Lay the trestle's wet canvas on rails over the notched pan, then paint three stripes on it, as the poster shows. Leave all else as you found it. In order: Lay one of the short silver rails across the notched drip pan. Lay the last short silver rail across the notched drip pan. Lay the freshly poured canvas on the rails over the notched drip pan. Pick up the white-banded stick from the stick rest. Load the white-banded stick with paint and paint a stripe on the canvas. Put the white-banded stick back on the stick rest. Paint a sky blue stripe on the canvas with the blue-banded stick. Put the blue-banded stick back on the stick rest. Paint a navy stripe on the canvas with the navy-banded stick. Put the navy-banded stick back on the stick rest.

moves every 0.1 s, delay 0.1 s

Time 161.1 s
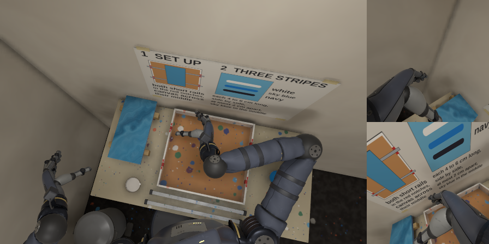C574 R506713311427552545564526573096t515488623i521606624m504606625r487607622l472604602e601691284 L410694273534566567591496458096t515512623i521394624m504394625r487393622l472396602e372702176

hold
R500498500 L500498500
R500494500e500494500 L500494500e500494500
R500489500e500488500 L500489500e500488498
R500484499e500483500 L500484500e500482499
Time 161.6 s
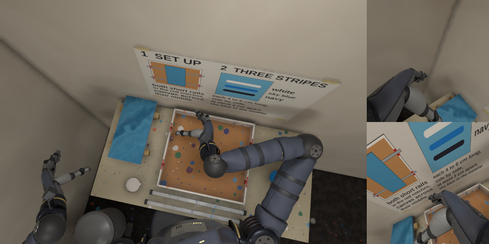C574 R506711311427552545564526572096t515488623i521606624m504606625r487607622l472604602e601690284 L410692273534566567591496458096t515512623i521394624m504394625r487393622l472396602e372702176

R500479499e500480500 L501479500e499481502
R500475500e500478499 L501474500e498482508
R500477500e500480499 L500477500e498485509
R500481500e500483500 L500482500e499486504
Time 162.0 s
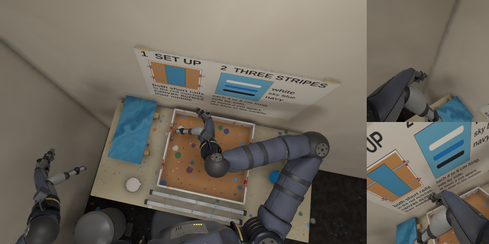C574 R506702311427552545564526573096t515488623i521606624m504606625r487607622l472604602e601682283 L410682273534566567591496458096t515512623i521394624m504394625r487393622l472396602e372694178

R500483500e500484501 L500483500e500484501
R501484500e500483501 L501483500e500482499
R501480500e500479500 L501480500e500480500
R500478500e500478500 L500478500e500479501
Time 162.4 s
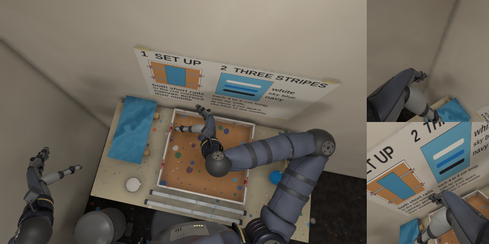C574 R506694311427552545564526572096t515488623i521606624m504606625r487607622l472604602e601674283 L410675273534566567591496458096t515512623i521394624m504394625r487393622l472396602e372687179

R500480500e500479500 L500479500e500479499
R500480500e500480500 L500480500e500479499
R500479500e500479500 L500479500e500480500
R500479500e500479500 L500479500e500480501
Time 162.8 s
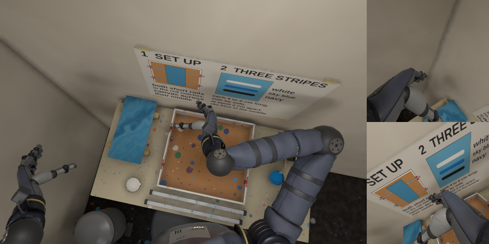C574 R506685311427552545564526573096t515488623i521606624m504606625r487607622l472604602e601665283 L410665273534566567591496458096t515512623i521394624m504394625r487393622l472396602e372677178

R500480500e500480500 L501480500e500480501
R500482500e500481500 L501482500e500480499
R500481500e500481500 L500481500e500480499
R500480500e500481500 L500479500e500481500
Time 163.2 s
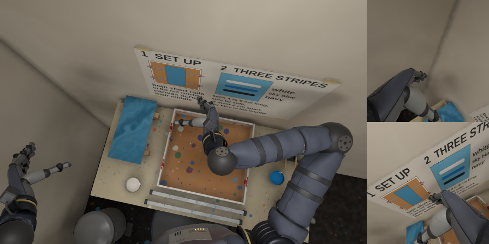C574 R505676311427552545564526572096t515488623i521606624m504606625r487607622l472604602e601656283 L410657273534566567591496458096t515512623i521394624m504394625r487393622l472396602e372669179

R500482500e500482500 L500482500e500482500
R500483500e500482500 L500483500e500482499
R500482500e500482500 L500482500e500481499
R501484500e500483501 L500484500e501480496
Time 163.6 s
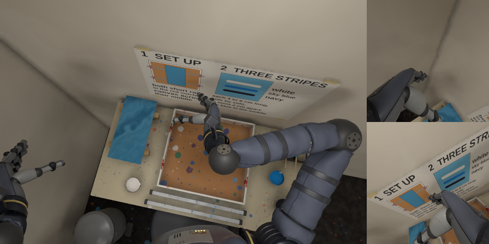C574 R505668311427552545564526573096t515488623i521606624m504606625r487607622l472604602e601648283 L410649273534566567591496458096t515512623i521394624m504394625r487393622l472396602e372660178

R501489500e501486501 L500489500e503480491
R500494499 L501494500e502487492
R500498499 Le501496499
hold
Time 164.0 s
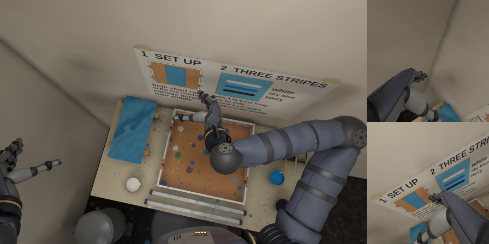C574 R506664311427552545564526573096t515488623i521606624m504606625r487607622l472604602e601642284 L410645273534566567591496458096t515512623i521394624m504394625r487393622l472396602e372653176

L499499500
hold
hold
B499500495
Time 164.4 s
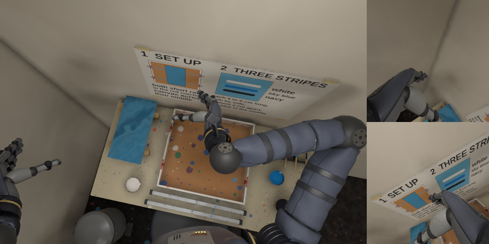C574 R505664311427552545564526573096t515488623i521606624m504606625r487607622l472604602e601642284 L410645273534566567591496458096t515512623i521394624m504394625r487393622l472396602e372653176

B497500484
B495500470
R502500500 L502500500 B492500456
R503500499 B490500445
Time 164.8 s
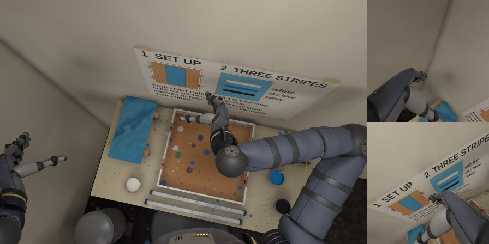C574 R513664310430552549568526568096t515488623i521606624m504606625r487607622l472604602e605642278 L415645278538566565588496453096t515512623i521394624m504394625r487393622l472396602e372653181

L502499500 B488501436
B487501430
B486501427
R500499500 B487501427
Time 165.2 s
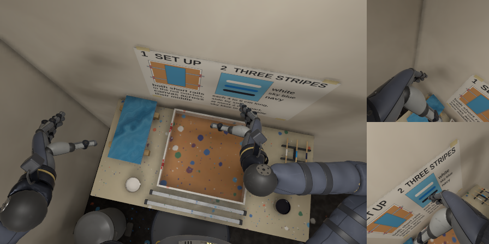C574 R535664302440552560579526556096t515488623i521606624m504606625r487607622l472604602e621642254 L433645288548566557579496438096t515512623i521394624m504394625r487393622l472396602e373653202

L500500499 B487501429
B488501434
B489501441
B491501451
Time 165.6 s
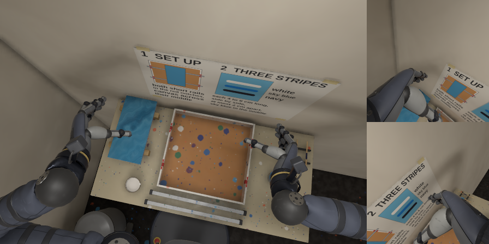C574 R561664287456552573590526536096t515488623i521606624m504606625r487607622l472604602e633642222 L459645297561566544562496421096t515512623i521394624m504394625r487393622l472396602e380653225

B493500464
R498500501 B496500478
L498500501 B497500492
L498500501 B491500505
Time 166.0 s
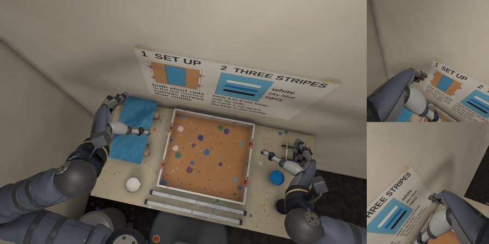C574 R571664279463552577593526527096t515488623i521606624m504606625r487607622l472604602e636642205 L470645299565566538554496416096t515512623i521394624m504394625r487393622l472396602e386653237

B478500519
B463499532
R495496493 L495497491 B452498542
R494496492 B445498546
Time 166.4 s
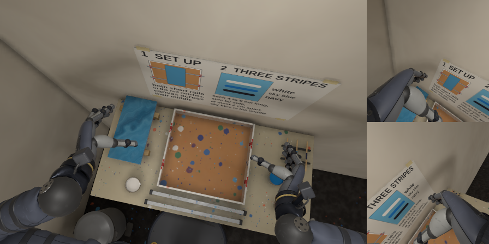C574 R560665274458553574591527533096t515488623i521606624m504606625r487607622l472604602e631642203 L458645287562566542559496420096t515512623i521394624m504394625r487393622l472396602e379653223

L497498495 B444498545
B449498541
B459499534
B473499522
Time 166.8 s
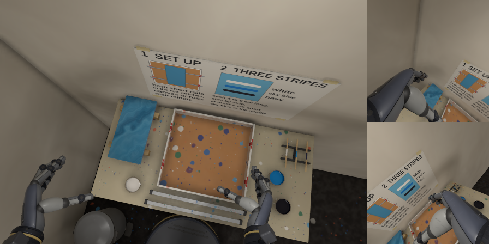C574 R537663256449552568586526545096t515488623i521606624m504606625r487607622l472604602e618642198 L433644255556566551569496428096t515512623i521394624m504394625r487393622l472396602e365653182

B488500510
R503502505 L503502506
hold
L502501504
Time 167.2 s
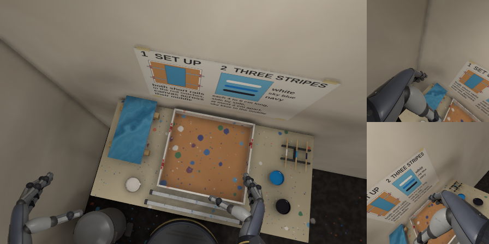C574 R533664253447552567584526547096t515488623i521606624m504606625r487607622l472604602e614642195 L430645249554566552571496430096t515512623i521394624m504394625r487393622l472396602e362653169

hold
hold
hold
hold
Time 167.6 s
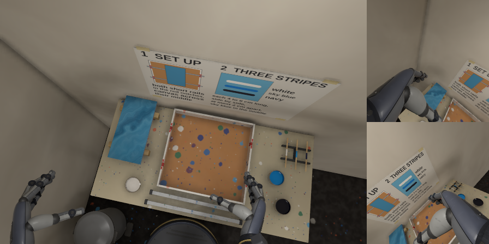C574 R533664252447552567584526547096t515488623i521606624m504606625r487607622l472604602e614642195 L430644249555566552571496430096t515512623i521394624m504394625r487393622l472396602e363653170

hold
hold
hold
Li499500500m500505500r500501500
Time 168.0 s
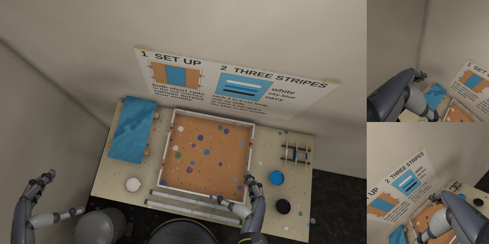C574 R534664253447552566584526547096t515488623i521606624m504606625r487607622l472604602e614642195 L431645250554566552571496430096t515512623i521394624m504394625r487393622l472396602e363653170

Li497500500m500529496r500518501l500505503
Li496500500m501553477r501547490l503533506
Li495500500m502552460r502562461l507560489
Lm502531456r502544450l507557460
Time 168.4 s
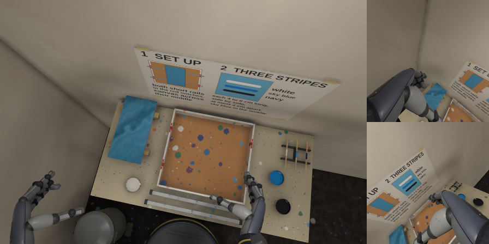C574 R533664253447552567584526547096t515488623i521606624m504606625r487607622l472604602e614642195 L430645249554566552571496430081t515512623i518395624m505437612r488429618l474418609e363653170

Lm501511472r502517458l502529455
Lm500501489r501502480l500504471
Lm500500496l500499489
Ll501500495
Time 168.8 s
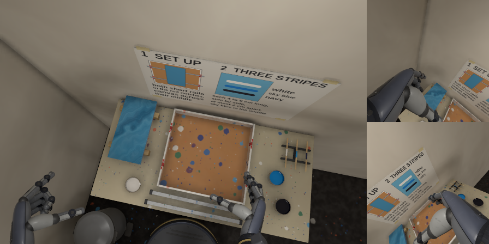C574 R533664253447552567584526547096t515488623i521606624m504606625r487607622l472604602e614642195 L430645249554566552571496430072t515512623i515395624m506456576r490459568l478461563e363653170

Lr500500499
Ri499500500m500490500r500497501
Ri497500500m500466493r500476499l501488505
Ri495500500m501445471r501442481l505457504
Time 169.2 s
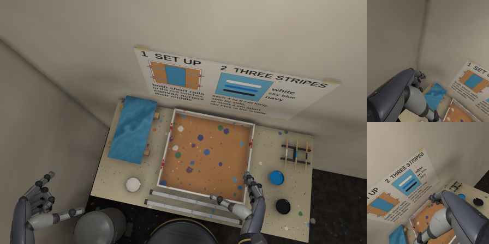C574 R533664253447552567584526547096t515488623i521606624m504600625r487604622l472604602e614642195 L430645249554566552571496430072t515512623i515395624m506456574r490460566l479461559e363653170

Ri495500500m502451457r502440455l507438480
Rm502474462r503463450l505451456
Rm501492480l503478458
Rm500498493l501498478
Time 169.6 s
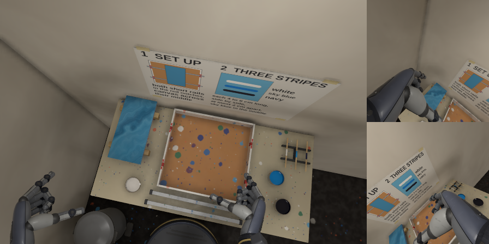C574 R533664253447552567584526547072t515488623i515605624m506544581r490540575l479538575e614642195 L430645249554566552571496430072t515512623i515395624m506456574r490460566l479461559e363653170

Rm500500495l500501492
Rm500500496r500500498
Rr500500498l500501497
R498503499498499502500r500500497
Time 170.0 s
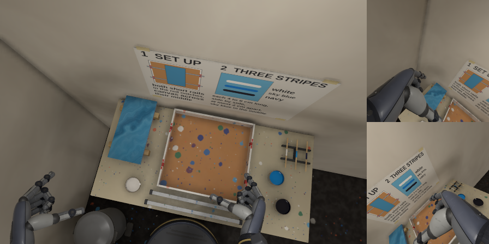C574 R533664253447552567584526547072t515488623i515605624m506544575r490540569l478539561e614642195 L430645249554566552571496430072t515512623i515395624m506456574r490460566l479461559e363653170

R494509497496498505500
R489515494493497509500
R484519491490496514500e501511501
R479523488486496518500e503513501
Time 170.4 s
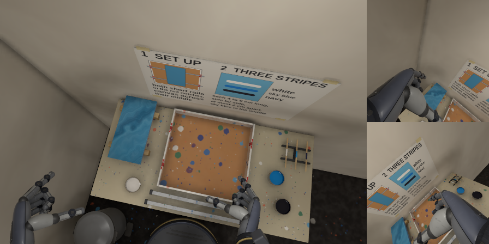C574 R530669251439552560579538547072t515488623i515605624m506543575r490540567l479540559e615645196 L430645249554566552571496430072t515512623i515395624m506456574r490460566l479461559e363653170

R475525484483496521500e504516501
R472525479480496525500e505521500
R469522474476497529500e506525499
R467518470472498532500e506527498
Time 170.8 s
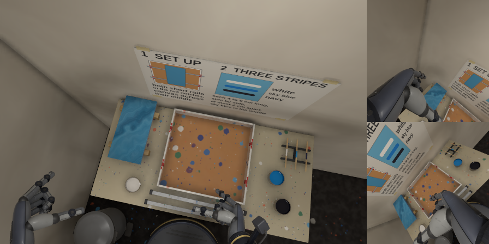C574 R517679242420541544558574535072t515488623i515605624m506543575r490540566l479540559e616652196 L430645249555566552571496430072t515512623i515395624m506456574r490460566l479461559e363653170

R466511468468500536500e506529496
R467503467465503538500e507530494
R470494469461505540500e506532492
R474485474457507541500e505534491
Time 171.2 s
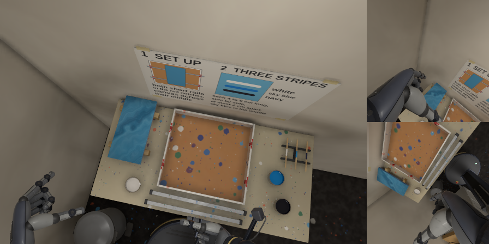C574 R502681228406512533509599490072t515488623i515605624m506543575r490540566l479540559e618664195 L430645249555566552571496430072t515512623i515395624m506456574r490460566l479461559e362653170

R481478482454510542500e505535488
R489473492451513542500e505535485
R498472504449514541500e503535484
R508475515447515541500e503535481
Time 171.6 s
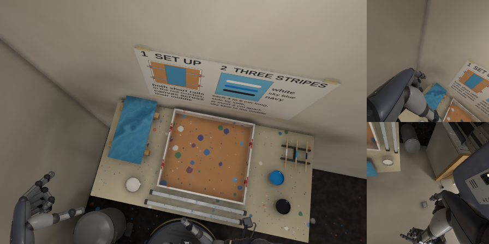C574 R495670223416484552449556434072t515488623i515605624m506543575r490540566l479540559e620678190 L430645249555566552571496430072t515512623i515395624m506456574r490460566l479461559e362653170

R517483526445517540500
R524493534445518538500
R531506539446519537500
R536520540446520535500
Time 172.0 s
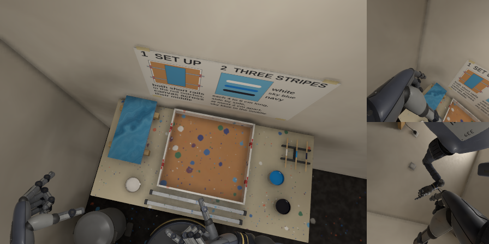C574 R504665236440499580426461445072t515488623i515605624m506543575r490540566l479540559e622690182 L430645249554566552571496430072t515512623i515395624m506456574r490460566l479461559e362653170

R539533537447520533500
R540544531450521530500e500523474
R539553523452521527500
R537559514455521524500
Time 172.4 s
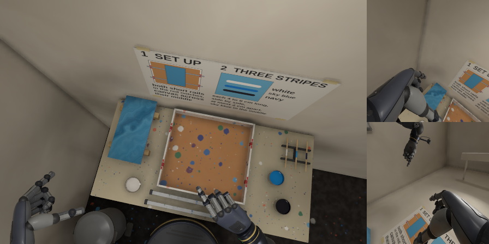C574 R522682251457540581452414517072t515488623i515605624m506543575r490540566l479540559e623701171 L430645249555566552571496430072t515512623i515395624m506456574r490460566l479461559e362653170

R534561506458521521500
R529560498462519518500
R525556491466518515500e499510481
R522550487470516512500e499509483
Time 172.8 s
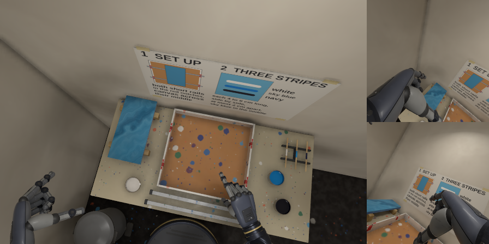C574 R536710252460571558491434575072t515488623i515605624m506543575r490540566l479540559e623706162 L430645249555566552571496430072t515512623i515395624m506456574r490460566l479461559e362653170

R517543485474514509500e499506488
R514535485478511506500e500504490
R510527486483508505500e500502492
R507519489489506503500
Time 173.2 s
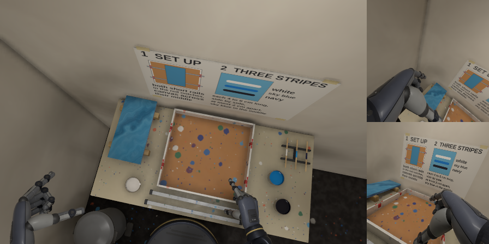C574 R543728244459583537514466593072t515488623i515605624m506543575r490540566l479540559e623709155 L430645249554566552571496430072t515512623i515395624m506456574r490460566l479461559e362653170

R504510494494504501500
R502503498497502500500
hold
R499500500
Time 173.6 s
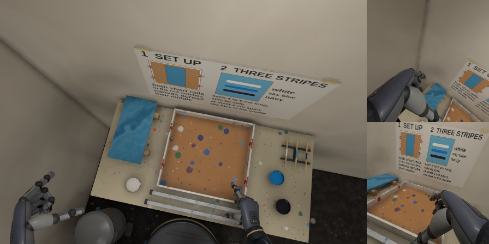C574 R544732242459585532520474595072t515488623i515605624m506543575r490540566l479540559e623709153 L430645249554566552571496430072t515512623i515395624m506456574r490460566l479461559e362653171

hold
hold
hold
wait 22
R500501498t500502501i500494502 L504511501501503501500t500498501i500506502
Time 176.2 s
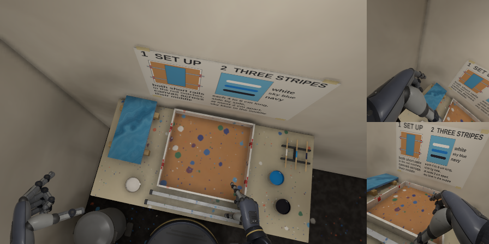C574 R544732242459585532519474595072t515488623i515605624m506543575r490540566l479540559e623709154 L430645249554566552571496430072t515512623i515395624m506456574r490460566l479461559e362653171

R500502497t500510502i500484502 L507523504501506503500t500490502i500516502
R499503495t500512501i500484501 L508534510502509505500t500488501i500516501
R499504494t500513501i500489500 L508542517502511505500t500487501i500511500
R498506494i500490499 L507546523502512505500i500509499
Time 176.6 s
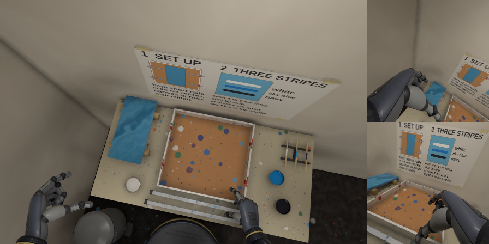C574 R544733240459585532519474595054t515497625i515589626m506543575r490540566l479540559e623709153 L433656253556568547564501423055t515503625i515411626m506456574r490460566l479461559e362652164

R498506494i500488500 L507546525503512506500i500512500
R498507492t500503498i500488500 L512547520503512506500t500497498i500512500
R498508491t500507499i500488500 L518548512502512506500t500493499i500512500
R498509489t500510500i500490500 L522548505503512506500t500490500i500510500
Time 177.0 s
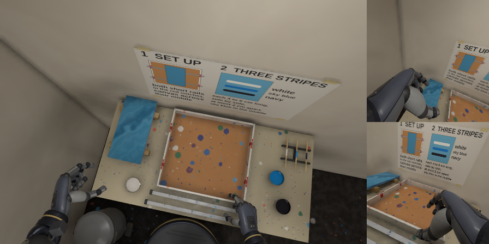C574 R543736237459585532519474595039t515505625i515576625m506543575r490540566l479540559e623710150 L438677261558571539548509413040t515495625i515424625m506456574r490460566l479461559e362652165

R497509489t500511500i500495500 L524548501503512506500t500489500i500505500
R497510488t500511500i500496500 L525547499502512506500t500489500i500504500
R497510489t500510500 L526546497502512506500t500490500
R497510489t500500499 L526545494503512506500t500497500
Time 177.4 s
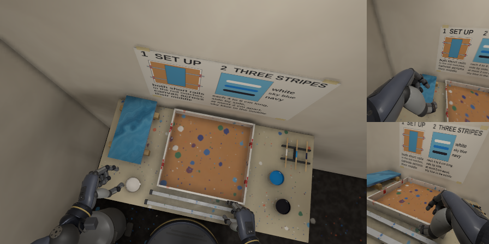C574 R542740232459585532519474595022t515518625i515568625m506543575r490540566l479540559e622712146 L449697261558575531530515406023t515482625i515431626m506456574r490460566l479461559e363657175

R497509489t500510498i501487497m500500498r500501498l500500499 L527544491503511505500t500490498i501512497m500500499r500500499l500500499
R497509488t500503500i499500500m500501500r500501500l500499500 L527543489502511505500t500497500i500501500m500500501r500500499l500500501
R498509489 L527542486502511506500t500492499i500506499m500501500l501500500
R498508490t500501500i500502500m500500501 L526540481502510505500t501482495i502515495m500500497r500500498l500499498
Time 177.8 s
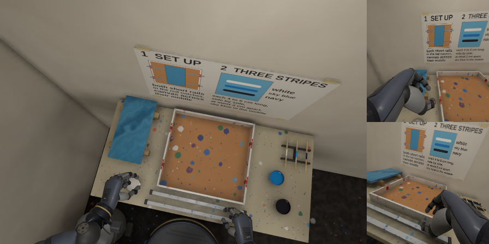C574 R541744227459585532519474595013t515525624i515563625m506544574r490540566l478539559e621713141 L460717257557579523512521403013t515474624i516437625m506456574r490460566l479461559e364668185

R498508491t500502500i500502500 L525538476502510505500t499500500i499496500m500500501r500500501l501500500
R498507492 L523536470502510505500m500500501r500500501l500500501
R498506494 L521534466502509504500t499510503i498487503
R499505495 L520534467502509504500e510525506
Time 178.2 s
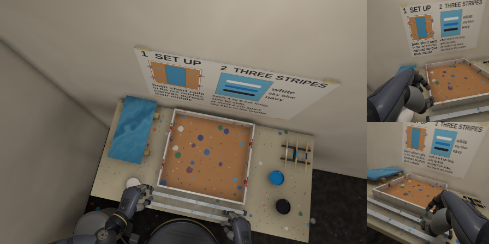C574 R540747223459585532519474595014t515526624i515566625m506544574r490541566l478539559e621713137 L471734245554582518495524403011t515471624i515435624m506457574r490460566l479461559e368680191

R499503496 L519534472502509504500
R499503496 L515529481502507504500
R499503497 L510522488501506503500
L505511494
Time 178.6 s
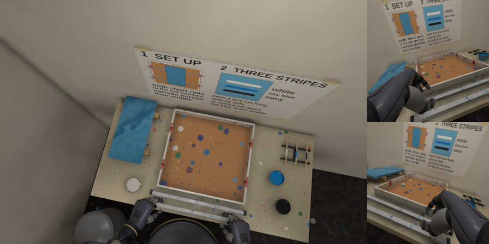C574 R539749222459585532519474595013t515526624i515566625m506544574r490541566l478539559e620714135 L478747235551585514483526405014t515474625i515433625m506457574r490460566l479461560e372691193

hold
hold
hold
hold
R500509499 L500509500
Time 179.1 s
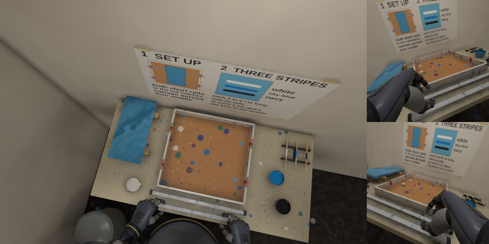C574 R539749221459585532519474595013t515526624i515566625m506544574r490541566l478539559e620714135 L479749234551585513481526405014t515474625i515433625m506457574r490460566l479461560e373693193

R500519499 L500520500
R500528499e495506494 L500529500
R501532499e493507494 L500532500
R500529499e492508493 L500529500
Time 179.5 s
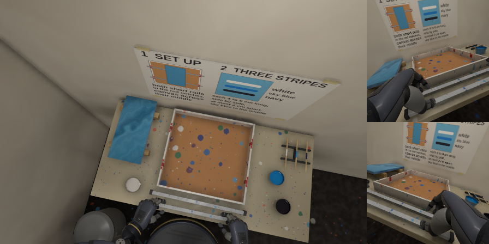C574 R539758221459585532519474595013t515526624i515567625m506544574r490541566l478539559e619716133 L479758234551585513481526405014t515474625i515433625m506457574r490460566l479461560e374697193

R500522499e493507495 L500522500
R500516500 L500516500
R500512500 L500512500
R500506500 L499507500
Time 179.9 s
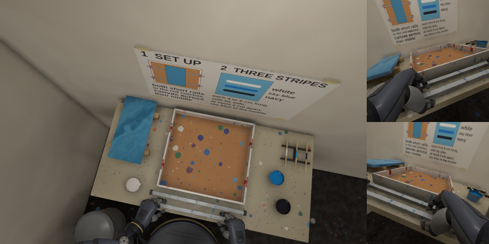C574 R539767221459585532519474595013t515526624i515567625m506544574r490541566l478539559e616719131 L479768234551585513481526405014t515474625i515433625m506457574r490460566l479461560e376702191

L500502500
hold
hold
Rt499503500i500496500 Lt499495500i500504500
hold
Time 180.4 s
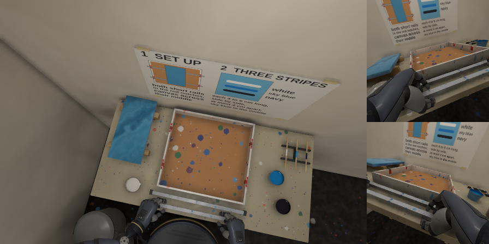C574 R539768221459585532519474595013t516527624i515566625m506544574r490541566l478539559e615719131 L479768234551585513481526405013t516472624i515433625m506457574r490460566l479461560e377703191

Rt499504500i500496500 Li500504500
Rt499503500i500496500 Lt499496500i500504500
Rt500503500i501496500 Lt499496500i500504500
R500500500t500503500i500496500 Li501504500
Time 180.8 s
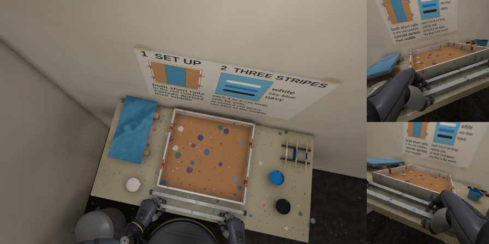C574 R539768221459585532519474595006t515531624i515562625m506543574r490541566l478539559e615719131 L479769234551585513481526405005t515467624i515438625m506457574r490460566l479461560e377703191

Rt500503500i500499500 Lt500497499i501504499
Rt501504499i501495498m500500499r500500499 Lt501491497i502510497m500500497r500500498l500500498
Rt501510497i502488496m500500497r500500497l501501498 Lt501486495i502514495r500500497
Rt502515495i503483494 Lt501492497i501508497m500500497l501500497
Rt501515495i502485495m500500497r500500497l501501497 Lt500494498i500506498m500500497r500500497
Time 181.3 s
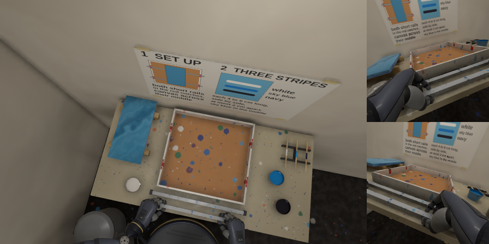C574 R539768221459585532519474595004t515533624i516560625m506544574r490541566l478539559e615719131 L479769234551585513481526405003t515466624i516439625m506457573r490460565l479461559e377703191

Rt501516494i502485494m500500497r500500497 Lm500500497r500500497l501499498
Rm500500497l500500498 Lm500500497r500500497l500500498
Rm500500497r500500497l500500498 Lm500500497r500500497l500500498
hold
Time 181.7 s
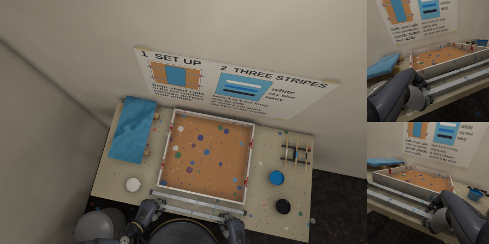C574 R539768221459585532519474595002t515533624i516558625m506544569r490541562l479540556e615719131 L479769234551585513481526405003t515466624i516440625m506456569r490460561l479460555e377703191

R500494500t501516495m500500497r500500497l500501498 L500494500m500500497r500499498l500499498
R500483500 L500483500
R501469502501500500500m500500497r500501497l500501498 L500469502
R501457504 L501457504t501493498m500499498r499499499l500499499e492477509
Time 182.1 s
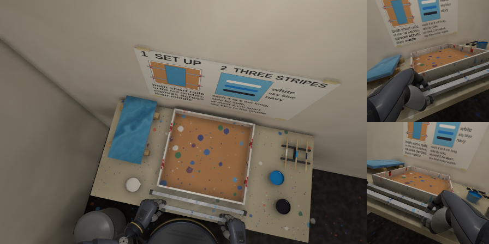C574 R539764221459585532519474595003t515533624i516558625m506544566r490541558l479541553e616718131 L479764234551585513481526405003t515466624i516440625m507456565r490459558l479460553e376702191

R504459514501500500500m500501497l500501498 L504459514501501500500
R509472531503500499500r499501499e508493526 L509472531503501500500
R513486544504500499500 L513486544504500499500i501505498r500499499l500500499
R515495550504500499500 L514495550504500499500
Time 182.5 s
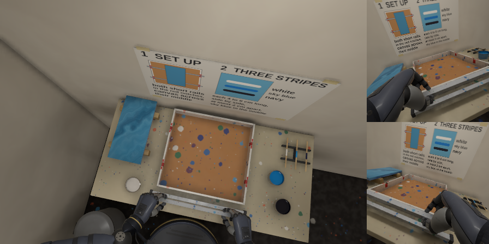C574 R542749230460585535519471594003t515533624i516558625m506545563r490542556l478542551e620714139 L482749243551585515480529406003t515466624i516440625m507455563r490458558l478459552e375695197

R515499551504500499500 L514499551505500499500i501506498
R514499551505500499500 L514499550505499499500t501491497i501508498r500499499e520510523
R514499550505500499500 L514500549505499499500t501489496i501510497e521508523
R515500550505500499500 L515500550505500499500t502487496i502511497e523508522
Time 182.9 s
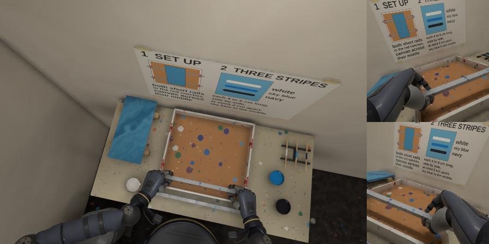C574 R548748253460583540519465592003t515533624i516558625m506545563r490542556l478542551e619716151 L488748265552583521481535408003t515466624i516440625m507455563r490457557l478459551e383699206

R515500551505500499500 L515500550505500499500t502486496i502513496e524508522
R514500550505500499500 L514500550505500499500t502485495i502514495e525507521
R514500550505500499500 L514500550505500499500e527507521
R514500550505500499500 L515499550505499499500t502484495i502515495e529506521
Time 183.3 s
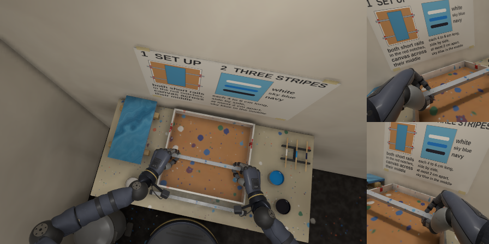C574 R555748275461580545518458589003t515533624i516558625m506545563r490542556l478542551e615716164 L494748288553580526481542411002t515465624i516440625m507455563r490457556l478459551e393702216

R514500549505500499500 L515500548504499499500e531506520
R514500548505500499500 L514500547504500499500e532506518
R512501541504500499500 L512501541504500499500e530505515
R508500531503500499500 L509501531504499499500e524504510
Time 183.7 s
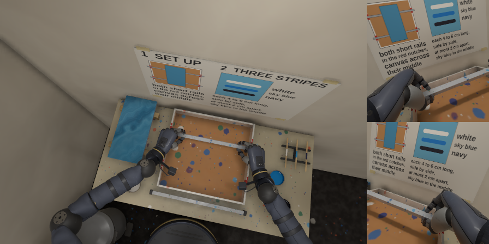C574 R561748297462577551517452586003t515533624i516558625m506545563r490542556l478542551e610714178 L500748309554578531482547414002t515465624i516440625m507455563r490457556l478459551e406704225

R504500518 L505500518e516503506
R501499506501500500500 L502499506t502487495i502513495m500499499l500499499
R500499500 Lt502488496i502511496
Lt502493498i501506498
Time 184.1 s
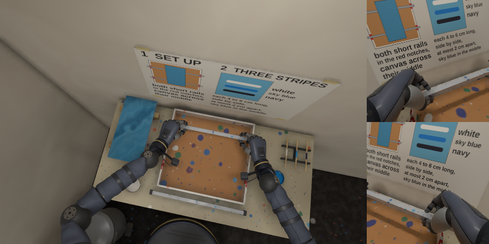C574 R563748304462576552517450585003t515533624i516558625m506545563r490542556l478542551e607712185 L502748316555577534483550415003t515465624i516440625m507455563r490457556l478458551e413705228

Rt503517494i503486495r500501499 Lm500500501l501500500
hold
Lm500501501l501501501
R499505500 L500504499
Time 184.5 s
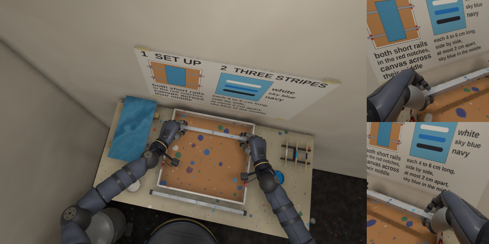C574 R563748304463576553517450585003t515533624i517558625m506545563r490543556l478542551e607712184 L502748316555577534483550415003t515466624i516440625m507455563r490457556l478458551e413705228

R500513500 L501512499
R500518500 L501517500
R499516500 L501516500i501507498
R499513499 L501512499i501506499
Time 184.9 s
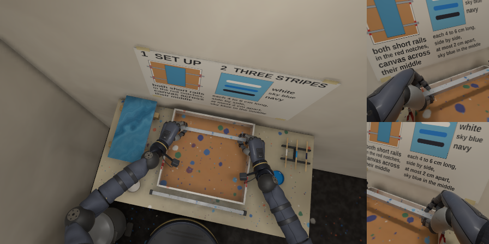C574 R563753304463576552517450585003t516533624i517558625m506545563r490543556l478542551e604715184 L502754316555577534483550415003t515466624i516440625m507455563r490457556l478459551e415709227

R499508498 L500508498t502491497i501508498
R499505497 L500505497t503489497i502510497
R499503496 L500502496t503488496i502512496
R498501496 L500501495500500501500t503486495i502513495m500499499l500499500
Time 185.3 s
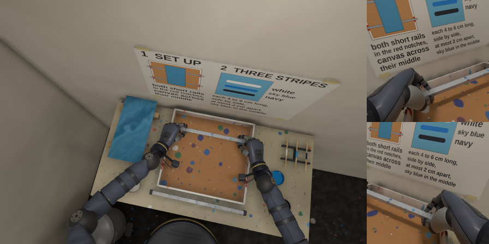C574 R563757303463576553517450585003t516533624i517558625m506545563r490543556l478542551e603717183 L502757316555576534483550415003t516465624i516440625m507455563r490457556l478459551e417712225

R499501496499500501500 L499502496499500501500t503484495i502514495
R499501498495500502500 L500501498495500501500t503484494i503515494
R499501501491500502500 L501501500491500502500
R499502503487499502500 L502502502487501503500t503486495i502514495
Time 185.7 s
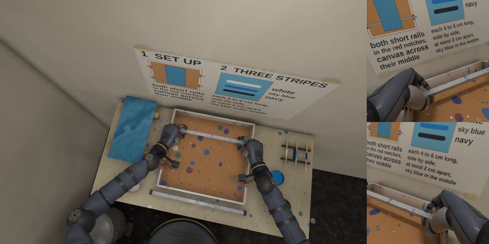C574 R562757302461578549518454587003t515534624i517558625m506545563r490543556l478542551e604716183 L502758314553579530482545413002t516465624i516440625m507454562r490457556l478458551e415710226

R499504504485499503500 L503504503485501503500t503485495i502515495
R500504504486500503500 L502504503486500503500
R500502503489500502500e502467522 L501502503489500502500
R500501502493500501500 L500500502493500502500
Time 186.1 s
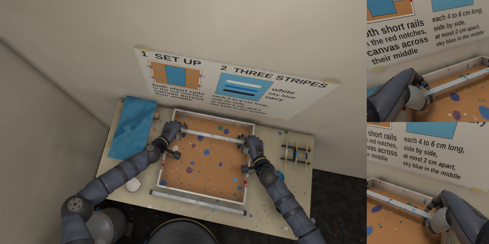C574 R563759303458585533519473594003t515534624i517558625m506545563r490543556l478542551e608702193 L502759315550585514481527406002t516464624i516440625m507454562r490457556l478458551e418694236

hold
hold
hold
Rt502512496i500489496 Lt501490497i501510497
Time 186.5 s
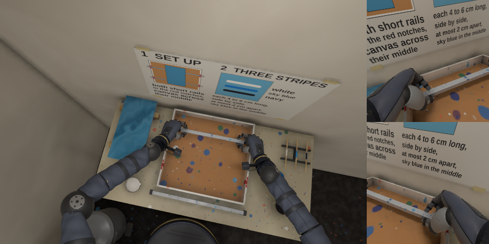C574 R563759303458586529519477595003t516534624i517558625m506545563r490543556l478542551e608696197 L502759315549586510480522405002t516464624i516440625m507454562r490457556l478458551e421688239

Rt501504499i500496499 Lt500497499i500503499
Rt500499500i500501500 Lt500501500i500499500
Rt500498500i501502500 Lt500502500i500498500
Rt500497500i500503500 Lt500503500i500497500
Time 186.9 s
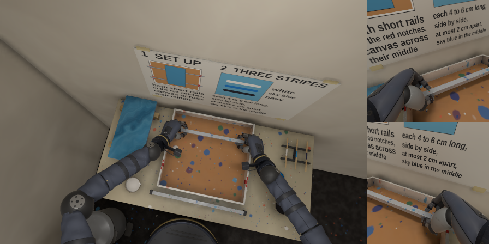C574 R563760303458586529519477595005t515532624i517560625m506545563r490543556l478542551e608696197 L502759315549586510480522405005t516466624i515438625m507454562r490457556l478458551e421688239

Rt500496500i500504500 Lt500504500i500497500
Rt500495500i499505500m500499505r500498504l500498504 Lt500506500i500496500m500501505r500502503l501502502
Ri499504500m500499506r500499503l500499503 Lm500502507r500501503l500501503
Ri499503500m500500506r500498507l501498506 L500500500t500504500m500502507r500502506l500501504
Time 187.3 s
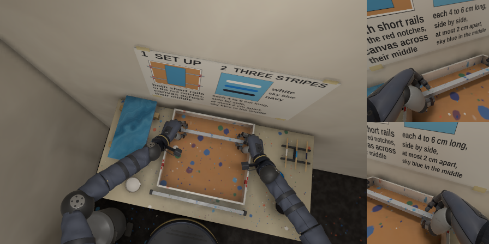C574 R562760303458586529519477595012t515528624i516565625m506544565r490541558l478541553e608696197 L502760315549586510480522405011t515471624i515434625m507455565r490458558l479459552e421688239

Rm500501504r500499504l500500503 Lm500502504r500500504l500501503
Rt500500501m500501504l500500503 Lm500501504r500500504l501503504
Ri499500500m500500502r500500502l500500502 Lr500500502l501502503
Rm500500502r500500502 Lr500500502
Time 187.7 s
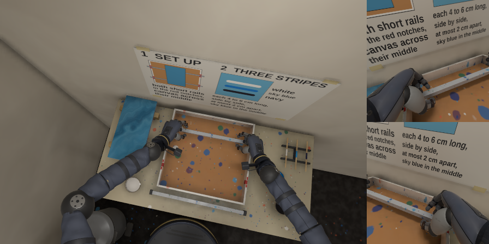C574 R562760303458586529519477595015t515526624i516567625m507545571r490540563l478540557e608696197 L502760315549586510480522405013t515474624i515433625m507458572r490459563l479461557e421688239

Rm500500502r500500502 Lm499499502r500500502l500500501
Rr500500502l501500501 Ll500499501
R500498500m500500501 L500498500r500501501
R500489499m500499501 L500489500r500501501l500499501
R499478497l500499501 L499479499
R497470489 L497470490e483478500
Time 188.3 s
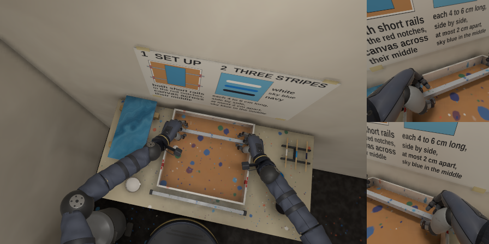C574 R562758303458586529519477595014t515527625i515568625m507544573r490540566l479540559e608696196 L502758315549586510481522405014t515474624i516432625m506457574r490460566l478461559e421687239

R495468478501500499500 L495468477501500501500e475480496
R491480464502501497500 L491480464503500502500e466495487
R488494453502501496500e518511468 L489494454504500502500e465509481
R486501450502501496500e515512468 L488502450503499502500
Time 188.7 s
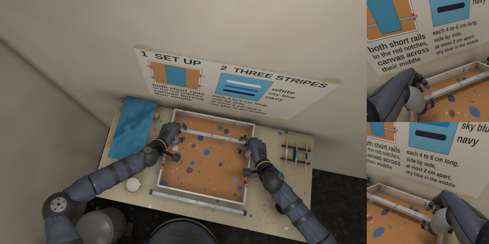C574 R560747294460586531519475595014t515527625i515567625m507543574r490540566l478539560e616694189 L500746307548587512480524405014t515474624i516432625m506457574r490460566l478461559e410680237

R486501451502501496500e513511469 L489501451503499502500
R487503450502501497500e511512469 L489502450503500502500
R487503450502501497500e509510471 L489503450504500502500
R487503450502501496500e507508473 L488503450504500503500
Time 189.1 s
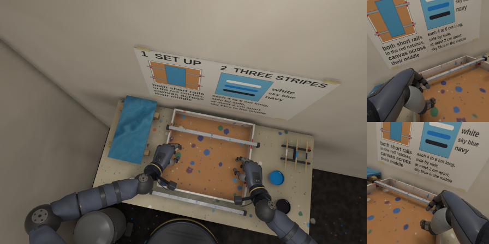C574 R555747272466587535520471594014t515527625i515567625m507543574r490540566l478539560e622699175 L495747285545588518481529406014t515474624i516432625m506457574r490460566l478461559e397686228

R486503450502501496500e506507474 L488503450503500503500
R486502450502501496500 L488503450503499502500
R487503451502501496500 L489503451503499502500
R487503452502501497500 L489502452503500502500
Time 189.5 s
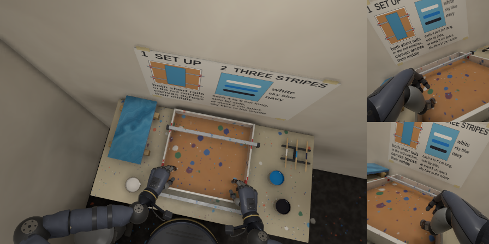C574 R550748253471588538520467592014t515527625i515567625m507543574r490540566l478539560e624703163 L490748266541588523480533408014t515474624i516432625m506457574r490460566l478461559e389689219

R488502455501501497500e500507481 L490502455503500502500e490506486
R491502464501501497500e500505487 L492502465502500502500
R494502476 L494502477501500501500
R497501488500500499500 L497502489
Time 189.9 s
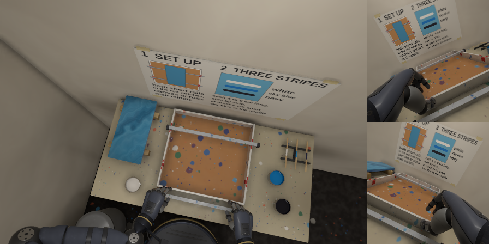C574 R545748232477588541520463591014t515527625i515567625m507543574r490540566l478539560e624706155 L485748245538588528480537409014t515474624i516432625m506457574r490460566l478461559e384693213

R499500497 L500501497500500500500
hold
L500500500
hold
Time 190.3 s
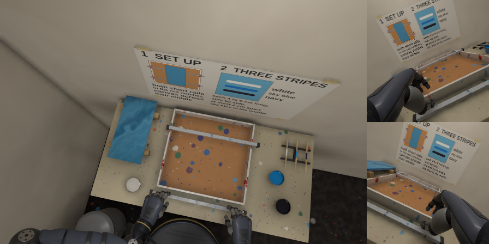C574 R544749229477588542520462591014t515527625i515567625m507543574r490540566l478539560e624707153 L484749242538588528480537409014t515474624i516432625m506457574r490460566l478461559e383694211

hold
R499509500 L500509500
R499519500 L500518500
R499527500 L500526500
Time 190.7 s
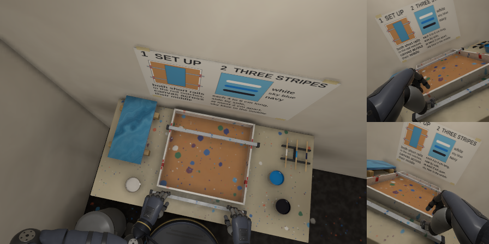C574 R544751229477588541520462591014t515527625i515567625m507543574r490540566l478539560e624708153 L484751242538588528480537409014t515474624i516432625m506457574r490460566l478461559e384694211

R500531500 L500530500
R499528500e495508499 L500528499e507511501
R500522500 L499523499
R500516500 L500516500
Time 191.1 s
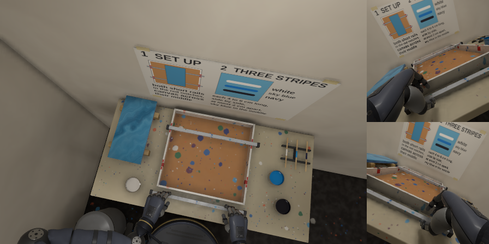C574 R544763229477588542519462591014t515527625i515567625m507543574r490540566l478539560e621712152 L484763242538588528480538409014t515474624i516432625m506457574r490460566l478461559e386699210

R500512499 L500511500
R499506496 L499506497
R499502493 L498502493
R498500491 L498500491
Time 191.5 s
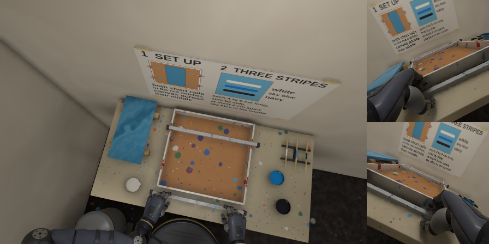C574 R544768228477588542519462591013t515527625i515568625m507543574r490540566l478539560e620714151 L484768241538588528480537409014t515474624i516432625m506457574r490460566l478461559e387702210

R499500492t500499500 L498500492i499501500
R500499497499499502500 L499499496498500499500
R501498501498498504500 L499498501497501498500
R501498503498498505500 L500498504496502497500
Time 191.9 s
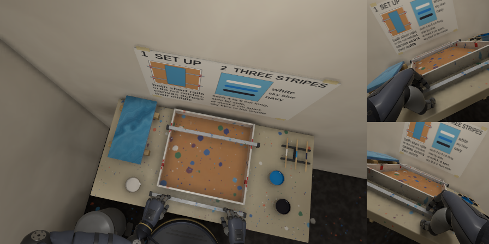C574 R543767225475588540519464591014t515527625i515568625m507543574r490540566l478539560e621713150 L483767238539588527481536409014t515474624i515432626m506457574r490460566l478461559e386702209

R501498503498499505500 L500498503496502496500
R502498502498499505500 L499498503496501496500
R502497502498498505500 L499498503496501496500
R501497502498498506500 L500497503496502496500
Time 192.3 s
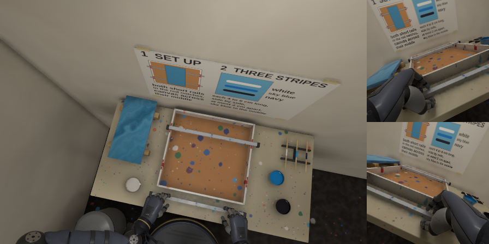C574 R544767226468587537520468593014t515526625i515568625m507543574r490540566l478539560e623710149 L483767239545587520480532407014t515474624i515433626m506457574r490460566l478461559e384699208

R501498503498499506500 L500497503496502497500
R502499503497499505500 L499498503496501497500
R501498502498499504500 L500499502496501497500
R501499501499499502500 L500499501498501498500
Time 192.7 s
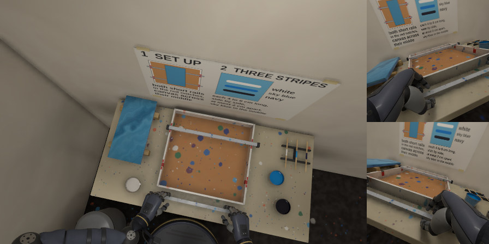C574 R544766227460586533520473594014t515526625i515568625m507543574r490540566l478539560e624708149 L483766240549586514480527406014t515474624i515433626m506457574r490460566l478461559e382697208

hold
hold
hold
R494493502 L495493502
R488488504 L489488504
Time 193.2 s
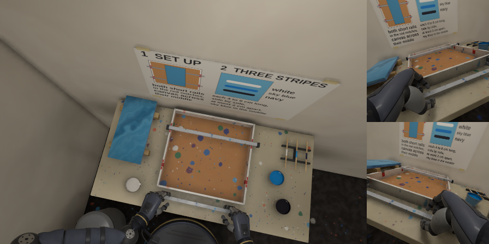C574 R544766227459585532520474594014t515526625i515568625m507543574r490540566l478539560e625707149 L484765240550585513479526406014t515474624i515433626m506457574r490460566l478461559e382696208

R484490506e495505514 L485491506e490485496
R484498506 L484499506
R490508504 L490508504
R497515501 L497516501
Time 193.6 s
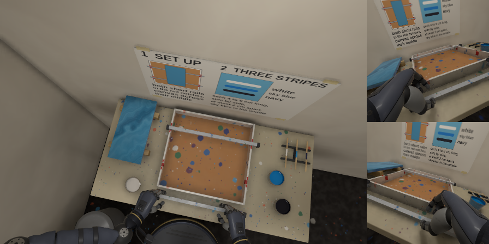C574 R538762230459585533520474594014t515526625i515568625m507543574r490540566l478539560e623709154 L478762243551585513479526406014t515474624i515433626m506457574r490460566l478461559e378690205

R500515499 L501515499
R501512500 L501511499
R500507500500499500500 L500507500
hold
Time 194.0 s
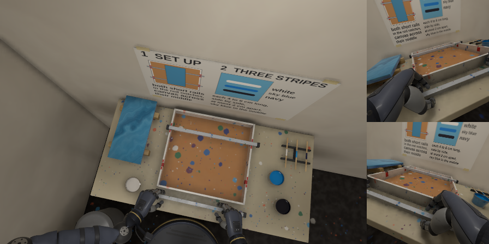C574 R537768230459585532520474594014t515527625i515568625m507543574r490540566l478539560e620713154 L477768243551585513479526406014t515474624i515433626m506457574r490460566l478461559e379693205

hold
Rt499498500 Lt498501501
Rt499503500i500496500 Lt498498501i500505500
Rt499504500i500495500 Lt498497501
Ri500495500 Lt499496500i501506500
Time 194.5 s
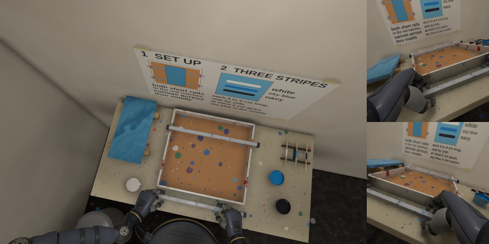C574 R537768230459585532519474595010t516529624i515566625m507543574r490540566l478539560e621712154 L477768243551585513479526406011t516472625i515435626m506457574r490460566l478461559e379694205

Rt499504500i501494500 Lt499495500i501506500
Rt499503500i501495500 Lt499495500i501506500
Rt499503500i501494500 Lt498496500i500506500
Rt499503499i500495498l500500499 Lt498496498i500505498
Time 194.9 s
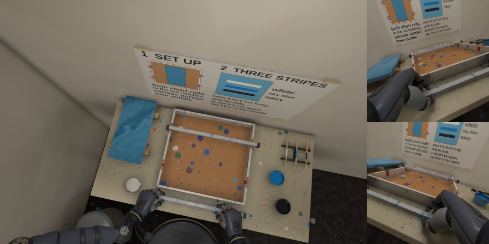C574 R537769230459585532519474595004t516533624i516561626m507543574r490540566l478539560e621713154 L477769243551585513479526406004t517468625i516440626m506457574r490460566l478461559e379694205

Rt500509497i502489496m500500498r500500498l501501498 L500501500t499490496i502511495m500500498r500500498l501500498
Rt500511496i502488495m500500497r500500497l501501497 Lt500484494i503517493m500500497r500500497
Rt500507498i501494498m500500497r500500497 Lt500486495i502514495l501500497
Rm500500497r500500497l501500497 Lt499491498i501508498m500500497r500500497
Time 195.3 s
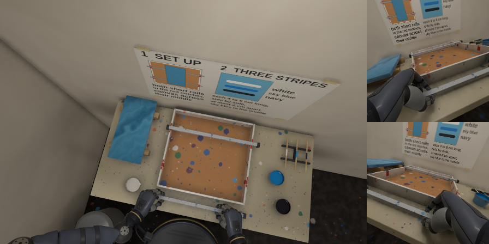C574 R537769230459585532519474595003t516533624i516559625m507544572r490540564l479540557e621713154 L477769243551585513479526406003t517467624i516442625m506457572r490460564l479461558e379694205

Rm500500497r500500497 Lt499494498i501506498m500500497r500500497l500500498
Rm500500497r500500497l500500498 Li501507498m500500497r500500497l500500498
Rm500500497r500500497l500500498 Lm500500497r500500497l500500498
Lt500493498m500500497r500500497l500499498
R500499499m500500497r500501498l500501498 L500499499
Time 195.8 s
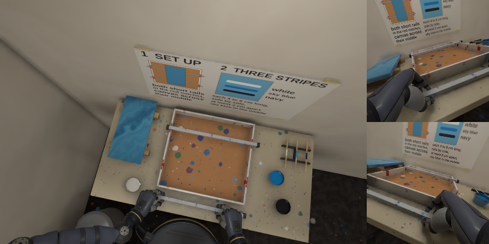C574 R537769230459585532519474595003t516533624i516559625m507544568r490540560l479540554e620713154 L477769243551585513479526406004t516467624i516441625m506456568r490460560l479460555e379694205

R499491493 L498491493m500500497r500499498l500499498
R498480488 L497480488
R499465492m500501498r500501499l500501499 L498465492
R502455501501500500500e511482506 L502455502501500499500m500499499r499498499l500499499e491477499
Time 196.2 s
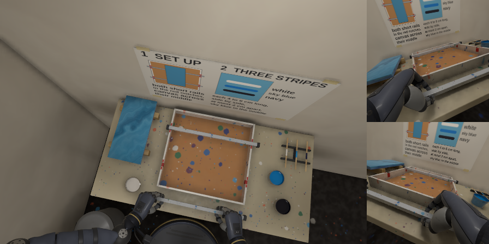C574 R537765227459585532519474595003t516533624i516559625m507544565r490541558l479541553e622711152 L477765240550585513479526406004t516467624i516442625m506456565r490459558l478459552e377692203

R510462519504500499500e510481510 L510462520504500499500
R518476536507500498500r499501499e507486510 L518476536507500499500
R523489545509500498500t500509498i501493498e503492509 L522489545509500498500
R524497547510500499500t500511497i501491497e500497508 L523497547510500497500t500492498
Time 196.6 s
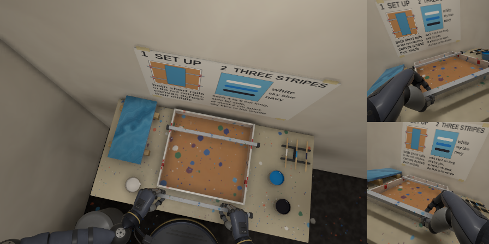C574 R540749234460584537519468593004t516533624i516559625m507545563r490542557l478541552e625704156 L480749248551584518480532407004t516468624i516442625m506455564r490458557l478458551e377686207

R524500547511500498500t501512496i502489496r500501499l500500499e497500509 L523500546510500497500m500500499
R522500544510500498500t501513495i502487495e496503509 L522500543509499498500t500490497i501509497
R517500535508500499500t501515495i502486495m500500499e496505508 L518500535508499499500t501488496i502511496r500499499
R512501524506500499500t501516495i502486495 L512501524506500499500t501487496i502512495
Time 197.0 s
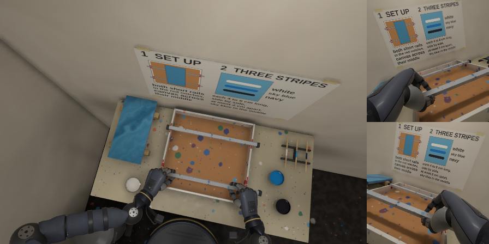C574 R551748255462579549518454587003t516534624i516559625m507545563r490543556l478541551e625704160 L491748268554579529481545413004t516467624i516442625m506455563r490458557l478458551e387692216

R506500512t501513496i502488496 L506500512t501485495i502514495
Rt501508498i501493498 Lt500490497i501508497
R500499499t501506498i501495498 Lt500493498i501506498
hold
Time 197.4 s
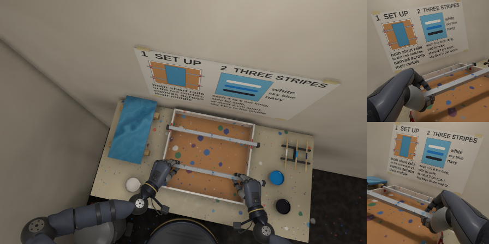C574 R554748262463576553517450585003t516534624i516559625m507545563r490543556l478541551e624705161 L494748275555577533482550415004t516467624i516442625m506455563r490457556l478458551e391694219

Rm500500501
Rr500500501l501500501
R500502500 L500501500
R500509499 L499508500
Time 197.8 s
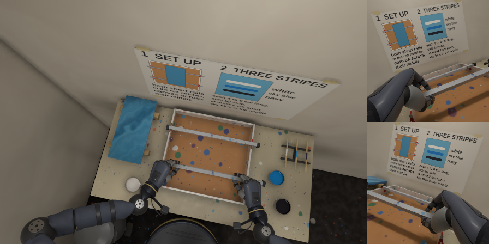C574 R554748262463576553517450585004t516534624i516560625m507545563r490543556l478541551e624705161 L494748275555577533482550415004t516467624i516441625m506455563r490457556l478458551e391694219

R500516500 L500516500
R500517500 L500518500
R500514500 L500514500
R500510499 L499510499
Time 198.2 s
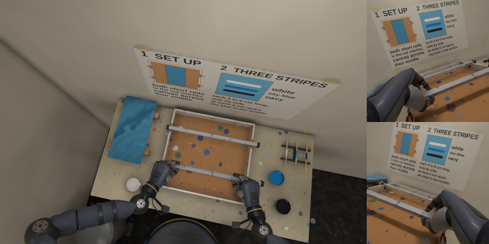C574 R554754262463576553517450585004t516534624i516560625m507545563r490543557l479541552e622708161 L494754275555577533482550415004t516467624i516441625m506455563r490457556l478458551e392698218

R499507498 L499507498
R499504496 L499504497
R499502495 L499502496
R500501496499501501500 L499501496
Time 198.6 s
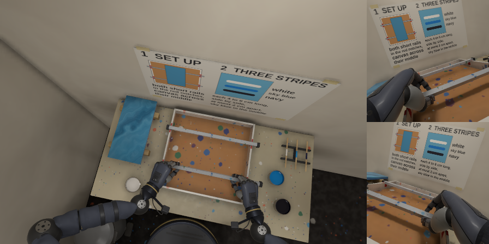C574 R554757261463576553517450585004t516534624i516560625m507545563r490543557l479541552e621711159 L494757274555577533482550415004t516467624i516441625m506455563r490457556l478458551e393700217

R500501497497501501500 L499501497498500501500
R500501499493500501500 L500501499493500502500e501489507
R500502502489500502500 L500501502489500502500
R501503504486500503500t501506498i501492498 L501503505486500503500t501492498i501507498
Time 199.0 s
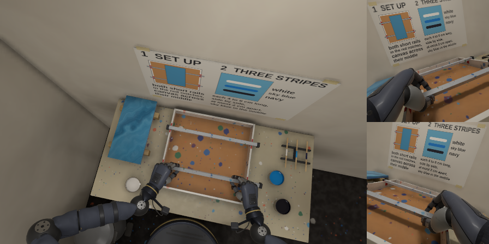C574 R553758260462578549518454587003t516534624i516560625m507545563r490543557l479541552e622709160 L493758273554579530481545413004t516467624i516442625m506455563r490457556l478458551e393698218

R501504504485500503500i501493499 L501505504485500504500t501493498i501506498
R501503503488500503500i501492498 L501503504488500503500t501492498i501507498
R501502502492500502500t501508498i501491498r500500499e503487513 L500502502491500502500t501490497i501509497
Rt501507498i501493498m500500499l500500499 Lt501492498i501507498
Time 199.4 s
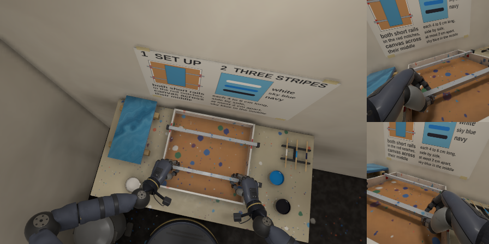C574 R554760261459585533520473594003t516534624i516560625m507545563r490543557l479541552e623702167 L494760274550585513480527406004t516467624i516441625m506455563r490457556l478458551e395692224

R500501500498500500500t501506498i501494498 Lt501493498i501506498
R500501499 L500499500
Rm500500501
Rt500504499i500495499 Lt501495499i501505499
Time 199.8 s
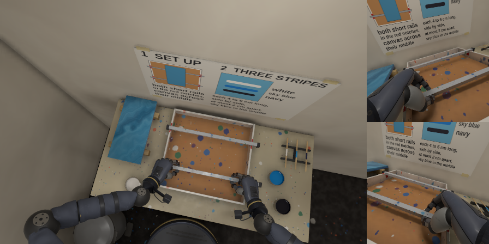C574 R554760261458586529520477595003t517534623i516560625m507545563r490543556l478541551e624700170 L494760274550586510480523405004t517467624i516441625m506455563r490457556l478458551e395690225

Rt500501500i500498500m499500500 Lt500498500i500502500
Rt500499500i500501500m500500499 Lt500501500i500499500
Rt500498500i500502500 Lt500502500i500498500
Rt500496500i500503499 Lt500503500i500497500
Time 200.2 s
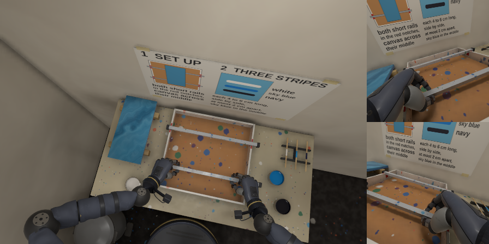C574 R554760261458586529520477595005t517533624i516562626m507545563r490543556l478541551e624700170 L494760274550586510480523405006t517469624i516440626m506455563r490457556l478458551e395690225

Rt500495500i500504500 Lt500504500i499496500
Rt500497500i500504500m500500501r500500501l500500501 Lt499504500i499494500m500502503r500502503l501502502
Rt499497500m500499506r500500503l500499503 Lm500503505r500501503l500501503
Rt499498501m499500507r500499504l501497504 Lm500501507r500502506l501502506
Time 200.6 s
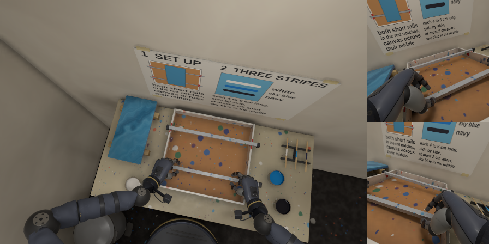C574 R554760261458586529520477595011t517529623i516566625m507545563r490543557l478541551e624700170 L494760274550586510480523405012t516473624i515435626m506456565r490458558l478459552e395690225

Rm499500506r500498507l501498505 Lm500500504r500500504
Rt499499501m499501504l500499503 Lm500500503r500500502l500500503
Ri499500500m500500502r500501503l500500502 Lt499500500m500500502r500500502l500500502
Rm500500502r500500502l500500502 Lm500500502r500500502l500500502
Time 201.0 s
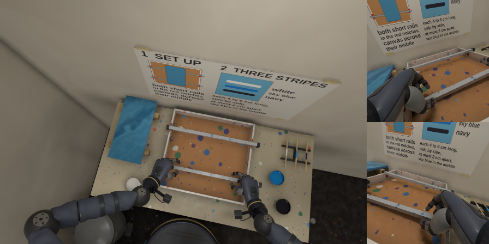C574 R554760261458586529520477595014t516527625i516567626m506544571r490541564l478539557e624700170 L494760274550586510480523405013t516473624i515433626m506458570r490459562l478460557e395690225

Rm500500502 L500500500m500500502
Rm500500502l501500502 Lm500500502r500500502
Rm500500502r500499501 L501500500
R501500500500500499500 L504503499500500499500m500499502r500501501
R501500499501500497500 L508505498r500501501
R501500499501500496500m500500501 L511506497501500498500
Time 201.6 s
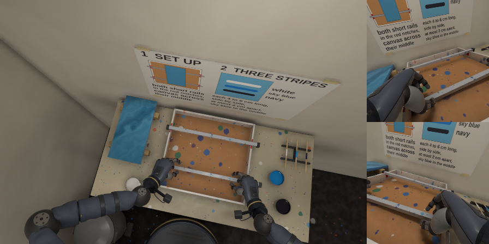C574 R554760261458586529520477595014t515527625i515567626m506544573r490540566l479539559e624700170 L494761274550586510480523405013t515474624i515433626m506458573r490459565l478461559e396691225

R502501499500500496500 L511507497e508510501
R502501499500500497500 L511507497501499498500e508508502
R501500499501500497500 L511507497501499498500
R502500499501500497500 L510507497501500498500
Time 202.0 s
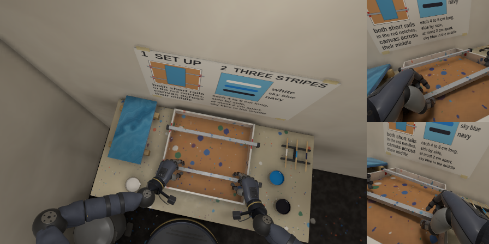C574 R555760261463588530519475595014t515527625i515567626m506544574r490540566l479539559e624700170 L499763273552584511481525405014t515473624i515433626m506457574r490460566l478461559e399695226

R502500500500500497500 L509505497
R501500500500500498500 L505503498
hold
L500500500
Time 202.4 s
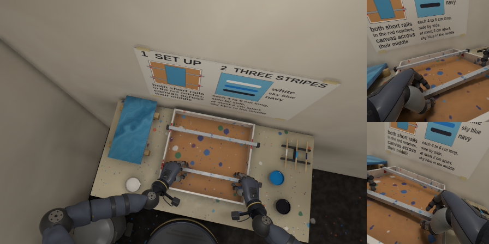C574 R556761261467589531518474595014t515527625i515567626m506544574r490540566l479539559e624700170 L503766272554583512481526405014t515473624i515433626m506457574r490460566l478461559e402698225

hold
Rt500505500i501495500 Lt500496500i500505500
Rt500506500i501494500 Lt500495500i500506500
Rt500506500i501494500 Li500506500
Rt499506500i500494500 Lt500496500i501507500
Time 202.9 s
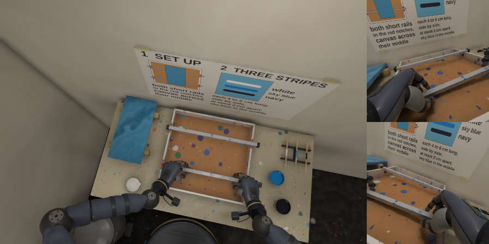C574 R555761261467589531518474595007t515531625i516563626m506544574r490540566l479539559e624700170 L503766272554583512481526405008t515470624i515437626m506457574r490460566l478461559e402698226

Rt500505500i500499500 Lt500496500i501506500
Rt500503499i500496499 Lt500496500i501503499
Rt501509496i502490496m500500498r500500499l500500499 Lt500495498i501507497
Rt502515494i503483494m500500497r500500497l500500497 Lt501489496i502514495m500500497r500500497l501500498
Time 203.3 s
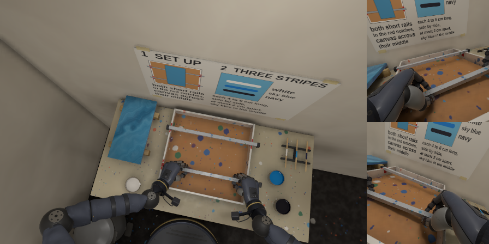C574 R555761261467589531518474595004t515534625i516561626m506544574r490540566l479539559e624700170 L503766272554583512481526405004t515468625i516440626m506457574r490460566l478461559e402698226

Rt502517494i503482494m500500497 Lt502483494i503518493
Rm500500497r500500497l501501497 Lm500500497r500500497l501500497
Ri502484494m500500497r500500497l501501498 Li503516494m500500497r500500497
Rm500500497r500500497l501501498 Lm500500497l501500498
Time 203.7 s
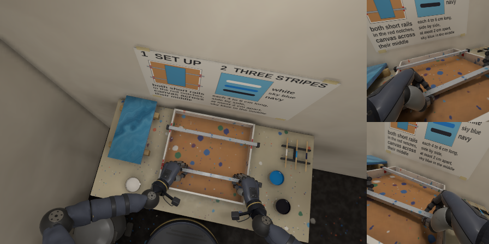C574 R556761261467589531518474595002t516534624i516559626m506544570r490540562l479539556e624700170 L503766272554583512481526405003t515467624i516443625m506457571r490460563l479461557e402698226

Rm500500497r500500497l500500498 Lm500500497r500500497l500500498
L500498500
R501495499500500503500m500500497r500501497l500500498 L501490500501500502500m500500497r500499497l500500498
R502490499501500505500 L502480501502500505500
R501485499502501505500m500500497l500501498 L502473501501501506500m500500497r500499498l500499498
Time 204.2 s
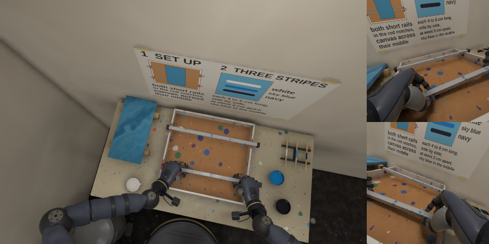C574 R556760261465589531518474595002t515534624i516559625m506544567r491540559l479540553e624700170 L503764272553584512481526405003t516467624i517443625m507457567r490460559l479460554e402697226

R500482499502501505500m500500497r499501499 L501471500501501505500e499476510
R497482501504500503500 L497475500504500502500m500499498r500499498e496483504
R494485502506499500500 L494482501507500500500e492494497
R491490501508500499500m500501500r500501499l500501500 L492490501508500499500t502483494m500499498r499499499l500499499
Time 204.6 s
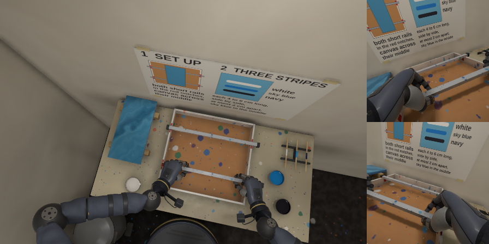C574 R556753261460585535521472594002t515534624i516559625m507544563r490541557l479541551e626698167 L503753273547587515479528406003t516467624i517443625m507456564r490459557l478459552e401689229

R490495501509500499500 L491494501509500498500
R490497501510500498500 L491496501510500498500
R491497502510500498500 L492497501510500498500
R492498502509500498500 L492498502508500498500
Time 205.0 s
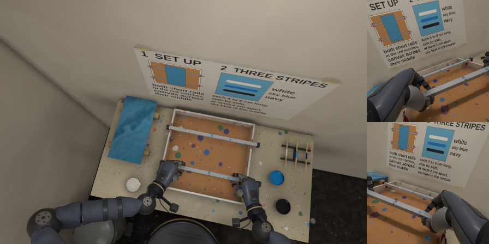C574 R552750262462581545520459589003t515534624i516559625m507545563r490542556l478542551e624703165 L499749274549583527480541411003t516467624i517442625m507455562r490458556l478459551e396691225

R493499501507500498500 L494498501507501498500
R496499500504500499500 L496499501
hold
R500500500
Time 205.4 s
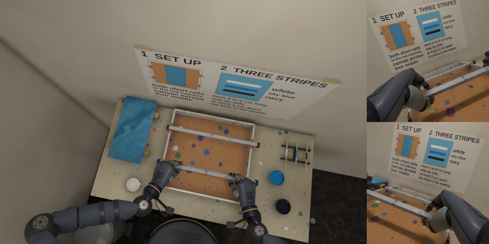C574 R549749263464577553519450585003t515534624i516559625m507545563r490542556l478542551e621708164 L496748274551579535480550415003t516467624i517442625m507455562r490458556l478459551e394693222

hold
hold
hold
R500508501e499501502 L500509500
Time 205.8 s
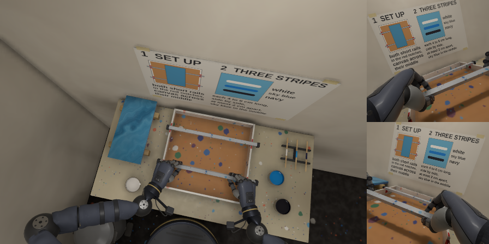C574 R549749263464576553519450584003t515534624i516559625m507545563r490542556l478542551e621708164 L496748275551579535480550415003t516467624i517442625m507455562r490458556l478459551e394693222

R500516501500500499500 L500518500500499499500
R500517501 L500519500
R499513500 L500515500
R499509499 L500510499e503504500
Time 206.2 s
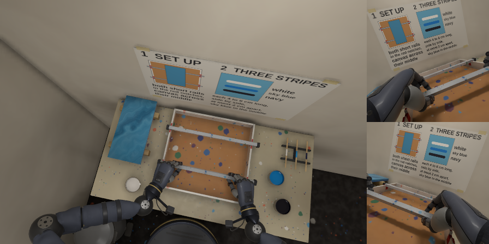C574 R549755263464577553518450584003t515534624i516559625m507545563r490542556l478542551e620710164 L496755275551578535482550415003t516467624i517442625m507455562r490458556l478459551e395697221

R500507498 L500506498e502502500
R500504497 L500504496e500501499
R499502496 L499503495e499501499
R499501496499500500500 L499502496499500500500
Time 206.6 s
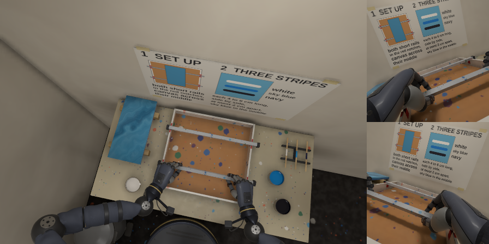C574 R549757262464577553518450584003t515534624i516559625m507545563r490542556l478542551e619711163 L496758274551578535482550415003t516467624i517442625m507455562r490458556l478459551e396699221

R499501497497499500500 L499501497497500500500
R500501499493499501500 L500501499493500501500
R500502501489500503500 L501501501489500503500
R500503503486500503500 L501503503486501504500
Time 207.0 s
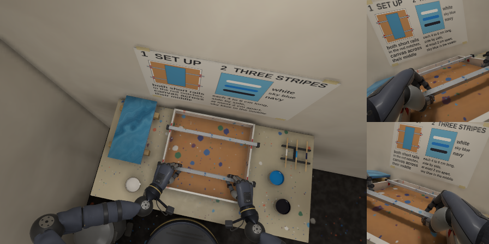C574 R549758261463580547518456588002t515535624i516559625m507545563r490542556l478542551e620710164 L496758273550581529482543412003t516467624i517442626m507455562r490458556l478459551e395698221

R501504504485500503500 L501504503485501503500
R501503503488500502500 L501503503488500502500
R500502502491500502500 L500502502492500502500t503484494r500499499
L500502501496500502500
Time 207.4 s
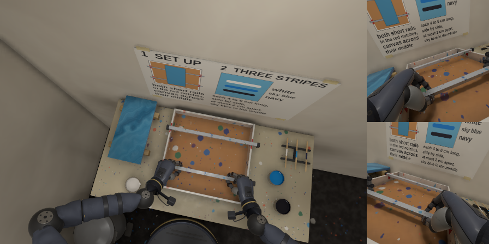C574 R549760262460586532520474595002t515535624i516560625m507545563r490542556l478542551e621704171 L496760274547587513480525405003t516467624i517442625m507455562r490458556l478459551e397691226

hold
L500501500
hold
Rt502512496i502487496r500501500 Lt502488497i501512496
Rt501504499i501496499 Lt500496499i500504499
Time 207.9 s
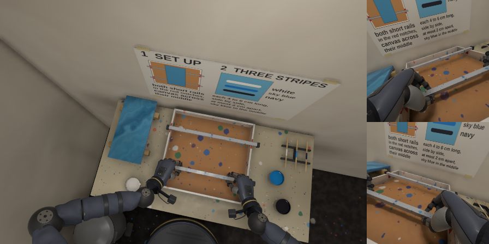C574 R549760262459586530520477595002t515535624i516560625m507545563r490542556l478542551e621702172 L496760274546588511479523405003t517467624i517442625m507455562r490457556l478458551e398690227

Rt500499500i500501500r500499500 Lt500501500i500499500
Rt500498500i500502500r500499500 Lt500502500i500498500
Rt500496500i500502500 Lt500504500i500498500
Rt500496500i500503500 Lt500504500i500497500
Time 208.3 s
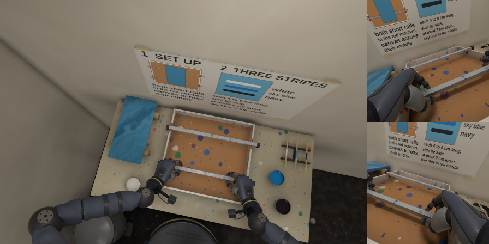C574 R549760262459586529520477595006t515533624i516563626m507545563r490542556l478542551e621703172 L496761274546588511479523405006t516468624i516439626m507455562r490457556l478458551e398690227

Rt500494500i500505499m500498503r500500503l501498502 Lt499506500i499493499m500501505r500501504l500501501
Ri499504499m500499504r500499504l501497503 Lt499503500m500501504r500501503l501502505
Ri499502500m500499507r500499507l500498506 Li499496500m500501509r500502507l500501504
Rm500500506 Lr500501504l500501503
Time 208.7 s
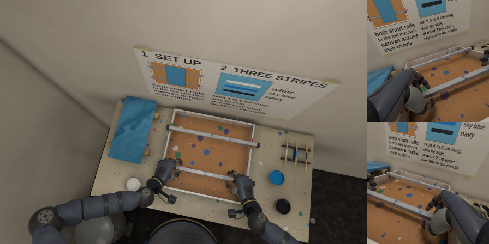C574 R549760262459586529520477595013t515527624i515567625m507544566r490541560l479539554e621703172 L496760274546588511479523405014t516474624i516433625m507456566r490458559l478460554e398690227

Rm500500502r500500504l500500503 Lm500500505l500500502
Rm500500502l501500502 Lr500500502
Rm500500502r500500502 Lm499500502r500500502l501500502
Rl500500502 Lr500500502
Rm499500502l500500501 Lr500500502l501500502
Rm499500502 Lr500500502
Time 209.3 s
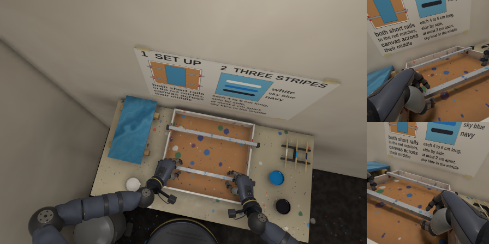C574 R549760262459586530520477595014t515527624i515567626m507544572r490541566l479539559e621703172 L496760274546588511479523405014t516474624i515432626m506457574r490459564l478460558e398690227

Le498507495
Rm500500501 Ll500500501e495516489
Le494521485
Le495523484
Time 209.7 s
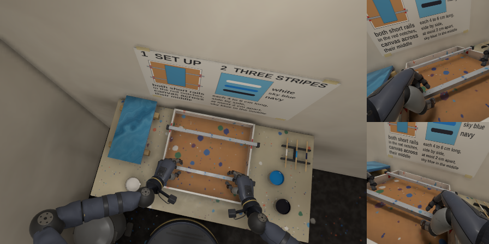C574 R549760262459586530520477595013t515527624i515567626m506543574r490541566l479539559e621702172 L496760274546588511479523405014t516474624i515432626m506457574r490459566l479460559e397693225

Le497523484
Le498523483
Le499523483
Le501523483
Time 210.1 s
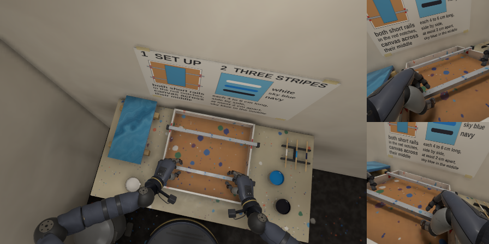C574 R549760262459586530520477595013t515527624i515567626m506543574r490541566l479539559e621702172 L496760274546588511479523405014t516474624i515432626m506457574r490459566l478461560e396703218

Le502523482
Le504523481
Le506524481
Le507524481
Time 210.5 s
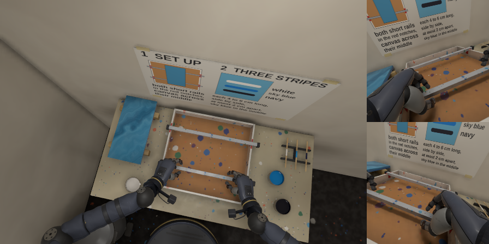C574 R549760262459586530520477595013t515527624i515567626m506543574r490541566l479539559e621702172 L496760274546588511479523405014t516474624i515432626m506457574r490459566l478461560e396713210

Le508522482
hold
hold
hold
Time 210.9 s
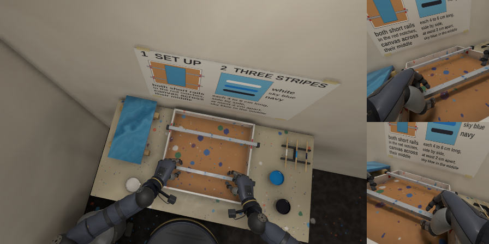C574 R549760262459586530520477595013t515527624i515567626m506543574r490541566l479539559e621703172 L496760274546588511479523405014t516474624i515432626m506457574r490459566l478461560e399721204

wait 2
Re497509494
Re494518487
Re491523484
Re489524484
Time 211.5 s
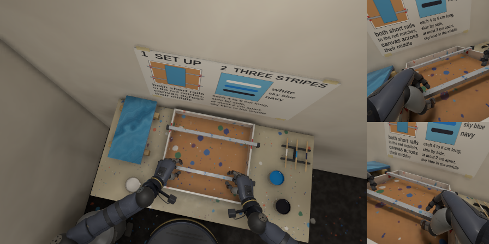C574 R549760262459586529520477595013t515527624i515567626m506543574r490541566l479539559e620706170 L496760274546588511479523405014t516474624i515432626m506457574r490459566l478461560e399721204

Re488524484
Re486524485
Re484524485
Re481524485
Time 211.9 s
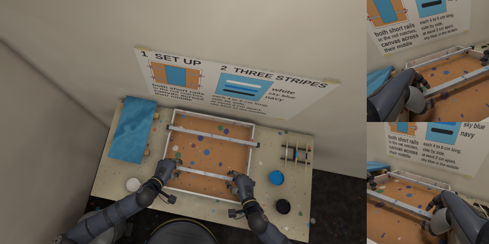C574 R549760262459586529520477595013t515527624i515567626m506543574r490541566l479539559e615716163 L496761274546588511479523405014t516474624i515432626m506457574r490459566l478461560e399721204

Re479525485
Re476525486
Re474524486
Re472522488
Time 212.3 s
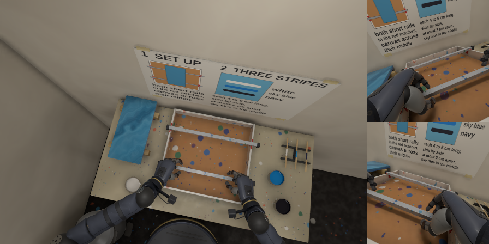C574 R549760262459586529520477595013t515527624i515567626m506543574r490541566l479539559e607727156 L496761274546588511479523405014t516474624i515432626m506457574r490459566l478461560e399721204

Re480515492
hold
hold
R500499500 L500498500
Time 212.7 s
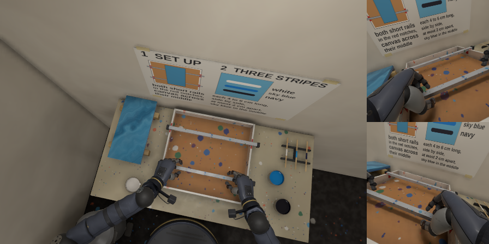C574 R549760262459586529520477595013t515527624i515567626m506543574r490541566l479539559e599733152 L496760274546588511479523405014t516474624i515432626m506457574r490459566l478461560e399721204

R500492500 L500488500
R500484500 L499476501
R498475500500499499500 L491468503499502504500
R496471500500498499500 L482468505498505509500
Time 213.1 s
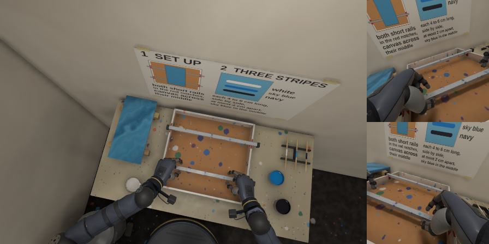C574 R549757262459586530520477595013t515527624i515567626m506543574r490541566l479539559e599733153 L496755274546588511479523405014t516474624i515432626m506457574r490459566l478461560e398719205

R489477500502494497500 L476479508498507513500
R482486501503490495500 L471492509497508516500
R478495501503489494500 L469498509497509517500
R478499501504488494500 L469499508497511516500
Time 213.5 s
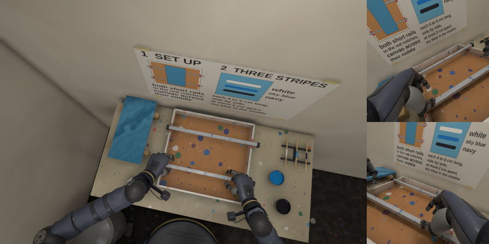C574 R544747262460587528511474596013t515527624i515567626m506543574r490541566l479539559e601730158 L485746277530595505467515407014t515474624i515432626m506457574r490459566l478461560e392707212

R478501500504488494500 L469500507496512514500
R479502499503488494500 L469499505495513513500
R478502500503488494500 L470499503495514512500
R478502500504489494500 L471500502496515510500
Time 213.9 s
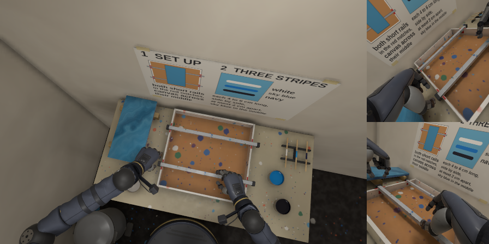C574 R535747262464590526491469595013t515527624i515567626m506543574r490541566l479539559e601729163 L471746279508600496449500414014t515474624i515432626m506457574r490459566l478461560e388697215

R478502500504489495500 L472501500496516508500
R478501500504488495500 L473500499496517506500
R478501500503488494500 L475499499496518504500
R479501500503488494500 L477499499496519503500
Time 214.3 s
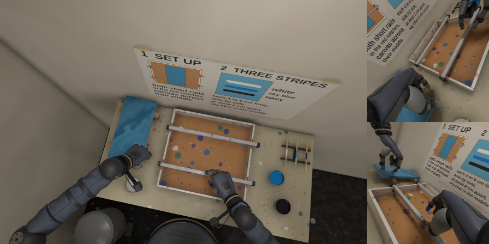C574 R525748262467591525472465589013t515527624i515567626m506543574r490541566l479539559e600728168 L458747279494599489431488428014t516474624i515432626m506457574r490459566l478461560e385691214

R479501500504488494500 L479500498497519501500
R478501500504489494500 L481500498499519499500
R478502500504489494500 L482500498500519497500
R478501500503488494500 L483500498500519496500
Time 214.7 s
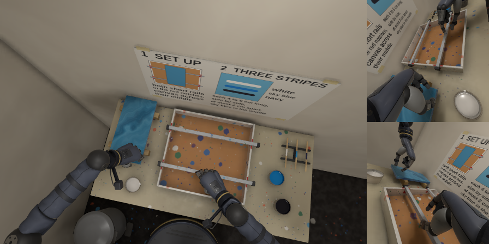C574 R516749262472593525453464581013t515527624i515567626m506543574r490541566l479539559e598726176 L449746278489599488414484451014t515474624i515432626m506457574r490459566l478461560e383689213

R478501500503488494500 L485501499502518495500
R478502500503489494500 L487501499503517493500
R478502500504489495500 L488501500504517492500
R479501499504488495500 L488502500505516492500
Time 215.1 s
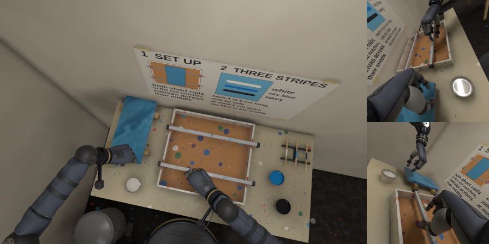C574 R506750262476594525437465569013t515527624i515567626m506543574r490541566l479539559e595724183 L442746278495600492403493476014t515474624i515432626m506457574r490459566l478461560e381689211

R479501499503488494500 L490503501506515491500
R479501500503488494500 L491505501507515490500
R478502500504488494500 L492506501508514490500
R478502500504489494500 L492507502508513490500
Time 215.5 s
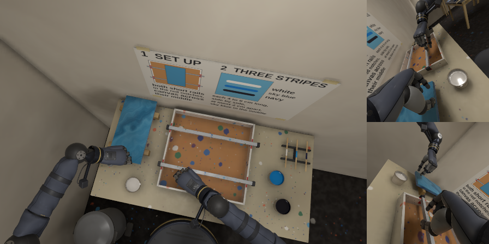C574 R497750262480594526423468555013t515527624i515567626m506543574r490541566l479539559e591720191 L438748279508600501400508499014t515474624i515432626m506457574r490459566l478461560e381692209

R480501500503490495500 L492507502508513490500
R483501500503491495500 L493506502509512490500
R487501500502493496500 L495505502507509492500
R491500499501495498500 L497504501505506494500
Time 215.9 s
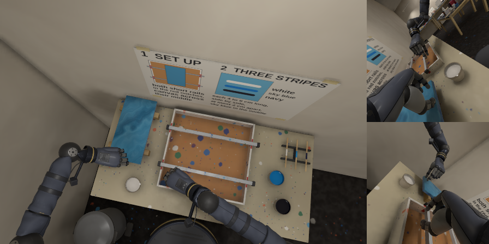C574 R488751262484594529413473540013t515527624i515567626m506543574r490541566l479539559e585717198 L435750280524596511404522520014t515474624i515432626m506457574r490459566l478461560e382696209

R496500499 L499502500502504497500
R499500499500499500500 L500500500
L501499500500500500500
hold
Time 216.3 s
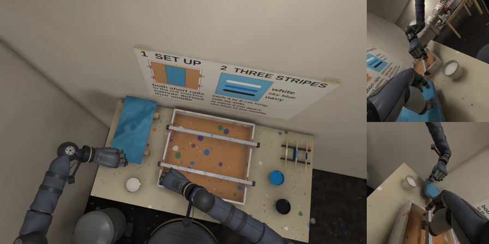C574 R486751262484595529410474536013t515527624i515567626m506543574r490541566l479539559e584716200 L435751280530594513407526527014t515474624i515432626m506457574r490459566l478461560e384697209

hold
B500500501
B500500509
B500500523
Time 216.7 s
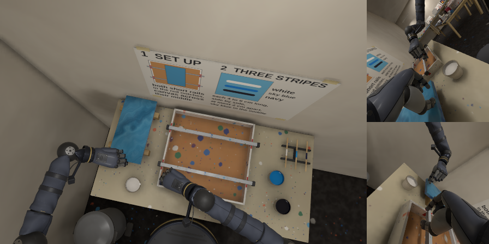C574 R486751262484595528410474535013t515527624i515567626m506543574r490541566l479539559e584716200 L434751280530594513407526526014t515474624i515432626m506457574r490459566l478461560e384697209

R499500500 L498500499 B500500540
L497500499 B500500553
R497499499 L497500499 B500500563
R498499499 B500500568
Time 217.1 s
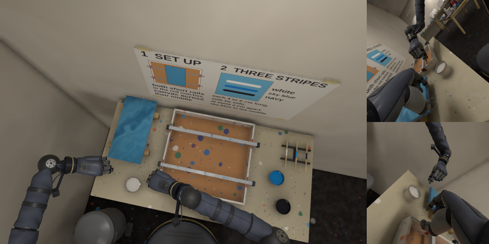C574 R469751260480595526406474524013t515527624i515567626m506543574r490541566l479539559e576716209 L416751271528594517404526514014t515474624i515432626m506457574r490459566l478461560e376697196

B500500569
B500500565
B500500557
B500500546
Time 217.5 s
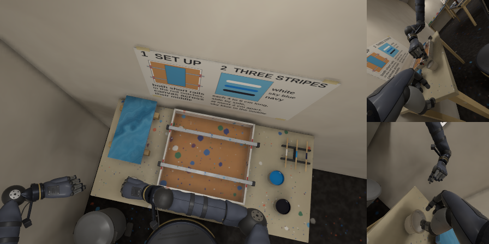C574 R444751252476595522403474504013t515527624i515567626m506543574r490541566l479539559e559716224 L390751252524594522404526494014t515474624i515432626m506457574r490459566l478461560e366697171

R501500501 B500500532
R502500501 B500500515
R503500501 L503499502 B504500499
B515500485
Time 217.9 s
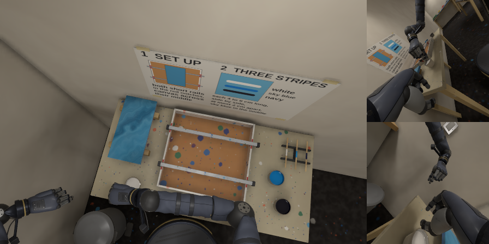C574 R435751247474595520403474496013t515527624i515567626m506543574r490541566l479539559e550716230 L381751243523594525404526487014t515474624i515432626m506457574r490459566l478461560e363697157

B529499473
L500503505 B542499462
R500503506 B552498455
B558497450
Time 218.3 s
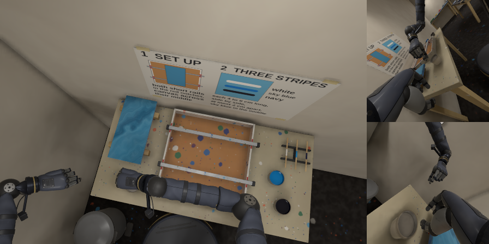C574 R442751266476594522403474504013t515527624i515567626m506543574r490541566l479539559e554716237 L388751266524594523404526495014t515474624i515432626m506457574r490459566l478461560e363697177

B560497447
B559497451
L501499499 B554498455
L500499499 B545498462
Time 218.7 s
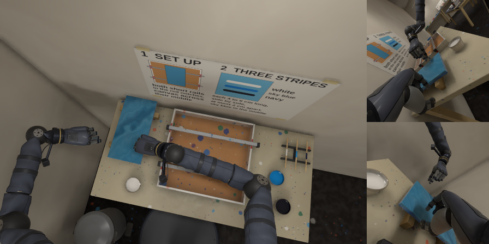C574 R460751299479595525405474519013t515527624i515567626m506543574r490541566l479539559e565716252 L406752307528594518404526510014t515474624i515432626m506457574r490459566l478460560e367697223

B534499471
B520499483
L498497495
hold
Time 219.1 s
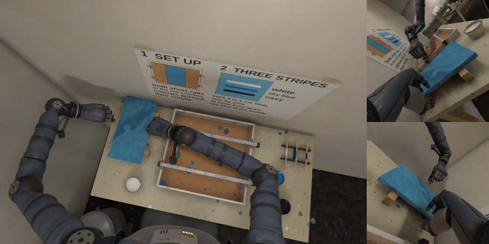C574 R470752314481595526407474527013t515527624i515567626m506543574r490541566l479539559e573716261 L417752327529595515405526517014t515474624i515432626m506457574r490459566l478460560e373697250

R498498496
L500500500
hold
R501501502500500500500
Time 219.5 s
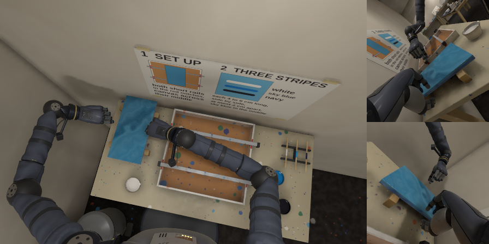C574 R469751312481594527407474526013t515527624i515567626m506543574r490541566l479539559e573716261 L416751325529594516405526517014t515474624i515432626m506457574r490459566l478460560e373697249

hold
hold
hold
hold
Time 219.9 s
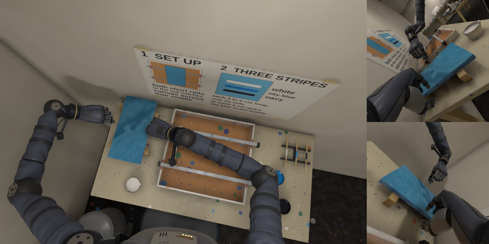C574 R469751312481594527407474526013t515527624i515567626m506543574r490541566l479539559e573716261 L416751325529594516405526517014t515474624i515432626m506457574r490459566l478460560e373697249

Lt501500501i500499500
Lt519494500i500489501m500500509r500501503
Lt542473490i500458495m498483538r500500521l501502508
Lt548454474i507438481m498436550r496468550l495488534
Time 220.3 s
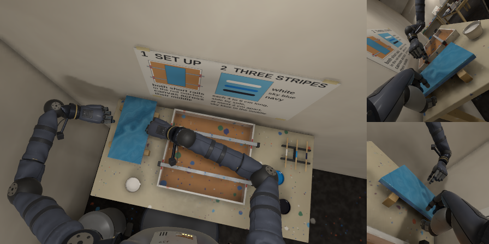C574 R469751313481594527407474526013t515527624i515567626m506543574r490541566l479539559e573716261 L416751325529594516405526517015t527471625i515425627m506457580r490460568l478461560e373697249

Lt530442460i507443474m497401524r493415541l484450543
Lt498445458i509465476m500409489r493399507l480424520
Lt486464471i506486487l483434494
Lt492485487i504500500m501489492r500481489l494472489
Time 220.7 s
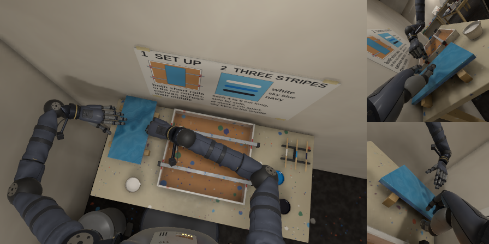C574 R469751313481594527407474526013t515527624i515567626m506543574r490541566l479539559e573716261 L416751325529594516405526517032t565405581i524360601m503356611r483370611l461401602e373697249

Lt499500501i500532519m501515511l500493495
Lt502514514i496579512m501567520r502539519l502510507
Lt492525522i495593473m501602486r505585501l510551509
Lt480533524i496562447m501587450r507593459l518576481
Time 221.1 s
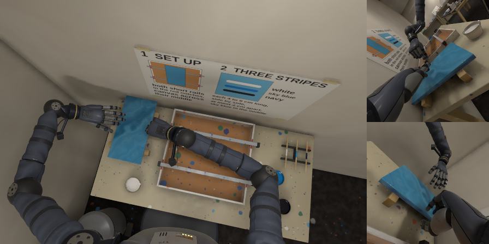C574 R469751313481594527407474526013t515527624i515567626m506543574r490541566l479539559e573716261 L416751325529594516405526517000t559405584i523417618m505395626r484385617l460392597e373697249

Lt478525516i499521454m501541441r506559442l515560457
Lt485514507r502515455l511525457
Lt493504500i500500494
Lt498502499m500499496r500499493l501500494
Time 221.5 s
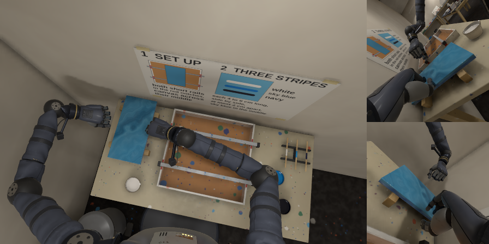C574 R469751313481594527407474526013t515527624i515567626m506543574r490541566l479539559e573716261 L416751325529594516405526517000t536433603i521458565m506460566r490463563l478463560e373697249

Rt501500500i500502500 Lt499501499l501499496
Rt520504500i500515501m500500509r500499503
Rt542527490i500540495m498517538r499500521l500499509
Rt548546474i504561481m497565550r495532550l495512534 Lt499500500l500500499
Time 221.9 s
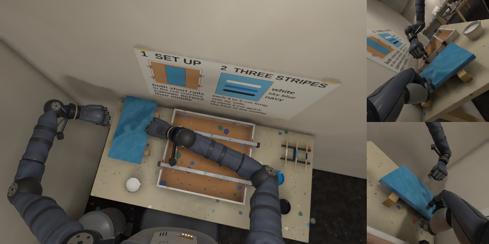C574 R469751313481594527407474526016t527529625i515577626m506543580r490540568l479539560e573716261 L416751325529594516405526517000t535434602i521458563m506459564r490463558l478463555e373697249

Rt530559460i507555475m496599524r493585541l485552542
Rt502553458i509535477m500591488r493601507l480579517
Rt488535472i508514488
Rt494512490i505500500m502510492r500518490l494527489
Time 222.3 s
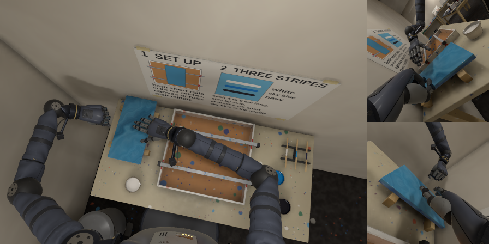C574 R469751313481594527407474526033t566594581i523640601m503644611r483630610l461601601e573716261 L416751325529594516405526517000t535435602i521458563m506459564r490463558l478463555e373697249

Rt498499502i501473517m501485511r501498501l499505496
Rt498486514i497424513m501435521r502462519l501489508
Rt489477521i495407475m501400489r505416501l510451510
Rt478469522i496435448m501413447r507407459l518425482
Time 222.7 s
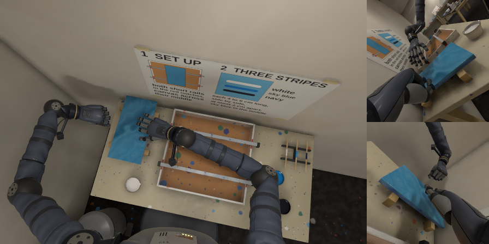C574 R469751313481594527407474526000t559593585i524586619m505606626r484616617l460608597e573716261 L416751325529594516405526517000t535435602i521458563m506459564r490463558l478463555e373697249

Rt477477513i498476455r506440442l516439455
Rt484487507r502484455l511475455
Rt494496501i500500494l503498477
Rt499498500i500501496m500501494r500501493l500501493
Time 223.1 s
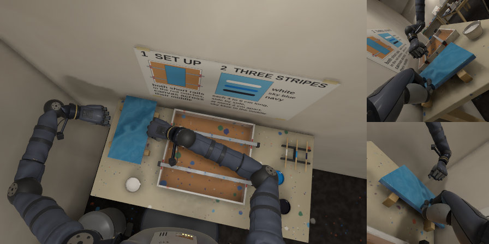C574 R469751313481594527407474526000t535567603i521541567m505539569r490537563l478537559e573716261 L416751325529594516405526517000t535435602i521458563m506459564r490463558l478463555e373697249

R500503500r500501497 L500503500
R500513500t499499500 L501513499
R500523500t500499500 L502523499
R500530501t499500500 L502530499
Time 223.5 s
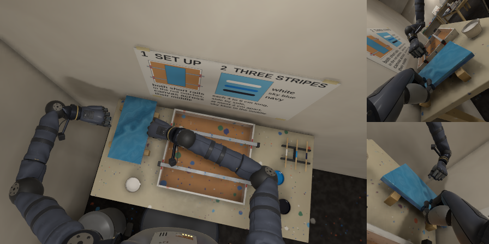C574 R469755313481594527407474526000t535565602i521542564m505540564r490538559l478538555e573717260 L417755325529594516405526517000t535435602i521458563m506459564r490463558l478463555e374698250

R499532501 L502532499
R498528500 L502528499
R496520501 L504520499
R494510501 L506510499
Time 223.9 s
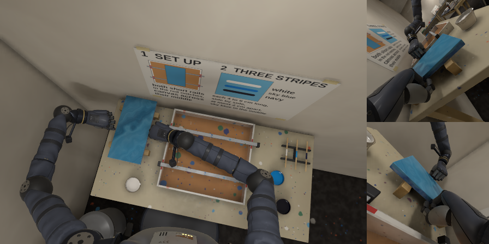C574 R469768313481594527407474526000t535565602i521542564m505540564r490538559l478538555e570720257 L418768325529594516405526517000t535435602i521458563m506459564r490463558l478463555e378704251

R493503501 L508503498
R492500501 L508500498
R492500501 L507500498
L507500498m500500501
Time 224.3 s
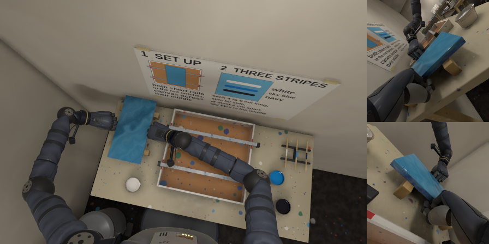C574 R466769314481594527407474526000t534565602i520541562m506539563r490538559l478538555e567721258 L420769324528594516405526517000t535435602i520459563m506460562r490463558l478463555e379706251

hold
Rm500501502 Lm499500503
Li500499502
R495497499i500501502m500502502 L506497498m499499503
R495488496i500501503 L506488495i500498502
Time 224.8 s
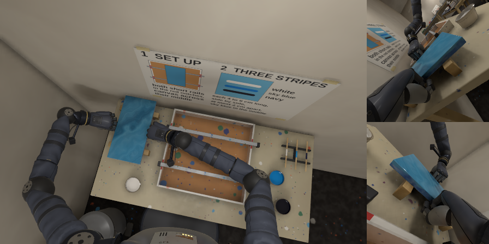C574 R466769314480594527407473526000t534565603i520541562m506539562r490538559l478538555e567721257 L420769324529594516405527516000t535435602i520459562m505461562r490463558l478463555e379706250

R494476494m500502503 L505478492m500498503e486487491
R495467493i501502503 L506470491i501498503e484483491
R501465493 L512468492m500497503
R515471490m500502503 L527473489
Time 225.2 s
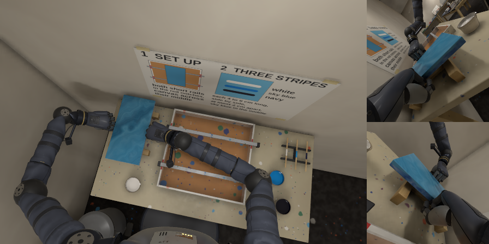C574 R466762312480594527407473526000t534565603i520541563m506540563r490538559l478538555e569720258 L419761322529594516405527516000t535435602i520458562m505461563r490463558l478463555e374701247

R530479488i500502503m499502503 L542481485m500497503
R541487485m499502504 L554490482i500498503m500498504
R546494484499499499500i500502504 L559496481
R548497483 L561499480i500498504e505505504
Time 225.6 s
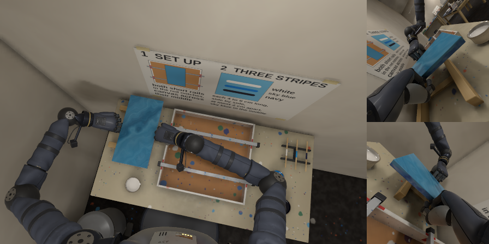C574 R479754307480594527407473526000t534565602i520542563m505540563r490538559l478538555e583717254 L432753318529594516405527516000t535435602i521458563m505460563r490463558l478463555e371699244

R547498484 L560500480e507505507
R546498484 L560499480500500501500
R547498484 L561499479i501498503m500498504
R547498483m500501503 L561498479
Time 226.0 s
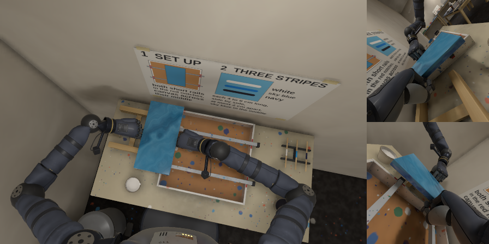C574 R502754300480594527407473526000t534565602i520542563m505540564r490538559l478538555e603711243 L455753311529594516405526516000t535435602i520458563m505460564r490463558l478463555e374702247

R547498483 L561498479
R546498484500499499500m501501503 L560499479
R546498484 L560499479500500500500
R546498484499499499500 L560498479e529513521
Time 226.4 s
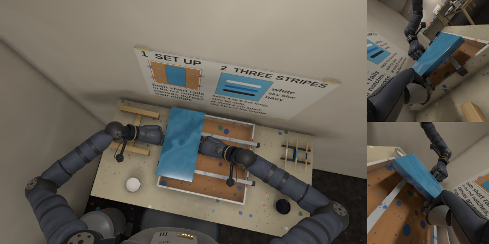C574 R525754293480594527407473525000t534565602i520542563m505540564r490538559l478538555e619699229 L478754303529594516405526516000t535435602i521458563m505460564r490463558l478463555e381708252

R545500484m500502502 L559499479500500501500
R542505486 L555504481i500499504
R533512489 L546511483m500497504
R516520494 L529520489
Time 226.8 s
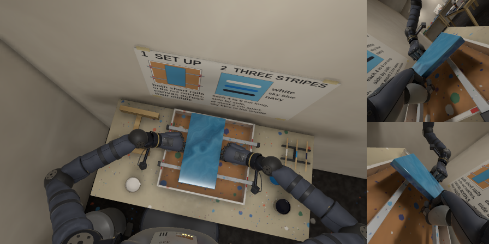C574 R547755287479594527407472525000t534565602i521542563m506540564r490538559l478538555e628687214 L500755296529594516405527515000t535435602i521458563m505460564r490463558l478463555e393714259

R501525498i501502504 L515525494
R494521499 L508521496i500498503
R493514499 L507514496
hold
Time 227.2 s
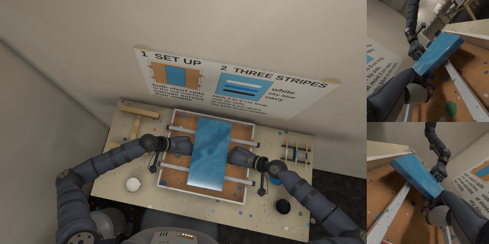C574 R553764285479594527407472525000t534565602i521542563m506540564r490538559l478538555e627690212 L505764295530594516405527515000t535435602i521458564m506460564r490463558l478463555e398719258

R494501500 L508500496
Li500498502
R493500500
R495500500i500502504 L505499496
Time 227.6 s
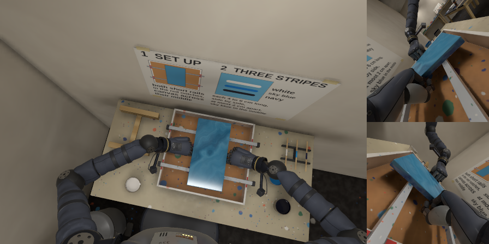C574 R553766285479594527407472525000t534565603i521542563m506540564r490538559l478538555e627691212 L506766295530594516405528515000t535435602i521458564m506460564r490463558l478463555e399719257

R499500499 L501499497
R504496498m499502502 L497496499
R508487497 L493487500501500502500m500498503
R509476498m499500500 L491476501
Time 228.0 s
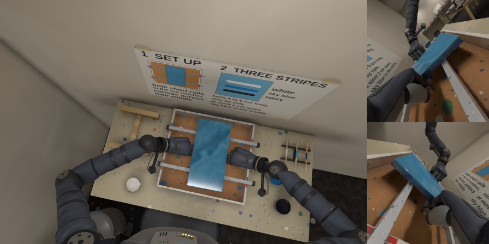C574 R554765284479594526407473525000t534565602i521543566m505542566r490538559l478538555e627691211 L505765294530594516405527515000t534435602i521456565m506458567r490463558l478463555e398719257

R509467499i500500499m500499498 L491467502i500501499m500502498
R507465499m501498498 L493465501m500502497
R505472499 L495472501m500502497
R503481499i500499499 L497482501i500501499m500501498
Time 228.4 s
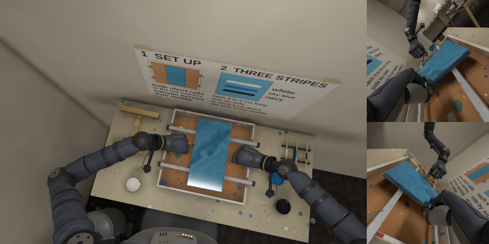C574 R557753284481594527407474525000t534565602i521544566m505541565r490538559l478538555e630682208 L501752295529594517405526515000t534435602i521457565m506459566r490463558l478463555e394714259

R501491500 L498491501
Li500501499
R500500500i500499499
hold
Ri500499500
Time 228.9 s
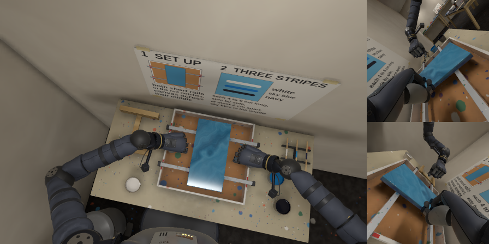C574 R558748284480594526407474525000t534565603i521543565m506540564r490538559l478538555e631679206 L500748295528594517405526515000t534435602i521458564m506460564r490463558l478463555e392712260

Rt499492508i499494516m500500501
Rt497471519i499504544m500501504r500500502
Rt492445522i498538558m500501505l501500502
Rt486440513i498563544m500502508r500501505l501501503
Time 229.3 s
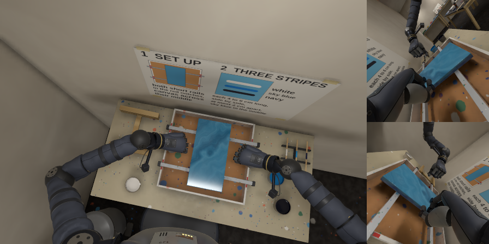C574 R558748284480594526407474525000t535546617i521537595m506541566r490538560l478538555e631679206 L500748295528594517405526515000t534435602i521458564m506460564r490463558l478463555e392712260

Rt484451502i495559515m500503507l501500502
Rt488473496l501500502
Ri497511497
Rr500501501l500501501
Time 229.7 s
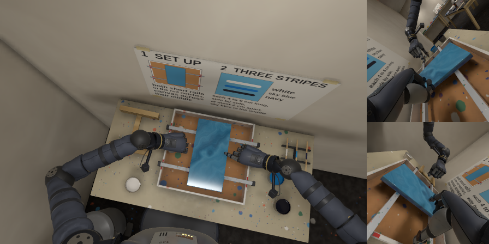C574 R558748284480594526407474525068t517490624i516603625m506544574r490539564l479538558e631679206 L500748295528594517405526515000t534435602i521458564m506460564r490463558l478463555e392712260

Rr500501501l500501501
Rr500501501 Lt500501501i500502502
Rr500501501 Lt499511510i500506522m500500501r500500501
Rr500501501l500500501 Lt498537522i500491550m500499505l500499501
Lt487560521i499454558m501499506r500499505l500499502
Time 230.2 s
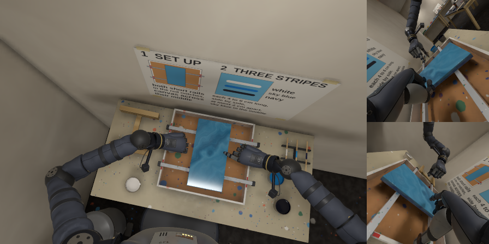C574 R558748284480594526407474525072t515488623i515606624m506544574r490540565l479539559e631679206 L500748295528594517405526515000t535438605i521462570m506460564r490463558l478463555e392712260

Lt485558511i497436539m501498507l501499502
Lt486543499i497446509r500497506l501499504
Lt490522496i495473496m500498504
Lr500499501l500500501
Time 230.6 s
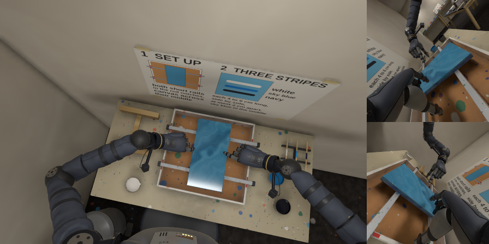C574 R558748284480594526407474525072t515488623i515606624m506544574r490540566l479539560e631679206 L500748295528594517405526515058t521503626i518404627m506458572r490461564l479462557e392712260

Lt497503499i498497499r500500501l500500501
hold
hold
R509500502499499499500t500512502i500488502 L489494503499496498500
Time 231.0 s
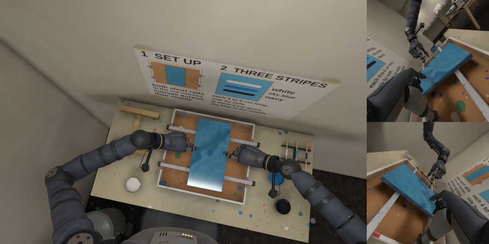C574 R558748284480594526407474525072t515488623i515606624m506544574r490540566l479539560e631679206 L500748295528594517405526515072t515512623i515394624m506457574r491460566l479461560e392712260

R521500504498499498500t500516501i500483499 L477488506498492497500
R532500507496499498500t500516497i500485496 L464483509498488495500
R540501508495499497500t500511491i500488487 L456479512498485494500
R546500509495499496500t500512483i501488484e501493503 L452477513497483493500
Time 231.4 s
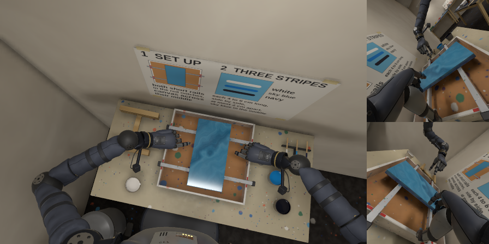C574 R569748286482596522406477524045t515505623i515587622m506544574r490540566l479539560e631678206 L489742298531593519405532501072t515512623i515394624m506457574r491460566l479461560e384708255

R548501509494499496500t500509486i501489488 L452476514497483493500e463469471
R548501510494499496500t501512491i502490495 L452476514497483493500
R547501510494499497500t501511497i501491499 L452477514497483493500
R547501510494499496500t501510499i501488500 L451477513497483493500
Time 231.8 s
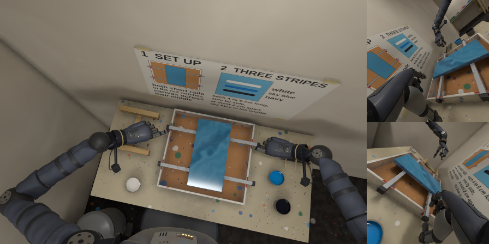C574 R590748290488598514404484524024t516519607i517573608m506544574r490540566l479539560e631677208 L468731304536590523412541476072t515512623i515394624m506457574r491460566l479461560e368696242

R546501509494499496500t501509500i501495500 L452477513498483493500
R545500509494499496500t501506500i501495500 L453477513498483494500
R542501508495499496500i500496500 L455478513497484494500
R533501507496499497500t500497499i500498499 L464483511498488495500
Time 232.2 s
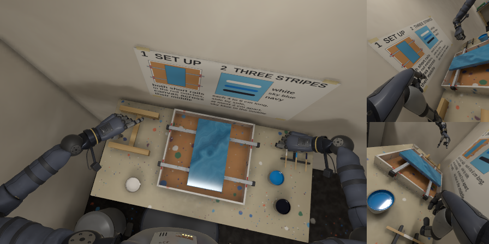C574 R610749293492600505403491524010t518529607i518564608m506544574r490540566l479539560e630680214 L447721310538588530426548453072t515512623i515394624m506457574r491460566l479461560e359679229

R522501505497499498500t500499498i501494498m500500498r500500499l500501498 L475489507499491497500
R511500503t500502500i500499500m501500500r499500500l501500500 L487494503499495498500
Rm500500501
Rm500500501r500500501l500500501
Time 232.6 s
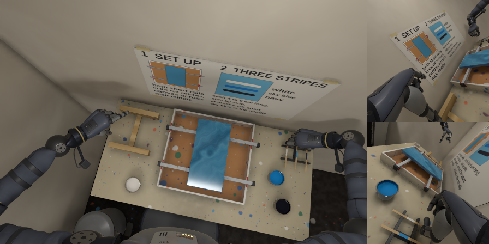C574 R618749295494600501403494523007t518530606i518561607m506543573r490540565l479539559e628683219 L438716313539586532434550444072t515512623i515394624m506457574r491460566l479461560e356669223

Rt500502499i500497499m500500499r500500499l500500499
Rt500501500i500499500m500501500r501500500l500501500 L500500500
Rt500501500i500501500m500500501l501500500
R500502500m500500501r500500501l500500501
R500511500i500501500
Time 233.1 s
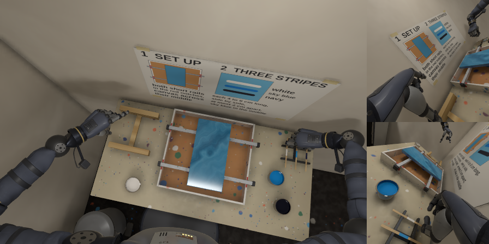C574 R618749295494600501403494523005t518532606i518560608m506544574r490540566l479539559e628683219 L438716313538586532434550444072t515512623i515394624m506457574r491460566l479461560e356669223

R500521500
R500531500500501500500
R501536499
R501533499
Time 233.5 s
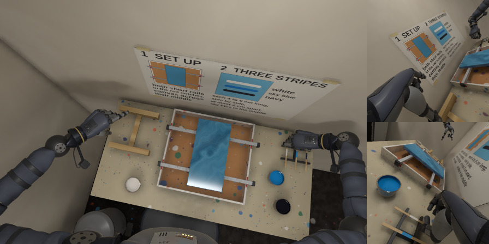C574 R618755295494600501403494523005t518532606i518562608m506544574r490540566l478539560e627687221 L438716313539586532434550444072t515512623i515394624m506457574r491460566l479461560e356669223

R500525500
R500518500
R500514499e498503505
R500507500e499500503
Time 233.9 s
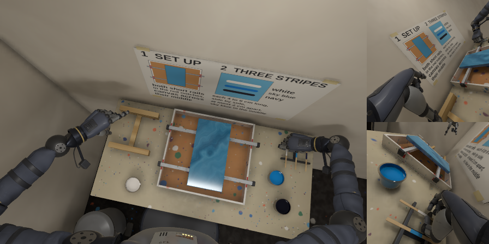C574 R618768295494600501403494524005t518532606i518562608m506544574r490540566l478539560e624692224 L438716313538586532434550444072t515512623i515394624m506457574r491460566l479461560e356669223

hold
hold
hold
Rt500504500i500496500
R500500500t500505500i500495500
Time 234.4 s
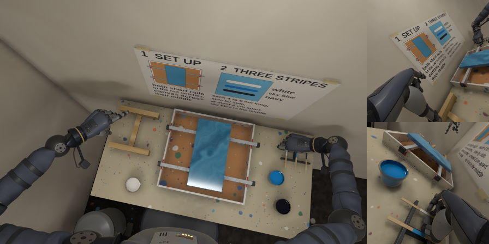C574 R618771295495600501403494524005t518532606i518562608m506544574r490540566l478539560e623693225 L438716313538586532434550444072t515512623i515394624m506457574r491460566l479461560e356669223

hold
Ri501495500
Ri501495500
Rt500501500i501495500
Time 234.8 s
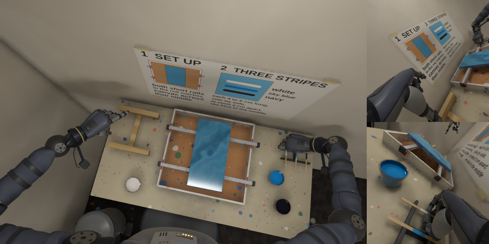C574 R618771295495600501403494524000t518537606i519556608m506543574r490540566l478539560e623693225 L438716313538586532434550444072t515512623i515394624m506457574r491460566l479461560e356669223

Rt500498499i500499499
Rt500500498i500499498m500500498r500500498l501500498
Rm500500497r500500497l501500497
Rt500502499i500497499m500500497
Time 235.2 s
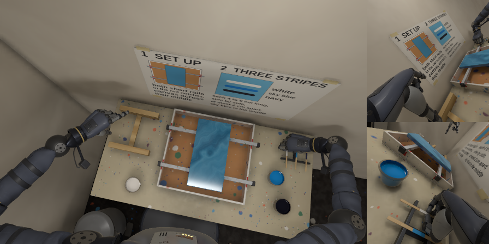C574 R618771295495600501403494524000t517536605i519554607m506544573r490540565l479539559e623693225 L438716313538586532434550444072t515512623i515394624m506457574r491460566l479461560e356669223

Rt500502500m500500497r500500497l500500498
Ri500498500m500500497l500501498 L500500500
Rr500501498
R500499500
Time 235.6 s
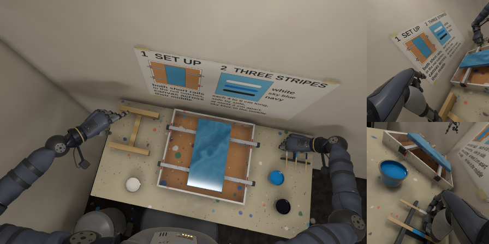C574 R618771295495600501403494524000t517537605i519553607m507544569r490540562l479540556e623692225 L438716313539586532434550444072t515512623i515394624m506457574r491460566l479461560e356669223

R500489500m500500499r500501499l500500499
R500475500
R498460500
R494453499501500500500t500502499
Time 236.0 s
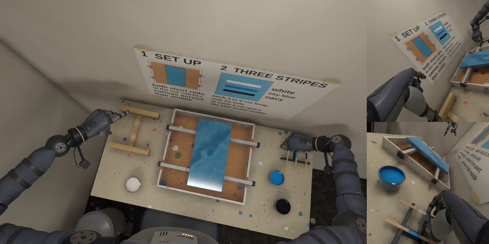C574 R618764295495600501403494524000t517537606i519552607m507544568r490541561l478540555e625690223 L438717313538586532434550444072t515512623i515394624m506457574r491460566l479461560e356669223

R478460497503498500500
R461473495505497500500
R450486494506497500500t501502499
R446493494507496500500
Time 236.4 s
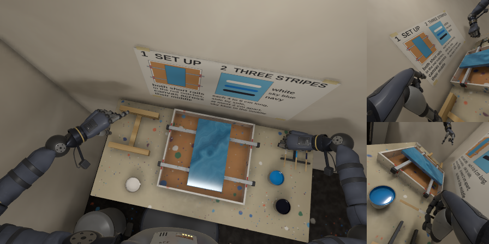C574 R606748294495600507402494521000t517537606i519552607m507544568r490541561l478540555e629682215 L438716313539586532434550444072t515512623i515394624m506457574r491460566l479461560e356669223

R445496494508496500500e503492491
R445497493508496500500
R445497493508496500500
R445497493508496500500
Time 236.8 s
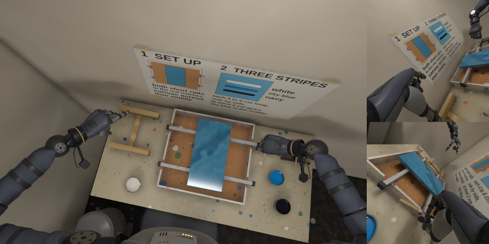C574 R582747291496598518401493514000t518537606i519552607m507544568r490541561l478540555e631678211 L438717313538586532434550444072t515512623i515394624m506457574r491460566l479461560e356669223

R445496494507496501500
R445497494507496501500
R446497494508496500500
R446496494508496500500
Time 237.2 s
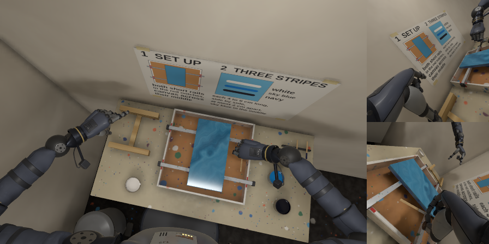C574 R558745289494596528401492508000t518537606i519552607m507544568r490541561l478540555e630682213 L438716313538586532434550444072t515512623i515394624m506457574r491460566l479461560e356669223

R445496494508497500500e491516521
R445497493507497500500e488519525
R446496494507496500500
R446497494508496500500
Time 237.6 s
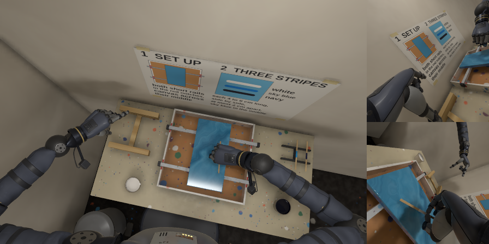C574 R534744286493592539400492501000t518537606i519552607m507544568r490541561l478540555e626689222 L438717313538586532434550444072t515512623i515394624m506457574r491460566l479461560e356669223

R446497494508496500500
R446497494508496499500
R446497494508497499500
R446497494508497500500
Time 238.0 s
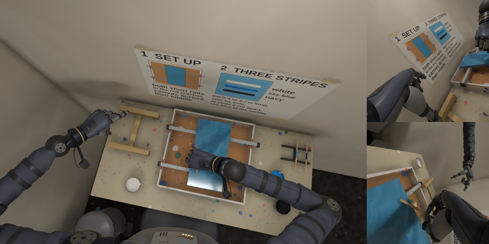C574 R510742284491587549400493494000t518537606i519552607m507544568r490541561l478540555e614703234 L438716313538586532434550444072t515512623i515394624m506457574r491460566l479461560e356669223

R446497494508496500500
R446496494508496500500
R446497493508496500500
R446497494508496499500
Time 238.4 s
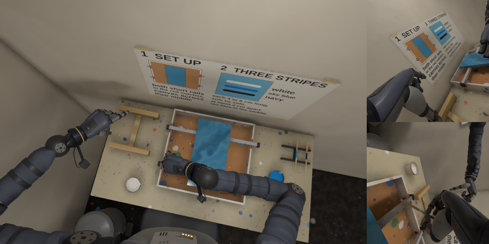C574 R486740282488581558401494488000t518537606i519552607m507544568r490541561l478540555e595717245 L438717313538587532434550444072t515512623i515394624m506457574r491460566l479461560e356669223

R446497494507496499500
R446496494507496500500
R446497494508496500500
R447497493508496500500
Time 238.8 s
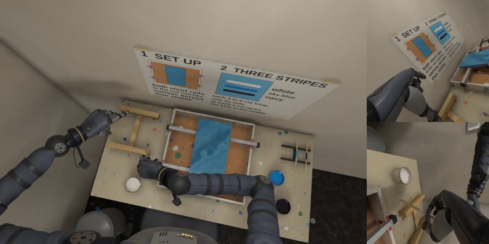C574 R462739280485574566402497482000t518537606i519552607m507544568r490541561l478540555e571725252 L438717313538586532434550444072t515512623i515394624m506457574r491460566l479461560e356669223

R447497493508496500500
R450497494507496500500
R461498495505497500500e466492508
R473498497504498501500e479487512
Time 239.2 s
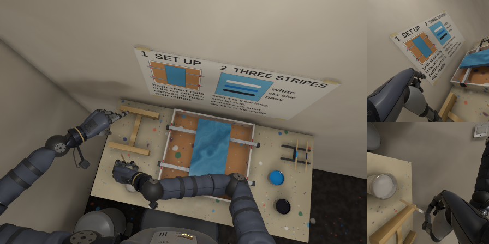C574 R440737277482567572403500476000t518537606i519552607m507544568r490541561l478540555e549727254 L438717313538586532434550444072t515512623i515394624m506457574r491460566l479461560e356669223

R487499499e490491509
R497500500e497497503
R501500500500499500500e501500501
hold
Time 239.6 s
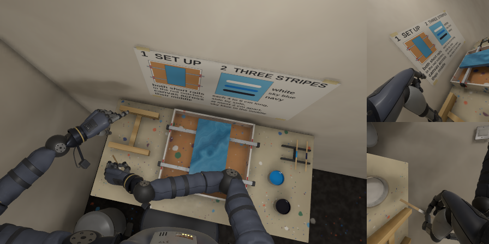C574 R435737277481564574403500475000t518537606i519552607m507544568r490541561l478540555e543723258 L438717313539586532434550444072t515512623i515394624m506457574r491460566l479461560e356669223

R501500500500500500500
B499500499
B490500490
B476501476
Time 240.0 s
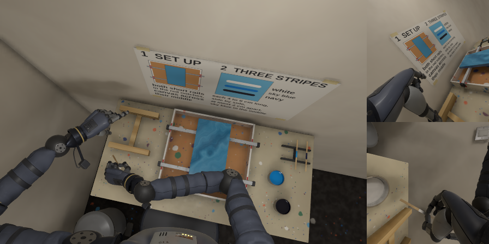C574 R435737276481564574403500475000t518537606i519552607m507544568r490541561l478540555e543723258 L438717313539586532434550444072t515512623i515394624m506457574r491460566l479461560e356669223

L501498496 B465501459
B465502455
Rt500503499i500500501 L502498497 B475502465
hold
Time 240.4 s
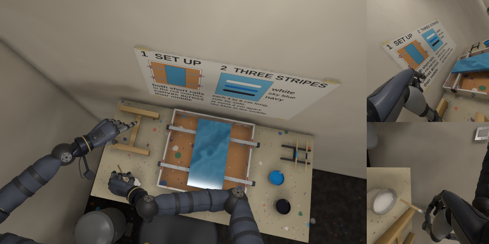C574 R441736266487564576401500483000t518537606i519552607m507544568r490541561l478540555e547723241 L447716301541586529429551450072t515512623i515394624m506457574r491460566l479461560e358670221

L498504508
L498504507
Ri500498499
hold
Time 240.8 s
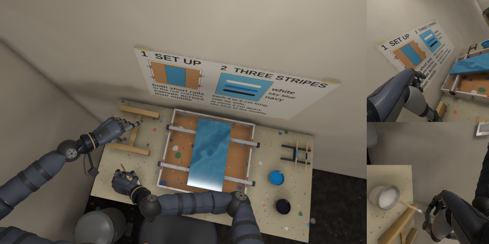C574 R443738269489565575401500486000t517538606i519553608m507544568r490541561l478540555e549723237 L450717304542587527428550451072t515512623i515394624m506457574r491460566l479461560e359669223

hold
hold
hold
hold
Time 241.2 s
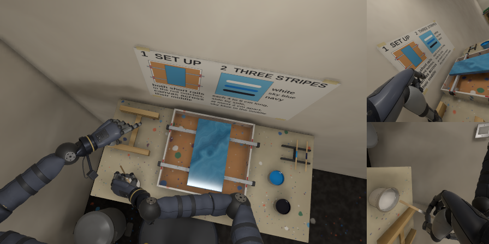C574 R443737267488564576401500485000t517537606i519553608m507544568r490541561l478540555e549723237 L449716303542586528428550452072t515512623i515394624m506457574r491460566l479461560e359669222

hold
R500510498 B500500500
R500522498
R500528500
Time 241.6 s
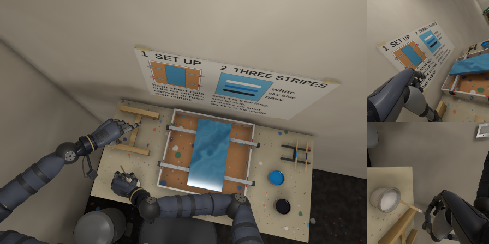C574 R442740267488564576401500485000t517537606i519553608m507544568r490541561l478540555e549724236 L449716303542586528428550452072t515512623i515394624m506457574r491460566l479461560e359669222

R500528500
R500525500
R500519499
R501511499
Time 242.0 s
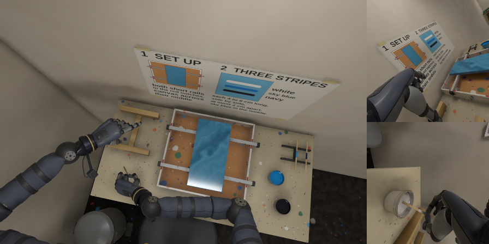C574 R442750267489564576401500485000t517537606i519553608m507544568r490541561l478540555e550728232 L449717303542586528428550451072t515512623i515394624m506457574r491460566l479461560e359669222

R501502500
R500489500
R500477500
R500467500
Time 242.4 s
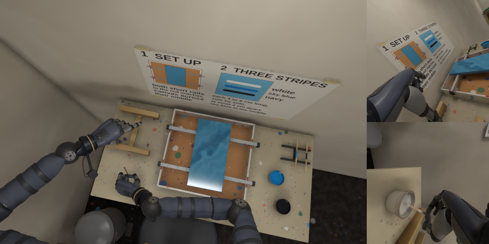C574 R442750267488564576401500485000t517537606i519552608m507544568r490541561l478540555e550728231 L449717303542586528428550451072t515512623i515394624m506457574r491460566l479461560e359669222

R502461501
R510461504500501500500e504482519
R520468507500502500500e514480519
R534482512500504500500
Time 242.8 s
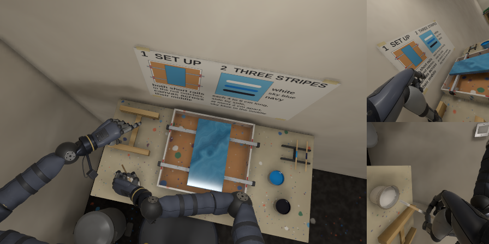C574 R445734268489564576401500486000t517537606i519552608m507544568r490541561l478540555e550723238 L449717303542586528428550451072t515512623i515394624m506457574r491460566l479461560e359669222

R544494516500505500500
R549500518500506500500
R549500518500506500500
R548500517500506499500
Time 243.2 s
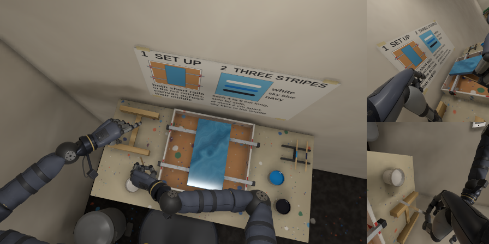C574 R465731275495564576400499494000t517537606i519552608m507544568r490541561l478540555e565719239 L449717303542586528428550451072t515512623i515394624m506457574r491460566l479461560e359669222

R547500517500506499500
R547501518500506500500
R548501518500506500500
R549501517500506500500
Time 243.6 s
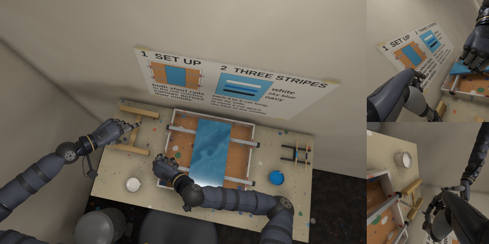C574 R486732283502564576400500502000t517537606i519552608m507544568r490541561l478540555e583716234 L449717303542586528428550451072t515512623i515394624m506457574r491460566l479461560e359669222

R548500517500505500500
R548500518500505500500
R548500518500506500500
R547500517500506499500
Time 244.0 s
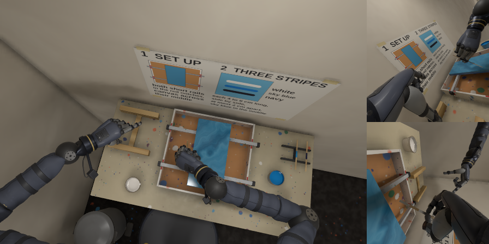C574 R507732291508565576401500510000t517537606i519552608m507544568r490541561l478540555e599710226 L449717303542586528428550451072t515512623i515394624m506457574r491460566l479461560e359669222

R543501516500505499500
R534501513500504500500
R524500509500503500500
R512500504500502500500
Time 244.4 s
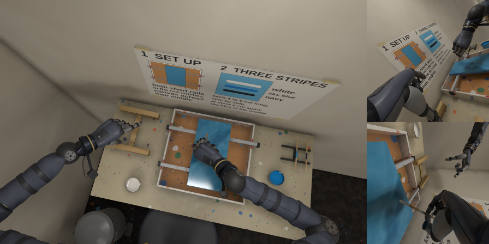C574 R524732297513565575401500517000t517537606i519552608m507544568r490541561l478540555e610704219 L449717303542586528428550452072t515512623i515394624m506457574r491460566l479461560e359669222

R503500501
hold
hold
hold
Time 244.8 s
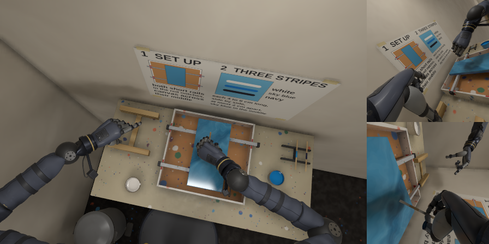C574 R526732297514565575402500518000t517537606i519552608m507544568r490541561l478540555e611702218 L449717303542586528428550451072t515512623i515394624m506457574r491460566l479461560e359669222

hold
hold
hold
hold
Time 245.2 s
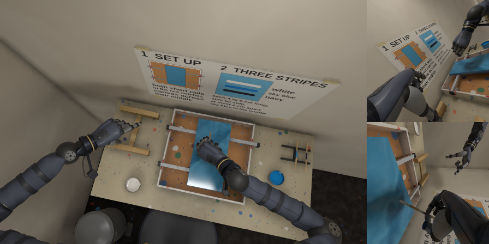C574 R526732297514565575402500518000t517537606i519552608m507544568r490541561l478540555e611702218 L449717303542586528428550451072t515512623i515394624m506457574r491460566l479461560e359669222

R498506506e498499505
R497511513
R497513516
R498512514
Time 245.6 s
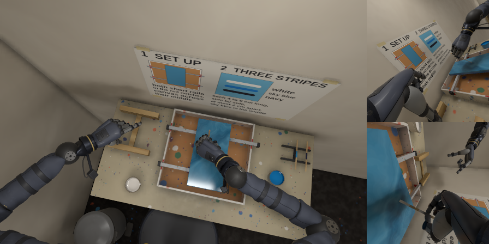C574 R525735301514564575402500518000t517537606i519552608m507544568r490541561l478540555e610703220 L449717303542586528428550451072t515512623i515394624m506457574r491460566l479461560e359669222

R500510511
R501507508
R501505506
R502504505
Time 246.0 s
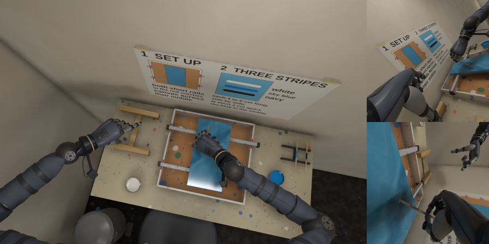C574 R525739305514565575402500518000t517537606i519552608m507544568r490541561l478540555e608704222 L449717303542586528428550451072t515512623i515394624m506457574r491460566l479461560e359669222

R506503503
R510502500
R512501499
R513501499
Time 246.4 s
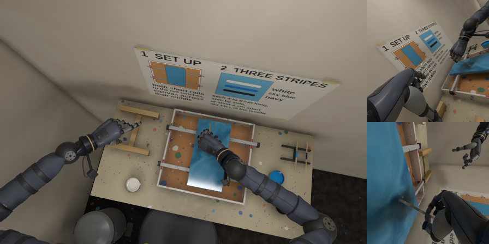C574 R528740307514565575402500518000t517537606i519552608m507544568r490541561l478540555e609703221 L449717303542586528428550451072t515512623i515394624m506457574r491460566l479461560e359669222

R513501499
R512501499
R511501499
R510500498
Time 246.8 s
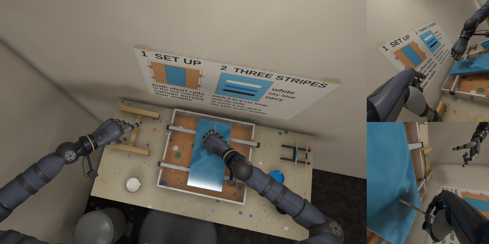C574 R533741306514565575402500518000t517537606i519552608m507544568r490541561l478540555e612701218 L449717303542586528428550451072t515512623i515394624m506457574r491460566l479461560e359669222

R505495493
R500490488
R497487484
R497485482
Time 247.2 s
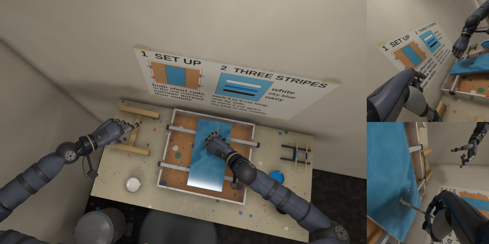C574 R535738303514564575402500518000t517537606i519552608m507544568r490541561l478540555e614699216 L449717303542586528428550451072t515512623i515394624m506457574r491460566l479461560e359669222

R497486484
R498490488
R499495493
hold
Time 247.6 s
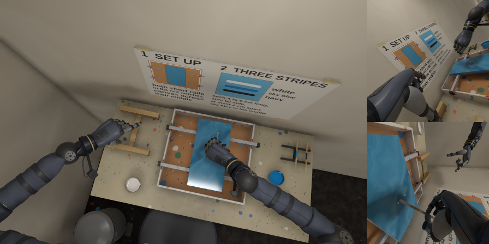C574 R534733296514565575402500518000t517537606i519552608m507544568r490541561l478540555e616698213 L449717303542586528428550452072t515512623i515394624m506457574r491460566l479461560e359669222

hold
hold
hold
hold
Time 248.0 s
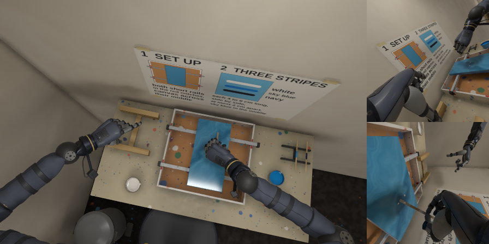C574 R534733296514565575402500518000t517537606i519552608m507544568r490541561l478540555e617698213 L449717303542586528428550451072t515512623i515394624m506457574r491460566l479461560e359669222

hold
hold
hold
hold
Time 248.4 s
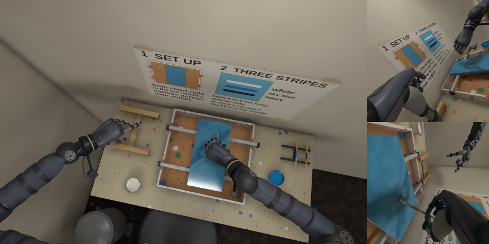C574 R534733296514565575402500518000t517537606i519552608m507544568r490541561l478540555e617698213 L449717303542586528428550451072t515512623i515394624m506457574r491460566l479461560e359669222

hold
hold
hold
hold
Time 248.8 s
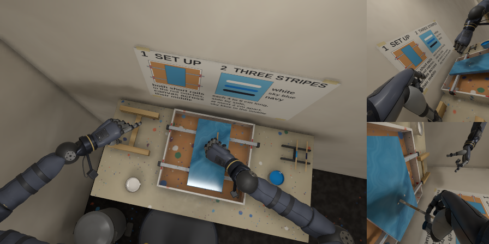C574 R534733296514565575402500518000t517537606i519552608m507544568r490541561l478540555e617698213 L449717303542586528428550451072t515512623i515394624m506457574r491460566l479461560e359669222

hold
hold
hold
hold
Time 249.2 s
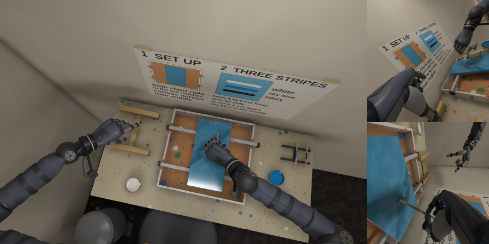C574 R534733296514565575402500518000t517537606i519552608m507544568r490541561l478540555e617698213 L449717303542586528428550451072t515512623i515394624m506457574r491460566l479461560e359669222

hold
hold
hold
hold
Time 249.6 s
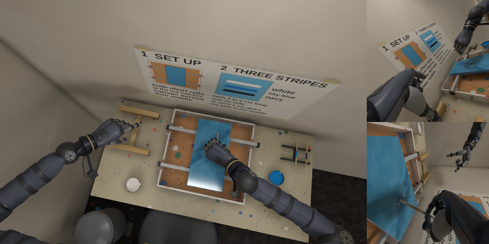C574 R534733296514565575402500518000t517537606i519552608m507544568r490541561l478540555e617698213 L449717303542586528428550451072t515512623i515394624m506457574r491460566l479461560e359669222

hold
hold
hold
hold
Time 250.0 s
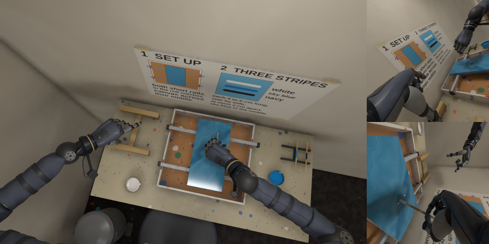C574 R534733296514565575402500518000t517537606i519552608m507544568r490541561l478540555e617698213 L449717303542586528428550451072t515512623i515394624m506457574r491460566l479461560e359669222

hold
hold
hold
hold
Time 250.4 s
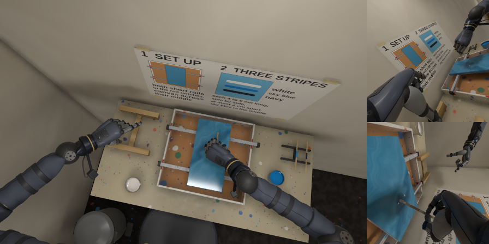C574 R534733296514565575402500518000t517537606i519552608m507544568r490541561l478540555e617698213 L449717303542586528428550451072t515512623i515394624m506457574r491460566l479461560e359669222

hold
hold
hold
hold
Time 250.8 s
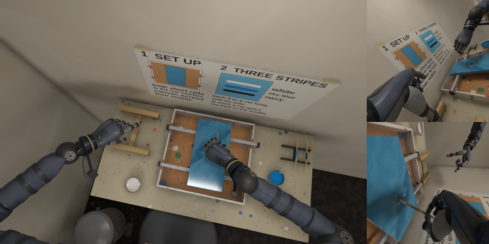C574 R534733296514565575402500518000t517537606i519552608m507544568r490541561l478540555e617698213 L449717303542586528428550451072t515512623i515394624m506457574r491460566l479461560e359669222

hold
hold
hold
hold
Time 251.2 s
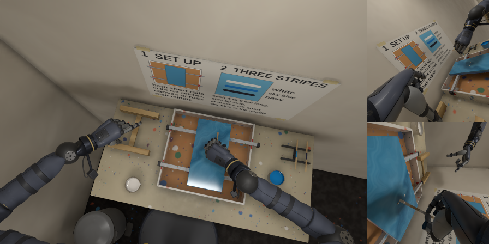C574 R534733296514565575402500518000t517537606i519552608m507544568r490541561l478540555e617698213 L449717303542586528428550451072t515512623i515394624m506457574r491460566l479461560e359669222

hold
hold
hold
hold
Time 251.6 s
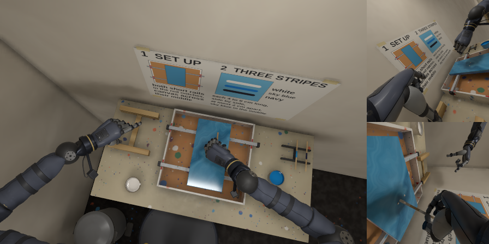C574 R534733296514565575402500518000t517537606i519552608m507544568r490541561l478540555e617698213 L449717303542586528428550451072t515512623i515394624m506457574r491460566l479461560e359669222

hold
hold
hold
hold
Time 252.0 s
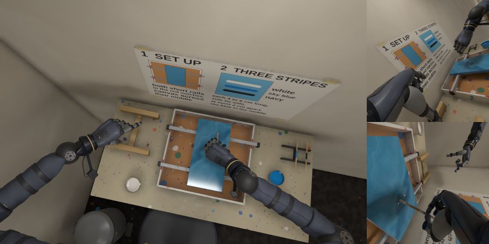C574 R534733296514565575402500518000t517537606i519552608m507544568r490541561l478540555e617698213 L449717303542586528428550451072t515512623i515394624m506457574r491460566l479461560e359669222

hold
hold
R494503506
R488507511
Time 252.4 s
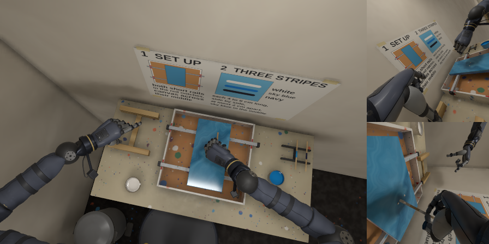C574 R534733296514565575402500518000t517537606i519552608m507544568r490541561l478540555e617698213 L449717303542586528428550452072t515512623i515394624m506457574r491460566l479461560e359669222

R484509515
R483510516
R485510515
R489510513
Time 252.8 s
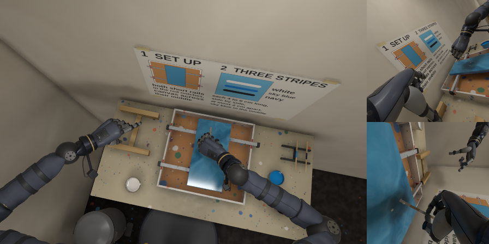C574 R527737303514565575402500518000t517537606i519552608m507544568r490541561l478540555e611702219 L449717303542586528428550451072t515512623i515394624m506457574r491460566l479461560e359669222

R494508510
R499506507
R500504504
R501503503
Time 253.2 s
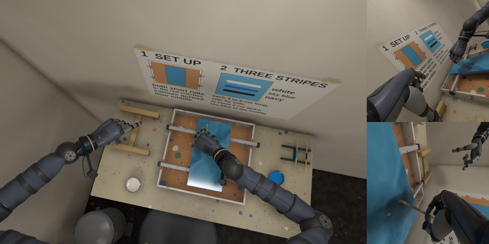C574 R524740307514565575402500518000t517537606i519552608m507544568r490541561l478540555e607705223 L449717303542586528428550451072t515512623i515394624m506457574r491460566l479461560e359669222

R501503503
R501503504
R503502502
R506501501
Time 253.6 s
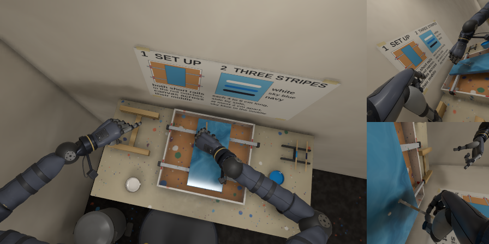C574 R525741309514565575402500518000t517537606i519552608m507544568r490541561l478540555e606705223 L449717303542586528428550451072t515512623i515394624m506457574r491460566l479461560e359669222

R508501500
R508501500
R507501499
R507501500
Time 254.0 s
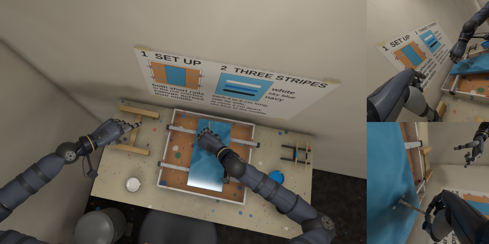C574 R528742309514564575402500518000t517537606i519552608m507544568r490541561l478540555e608704222 L449717303542586528428550451072t515512623i515394624m506457574r491460566l479461560e359669222

R507502500
R507502500
R507501499
R507501500
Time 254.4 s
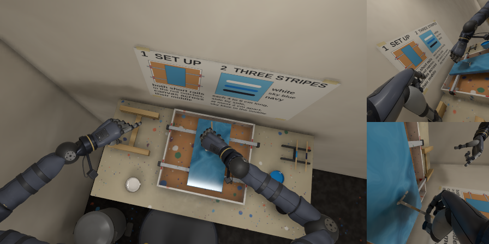C574 R531743309514565575402500518000t517537606i519553608m507544568r490541561l478540555e610703220 L449717303542586528428550451072t515512623i515394624m506457574r491460566l479461560e359669222

R507501500
R507502500
R507502500
R506500499
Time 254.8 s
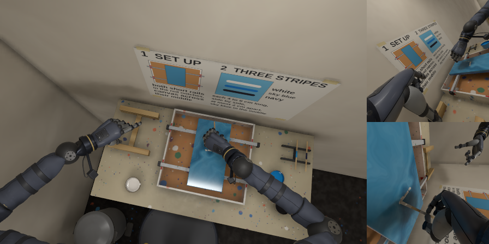C574 R534743309514565575402500518000t517537606i519553608m507544568r490541561l478540555e611702219 L449717303542586528428550451072t515512623i515394624m506457574r491460566l479461560e359669222

R503495493
R499489487
R496484482
R496482481
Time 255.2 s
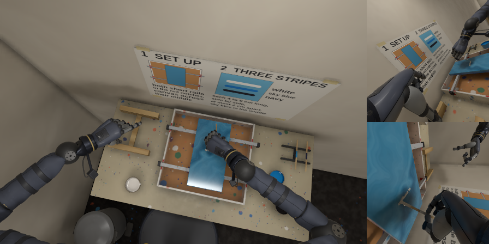C574 R535740305514565575402500518000t517537606i519553608m507544568r490541561l478540555e613701217 L449717303542586528428550451072t515512623i515394624m506457574r491460566l479461560e359669222

R497484483
R498488487
R499493493
hold
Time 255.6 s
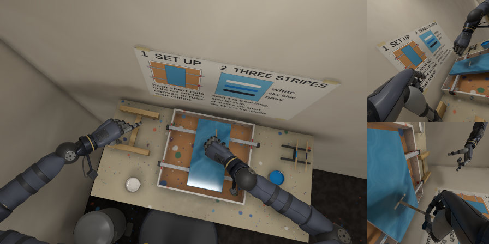C574 R533734298514564575402500518000t517537606i519553608m507544568r490541561l478540555e616699214 L449717303542586528428550452072t515512623i515394624m506457574r491460566l479461560e359669222

hold
hold
hold
hold
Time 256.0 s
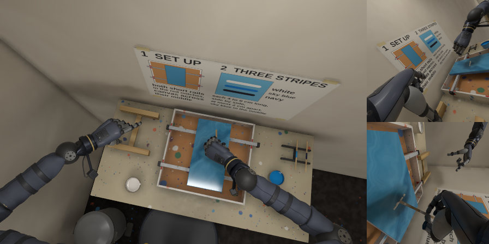C574 R533734298514565575402500518000t517537606i519553608m507544568r490541561l478540555e616699214 L449717303542586528428550451072t515512623i515394624m506457574r491460566l479461560e359669222

hold
hold
R493505506
R486510513
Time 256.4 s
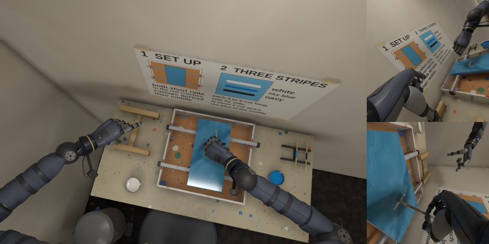C574 R533734298514564575402500518000t517537606i519553608m507544568r490541561l478540555e616699214 L449717303542586528428550452072t515512623i515394624m506457574r491460566l479461560e359669222

R483513517
R483513518
R486512516
R491510514
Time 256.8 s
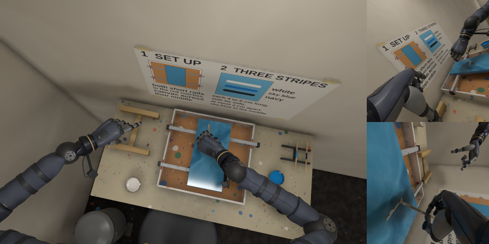C574 R527739305514565575402500518000t517537606i519553608m507544568r490541561l478540555e609704220 L449717303542586528428550451072t515512623i515394624m506457574r491460566l479461560e359669222

R496508510
R500505506
R502504504
R502504504
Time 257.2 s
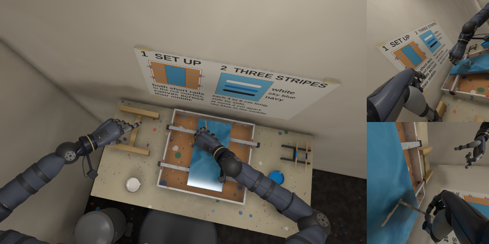C574 R524743310514565575402500518000t517537606i519553608m507544568r490541561l478540555e605706223 L449717303542586528428550451072t515512623i515394624m506457574r491460566l479461560e359669222

R502503503
R502502501
R501497496
R499492490
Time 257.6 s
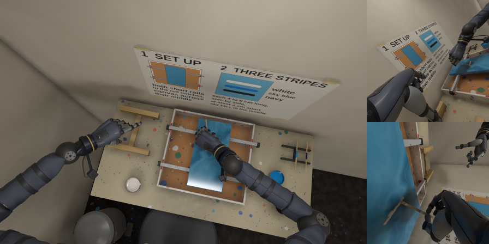C574 R525744311514565575402500518000t517537606i519553608m507544568r490541561l478540555e605706224 L449717303542586528428550451072t515512623i515394624m506457574r491460566l479461560e359669222

R497486485
R497484482
R498487484
R498491489
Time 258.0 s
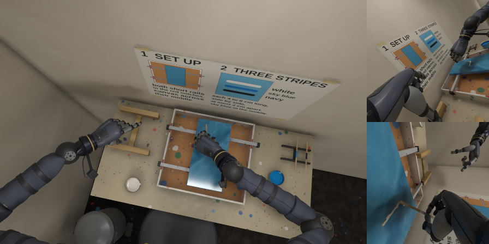C574 R524738304514564575402500518000t517537606i519553608m507544568r490541561l478540555e607705222 L449717303542586528428550451072t515512623i515394624m506457574r491460566l479461560e359669222

R499495495
R500498499
hold
hold
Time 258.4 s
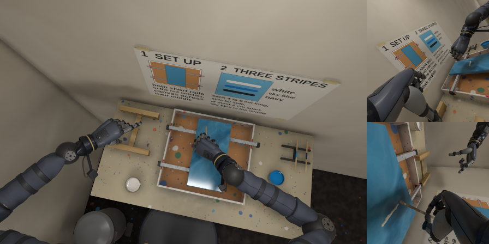C574 R524736302514565575402500518000t517537606i519553608m507544568r490541561l478540555e608705221 L449717303542586528428550451072t515512623i515394624m506457574r491460566l479461560e359669222

hold
hold
hold
hold
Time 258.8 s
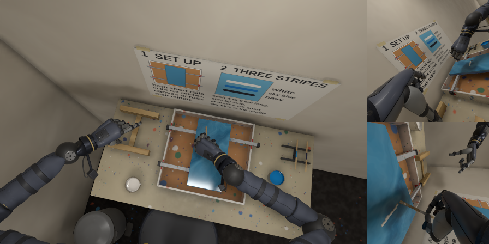C574 R524736302514565575402500518000t517537606i519553608m507544568r490541561l478540555e608705221 L449717303542586528428550451072t515512623i515394624m506457574r491460566l479461560e359669222

hold
R508501498497500501500
R517503496493501502500
R527505494489502504500
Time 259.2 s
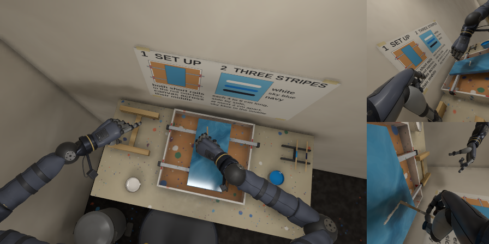C574 R526737301514567573402500519000t517537606i519553608m507544568r490541561l478540555e609704220 L449717303542586528428550451072t515512623i515394624m506457574r491460566l479461560e359669222

R535507493486502505500
R539507493484502505500
R539507493483502505500
R539507493483502505500e515475488
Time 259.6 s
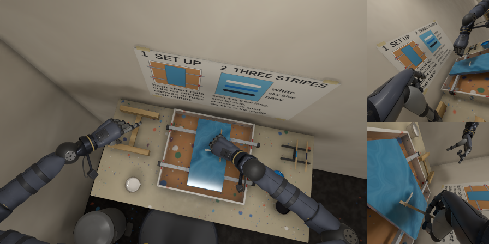C574 R541740298510582557402497522000t517537606i519553608m507544568r490541561l478540555e617694215 L449717303542586528428550452072t515512623i515394624m506457574r491460566l479461560e359669222

R539507493484503506500e512480488
R539507493484503506500
R539508492483502505500
R539507493483502505500
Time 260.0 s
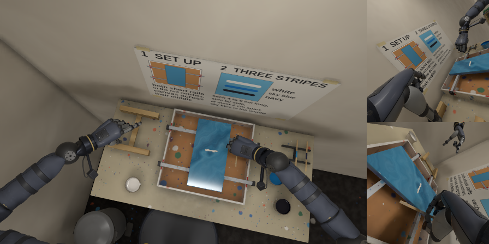C574 R558744294505593535404495527000t517537606i519553608m507544568r490541561l478540555e623686210 L449717303542586528428550451072t515512623i515394624m506457574r491460566l479461560e359669222

R538508493483502506500
R537508493484502506500
R534508493486502505500
R527506495489502503500
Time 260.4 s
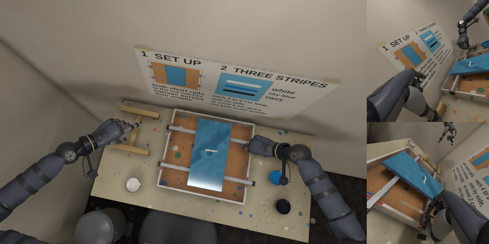C574 R574747290498599512405494531000t517537606i519553608m507544568r490541561l478540555e624685207 L449717303542586528428550451072t515512623i515394624m506457574r491460566l479461560e359669222

R518504496492501502500
R509502498495501501500
hold
hold
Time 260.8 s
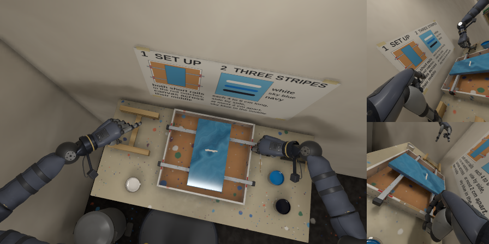C574 R581749288495600501406494533000t517537606i519553608m507544568r490541561l478540555e623686208 L449717303542586528428550451072t515512623i515394624m506457574r491460566l479461560e359669222

hold
B499500498
B495500490
B489500477
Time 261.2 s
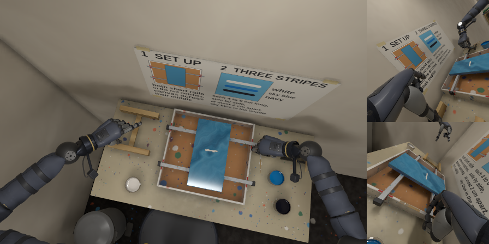C574 R581749288495600501406495533000t517537606i519553608m507544568r490541561l478540555e623686208 L450717303542586528428550452072t515512623i515394624m506457574r491460566l479461560e359669222

R501499498 L501499498 B482501462
R502498496501500500500 B475501449
L502498497 B470502439
B467502433
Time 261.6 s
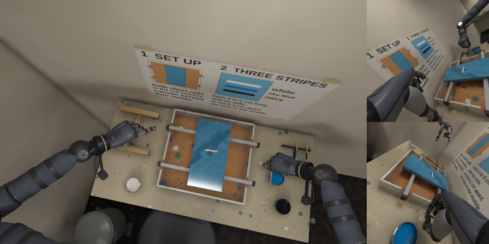C574 R591749271495600502410495543000t517537606i519553608m507544568r490541561l478540555e625686186 L462717300544586523424550459072t515512623i515394624m506457574r491460566l479461560e363670229

R500500499 B465502429
B464502429
B465502430
B468502435
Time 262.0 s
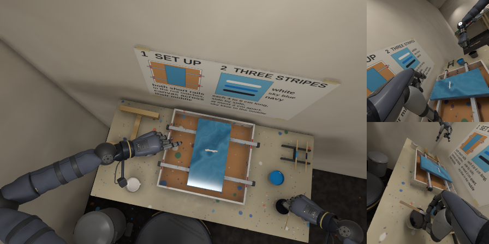C574 R607749228496600503422495563000t517537606i519553608m507544568r490541561l478540555e620686143 L488717286549586512416550479072t515512623i515394624m506457574r491460566l479461560e374670240

B473502443
B478501454
B483501468
R499500503 B490501481
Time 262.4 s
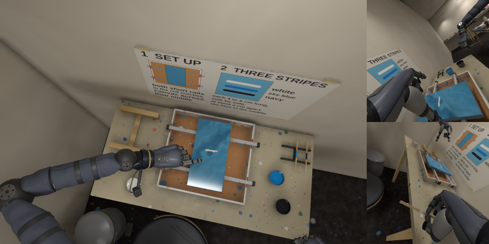C574 R611749197496600504434494575000t517537606i519553608m507544568r490541561l478540555e610686108 L503716274550587504414550493072t515512623i515394624m506457574r491460566l479461560e384670248

R499500503 L499501502 B499500492
L499501502 B510500492
B522500482
B534500468
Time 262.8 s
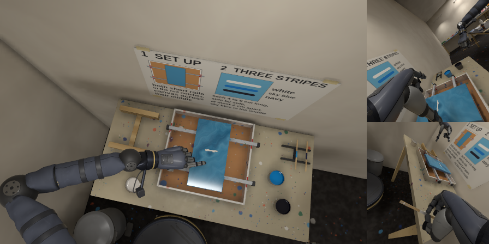C574 R613748194497600504436495577000t517537606i519553608m507544568r490541561l478540555e608686103 L507716274550586503414551495072t515512623i515394624m506457574r491460566l479461560e388669251

L505501502 B544499458
R503502500 L505501501 B553498450
B559497445
B563497443
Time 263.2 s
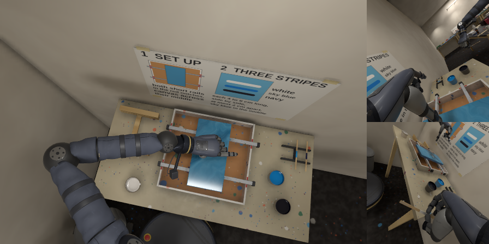C574 R633749190497600504447495584000t517537606i519553608m507544568r490541561l478540555e615686101 L539716283550586496414550506072t515512623i515394624m506457574r491460566l479461560e414670273

B564497443
R501500499 B562497444
B557497447
B551497454
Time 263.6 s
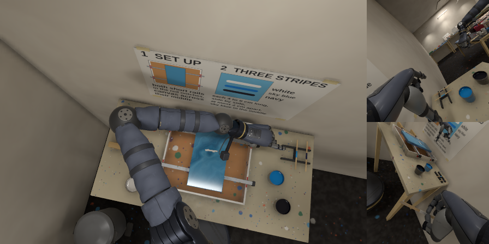C574 R660749181498600505462495592000t517537606i519553608m507544568r490541561l478540555e626686096 L583717290549587487416550521072t515512623i515394624m506457574r491460566l479461560e457670300

B543498463
B532499473
R497499501 B519499484
L495498500
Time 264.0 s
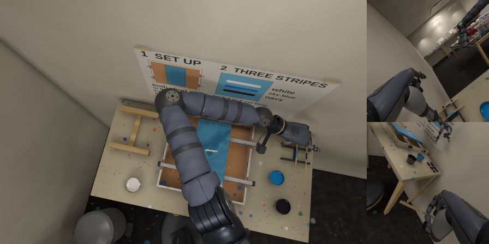C574 R675749174498600505472495596000t517537606i519553608m507544568r490541561l478540555e633686092 L610717289547587482419550530072t515512623i515394624m506457574r491460566l479461560e490670315

R496497500 B501499505
B499499516
B500499527
R502501502 L501502502 B500499537
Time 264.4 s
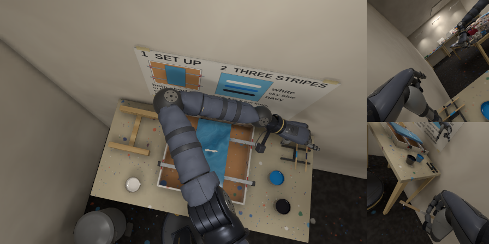C574 R675749177499600505470495595000t517537606i519553608m507544568r490541561l478540555e636686094 L607716291548586484418550528072t515512623i515394624m506457574r491460566l479461560e490669315

B500499545
R499500502 L499500501 B500499553
R498499500500499500500 B500499560
R499499500 B500499567
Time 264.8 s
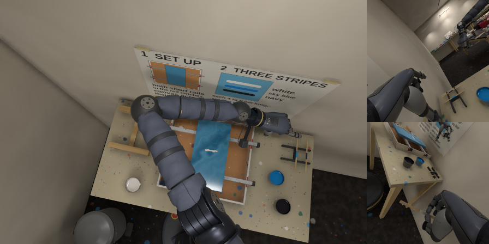C574 R674749199498600505456495590000t517537606i519553608m507544568r490541561l478540555e646686109 L590717302549587491415550516072t515512623i515394624m506457574r491460566l479461560e473669309

R500500501 B500499572
B500499575
L499500500 B500499578
B501499580
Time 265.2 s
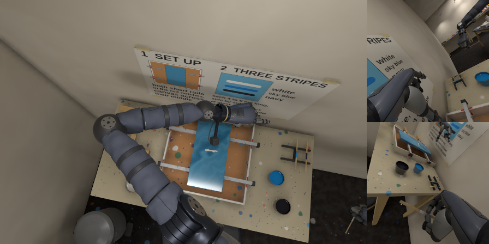C574 R666749231496600504437495577000t517537606i519553608m507544568r490541561l478540555e658686136 L562717312550586502414550497072t515512623i515394624m506457574r491460566l479461560e446669294

B501499580
L500500500 B500499578
B500499576
B501499572
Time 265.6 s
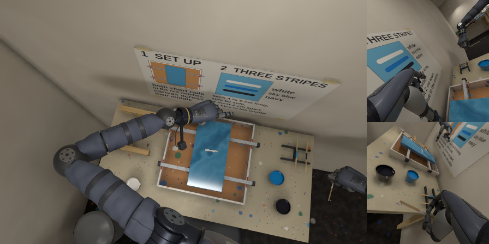C574 R650749262496600503420495560000t517537606i519553608m507544568r490541561l478540555e665686169 L529717316548586514417550476072t515512623i515394624m506457574r491460566l479461560e421669271

B501499567
B500499561
L501500500 B500499553
B501499544
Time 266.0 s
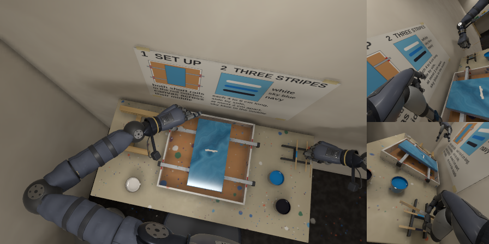C574 R631749285495600502410495543000t517537606i519553608m507544568r490541561l478540555e665686197 L502717314545586523423550460072t515512623i515394624m506457574r491460566l479461560e405669247

R501500499 B501499535
B501499527
R501500499 L501500500 B500499517
R502500499500501500500 L502499500
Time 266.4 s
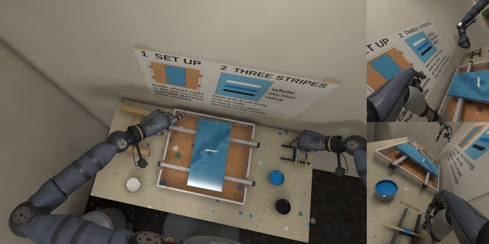C574 R620749294495600502406495534000t517537606i519553608m507544568r490541561l478540555e662686212 L489717311542586527428550453072t515512623i515394624m506457574r491460566l479461560e398669233

hold
R501500499
hold
hold
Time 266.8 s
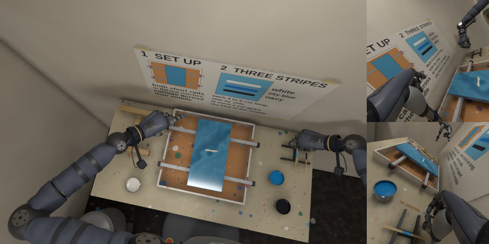C574 R620749294495600502406495534000t517537606i519553608m507544568r490541561l478540555e662686213 L489716310542586528428550452072t515512623i515394624m506457574r491460566l479461560e397669231

hold
hold
hold
L500500500
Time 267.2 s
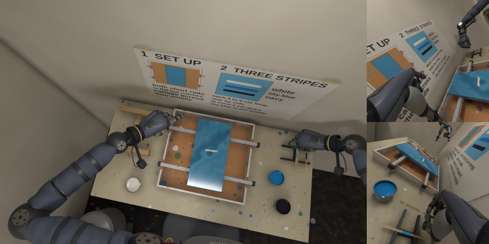C574 R620749294495600502406495534000t517537606i519553608m507544568r490541561l478540555e662686213 L489716310542586528428550452072t515512623i515394624m506457574r491460566l479461560e397669231

hold
L500500500 B500500500
hold
hold
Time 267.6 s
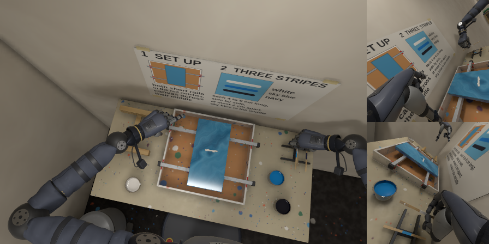C574 R620749294495600502406495534000t517537606i519553608m507544568r490541561l478540555e662686213 L489717311542586528428550452072t515512623i515394624m506457574r491460566l479461560e397669231

hold
hold
hold
hold
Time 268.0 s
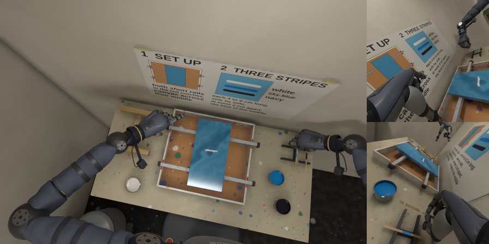C574 R620749294495600502406495534000t517537606i519553608m507544568r490541561l478540555e662686213 L489716310542586528428550452072t515512623i515394624m506457574r491460566l479461560e397669231

hold
hold
R499510500
R497522501
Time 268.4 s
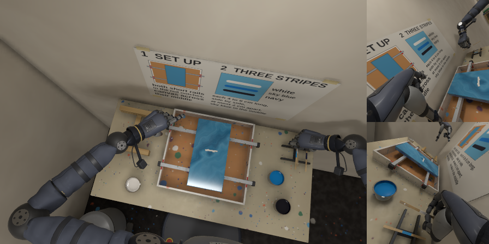C574 R620749294495600502406495534000t517537606i519553608m507544568r490541561l478540555e662686213 L489716310542586528428550452072t515512623i515394624m506457574r491460566l479461560e397669231

R496531502500499500500
R495535502
R496532501
R498525500500500500500
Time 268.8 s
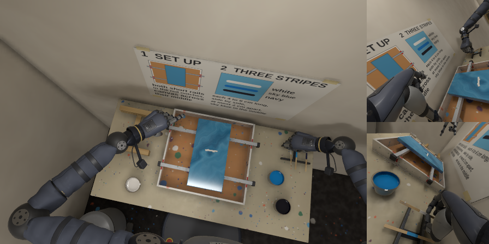C574 R619761295495600501406495533000t517537606i519553608m507544568r490541561l478540555e659692216 L489717310542586528428550452072t515512623i515394624m506457574r491460566l479461560e397669231

R500518500
R500513500
R499507500
R500502500
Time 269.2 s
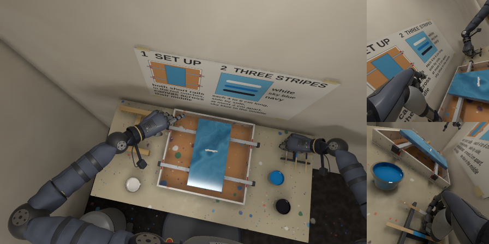C574 R618770295495600501406495533000t517537606i519552608m507544568r490541561l478540555e656696217 L489716310542586528428550452072t515512623i515394624m506457574r491460566l479461560e397669231

hold
hold
hold
hold
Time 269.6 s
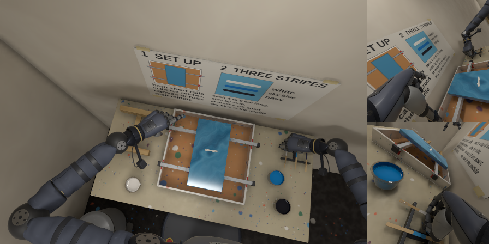C574 R618770295495600501406495533000t517537606i519552608m507544568r490541561l478540555e656696217 L489716310542586528428550452072t515512623i515394624m506457574r491460566l479461560e397669231

hold
hold
Rt501502499i500499500
Rt500501500i500499500
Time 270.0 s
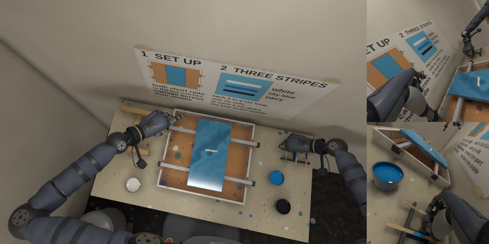C574 R618770295495600501406495533000t517537606i519552608m507544568r490541561l478540555e656696217 L489716310542586528428550452072t515512623i515394624m506457574r491460566l479461560e397669231

Rt500499500i500501500
Rt500497500i500503500
Rt500495501i500504500
Rt500494500i499508500m500500501r500500501l500500501
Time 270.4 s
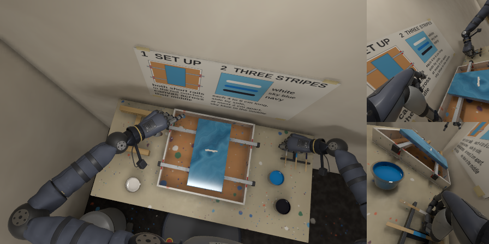C574 R618771295495600501406495533000t517536606i519554608m507544568r490541561l478540555e656696217 L489717310542586528428550452072t515512623i515394624m506457574r491460566l479461560e397669231

R500500500t500498500m500500504r500500502l500499502
Rm500500505l501499503
Rr500500502
Rr500500502l500500502
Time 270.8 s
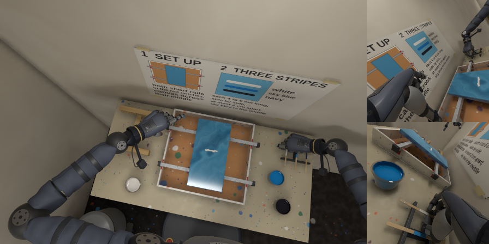C574 R618771295495600501406495533005t517533606i518561608m507543572r490541563l479539557e656697217 L489716310542586528428550452072t515512623i515394624m506457574r491460566l479461560e397669231

Rm500500501r500500502l500500502
Rr500500502
hold
Rr500499501
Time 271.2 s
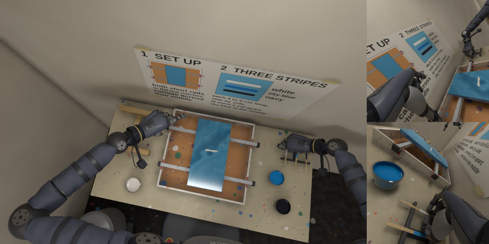C574 R618771295495600501406495533005t517533606i518562608m507543573r490541565l479539559e656697217 L489716310542586528428550452072t515512623i515394624m506457574r491460566l479461560e397669231

hold
Rm500500501
hold
R500499500
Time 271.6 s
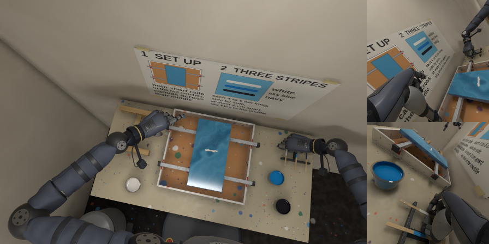C574 R618771295495600501406495533005t517533606i518562608m507543574r490540566l479539559e656697217 L489716310542586528428550452072t515512623i515394624m506457574r491460566l479461560e397669231

R500492500
R500481500e506488499
R501468500
R502459500
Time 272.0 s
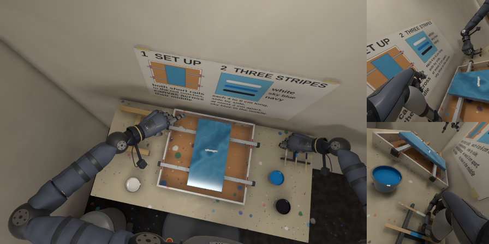C574 R618765295495600501406495533005t517533606i518562608m507543574r490540566l479539559e657694217 L489717311542586528428550452072t515512623i515394624m506457574r491460566l479461560e397669231

R512461497500497500500
R523469495500494501500
R526482495500494501500
R523494496499495500500
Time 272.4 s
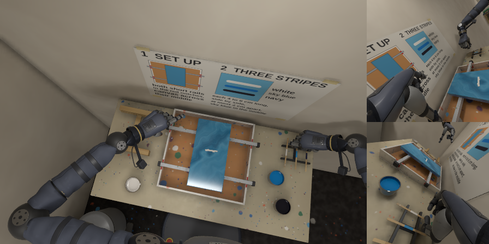C574 R625750294494600502404494528005t517533606i518562608m507543574r490540566l479539559e661687214 L489716310542586528428550452072t515512623i515394624m506457574r491460566l479461560e397669231

R514500497499497500500
hold
R500500500
hold
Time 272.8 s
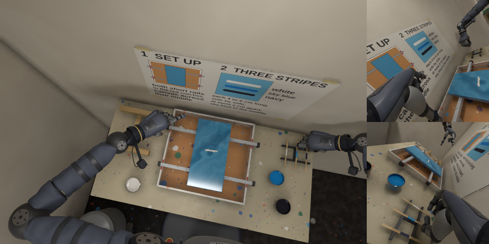C574 R630749293494600501403494525005t517533606i518562608m507543574r490540566l479539559e661687213 L489717311542586528428550452072t515512623i515394624m506457574r491460566l479461560e397669231

hold
hold
hold
hold
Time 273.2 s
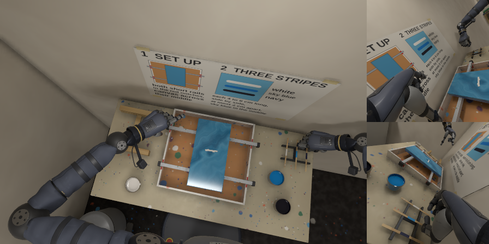C574 R630749293494600501403494525005t517533606i518562608m507543574r490540566l479539559e661687214 L489716310542586528428550452072t515512623i515394624m506457574r491460566l479461560e397669231

hold
R500510500
R500522500e497505504
R499532500
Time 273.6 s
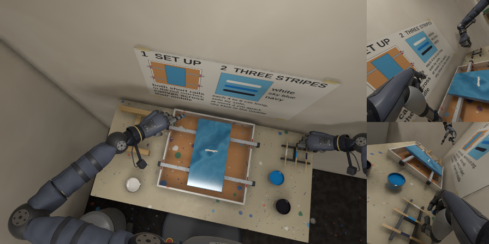C574 R630752293494600501403494525005t517533606i518562608m507543574r490540566l479539559e661688214 L489716310542586528428550452072t515512623i515394624m506457574r491460566l479461560e397669231

R500535500
R499533499
R500525499
R500518500
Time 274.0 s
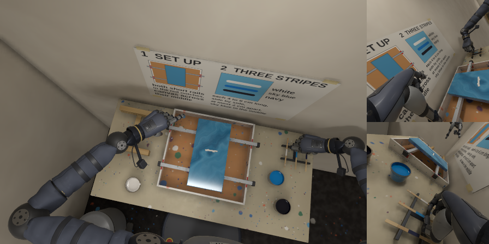C574 R629766293494600500403494525005t517533606i518562608m507543574r490540566l479539559e658693216 L489717311542586528428550452072t515512623i515394624m506457574r491460566l479461560e397669231

R500513500
R499508500
hold
hold
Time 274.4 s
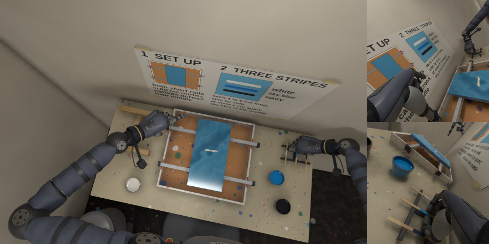C574 R629771293494600501403494525005t517533606i518562608m507543574r490540566l479539559e656696217 L489716311542586528428550452072t515512623i515394624m506457574r491460566l479461560e397669231

hold
hold
hold
Rt500505500i500495500
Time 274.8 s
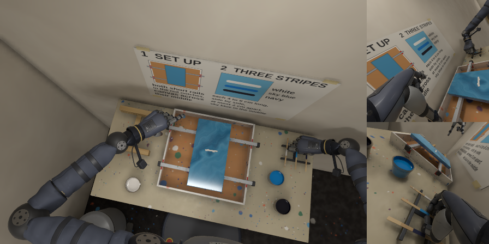C574 R629771293494600501403494525005t517533606i518562608m507543574r490540566l479539559e656696217 L489716310542586528428550452072t515512623i515394624m506457574r491460566l479461560e397669231

hold
Ri500495500
Ri501495500
Ri501495500
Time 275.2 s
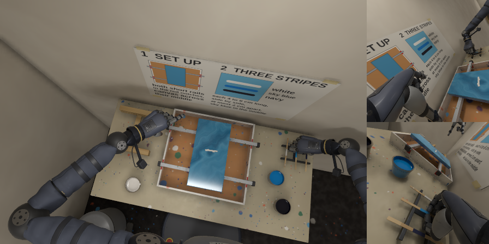C574 R629771293494600501403494525000t517537606i518557608m507543574r490540566l479539559e656696217 L489716310542586528428550452072t515512623i515394624m506457574r491460566l479461560e397669231

Rt500497500i500499500
Rt500499498i500499498m500500499r500500499l500500499
Rm500500497r500500497l500500498
Rt500503499i500497499l501500497
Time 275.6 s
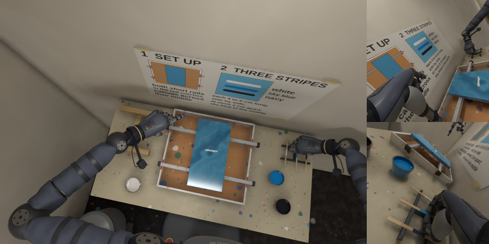C574 R629771293494600501403494525000t517536606i519554607m507543574r490540565l479539559e656696217 L489717310542586528428550452072t515512623i515394624m506457574r491460566l479461560e397669231

Rm500500497r500500497
Rm500500497r500501498l500501498
hold
Rm500500498r499501498l500501499
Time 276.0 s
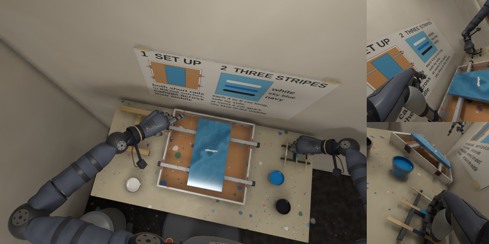C574 R629771293494600501403494525000t517537606i519553608m507544570r490540562l479540556e656696217 L489716310542586528428550452072t515512623i515394624m506457574r491460566l479461560e397669231

hold
R501495500
R501483500
R500468500
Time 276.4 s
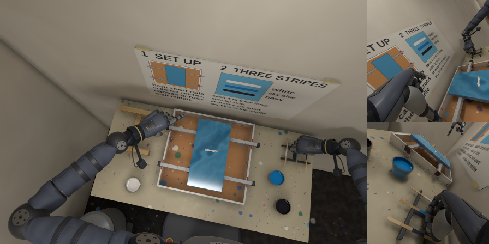C574 R630769293494600501403494525000t517537606i519553607m507544568r490541561l479540555e657696217 L489717311542586528428550452072t515512623i515394624m506457574r491460566l479461560e397669231

R499455499501500499500t501502499i501498499e512478491
R496453496504501498500e515474484
R490463491509504496500e516478472
R485475487513505493500
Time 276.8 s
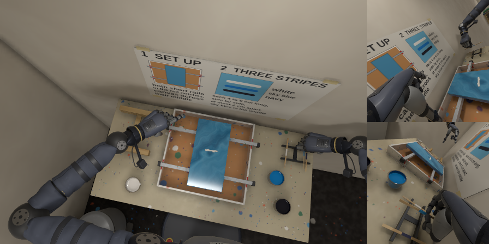C574 R629753292496600504403495525000t518537606i520552607m507543568r490541561l479540555e662687212 L489717311542586528428550452072t515512623i515394624m506457574r491460566l479461560e397669231

R483485484516506492500i499499500
R483491484516506493500
R482492484516506493500
R482492485516506492500
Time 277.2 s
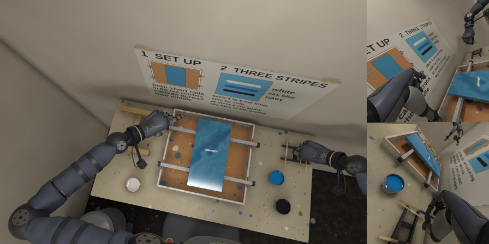C574 R622745286510596528406500534000t518537606i519552607m507543568r490541561l479540555e667680197 L489716310542586528428550452072t515512623i515394624m506457574r491460566l479461560e397670231

R483493486515506493500
R484493486515505493500
R484494487514505493500
R485494488514505494500e499505486
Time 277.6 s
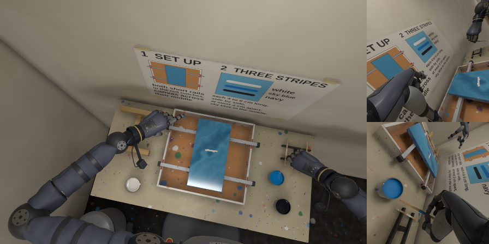C574 R615741281524585547409502542000t518537606i519552607m507543568r490541561l479540555e669676187 L489716310542586528428550452072t515512623i515394624m506457574r491460566l479461560e397669231

R485494488514505493500e498511487
R485495487514506493500e497513490
R487494490513505494500
R490495493510504495500
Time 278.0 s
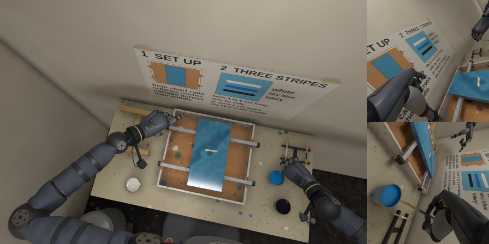C574 R609739275535571561413500550000t518537606i519552607m507543568r490541561l479540555e668680182 L489716310542586528428550452072t515512623i515394624m506457574r491460566l479461560e397669231

R495497497506503497500
R499499499503501499500
hold
hold
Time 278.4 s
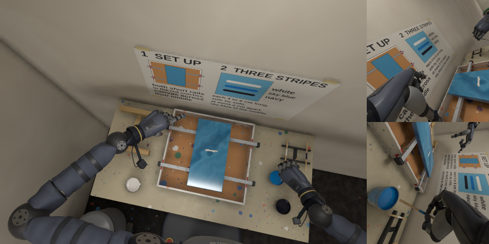C574 R607737274539565565415499552000t518537606i519552607m507543568r490541561l479540555e667683181 L489717311542586528428550452072t515512623i515394624m506457574r491460566l479461560e397669231

hold
hold
hold
hold
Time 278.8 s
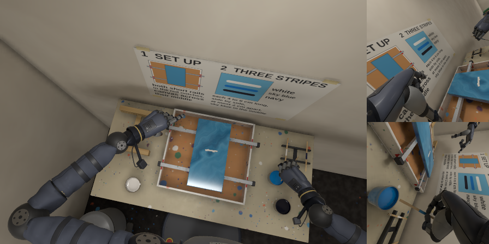C574 R607737274539565565415499552000t518537606i519552607m507543568r490541561l479540555e667683181 L489717310542586528428550452072t515512623i515394624m506457574r491460566l479461560e397669231

R500502500
R499512501501500499500
R497523501503500498500
R497529500503500498500
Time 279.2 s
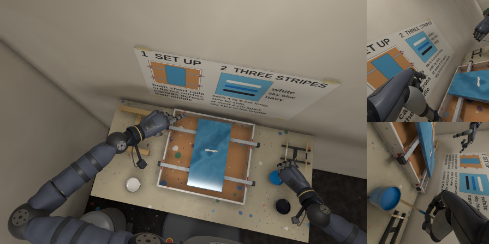C574 R607741275540564566415500552000t518537606i519552607m507543568r490541561l479540555e667684181 L489716310542586528428550452072t515512623i515394624m506457574r491460566l479461560e397669231

R498531500502500499500
R499527500
R500521499
R500511499
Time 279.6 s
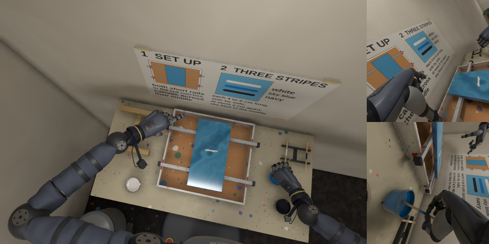C574 R606753275541561568415499552000t518537606i519552607m507543568r490541561l479540555e664693181 L489716310542586528428550452072t515512623i515394624m506457574r491460566l479461560e397669231

R500501500
R500488500
R500476500
R500465500
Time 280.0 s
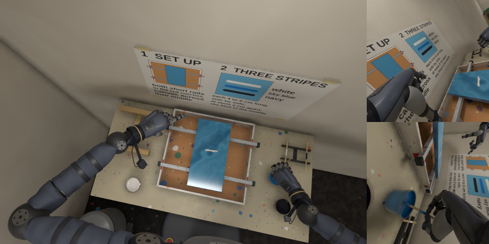C574 R606751275541561567415499552000t518537606i519552607m507543568r490541561l479540555e664694181 L489716311542586528428550452072t515512623i515394624m506457574r491460566l479461560e397669231

R498459501
R487462504500498500500
R473471507500496500500
R460484511499495500500
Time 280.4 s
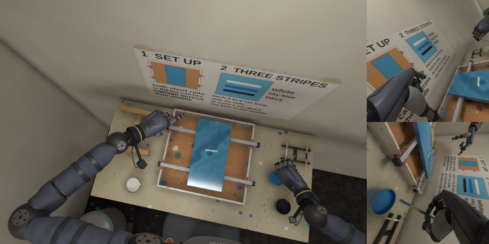C574 R602735276540561568414499551000t518537606i519552607m507543568r490541561l479540555e666687183 L489716310542586528428550452072t515512623i515394624m506457574r491460566l479461560e397669231

R452495513499494500500e483538542
R448500514499493500500e478539545
R448501514500493500500e473536545
R448501513500493501500
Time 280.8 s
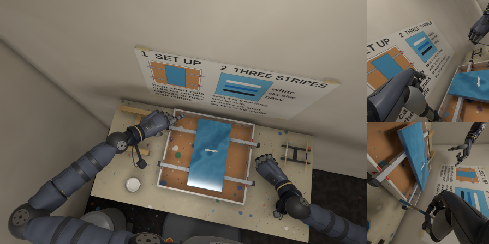C574 R584733281534562570410500543000t518537606i519552607m507543568r490541561l479540555e659702199 L489717310542587528428550452072t515512623i515394624m506457574r491460566l479461560e397669231

R448500513499493501500
R448500513499493500500
R448500514499493500500
R448500514499493501500
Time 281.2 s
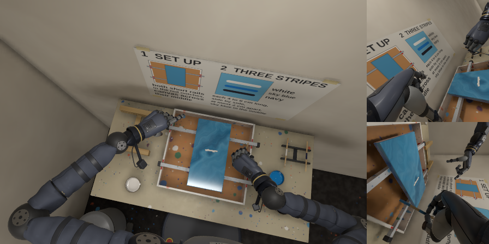C574 R558733287525563573405500533000t518537606i519552607m507543568r490541561l479540555e645714218 L489716310542586528428550452072t515512623i515394624m506457574r491460566l479461560e397669231

R449500513499493501500
R450500512500493501500
R452500512500494501500e464503527
R462501510500495501500
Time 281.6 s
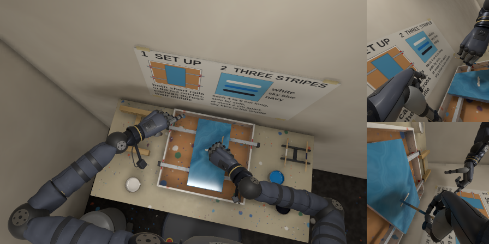C574 R535733293517564575403500523000t518537606i519552607m507543568r490541561l479540555e627720232 L489716310542586528428550452072t515512623i515394624m506457574r491460566l479461560e397669231

R474500507500496500500
R487500503
hold
hold
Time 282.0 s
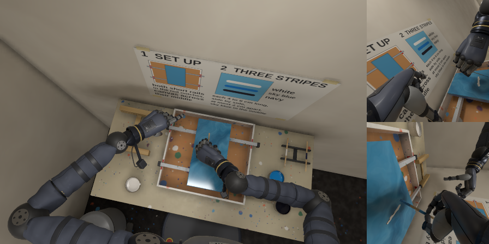C574 R525733296514564575402500519000t518537606i519552607m507543568r490541561l479540555e617720239 L489717311542586528428550452072t515512623i515394624m506457574r491460566l479461560e397669231

hold
hold
hold
hold
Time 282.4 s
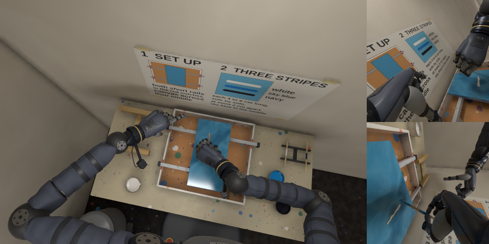C574 R525733296514564575402500519000t518537606i519552607m507543568r490541561l479540555e617720239 L489717310542586528428550452072t515512623i515394624m506457574r491460566l479461560e397669231

hold
hold
hold
hold
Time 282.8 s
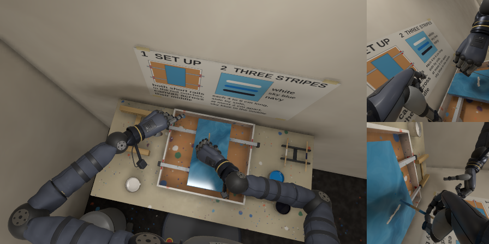C574 R525733296514564575402500519000t518537606i519552607m507543568r490541561l479540555e617720239 L489716310542586528428550452072t515512623i515394624m506457574r491460566l479461560e397669231

hold
hold
hold
hold
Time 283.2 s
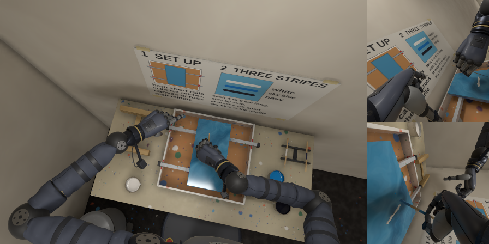C574 R525733296514564575402500519000t518537606i519552607m507543568r490541561l479540555e617720239 L489717310542586528428550452072t515512623i515394624m506457574r491460566l479461560e397669231

hold
hold
hold
hold
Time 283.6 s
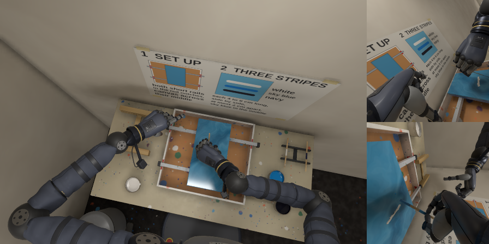C574 R525733296514564575402500519000t518537606i519552607m507543568r490541561l479540555e617720239 L489717310542586528428550452072t515512623i515394624m506457574r491460566l479461560e397669231

hold
hold
hold
hold
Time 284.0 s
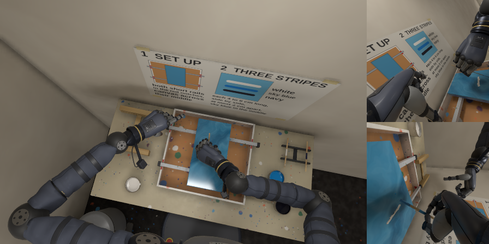C574 R525733296514564575402500519000t518537606i519552607m507543568r490541561l479540555e617720239 L489717310542586528428550452072t515512623i515394624m506457574r491460566l479461560e397669231

hold
hold
hold
hold
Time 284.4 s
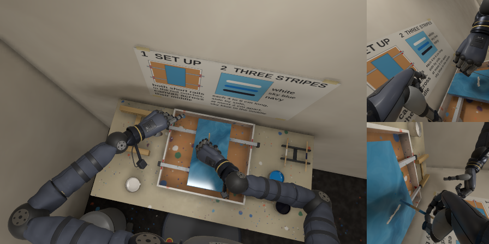C574 R525733296514564575402500519000t518537606i519552607m507543568r490541561l479540555e617720239 L489717310542586528428550452072t515512623i515394624m506457574r491460566l479461560e397669231

hold
hold
hold
hold
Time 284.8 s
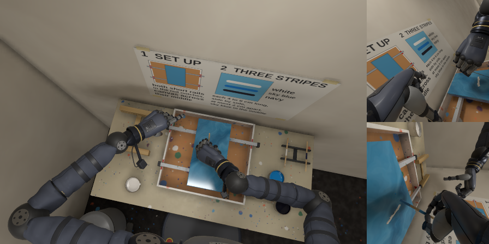C574 R525733296514564575402500519000t518537606i519552607m507543568r490541561l479540555e617720239 L489717310542586528428550452072t515512623i515394624m506457574r491460566l479461560e397669231

hold
hold
hold
hold
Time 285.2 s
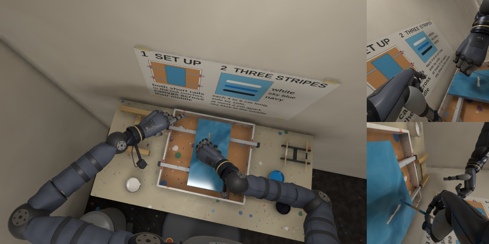C574 R525733296514564575402500519000t518537606i519552607m507543568r490541561l479540555e617720239 L489717310542586528428550452072t515512623i515394624m506457574r491460566l479461560e397669231

hold
hold
hold
hold
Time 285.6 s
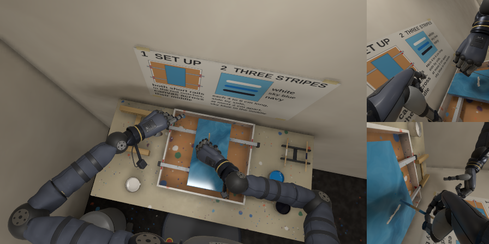C574 R525733296514564575402500519000t518537606i519552607m507543568r490541561l479540555e617720239 L489717310542586528428550452072t515512623i515394624m506457574r491460566l479461560e397669231

hold
hold
hold
hold
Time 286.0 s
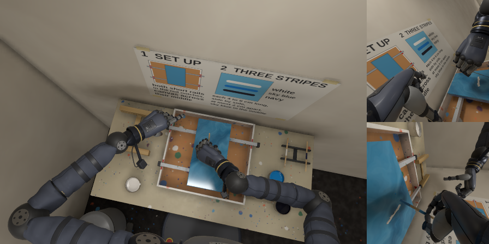C574 R525733296514564575402500519000t518537606i519552607m507543568r490541561l479540555e617720239 L489717310542586528428550452072t515512623i515394624m506457574r491460566l479461560e397669231

hold
hold
hold
hold
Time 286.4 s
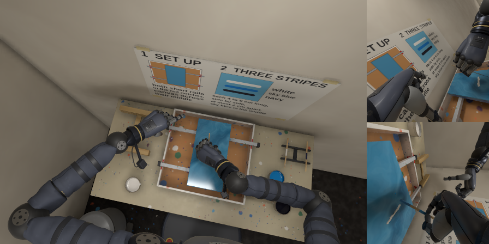C574 R525733296514564575402500519000t518537606i519552607m507543568r490541561l479540555e617720239 L489717310542586528428550452072t515512623i515394624m506457574r491460566l479461560e397669231

hold
hold
R498506508
R497513515
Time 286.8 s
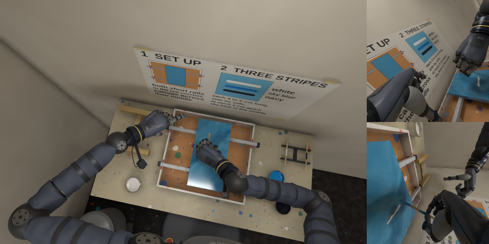C574 R525734296514564575402500519000t518537606i519552607m507543568r490541561l479540555e617720239 L489716310542586528428550452072t515512623i515394624m506457574r491460566l479461560e397669231

R497516518
R497514517
R499511513
R501507508
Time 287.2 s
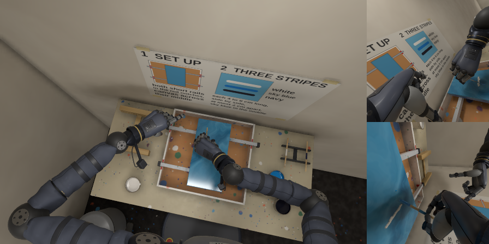C574 R524740304514564575402500519000t518537606i519552607m507543568r490541561l479540555e615720240 L489717311542586528428550452072t515512623i515394624m506457574r491460566l479461560e397669231

R502505505
R503504504
R505504503
R506503502
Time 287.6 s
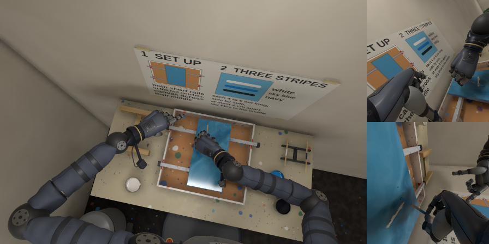C574 R525742306514564575402500519000t518537606i519552607m507543568r490541561l479540555e615720239 L489716310542586528428550452072t515512623i515394624m506457574r491460566l479461560e397669231

R508503500
R509502499
R509501499
R510501499
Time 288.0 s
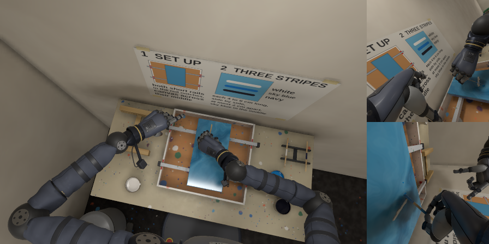C574 R528743306514564575402500519000t518537606i519552607m507543568r490541561l479540555e618720238 L489716310542586528428550452072t515512623i515394624m506457574r491460566l479461560e397669231

R510501499
R510502499
R509502499
R508500498t499503498i500499500
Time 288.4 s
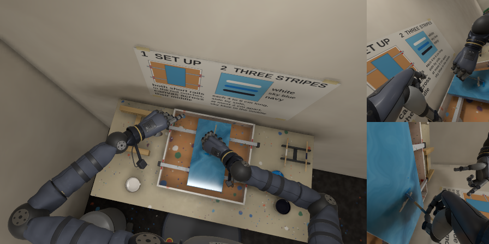C574 R532744306514564575402500519000t518537606i519552607m507543568r490541561l479540555e622719236 L489717310542586528428550452072t515512623i515394624m506457574r491460566l479461560e397669231

R504495494
R499489488
R497484483
R496482481
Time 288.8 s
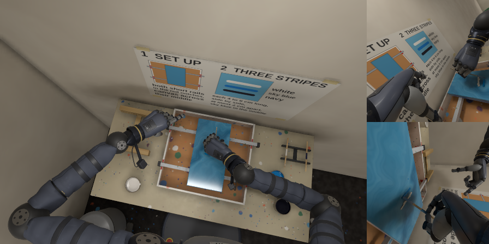C574 R533741302514564575402500518000t517538605i519552608m507543568r490541561l479540555e624719235 L489717311542586528428550452072t515512623i515394624m506457574r491460566l479461560e397669231

R497484483
R498487487
R499493494
hold
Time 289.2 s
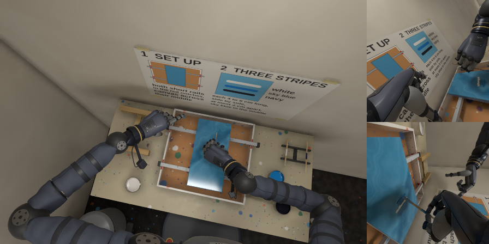C574 R532734295514564575402500518000t517538605i519552608m507543568r490541561l479540555e624719235 L489716310542586528428550452072t515512623i515394624m506457574r491460566l479461560e397669231

R500500500
hold
hold
R500507508
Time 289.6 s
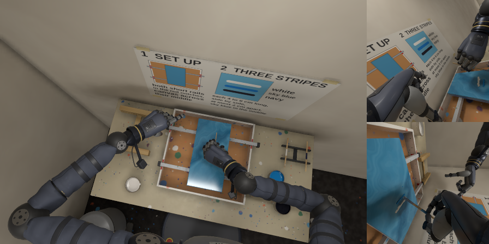C574 R532734295514564575402500519000t517538605i519552608m507543568r490541561l479540555e624719235 L489717310542586528428550452072t515512623i515394624m506457574r491460566l479461560e397669231

R500514516
R500517519
R500517518
R500513514
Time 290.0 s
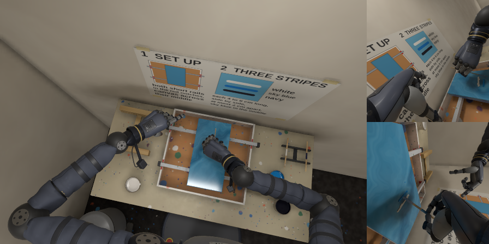C574 R532739301514564575402500519000t517538605i519552608m507543568r490541561l479540555e623719236 L489717310542586528428550452072t515512623i515394624m506457574r491460566l479461560e397669231

R501509509
R502506506
R502504504
R504504502
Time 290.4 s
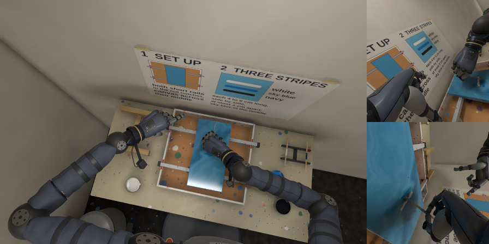C574 R532744306514564575402500519000t517538605i519552608m507543568r490541561l479540555e622720236 L489716310542586528428550452072t515512623i515394624m506457574r491460566l479461560e397669231

R505503501
R506502501
R506502500
R506502500t501501500i501498498
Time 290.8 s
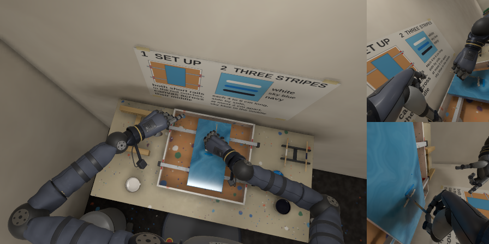C574 R535745307514564575402500519000t517538605i519552608m507543568r490541561l479540555e624719235 L489716310542586528428550452072t515512623i515394624m506457574r491460566l479461560e397669231

R506501499
R503496494
R499490489
R497485485e503496502
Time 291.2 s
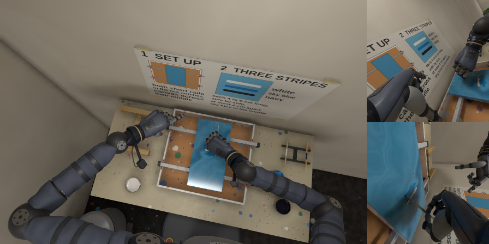C574 R536745305514564575402500519000t518538605i520552607m507543568r490541561l479540555e626719234 L489717311542586528428550452072t515512623i515394624m506457574r491460566l479461560e397669231

R497483483e503496502
R497485485
R498489489
R499494494
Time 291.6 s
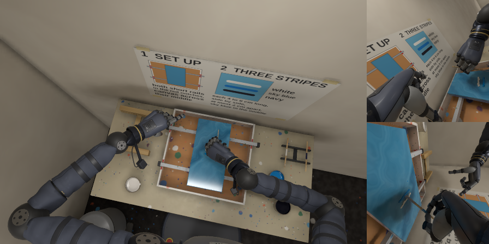C574 R535738298514564575402500519000t518538605i520552607m507543568r490541561l479540555e627718234 L489716310542586528428550452072t515512623i515394624m506457574r491460566l479461560e397669231

hold
hold
R511501500497500501500
R524503499494500502500
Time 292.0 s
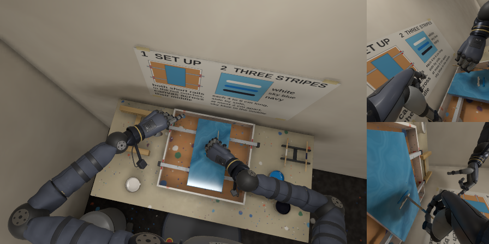C574 R535737297514565575402500518000t518538605i520552607m507543568r490541561l479540555e626718234 L489717311542586528428550452072t515512623i515394624m506457574r491460566l479461560e397669231

R538504499492501503500
R547504499491501503500
R552505499490501503500
R552505499489501503500
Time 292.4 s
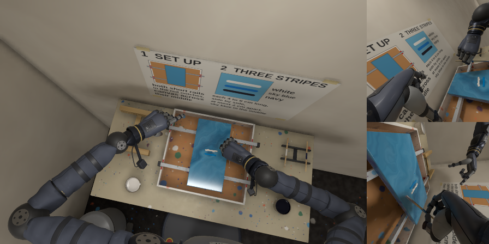C574 R552739297512574566402498520000t518538605i520552607m507543568r490541561l479540555e639712228 L489716310542586528428550452072t515512623i515394624m506457574r491460566l479461560e397669231

R552506499489501504500
R552506500489501504500
R552506499489500503500
R552506499488500503500
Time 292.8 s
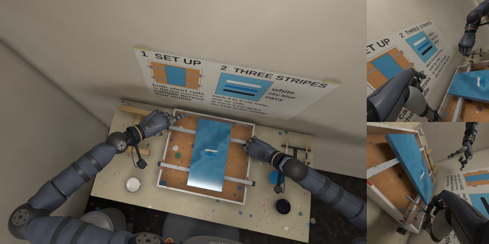C574 R575742296509584553402496521000t518538605i520552607m507543568r490541561l479540555e655698218 L489716310542586528428550452072t515512623i515394624m506457574r491460566l479461560e397669231

R552506499488501504500
R552506499489501504500
R551506499489501503500
R551506499489501503500
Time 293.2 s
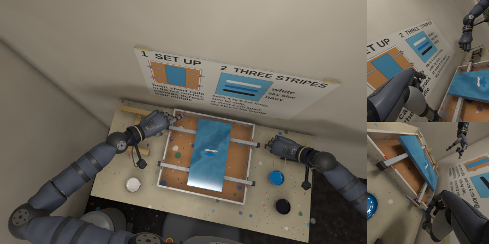C574 R598745295505592538403495523000t518538605i520552607m507543568r490541561l479540555e662688209 L489717310542586528428550452072t515512623i515394624m506457574r491460566l479461560e397669231

R551507499489501503500
R551508499489501503500
R547514499489500503500
R540521499491500503500
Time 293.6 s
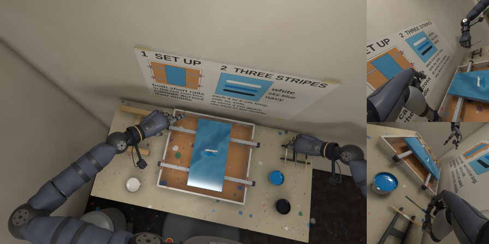C574 R620749294501597523403495525000t518538605i520552607m507543568r490541561l479540555e664687206 L489716310542586528428550452072t515512623i515394624m506457574r491460566l479461560e397669231

R524531500495500502500e495509508
R510538499498500500500
R502535499499500499500
R500529500
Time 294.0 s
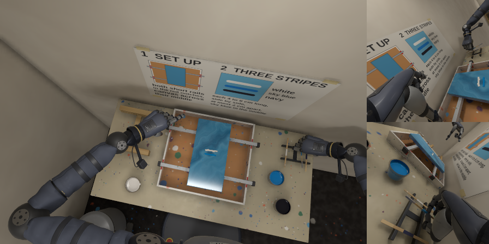C574 R629763294498599516404494526000t518538605i520552607m507543568r490541561l479540555e662691209 L489717311542586528428550452072t515512623i515394624m506457574r491460566l479461560e397669231

R500521500
R500515500
R500507500
hold
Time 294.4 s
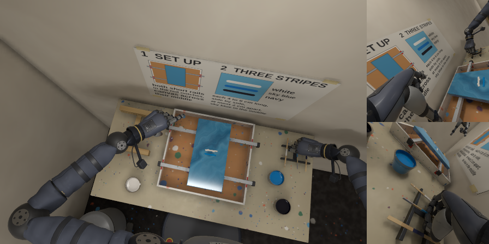C574 R629771294498599516404494526000t518538605i520552607m507543568r490541561l479540555e659696210 L489716310542586528428550452072t515512623i515394624m506457574r491460566l479461560e397669231

Rt501502500i500499500
hold
hold
Rt500500499i500499500
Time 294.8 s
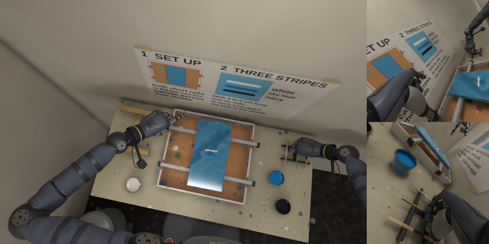C574 R629771294498599516404494526000t518538606i520552607m507543568r490541561l479540555e659696210 L489716310542586528428550452072t515512623i515394624m506457574r491460566l479461560e397669231

Rt500499500i500500499
Rt500497500i500502500
Rt500496500i500504499
Rt500495500i500505500
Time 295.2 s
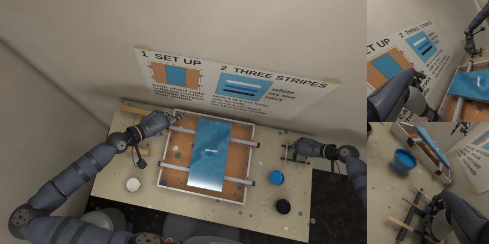C574 R629771294498599516404494526000t518536606i520553607m507543568r490541561l479540555e659696210 L489717310542586528428550452072t515512623i515394624m506457574r491460566l479461560e397669231

Rt500497500i499507500m500500503r500500502l500500502
Ri499506501m500500504r500499503
Rt500500501i499504501m499500504r500499504
Rm499500503r500500502l500500502
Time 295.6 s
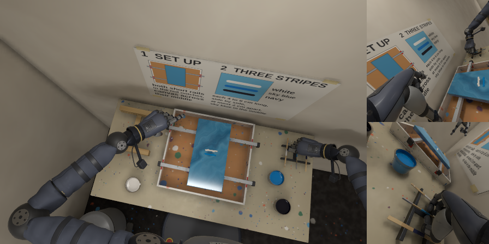C574 R629771294498599516404494526004t518533606i519561607m507543572r490540563l478540557e659696210 L489716310542586528428550452072t515512623i515394624m506457574r491460566l479461560e397669231

Rr500500502
Ri499500500r500500502
Rl501499501
R500499500
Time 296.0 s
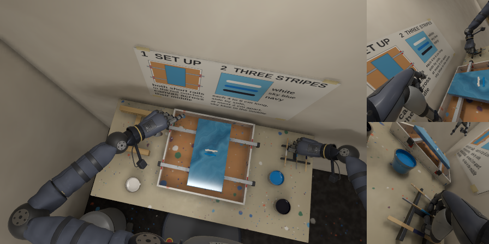C574 R629771294498599516404494526005t518533607i518562608m506543574r490540566l478540559e659696210 L489716310542586528428550452072t515512623i515394624m506457574r491460566l479461560e397669231

R500490500
R500478500
R501464500
R504457499499500501500e509479495
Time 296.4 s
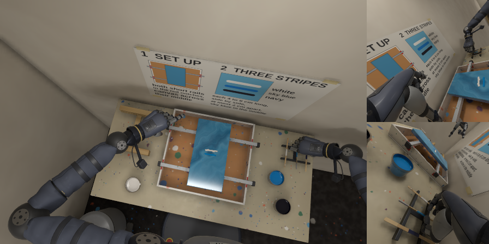C574 R629765294499599516404494526005t518533607i518562608m506543574r490540566l479539559e660694210 L489717311542586528428550452072t515512623i515394624m506457574r491460566l479461560e397669231

R515461497494499502500
R525471495490499503500
R526485495490499503500m500500501
R520495497492498502500
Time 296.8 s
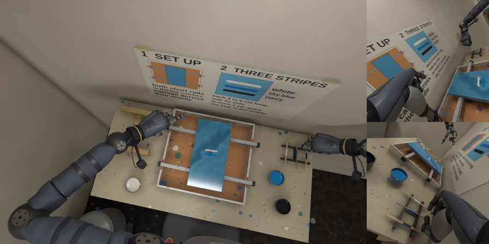C574 R637750292495600507403494525005t518533607i518562608m506543574r490540566l479539559e663687209 L489716310542586528428550452072t515512623i515394624m506457574r491460566l479461560e397669231

R511499498
hold
hold
hold
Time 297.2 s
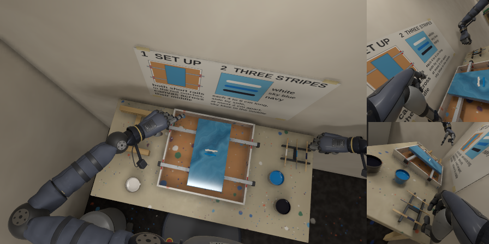C574 R641749291494600501403494524005t518533607i518562608m506543574r490540566l479539559e662686212 L489717311542586528428550452072t515512623i515394624m506457574r491460566l479461560e397669231

hold
hold
R500511500
R500522500
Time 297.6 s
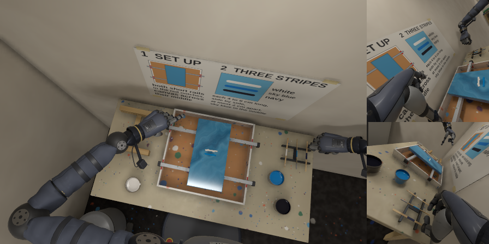C574 R641750291494600501403494524005t518533607i518562608m506543574r490540566l479539559e662686212 L489717311542586528428550452072t515512623i515394624m506457574r491460566l479461560e397669231

R500532500
R500536500
R499533500
R499525500
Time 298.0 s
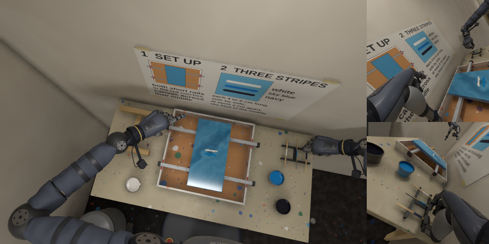C574 R641764291494600501403494524005t518533607i518562608m506543574r490540566l479539559e659692214 L489717311542586528428550452072t515512623i515394624m506457574r491460566l479461560e397669231

R500518499e496505505
R500513499
R500507500
hold
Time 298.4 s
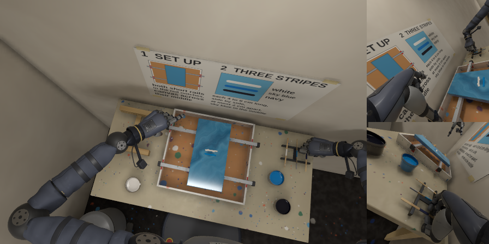C574 R640771291494600501403494524005t518533607i518562608m506543574r490540566l479539559e657695216 L489716310542586528428550452072t515512623i515394624m506457574r491460566l479461560e397669231

hold
hold
Rt500505500i501495500
hold
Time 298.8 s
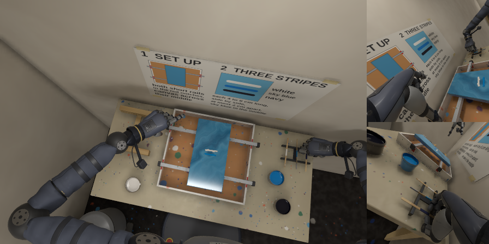C574 R640771291494600501403494524004t518533607i518562608m506543574r490540566l479539559e657696216 L489717310542586528428550452072t515512623i515394624m506457574r491460566l479461560e397669231

Ri501495500
Ri500495500
Ri500495500
Rt500497500i500499500
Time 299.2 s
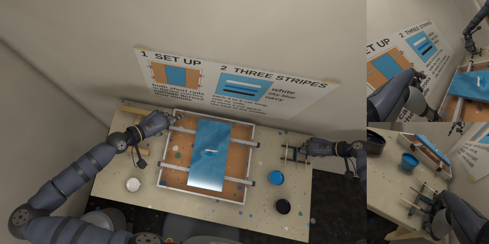C574 R640771291494600501403494524000t518537607i519556608m506543574r490540566l479539559e657696216 L489717310542586528428550452072t515512623i515394624m506457574r491460566l479461560e397669231

Rt500499498i500499498m500500499r500500499l500500499
Rt500500498m500500497r500500497l500500498
Rt500503499i500497499l500500497
Rm500500497r500500497
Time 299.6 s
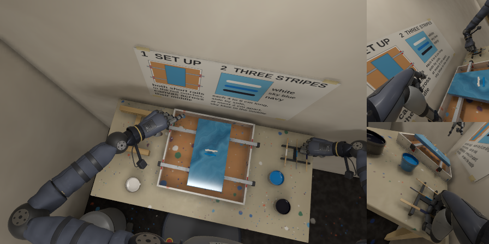C574 R640771291494600501403494524000t518536605i519554607m506543572r490540564l479539558e657696216 L489717310542586528428550452072t515512623i515394624m506457574r491460566l479461560e397669231

Rm500500497r500501498l500501498
Rr500501498
Rm500501498
R500494500r500501499
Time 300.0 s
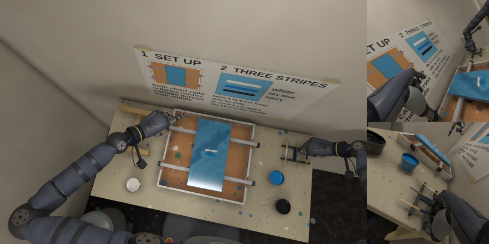C574 R640771291494600501403494524000t517537606i519553608m506543569r490541562l478540555e657696216 L489716310542586528428550452072t515512623i515394624m506457574r491460566l479461560e397669231

R500483500
R500469500i500498499
R500457500t500502499
R493455498504501499500
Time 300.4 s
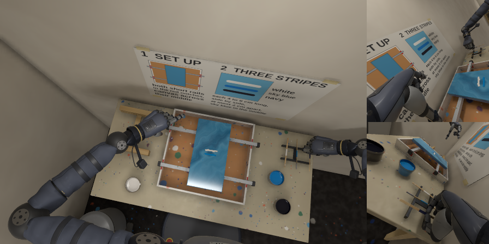C574 R640762291494600501403494524000t518537606i519552607m506544568r490541561l478540555e659692214 L489717311542586528428550452072t515512623i515394624m506457574r491460566l479461560e397669231

R482462495509502496500
R473474493514502495500e514481468
R468484492516502495500
R467490492517502494500
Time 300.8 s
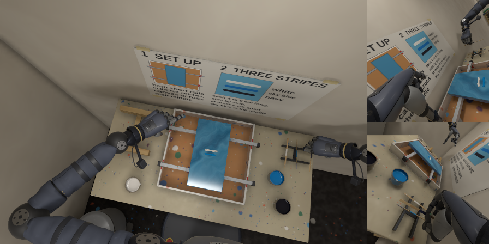C574 R632747289501599517403496526000t517537606i519552607m506544568r490541561l478540555e665684204 L489716310542586528428550452072t515512623i515394624m506457574r491460566l479461560e397669231

R467492492517502494500
R467492492517502494500
R467493492517502494500
R468493492517502494500
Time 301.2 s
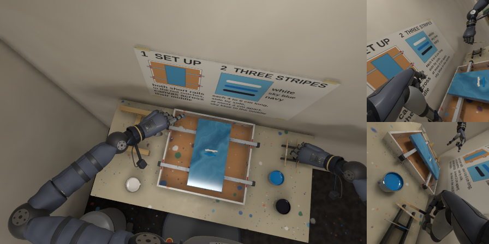C574 R618743287511591541404499529000t517537606i519552607m506544568r490541561l478540555e668680194 L489717310542586527428550452072t515512623i515394624m506457574r491460566l479461560e397669231

R470493493516502495500
R471494493515502495500
R471494494515501495500e496519494
R472494495515501495500e493529493
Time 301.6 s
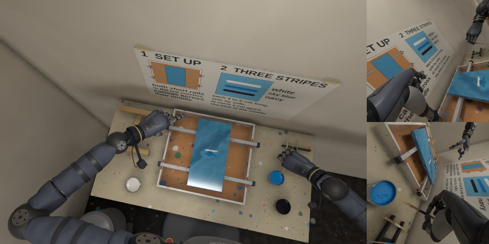C574 R605740284519577561405500531000t517537606i519552607m506544568r490541561l478540555e668681190 L489716310542586528428550452072t515512623i515394624m506457574r491460566l479461560e397669231

R479495496512502496500
R486495497509502497500
R492497499505501498500
hold
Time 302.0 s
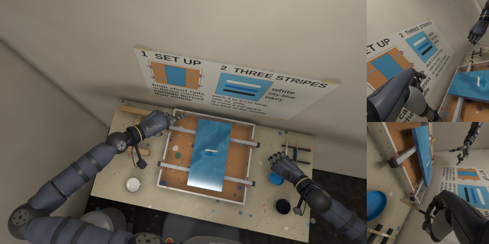C574 R597737283525566571406499533000t517537606i519552607m506544568r490541561l478540555e665691187 L489716310542586528428550452072t515512623i515394624m506457574r491460566l479461560e397669231

hold
hold
B499500499
B492500489
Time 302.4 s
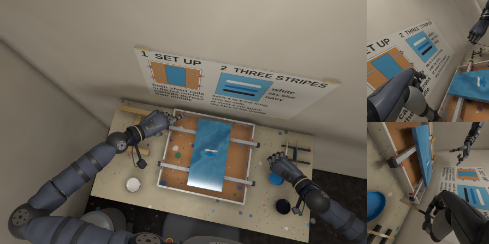C574 R597737283525565572406499533000t517537606i519552607m506544568r490541561l478540555e665692188 L489717310542586528428550452072t515512623i515394624m506457574r491460566l479461560e397669231

B479501472
R501499497 L501498497 B467501454
R501498493 B460502446
L501497495 B459502446
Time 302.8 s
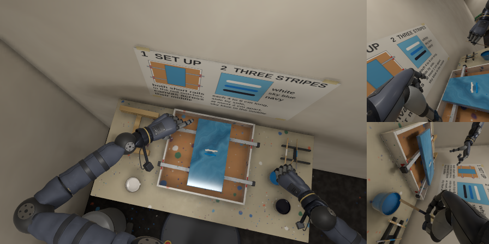C574 R604738267532565569409500542000t517537606i519552607m506544568r490541561l478540555e663692169 L499717304545587523424550459072t515512623i515394624m506457574r491460566l479461560e400669233

B466501455
B479501473
L499503506
R501502506 L499503505
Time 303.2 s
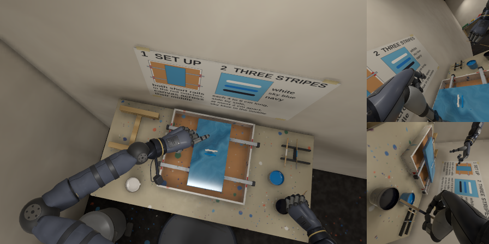C574 R610737243540565565415499552000t517537606i519552607m506544568r490541561l478540555e657691137 L511716293547586519419550469072t515512623i515394624m506457574r491460566l479461560e404670236

L500502503
R500500500
Rt501503498i500499500
hold
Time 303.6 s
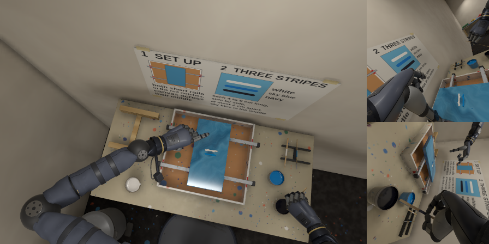C574 R610737245539565565415499552000t517537606i519552607m506544568r490541561l478540555e657692138 L510717295547587518419550468072t515512623i515394624m506457574r491460566l479461560e404669236

hold
hold
hold
hold
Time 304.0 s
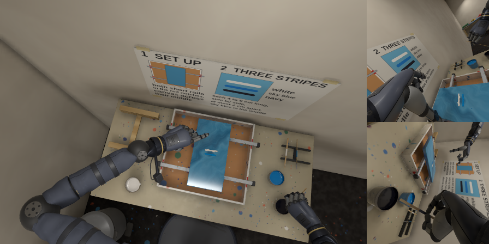C574 R610737245539565565415499552000t518537606i519552607m506544568r490541561l478540555e657692138 L510717295547586518419550468072t515512623i515394624m506457574r491460566l479461560e404669236

R499511499
R499524499501500500500
R499531500
R499531500
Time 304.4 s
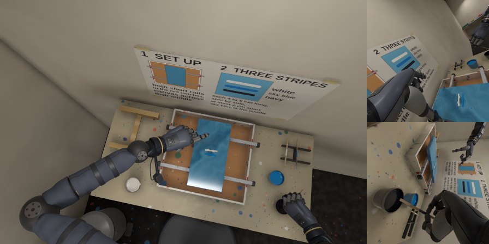C574 R610744245539565565415499552000t518537606i519552607m506544568r490541561l478540555e655694137 L510716294547586518420550468072t515512623i515394624m506457574r491460566l479461560e404669236

R500526499
R500520499
R500511500
R499502500
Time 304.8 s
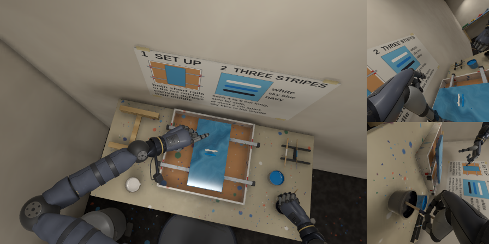C574 R609754245539565566415499552000t518537606i519552607m506544568r490541561l478540555e652701136 L510716294547586518419550469072t515512623i515394624m506457574r491460566l479461560e404669236

R500488500
R501475500
R501464500
R498459501
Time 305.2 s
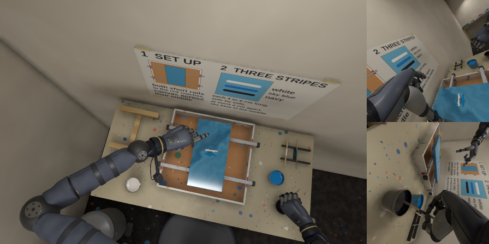C574 R610747245539565566415499552000t518537606i519552607m506544568r490541561l478540555e654698137 L510717294547586518419550468072t515512623i515394624m506457574r491460566l479461560e404669236

R487463507500498500500
R475472514500497500500
R463484520500496500500
R455495524500494500500
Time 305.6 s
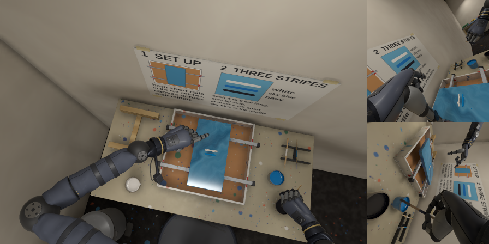C574 R602733249537565567413499550000t518537606i519552607m506544568r490541561l478540555e656695142 L510716294547586518419550469072t515512623i515394624m506457574r491460566l479461560e404669236

R452499526500494500500
R452500526500494500500
R453500526500494500500
R453500526500494500500
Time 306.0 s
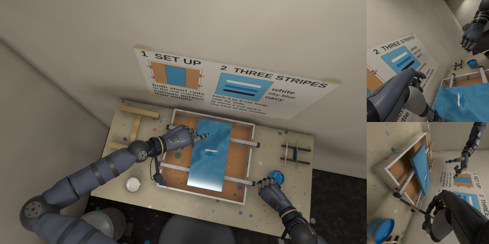C574 R581733260531565570409499541000t518537606i519552607m506544568r490541561l478540555e648709163 L510717294547586518419550468072t515512623i515394624m506457574r491460566l479461560e404669236

R452500525500494500500
R452499525500494500500
R452499526500494501500
R452500526500494501500
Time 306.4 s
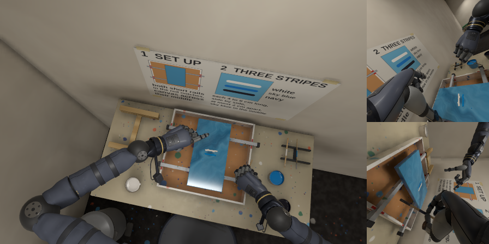C574 R560732272525565572406500533000t518537606i519552607m506544568r490541561l478540555e635717183 L510717294547586518419550468072t515512623i515394624m506457574r491460566l479461560e404669236

R453500526501494500500
R453499525501494500500
R454499525500494501500
R456500523500494501500
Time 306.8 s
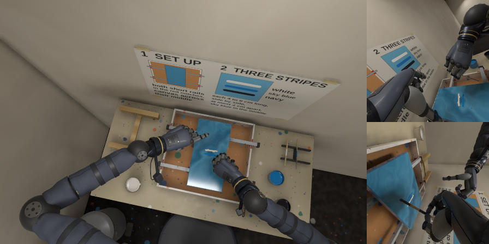C574 R539732283519565574403499525000t518537606i519552607m506544568r490541561l478540555e620719199 L510717294547586518419550468072t515512623i515394624m506457574r491460566l479461560e404669236

R465500518500495500500
R476499513500496500500
R489499506
hold
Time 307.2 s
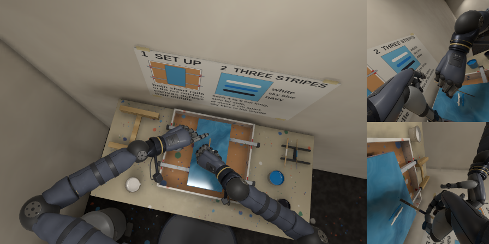C574 R525732291514565575402499518000t518537606i519552607m506544568r490541561l478540555e608716210 L510717294547586518420550468072t515512623i515394624m506457574r491460566l479461560e404669236

R501500499
hold
R500500500
hold
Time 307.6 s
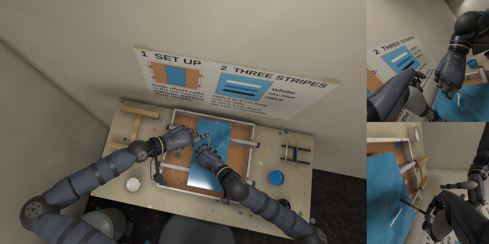C574 R525732290513565575402499518000t518537606i519552607m506544568r490541561l478540555e607716210 L510716294547586518419550468072t515512623i515394624m506457574r491460566l479461560e404669236

hold
hold
hold
hold
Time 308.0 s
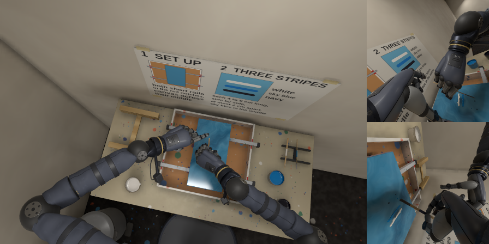C574 R525732291513565575402499518000t518537606i519552607m506544568r490541561l478540555e607716210 L510717294547586518419550468072t515512623i515394624m506457574r491460566l479461560e404669236

hold
hold
hold
hold
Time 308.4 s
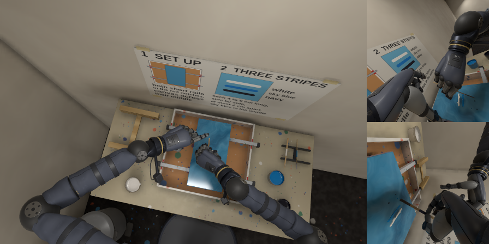C574 R525732291513565575402499518000t518537606i519552607m506544568r490541561l478540555e607716210 L510717294547586518420550468072t515512623i515394624m506457574r491460566l479461560e404669236

hold
R499506507
R497512515
R497515519
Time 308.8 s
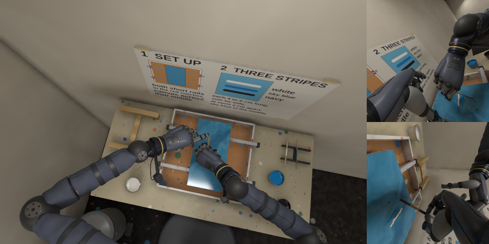C574 R524734293513565575402499518000t518537606i519552607m506544568r490541561l478540555e607716210 L510716294547586518419550469072t515512623i515394624m506457574r491460566l479461560e404669236

R497514518
R499512514
R500508509
R501505506
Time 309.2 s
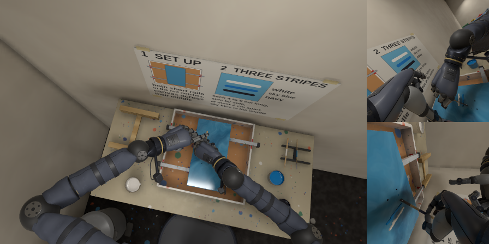C574 R523740300513565575402499518000t518537606i519552607m506544568r490541561l478540555e603716212 L510717294547586518420550468072t515512623i515394624m506457574r491460566l479461560e404669236

R502504504
R504504503
R505504502
R507503501
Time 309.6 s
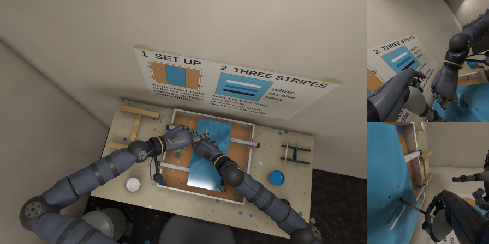C574 R524742302513565575402499518000t518537606i519553607m506544568r490541561l478540555e603716212 L510717294547586518420550468072t515512623i515394624m506457574r491460566l479461560e404669236

R508502500
R509501500
R509501499
R509501499
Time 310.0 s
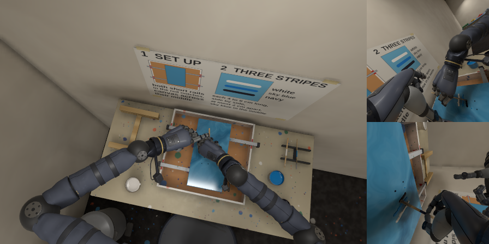C574 R528743302513565575402499518000t518537606i519553608m506544568r490541561l478540555e605715212 L510717294547586518420550468072t515512623i515394624m506457574r491460566l479461560e404669236

R509501499
R509501499
R509501499
R509501499
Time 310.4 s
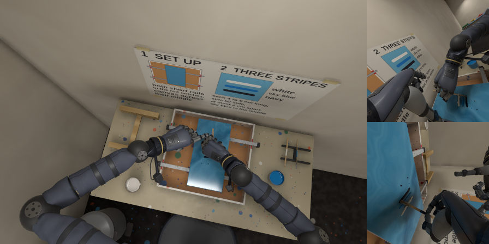C574 R532743301513565575402499518000t518537606i519553608m506544568r490541561l478540555e608715210 L510717294547586518420550468072t515512623i515394624m506457574r491460566l479461560e404669236

R508500498
R504495494
R500489488
R497485483
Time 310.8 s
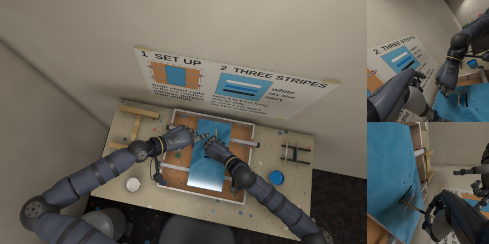C574 R534742299513565575402499518000t518537606i519553608m506544568r490541561l478540555e611715209 L510717294547586518419550468072t515512623i515394624m506457574r491460566l479461560e404669236

R496483480
R497484483
R498487487
R499493493
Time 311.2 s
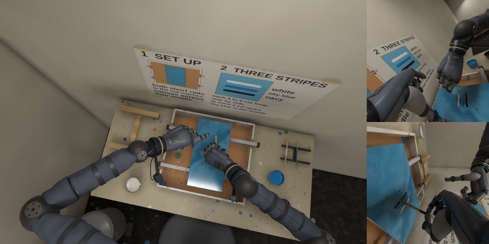C574 R533735292513565575402499518000t518537606i519553608m506544568r490541561l478540555e613716207 L510716294547586518420550469072t515512623i515394624m506457574r491460566l479461560e404669236

hold
hold
R510501495499501501500
R521502488497502502500
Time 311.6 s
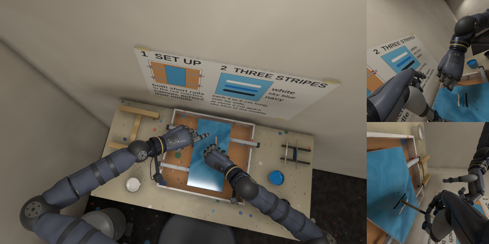C574 R533734291513565575402499518000t518537606i519553608m506544568r490541561l478540555e614716207 L510717294547586518420550468072t515512623i515394624m506457574r491460566l479461560e404669236

R533503482495503503500
R541504478493504504500
R545504476493505504500
R545505475493505504500e537490469
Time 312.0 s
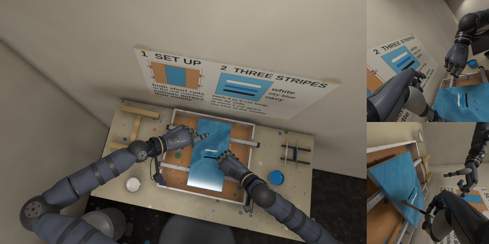C574 R548736282514572568403496524000t518537606i519553608m506544568r490541561l478540555e625716199 L510716294547586518420550468072t515512623i515394624m506457574r491460566l479461560e404669236

R545504475492504504500e536487468
R546504476492504504500e533486466
R546505476492505504500
R546505476492505504500
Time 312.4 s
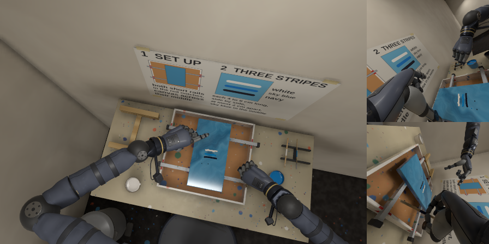C574 R566738272513579560405493530000t518537606i519553608m506544568r490541561l478540555e640711184 L510717294547586518420550468072t515512623i515394624m506457574r491460566l479461560e404669236

R545505475493504504500
R546505475493504504500t499502499
R546505475492505504500
R546505476492505504500
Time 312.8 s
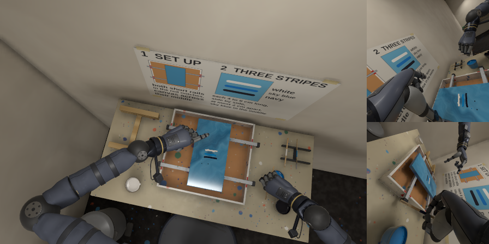C574 R588740260512586549408491538000t518537606i519553608m506544568r490541561l478540555e652702167 L510716294547586518420550468072t515512623i515394624m506457574r491460566l479461560e404669236

R545505476492504504500
R546505476492504504500
R546505476493504504500
R546505476493505504500
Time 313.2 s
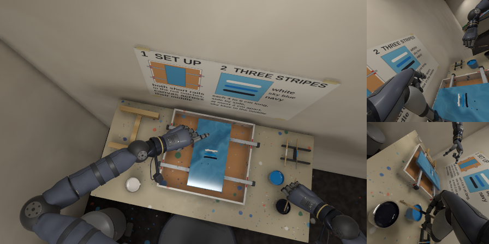C574 R608743249509592538411490545000t517537606i519553608m506544568r490541561l478540555e658692152 L510717294547586518420550468072t515512623i515394624m506457574r491460566l479461560e404669236

R545505475492505504500
R546505475492504504500
R546505475492504504500
R546505476492505504500
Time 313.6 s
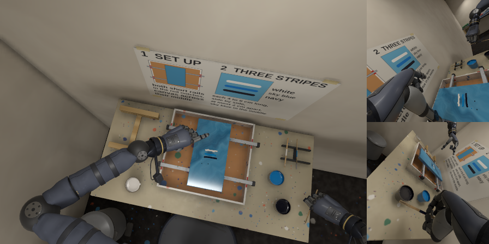C574 R629745237506596527415490552000t517537606i519553608m506544568r490541561l478540555e659684140 L510716294547586518420550468072t515512623i515394624m506457574r491460566l479461560e404669236

R545506476492505504500
R545505475492504504500
R546505475493504504500
R546505476493505504500
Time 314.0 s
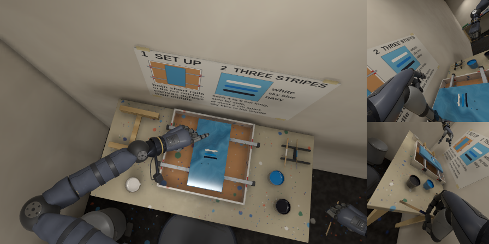C574 R648747226501599516420491559000t517537606i519553608m506544568r490541561l478540555e659679133 L510716294547586518420550468072t515512623i515394624m506457574r491460566l479461560e404669236

R545506476492504504500
R542505477493504503500
R533504483494503502500e501499504
R522503488496502502500
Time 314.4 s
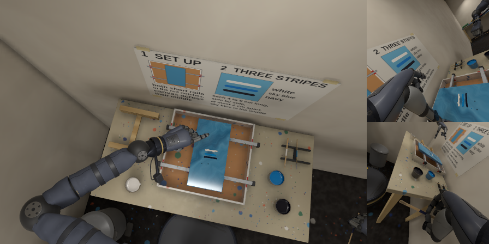C574 R667750216496600506424493565000t517537606i519553608m506544568r490541561l478540555e659678132 L510716294547586518419550468072t515512623i515394624m506457574r491460566l479461560e404669236

R511501494498501501500
hold
R500500500499500499500
hold
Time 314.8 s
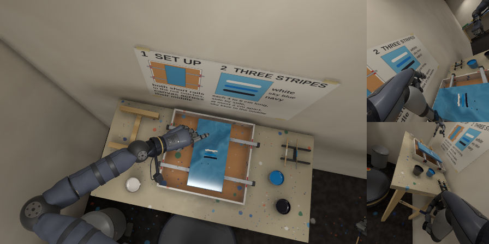C574 R671750213495600503425494566000t517537606i519553608m506544568r490541561l478540555e659678134 L510716294547586518419550469072t515512623i515394624m506457574r491460566l479461560e404669236

hold
B500500501
B503500509
B509500523
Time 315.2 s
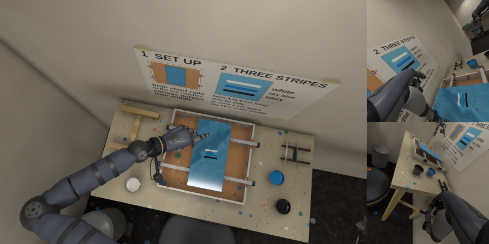C574 R671750214495600503425494566000t517537606i519553608m506544568r490541561l478540555e659678134 L510716294547586518420550468072t515512623i515394624m506457574r491460566l479461560e404669236

R499500502 B515500538
Rt501503499 L499502503 B519501548
R499500504 B523501556
L498500501 B525501560
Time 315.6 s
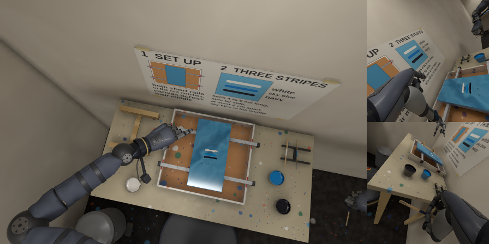C574 R664750241495600502416494554000t517537606i519553608m506544568r490541561l478540555e663678156 L493717298544587525425550457072t515512623i515394624m506457574r491460566l479461560e398669227

R500500500 B525501561
B524501560
L500500499 B521501555
B517500544
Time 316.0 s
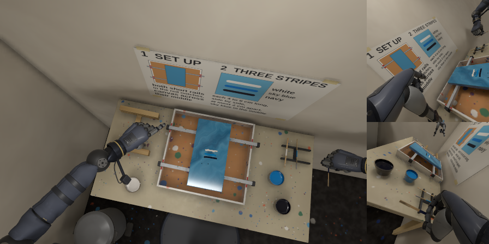C574 R649750278494600501407494537000t517538606i519553608m506544568r490541561l478540555e664678195 L470716301538586533434550444072t515512623i515394624m506457574r491460566l479461560e390669212

B512500531
R501499497 L502499498 B506500517
R502499497
hold
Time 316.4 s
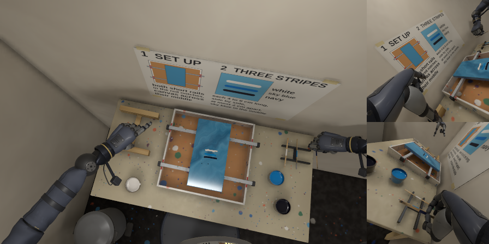C574 R641750292495600500405495530000t517538606i519553608m506544568r490541561l478540555e662678214 L461717301536586535439550439072t515512623i515394624m506457574r491460566l479461560e387669204

hold
R500500500
hold
L500500501
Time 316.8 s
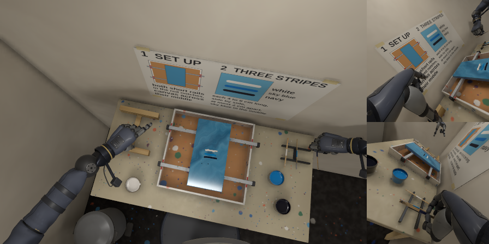C574 R641750291494600501405495530000t517538606i519553608m506544568r490541561l478540555e662678213 L461717300536586536439550439072t515512623i515394624m506457574r491460566l479461560e387669204

hold
hold
hold
R500501500
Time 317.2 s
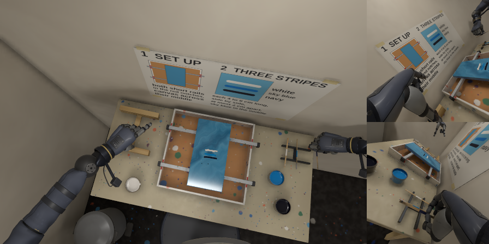C574 R641750291494600500405494530000t517538606i519553608m506544568r490541561l478540555e662678214 L461716300535586536439550439072t515512623i515394624m506457574r491460566l479461560e387669204

R500510499
R499520499
R499529498
R499533498
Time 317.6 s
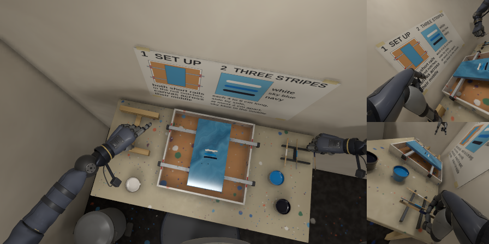C574 R641756291494600501405494530000t517538606i519553608m506544568r490541561l478540555e662680215 L460716300535586536439550439072t515512623i515394624m506457574r491460566l479461560e387669204

R499530498
R500524499
R500517500
R500512499
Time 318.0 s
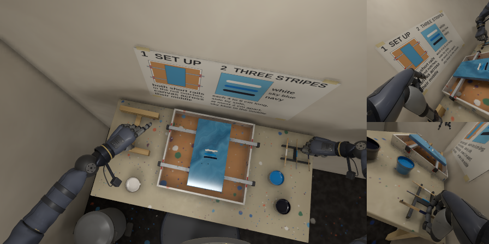C574 R641767291494600500405494530000t517538606i519553608m506544568r490541561l478540555e660686217 L461716300535586536439550439072t515512623i515394624m506457574r491460566l479461560e387669204

R500507499
hold
hold
Rt501501499i500499500
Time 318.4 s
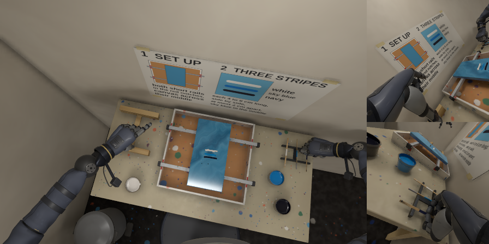C574 R640770290494600501405494530000t517538606i519553607m506544568r490541561l478540555e659688218 L460716300535586536439550439072t515512623i515394624m506457574r491460566l479461560e387669204

Rt501500500i500499500
R500501500t500498500i500502500
Rt500497500i500503500
Rt500496500i500505500
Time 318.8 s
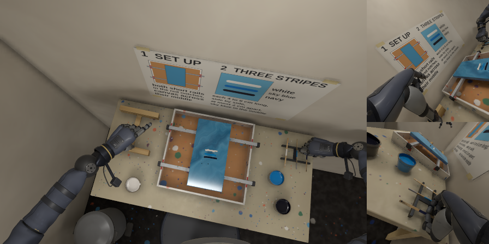C574 R640770290494600501405494530000t517537606i519554607m506544568r490541561l478540555e659688218 L460717300535586536439550439072t515512623i515394624m506457574r491460566l479461560e387669204

Rt500495500i499507500m500500502r500500501l500500501
Rt500498500r500500502l500500502
Rm500500502
Rm500500502r500500502l500500502
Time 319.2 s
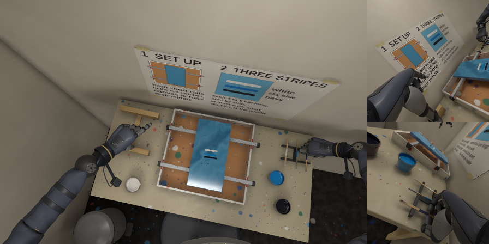C574 R640771290494600500405494530005t517532606i518561607m506544570r490541562l478540557e659688218 L461716300535586536439550439072t515512623i515394624m506457574r491460566l479461560e387669204

Rm500500502r500500502
Rm500500502
Rm500500502r500500502l501499501
Rm500500502r500499501
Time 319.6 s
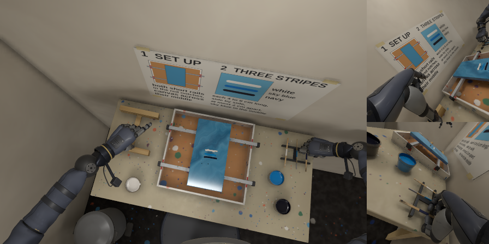C574 R640771290494600500405494530005t517533606i518561608m506544572r490541565l478540558e659688218 L461716300535586536439550439072t515512623i515394624m506457574r491460566l479461560e387669204

R500494500t500491500i499509500r500499501
R500485500t499483501i498517500l500499501
R500473500t497482509i497523512
R500461500t498481516i498525518
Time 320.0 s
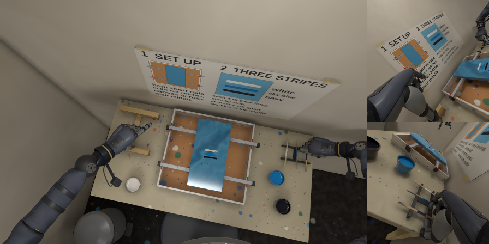C574 R640766290494600500405495530023t517521607i517574608m506544574r490540566l478539559e660686217 L461716300535586536439550439072t515512623i515394624m506457574r491460566l479461560e387669204

R498454498t498475516i499524514
R496453494t500476508i501516504
R493453489t500483501i500509499
R490455484i500504499
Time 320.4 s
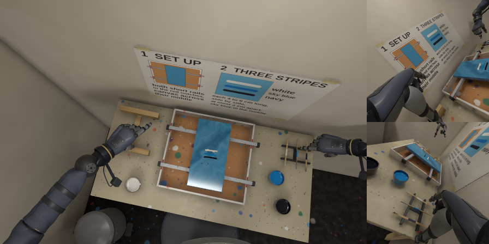C574 R639747289495600501405495530066t515492624i515603625m506544574r490540566l478539560e663677212 L461717300535586536439550439072t515512623i515394624m506457574r491460566l479461560e387669204

R488457481
R488460481
R490466484
R493475488
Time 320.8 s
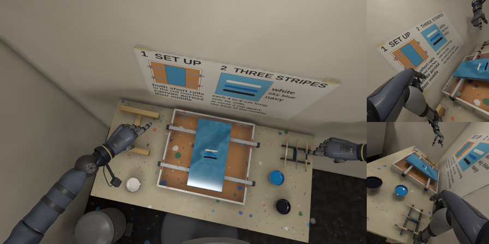C574 R634728281495600501405495530072t515488623i515605624m506544574r490540566l478539560e665664202 L461716300535586536439550439072t515512623i515394624m506457574r491460566l479461560e387669204

R495485493
hold
hold
hold
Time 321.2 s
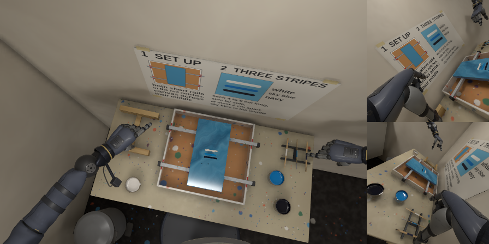C574 R633723278495600501405495530072t515488623i515605624m506544574r490540566l478539560e665659198 L461716300535586536439550439072t515512623i515394624m506457574r491460566l479461560e387669204

hold
hold
R496510504500499501500
R491521510501499503500
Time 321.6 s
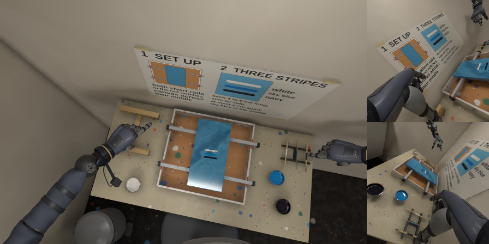C574 R633723279494600501405494530072t515488623i515605624m506544574r490540566l478539560e665659198 L461716300535586536439550439072t515512623i515394624m506457574r491460566l479461560e387669204

R486533517501499505500
R482542522502498506500
R480546523502498506500
R481545522502498506500e492534528
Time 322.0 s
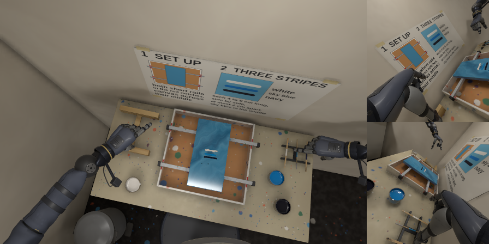C574 R626739286486599502405486527072t515488623i515605624m506544574r490540566l478539560e664670206 L461716300535586536439550439072t515512623i515394624m506457574r491460566l479461560e387669204

R484541517502498505500e491529525
R488536513502499503500
R493530507501500502500
R497523502
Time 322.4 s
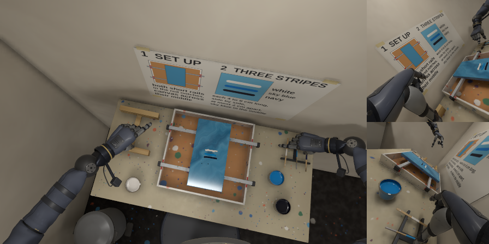C574 R619756293480598503405479525072t515488623i515605624m506544574r490540566l478539560e660683216 L461717300535586536439550439072t515512623i515394624m506457574r491460566l479461560e387669204

R498517500
R497512500
R496507500
R496502500
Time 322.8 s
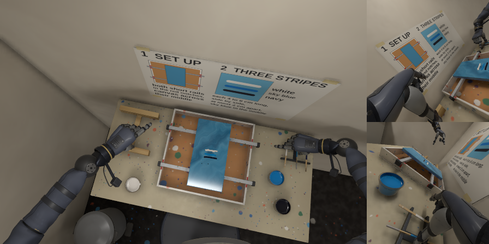C574 R618763294479598504405479525072t515488623i515605624m506544574r490540566l478539560e658688219 L461716300535586536439550439072t515512623i515394624m506457574r491460566l479461560e387669204

R496500501
R497498501
R499491500
R502482499
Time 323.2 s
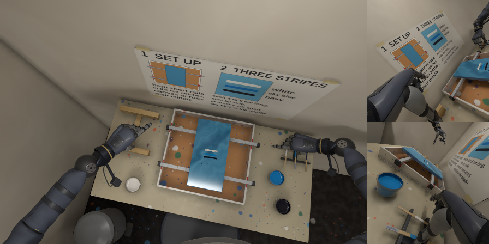C574 R616763294479598504405479525072t515488623i515605624m506544574r490540566l478539560e658689219 L461717300535586536439550439072t515512623i515394624m506457574r491460566l479461560e387669204

R505475497500500499500
R508470494
R512464489499501497500
R516461484499502495500
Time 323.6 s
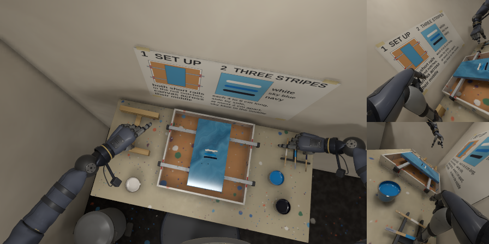C574 R619751292481598504405480525072t515488623i515605624m506544574r490540566l478539560e661683216 L461717300535586536439550439072t515512623i515394624m506457574r491460566l479461560e387669204

R518460481499502495500
R519460479498501495500
R519461480497501495500
R517464483498502495500
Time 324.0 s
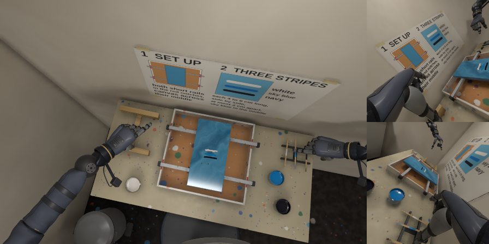C574 R627734284489599502405489528072t515488623i515605624m506544574r490540566l478539560e664669206 L461716300535586536439550439072t515512623i515394624m506457574r491460566l479461560e387669204

R513472487499501496500
R509481490499501498500
R504491495
hold
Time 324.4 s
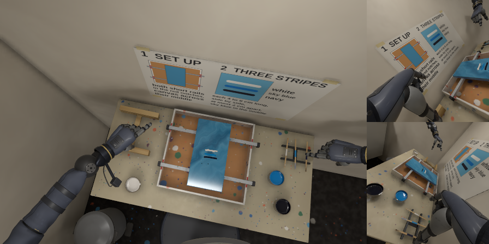C574 R633723278494600501405494530072t515488623i515605624m506544574r490540566l478539560e665659198 L461716300535586536439550439072t515512623i515394624m506457574r491460566l479461560e387669204

hold
hold
R500500500
hold
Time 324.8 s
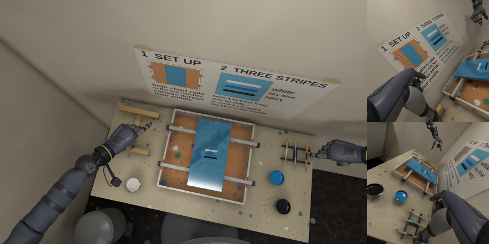C574 R633723278494600501405494530072t515488623i515605624m506544574r490540566l478539560e665659198 L461717300535586536439550439072t515512623i515394624m506457574r491460566l479461560e387669204

hold
hold
hold
hold
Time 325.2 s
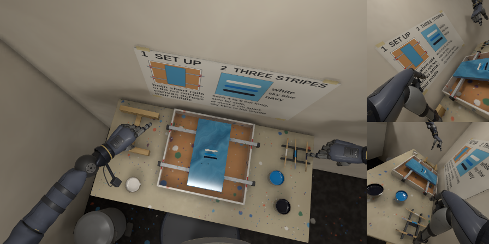C574 R633723278494600501405494530072t515488623i515605624m506544574r490540566l478539560e665659198 L461716300535586536439550439072t515512623i515394624m506457574r491460566l479461560e387669204

hold
hold
hold
hold
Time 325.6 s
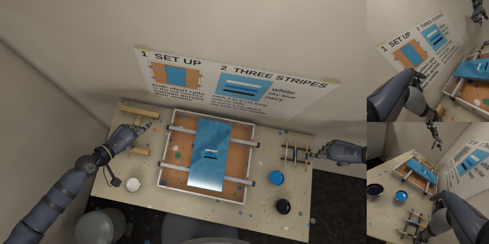C574 R633723278494600501405494530072t515488623i515605624m506544574r490540566l478539560e665659198 L461716300535586536439550439072t515512623i515394624m506457574r491460566l479461560e387669204

hold
hold
hold
hold
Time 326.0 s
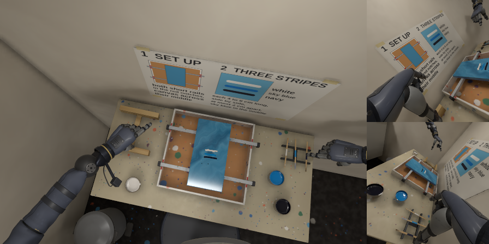C574 R633723278494600501405494530072t515488623i515605624m506544574r490540566l478539560e665659198 L461716300535586536439550439072t515512623i515394624m506457574r491460566l479461560e387669204

hold
hold
hold
hold
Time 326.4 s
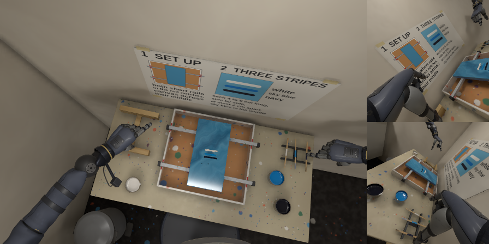C574 R633723278494600501405494530072t515488623i515605624m506544574r490540566l478539560e665659198 L461716300535586536439550439072t515512623i515394624m506457574r491460566l479461560e387669204

done
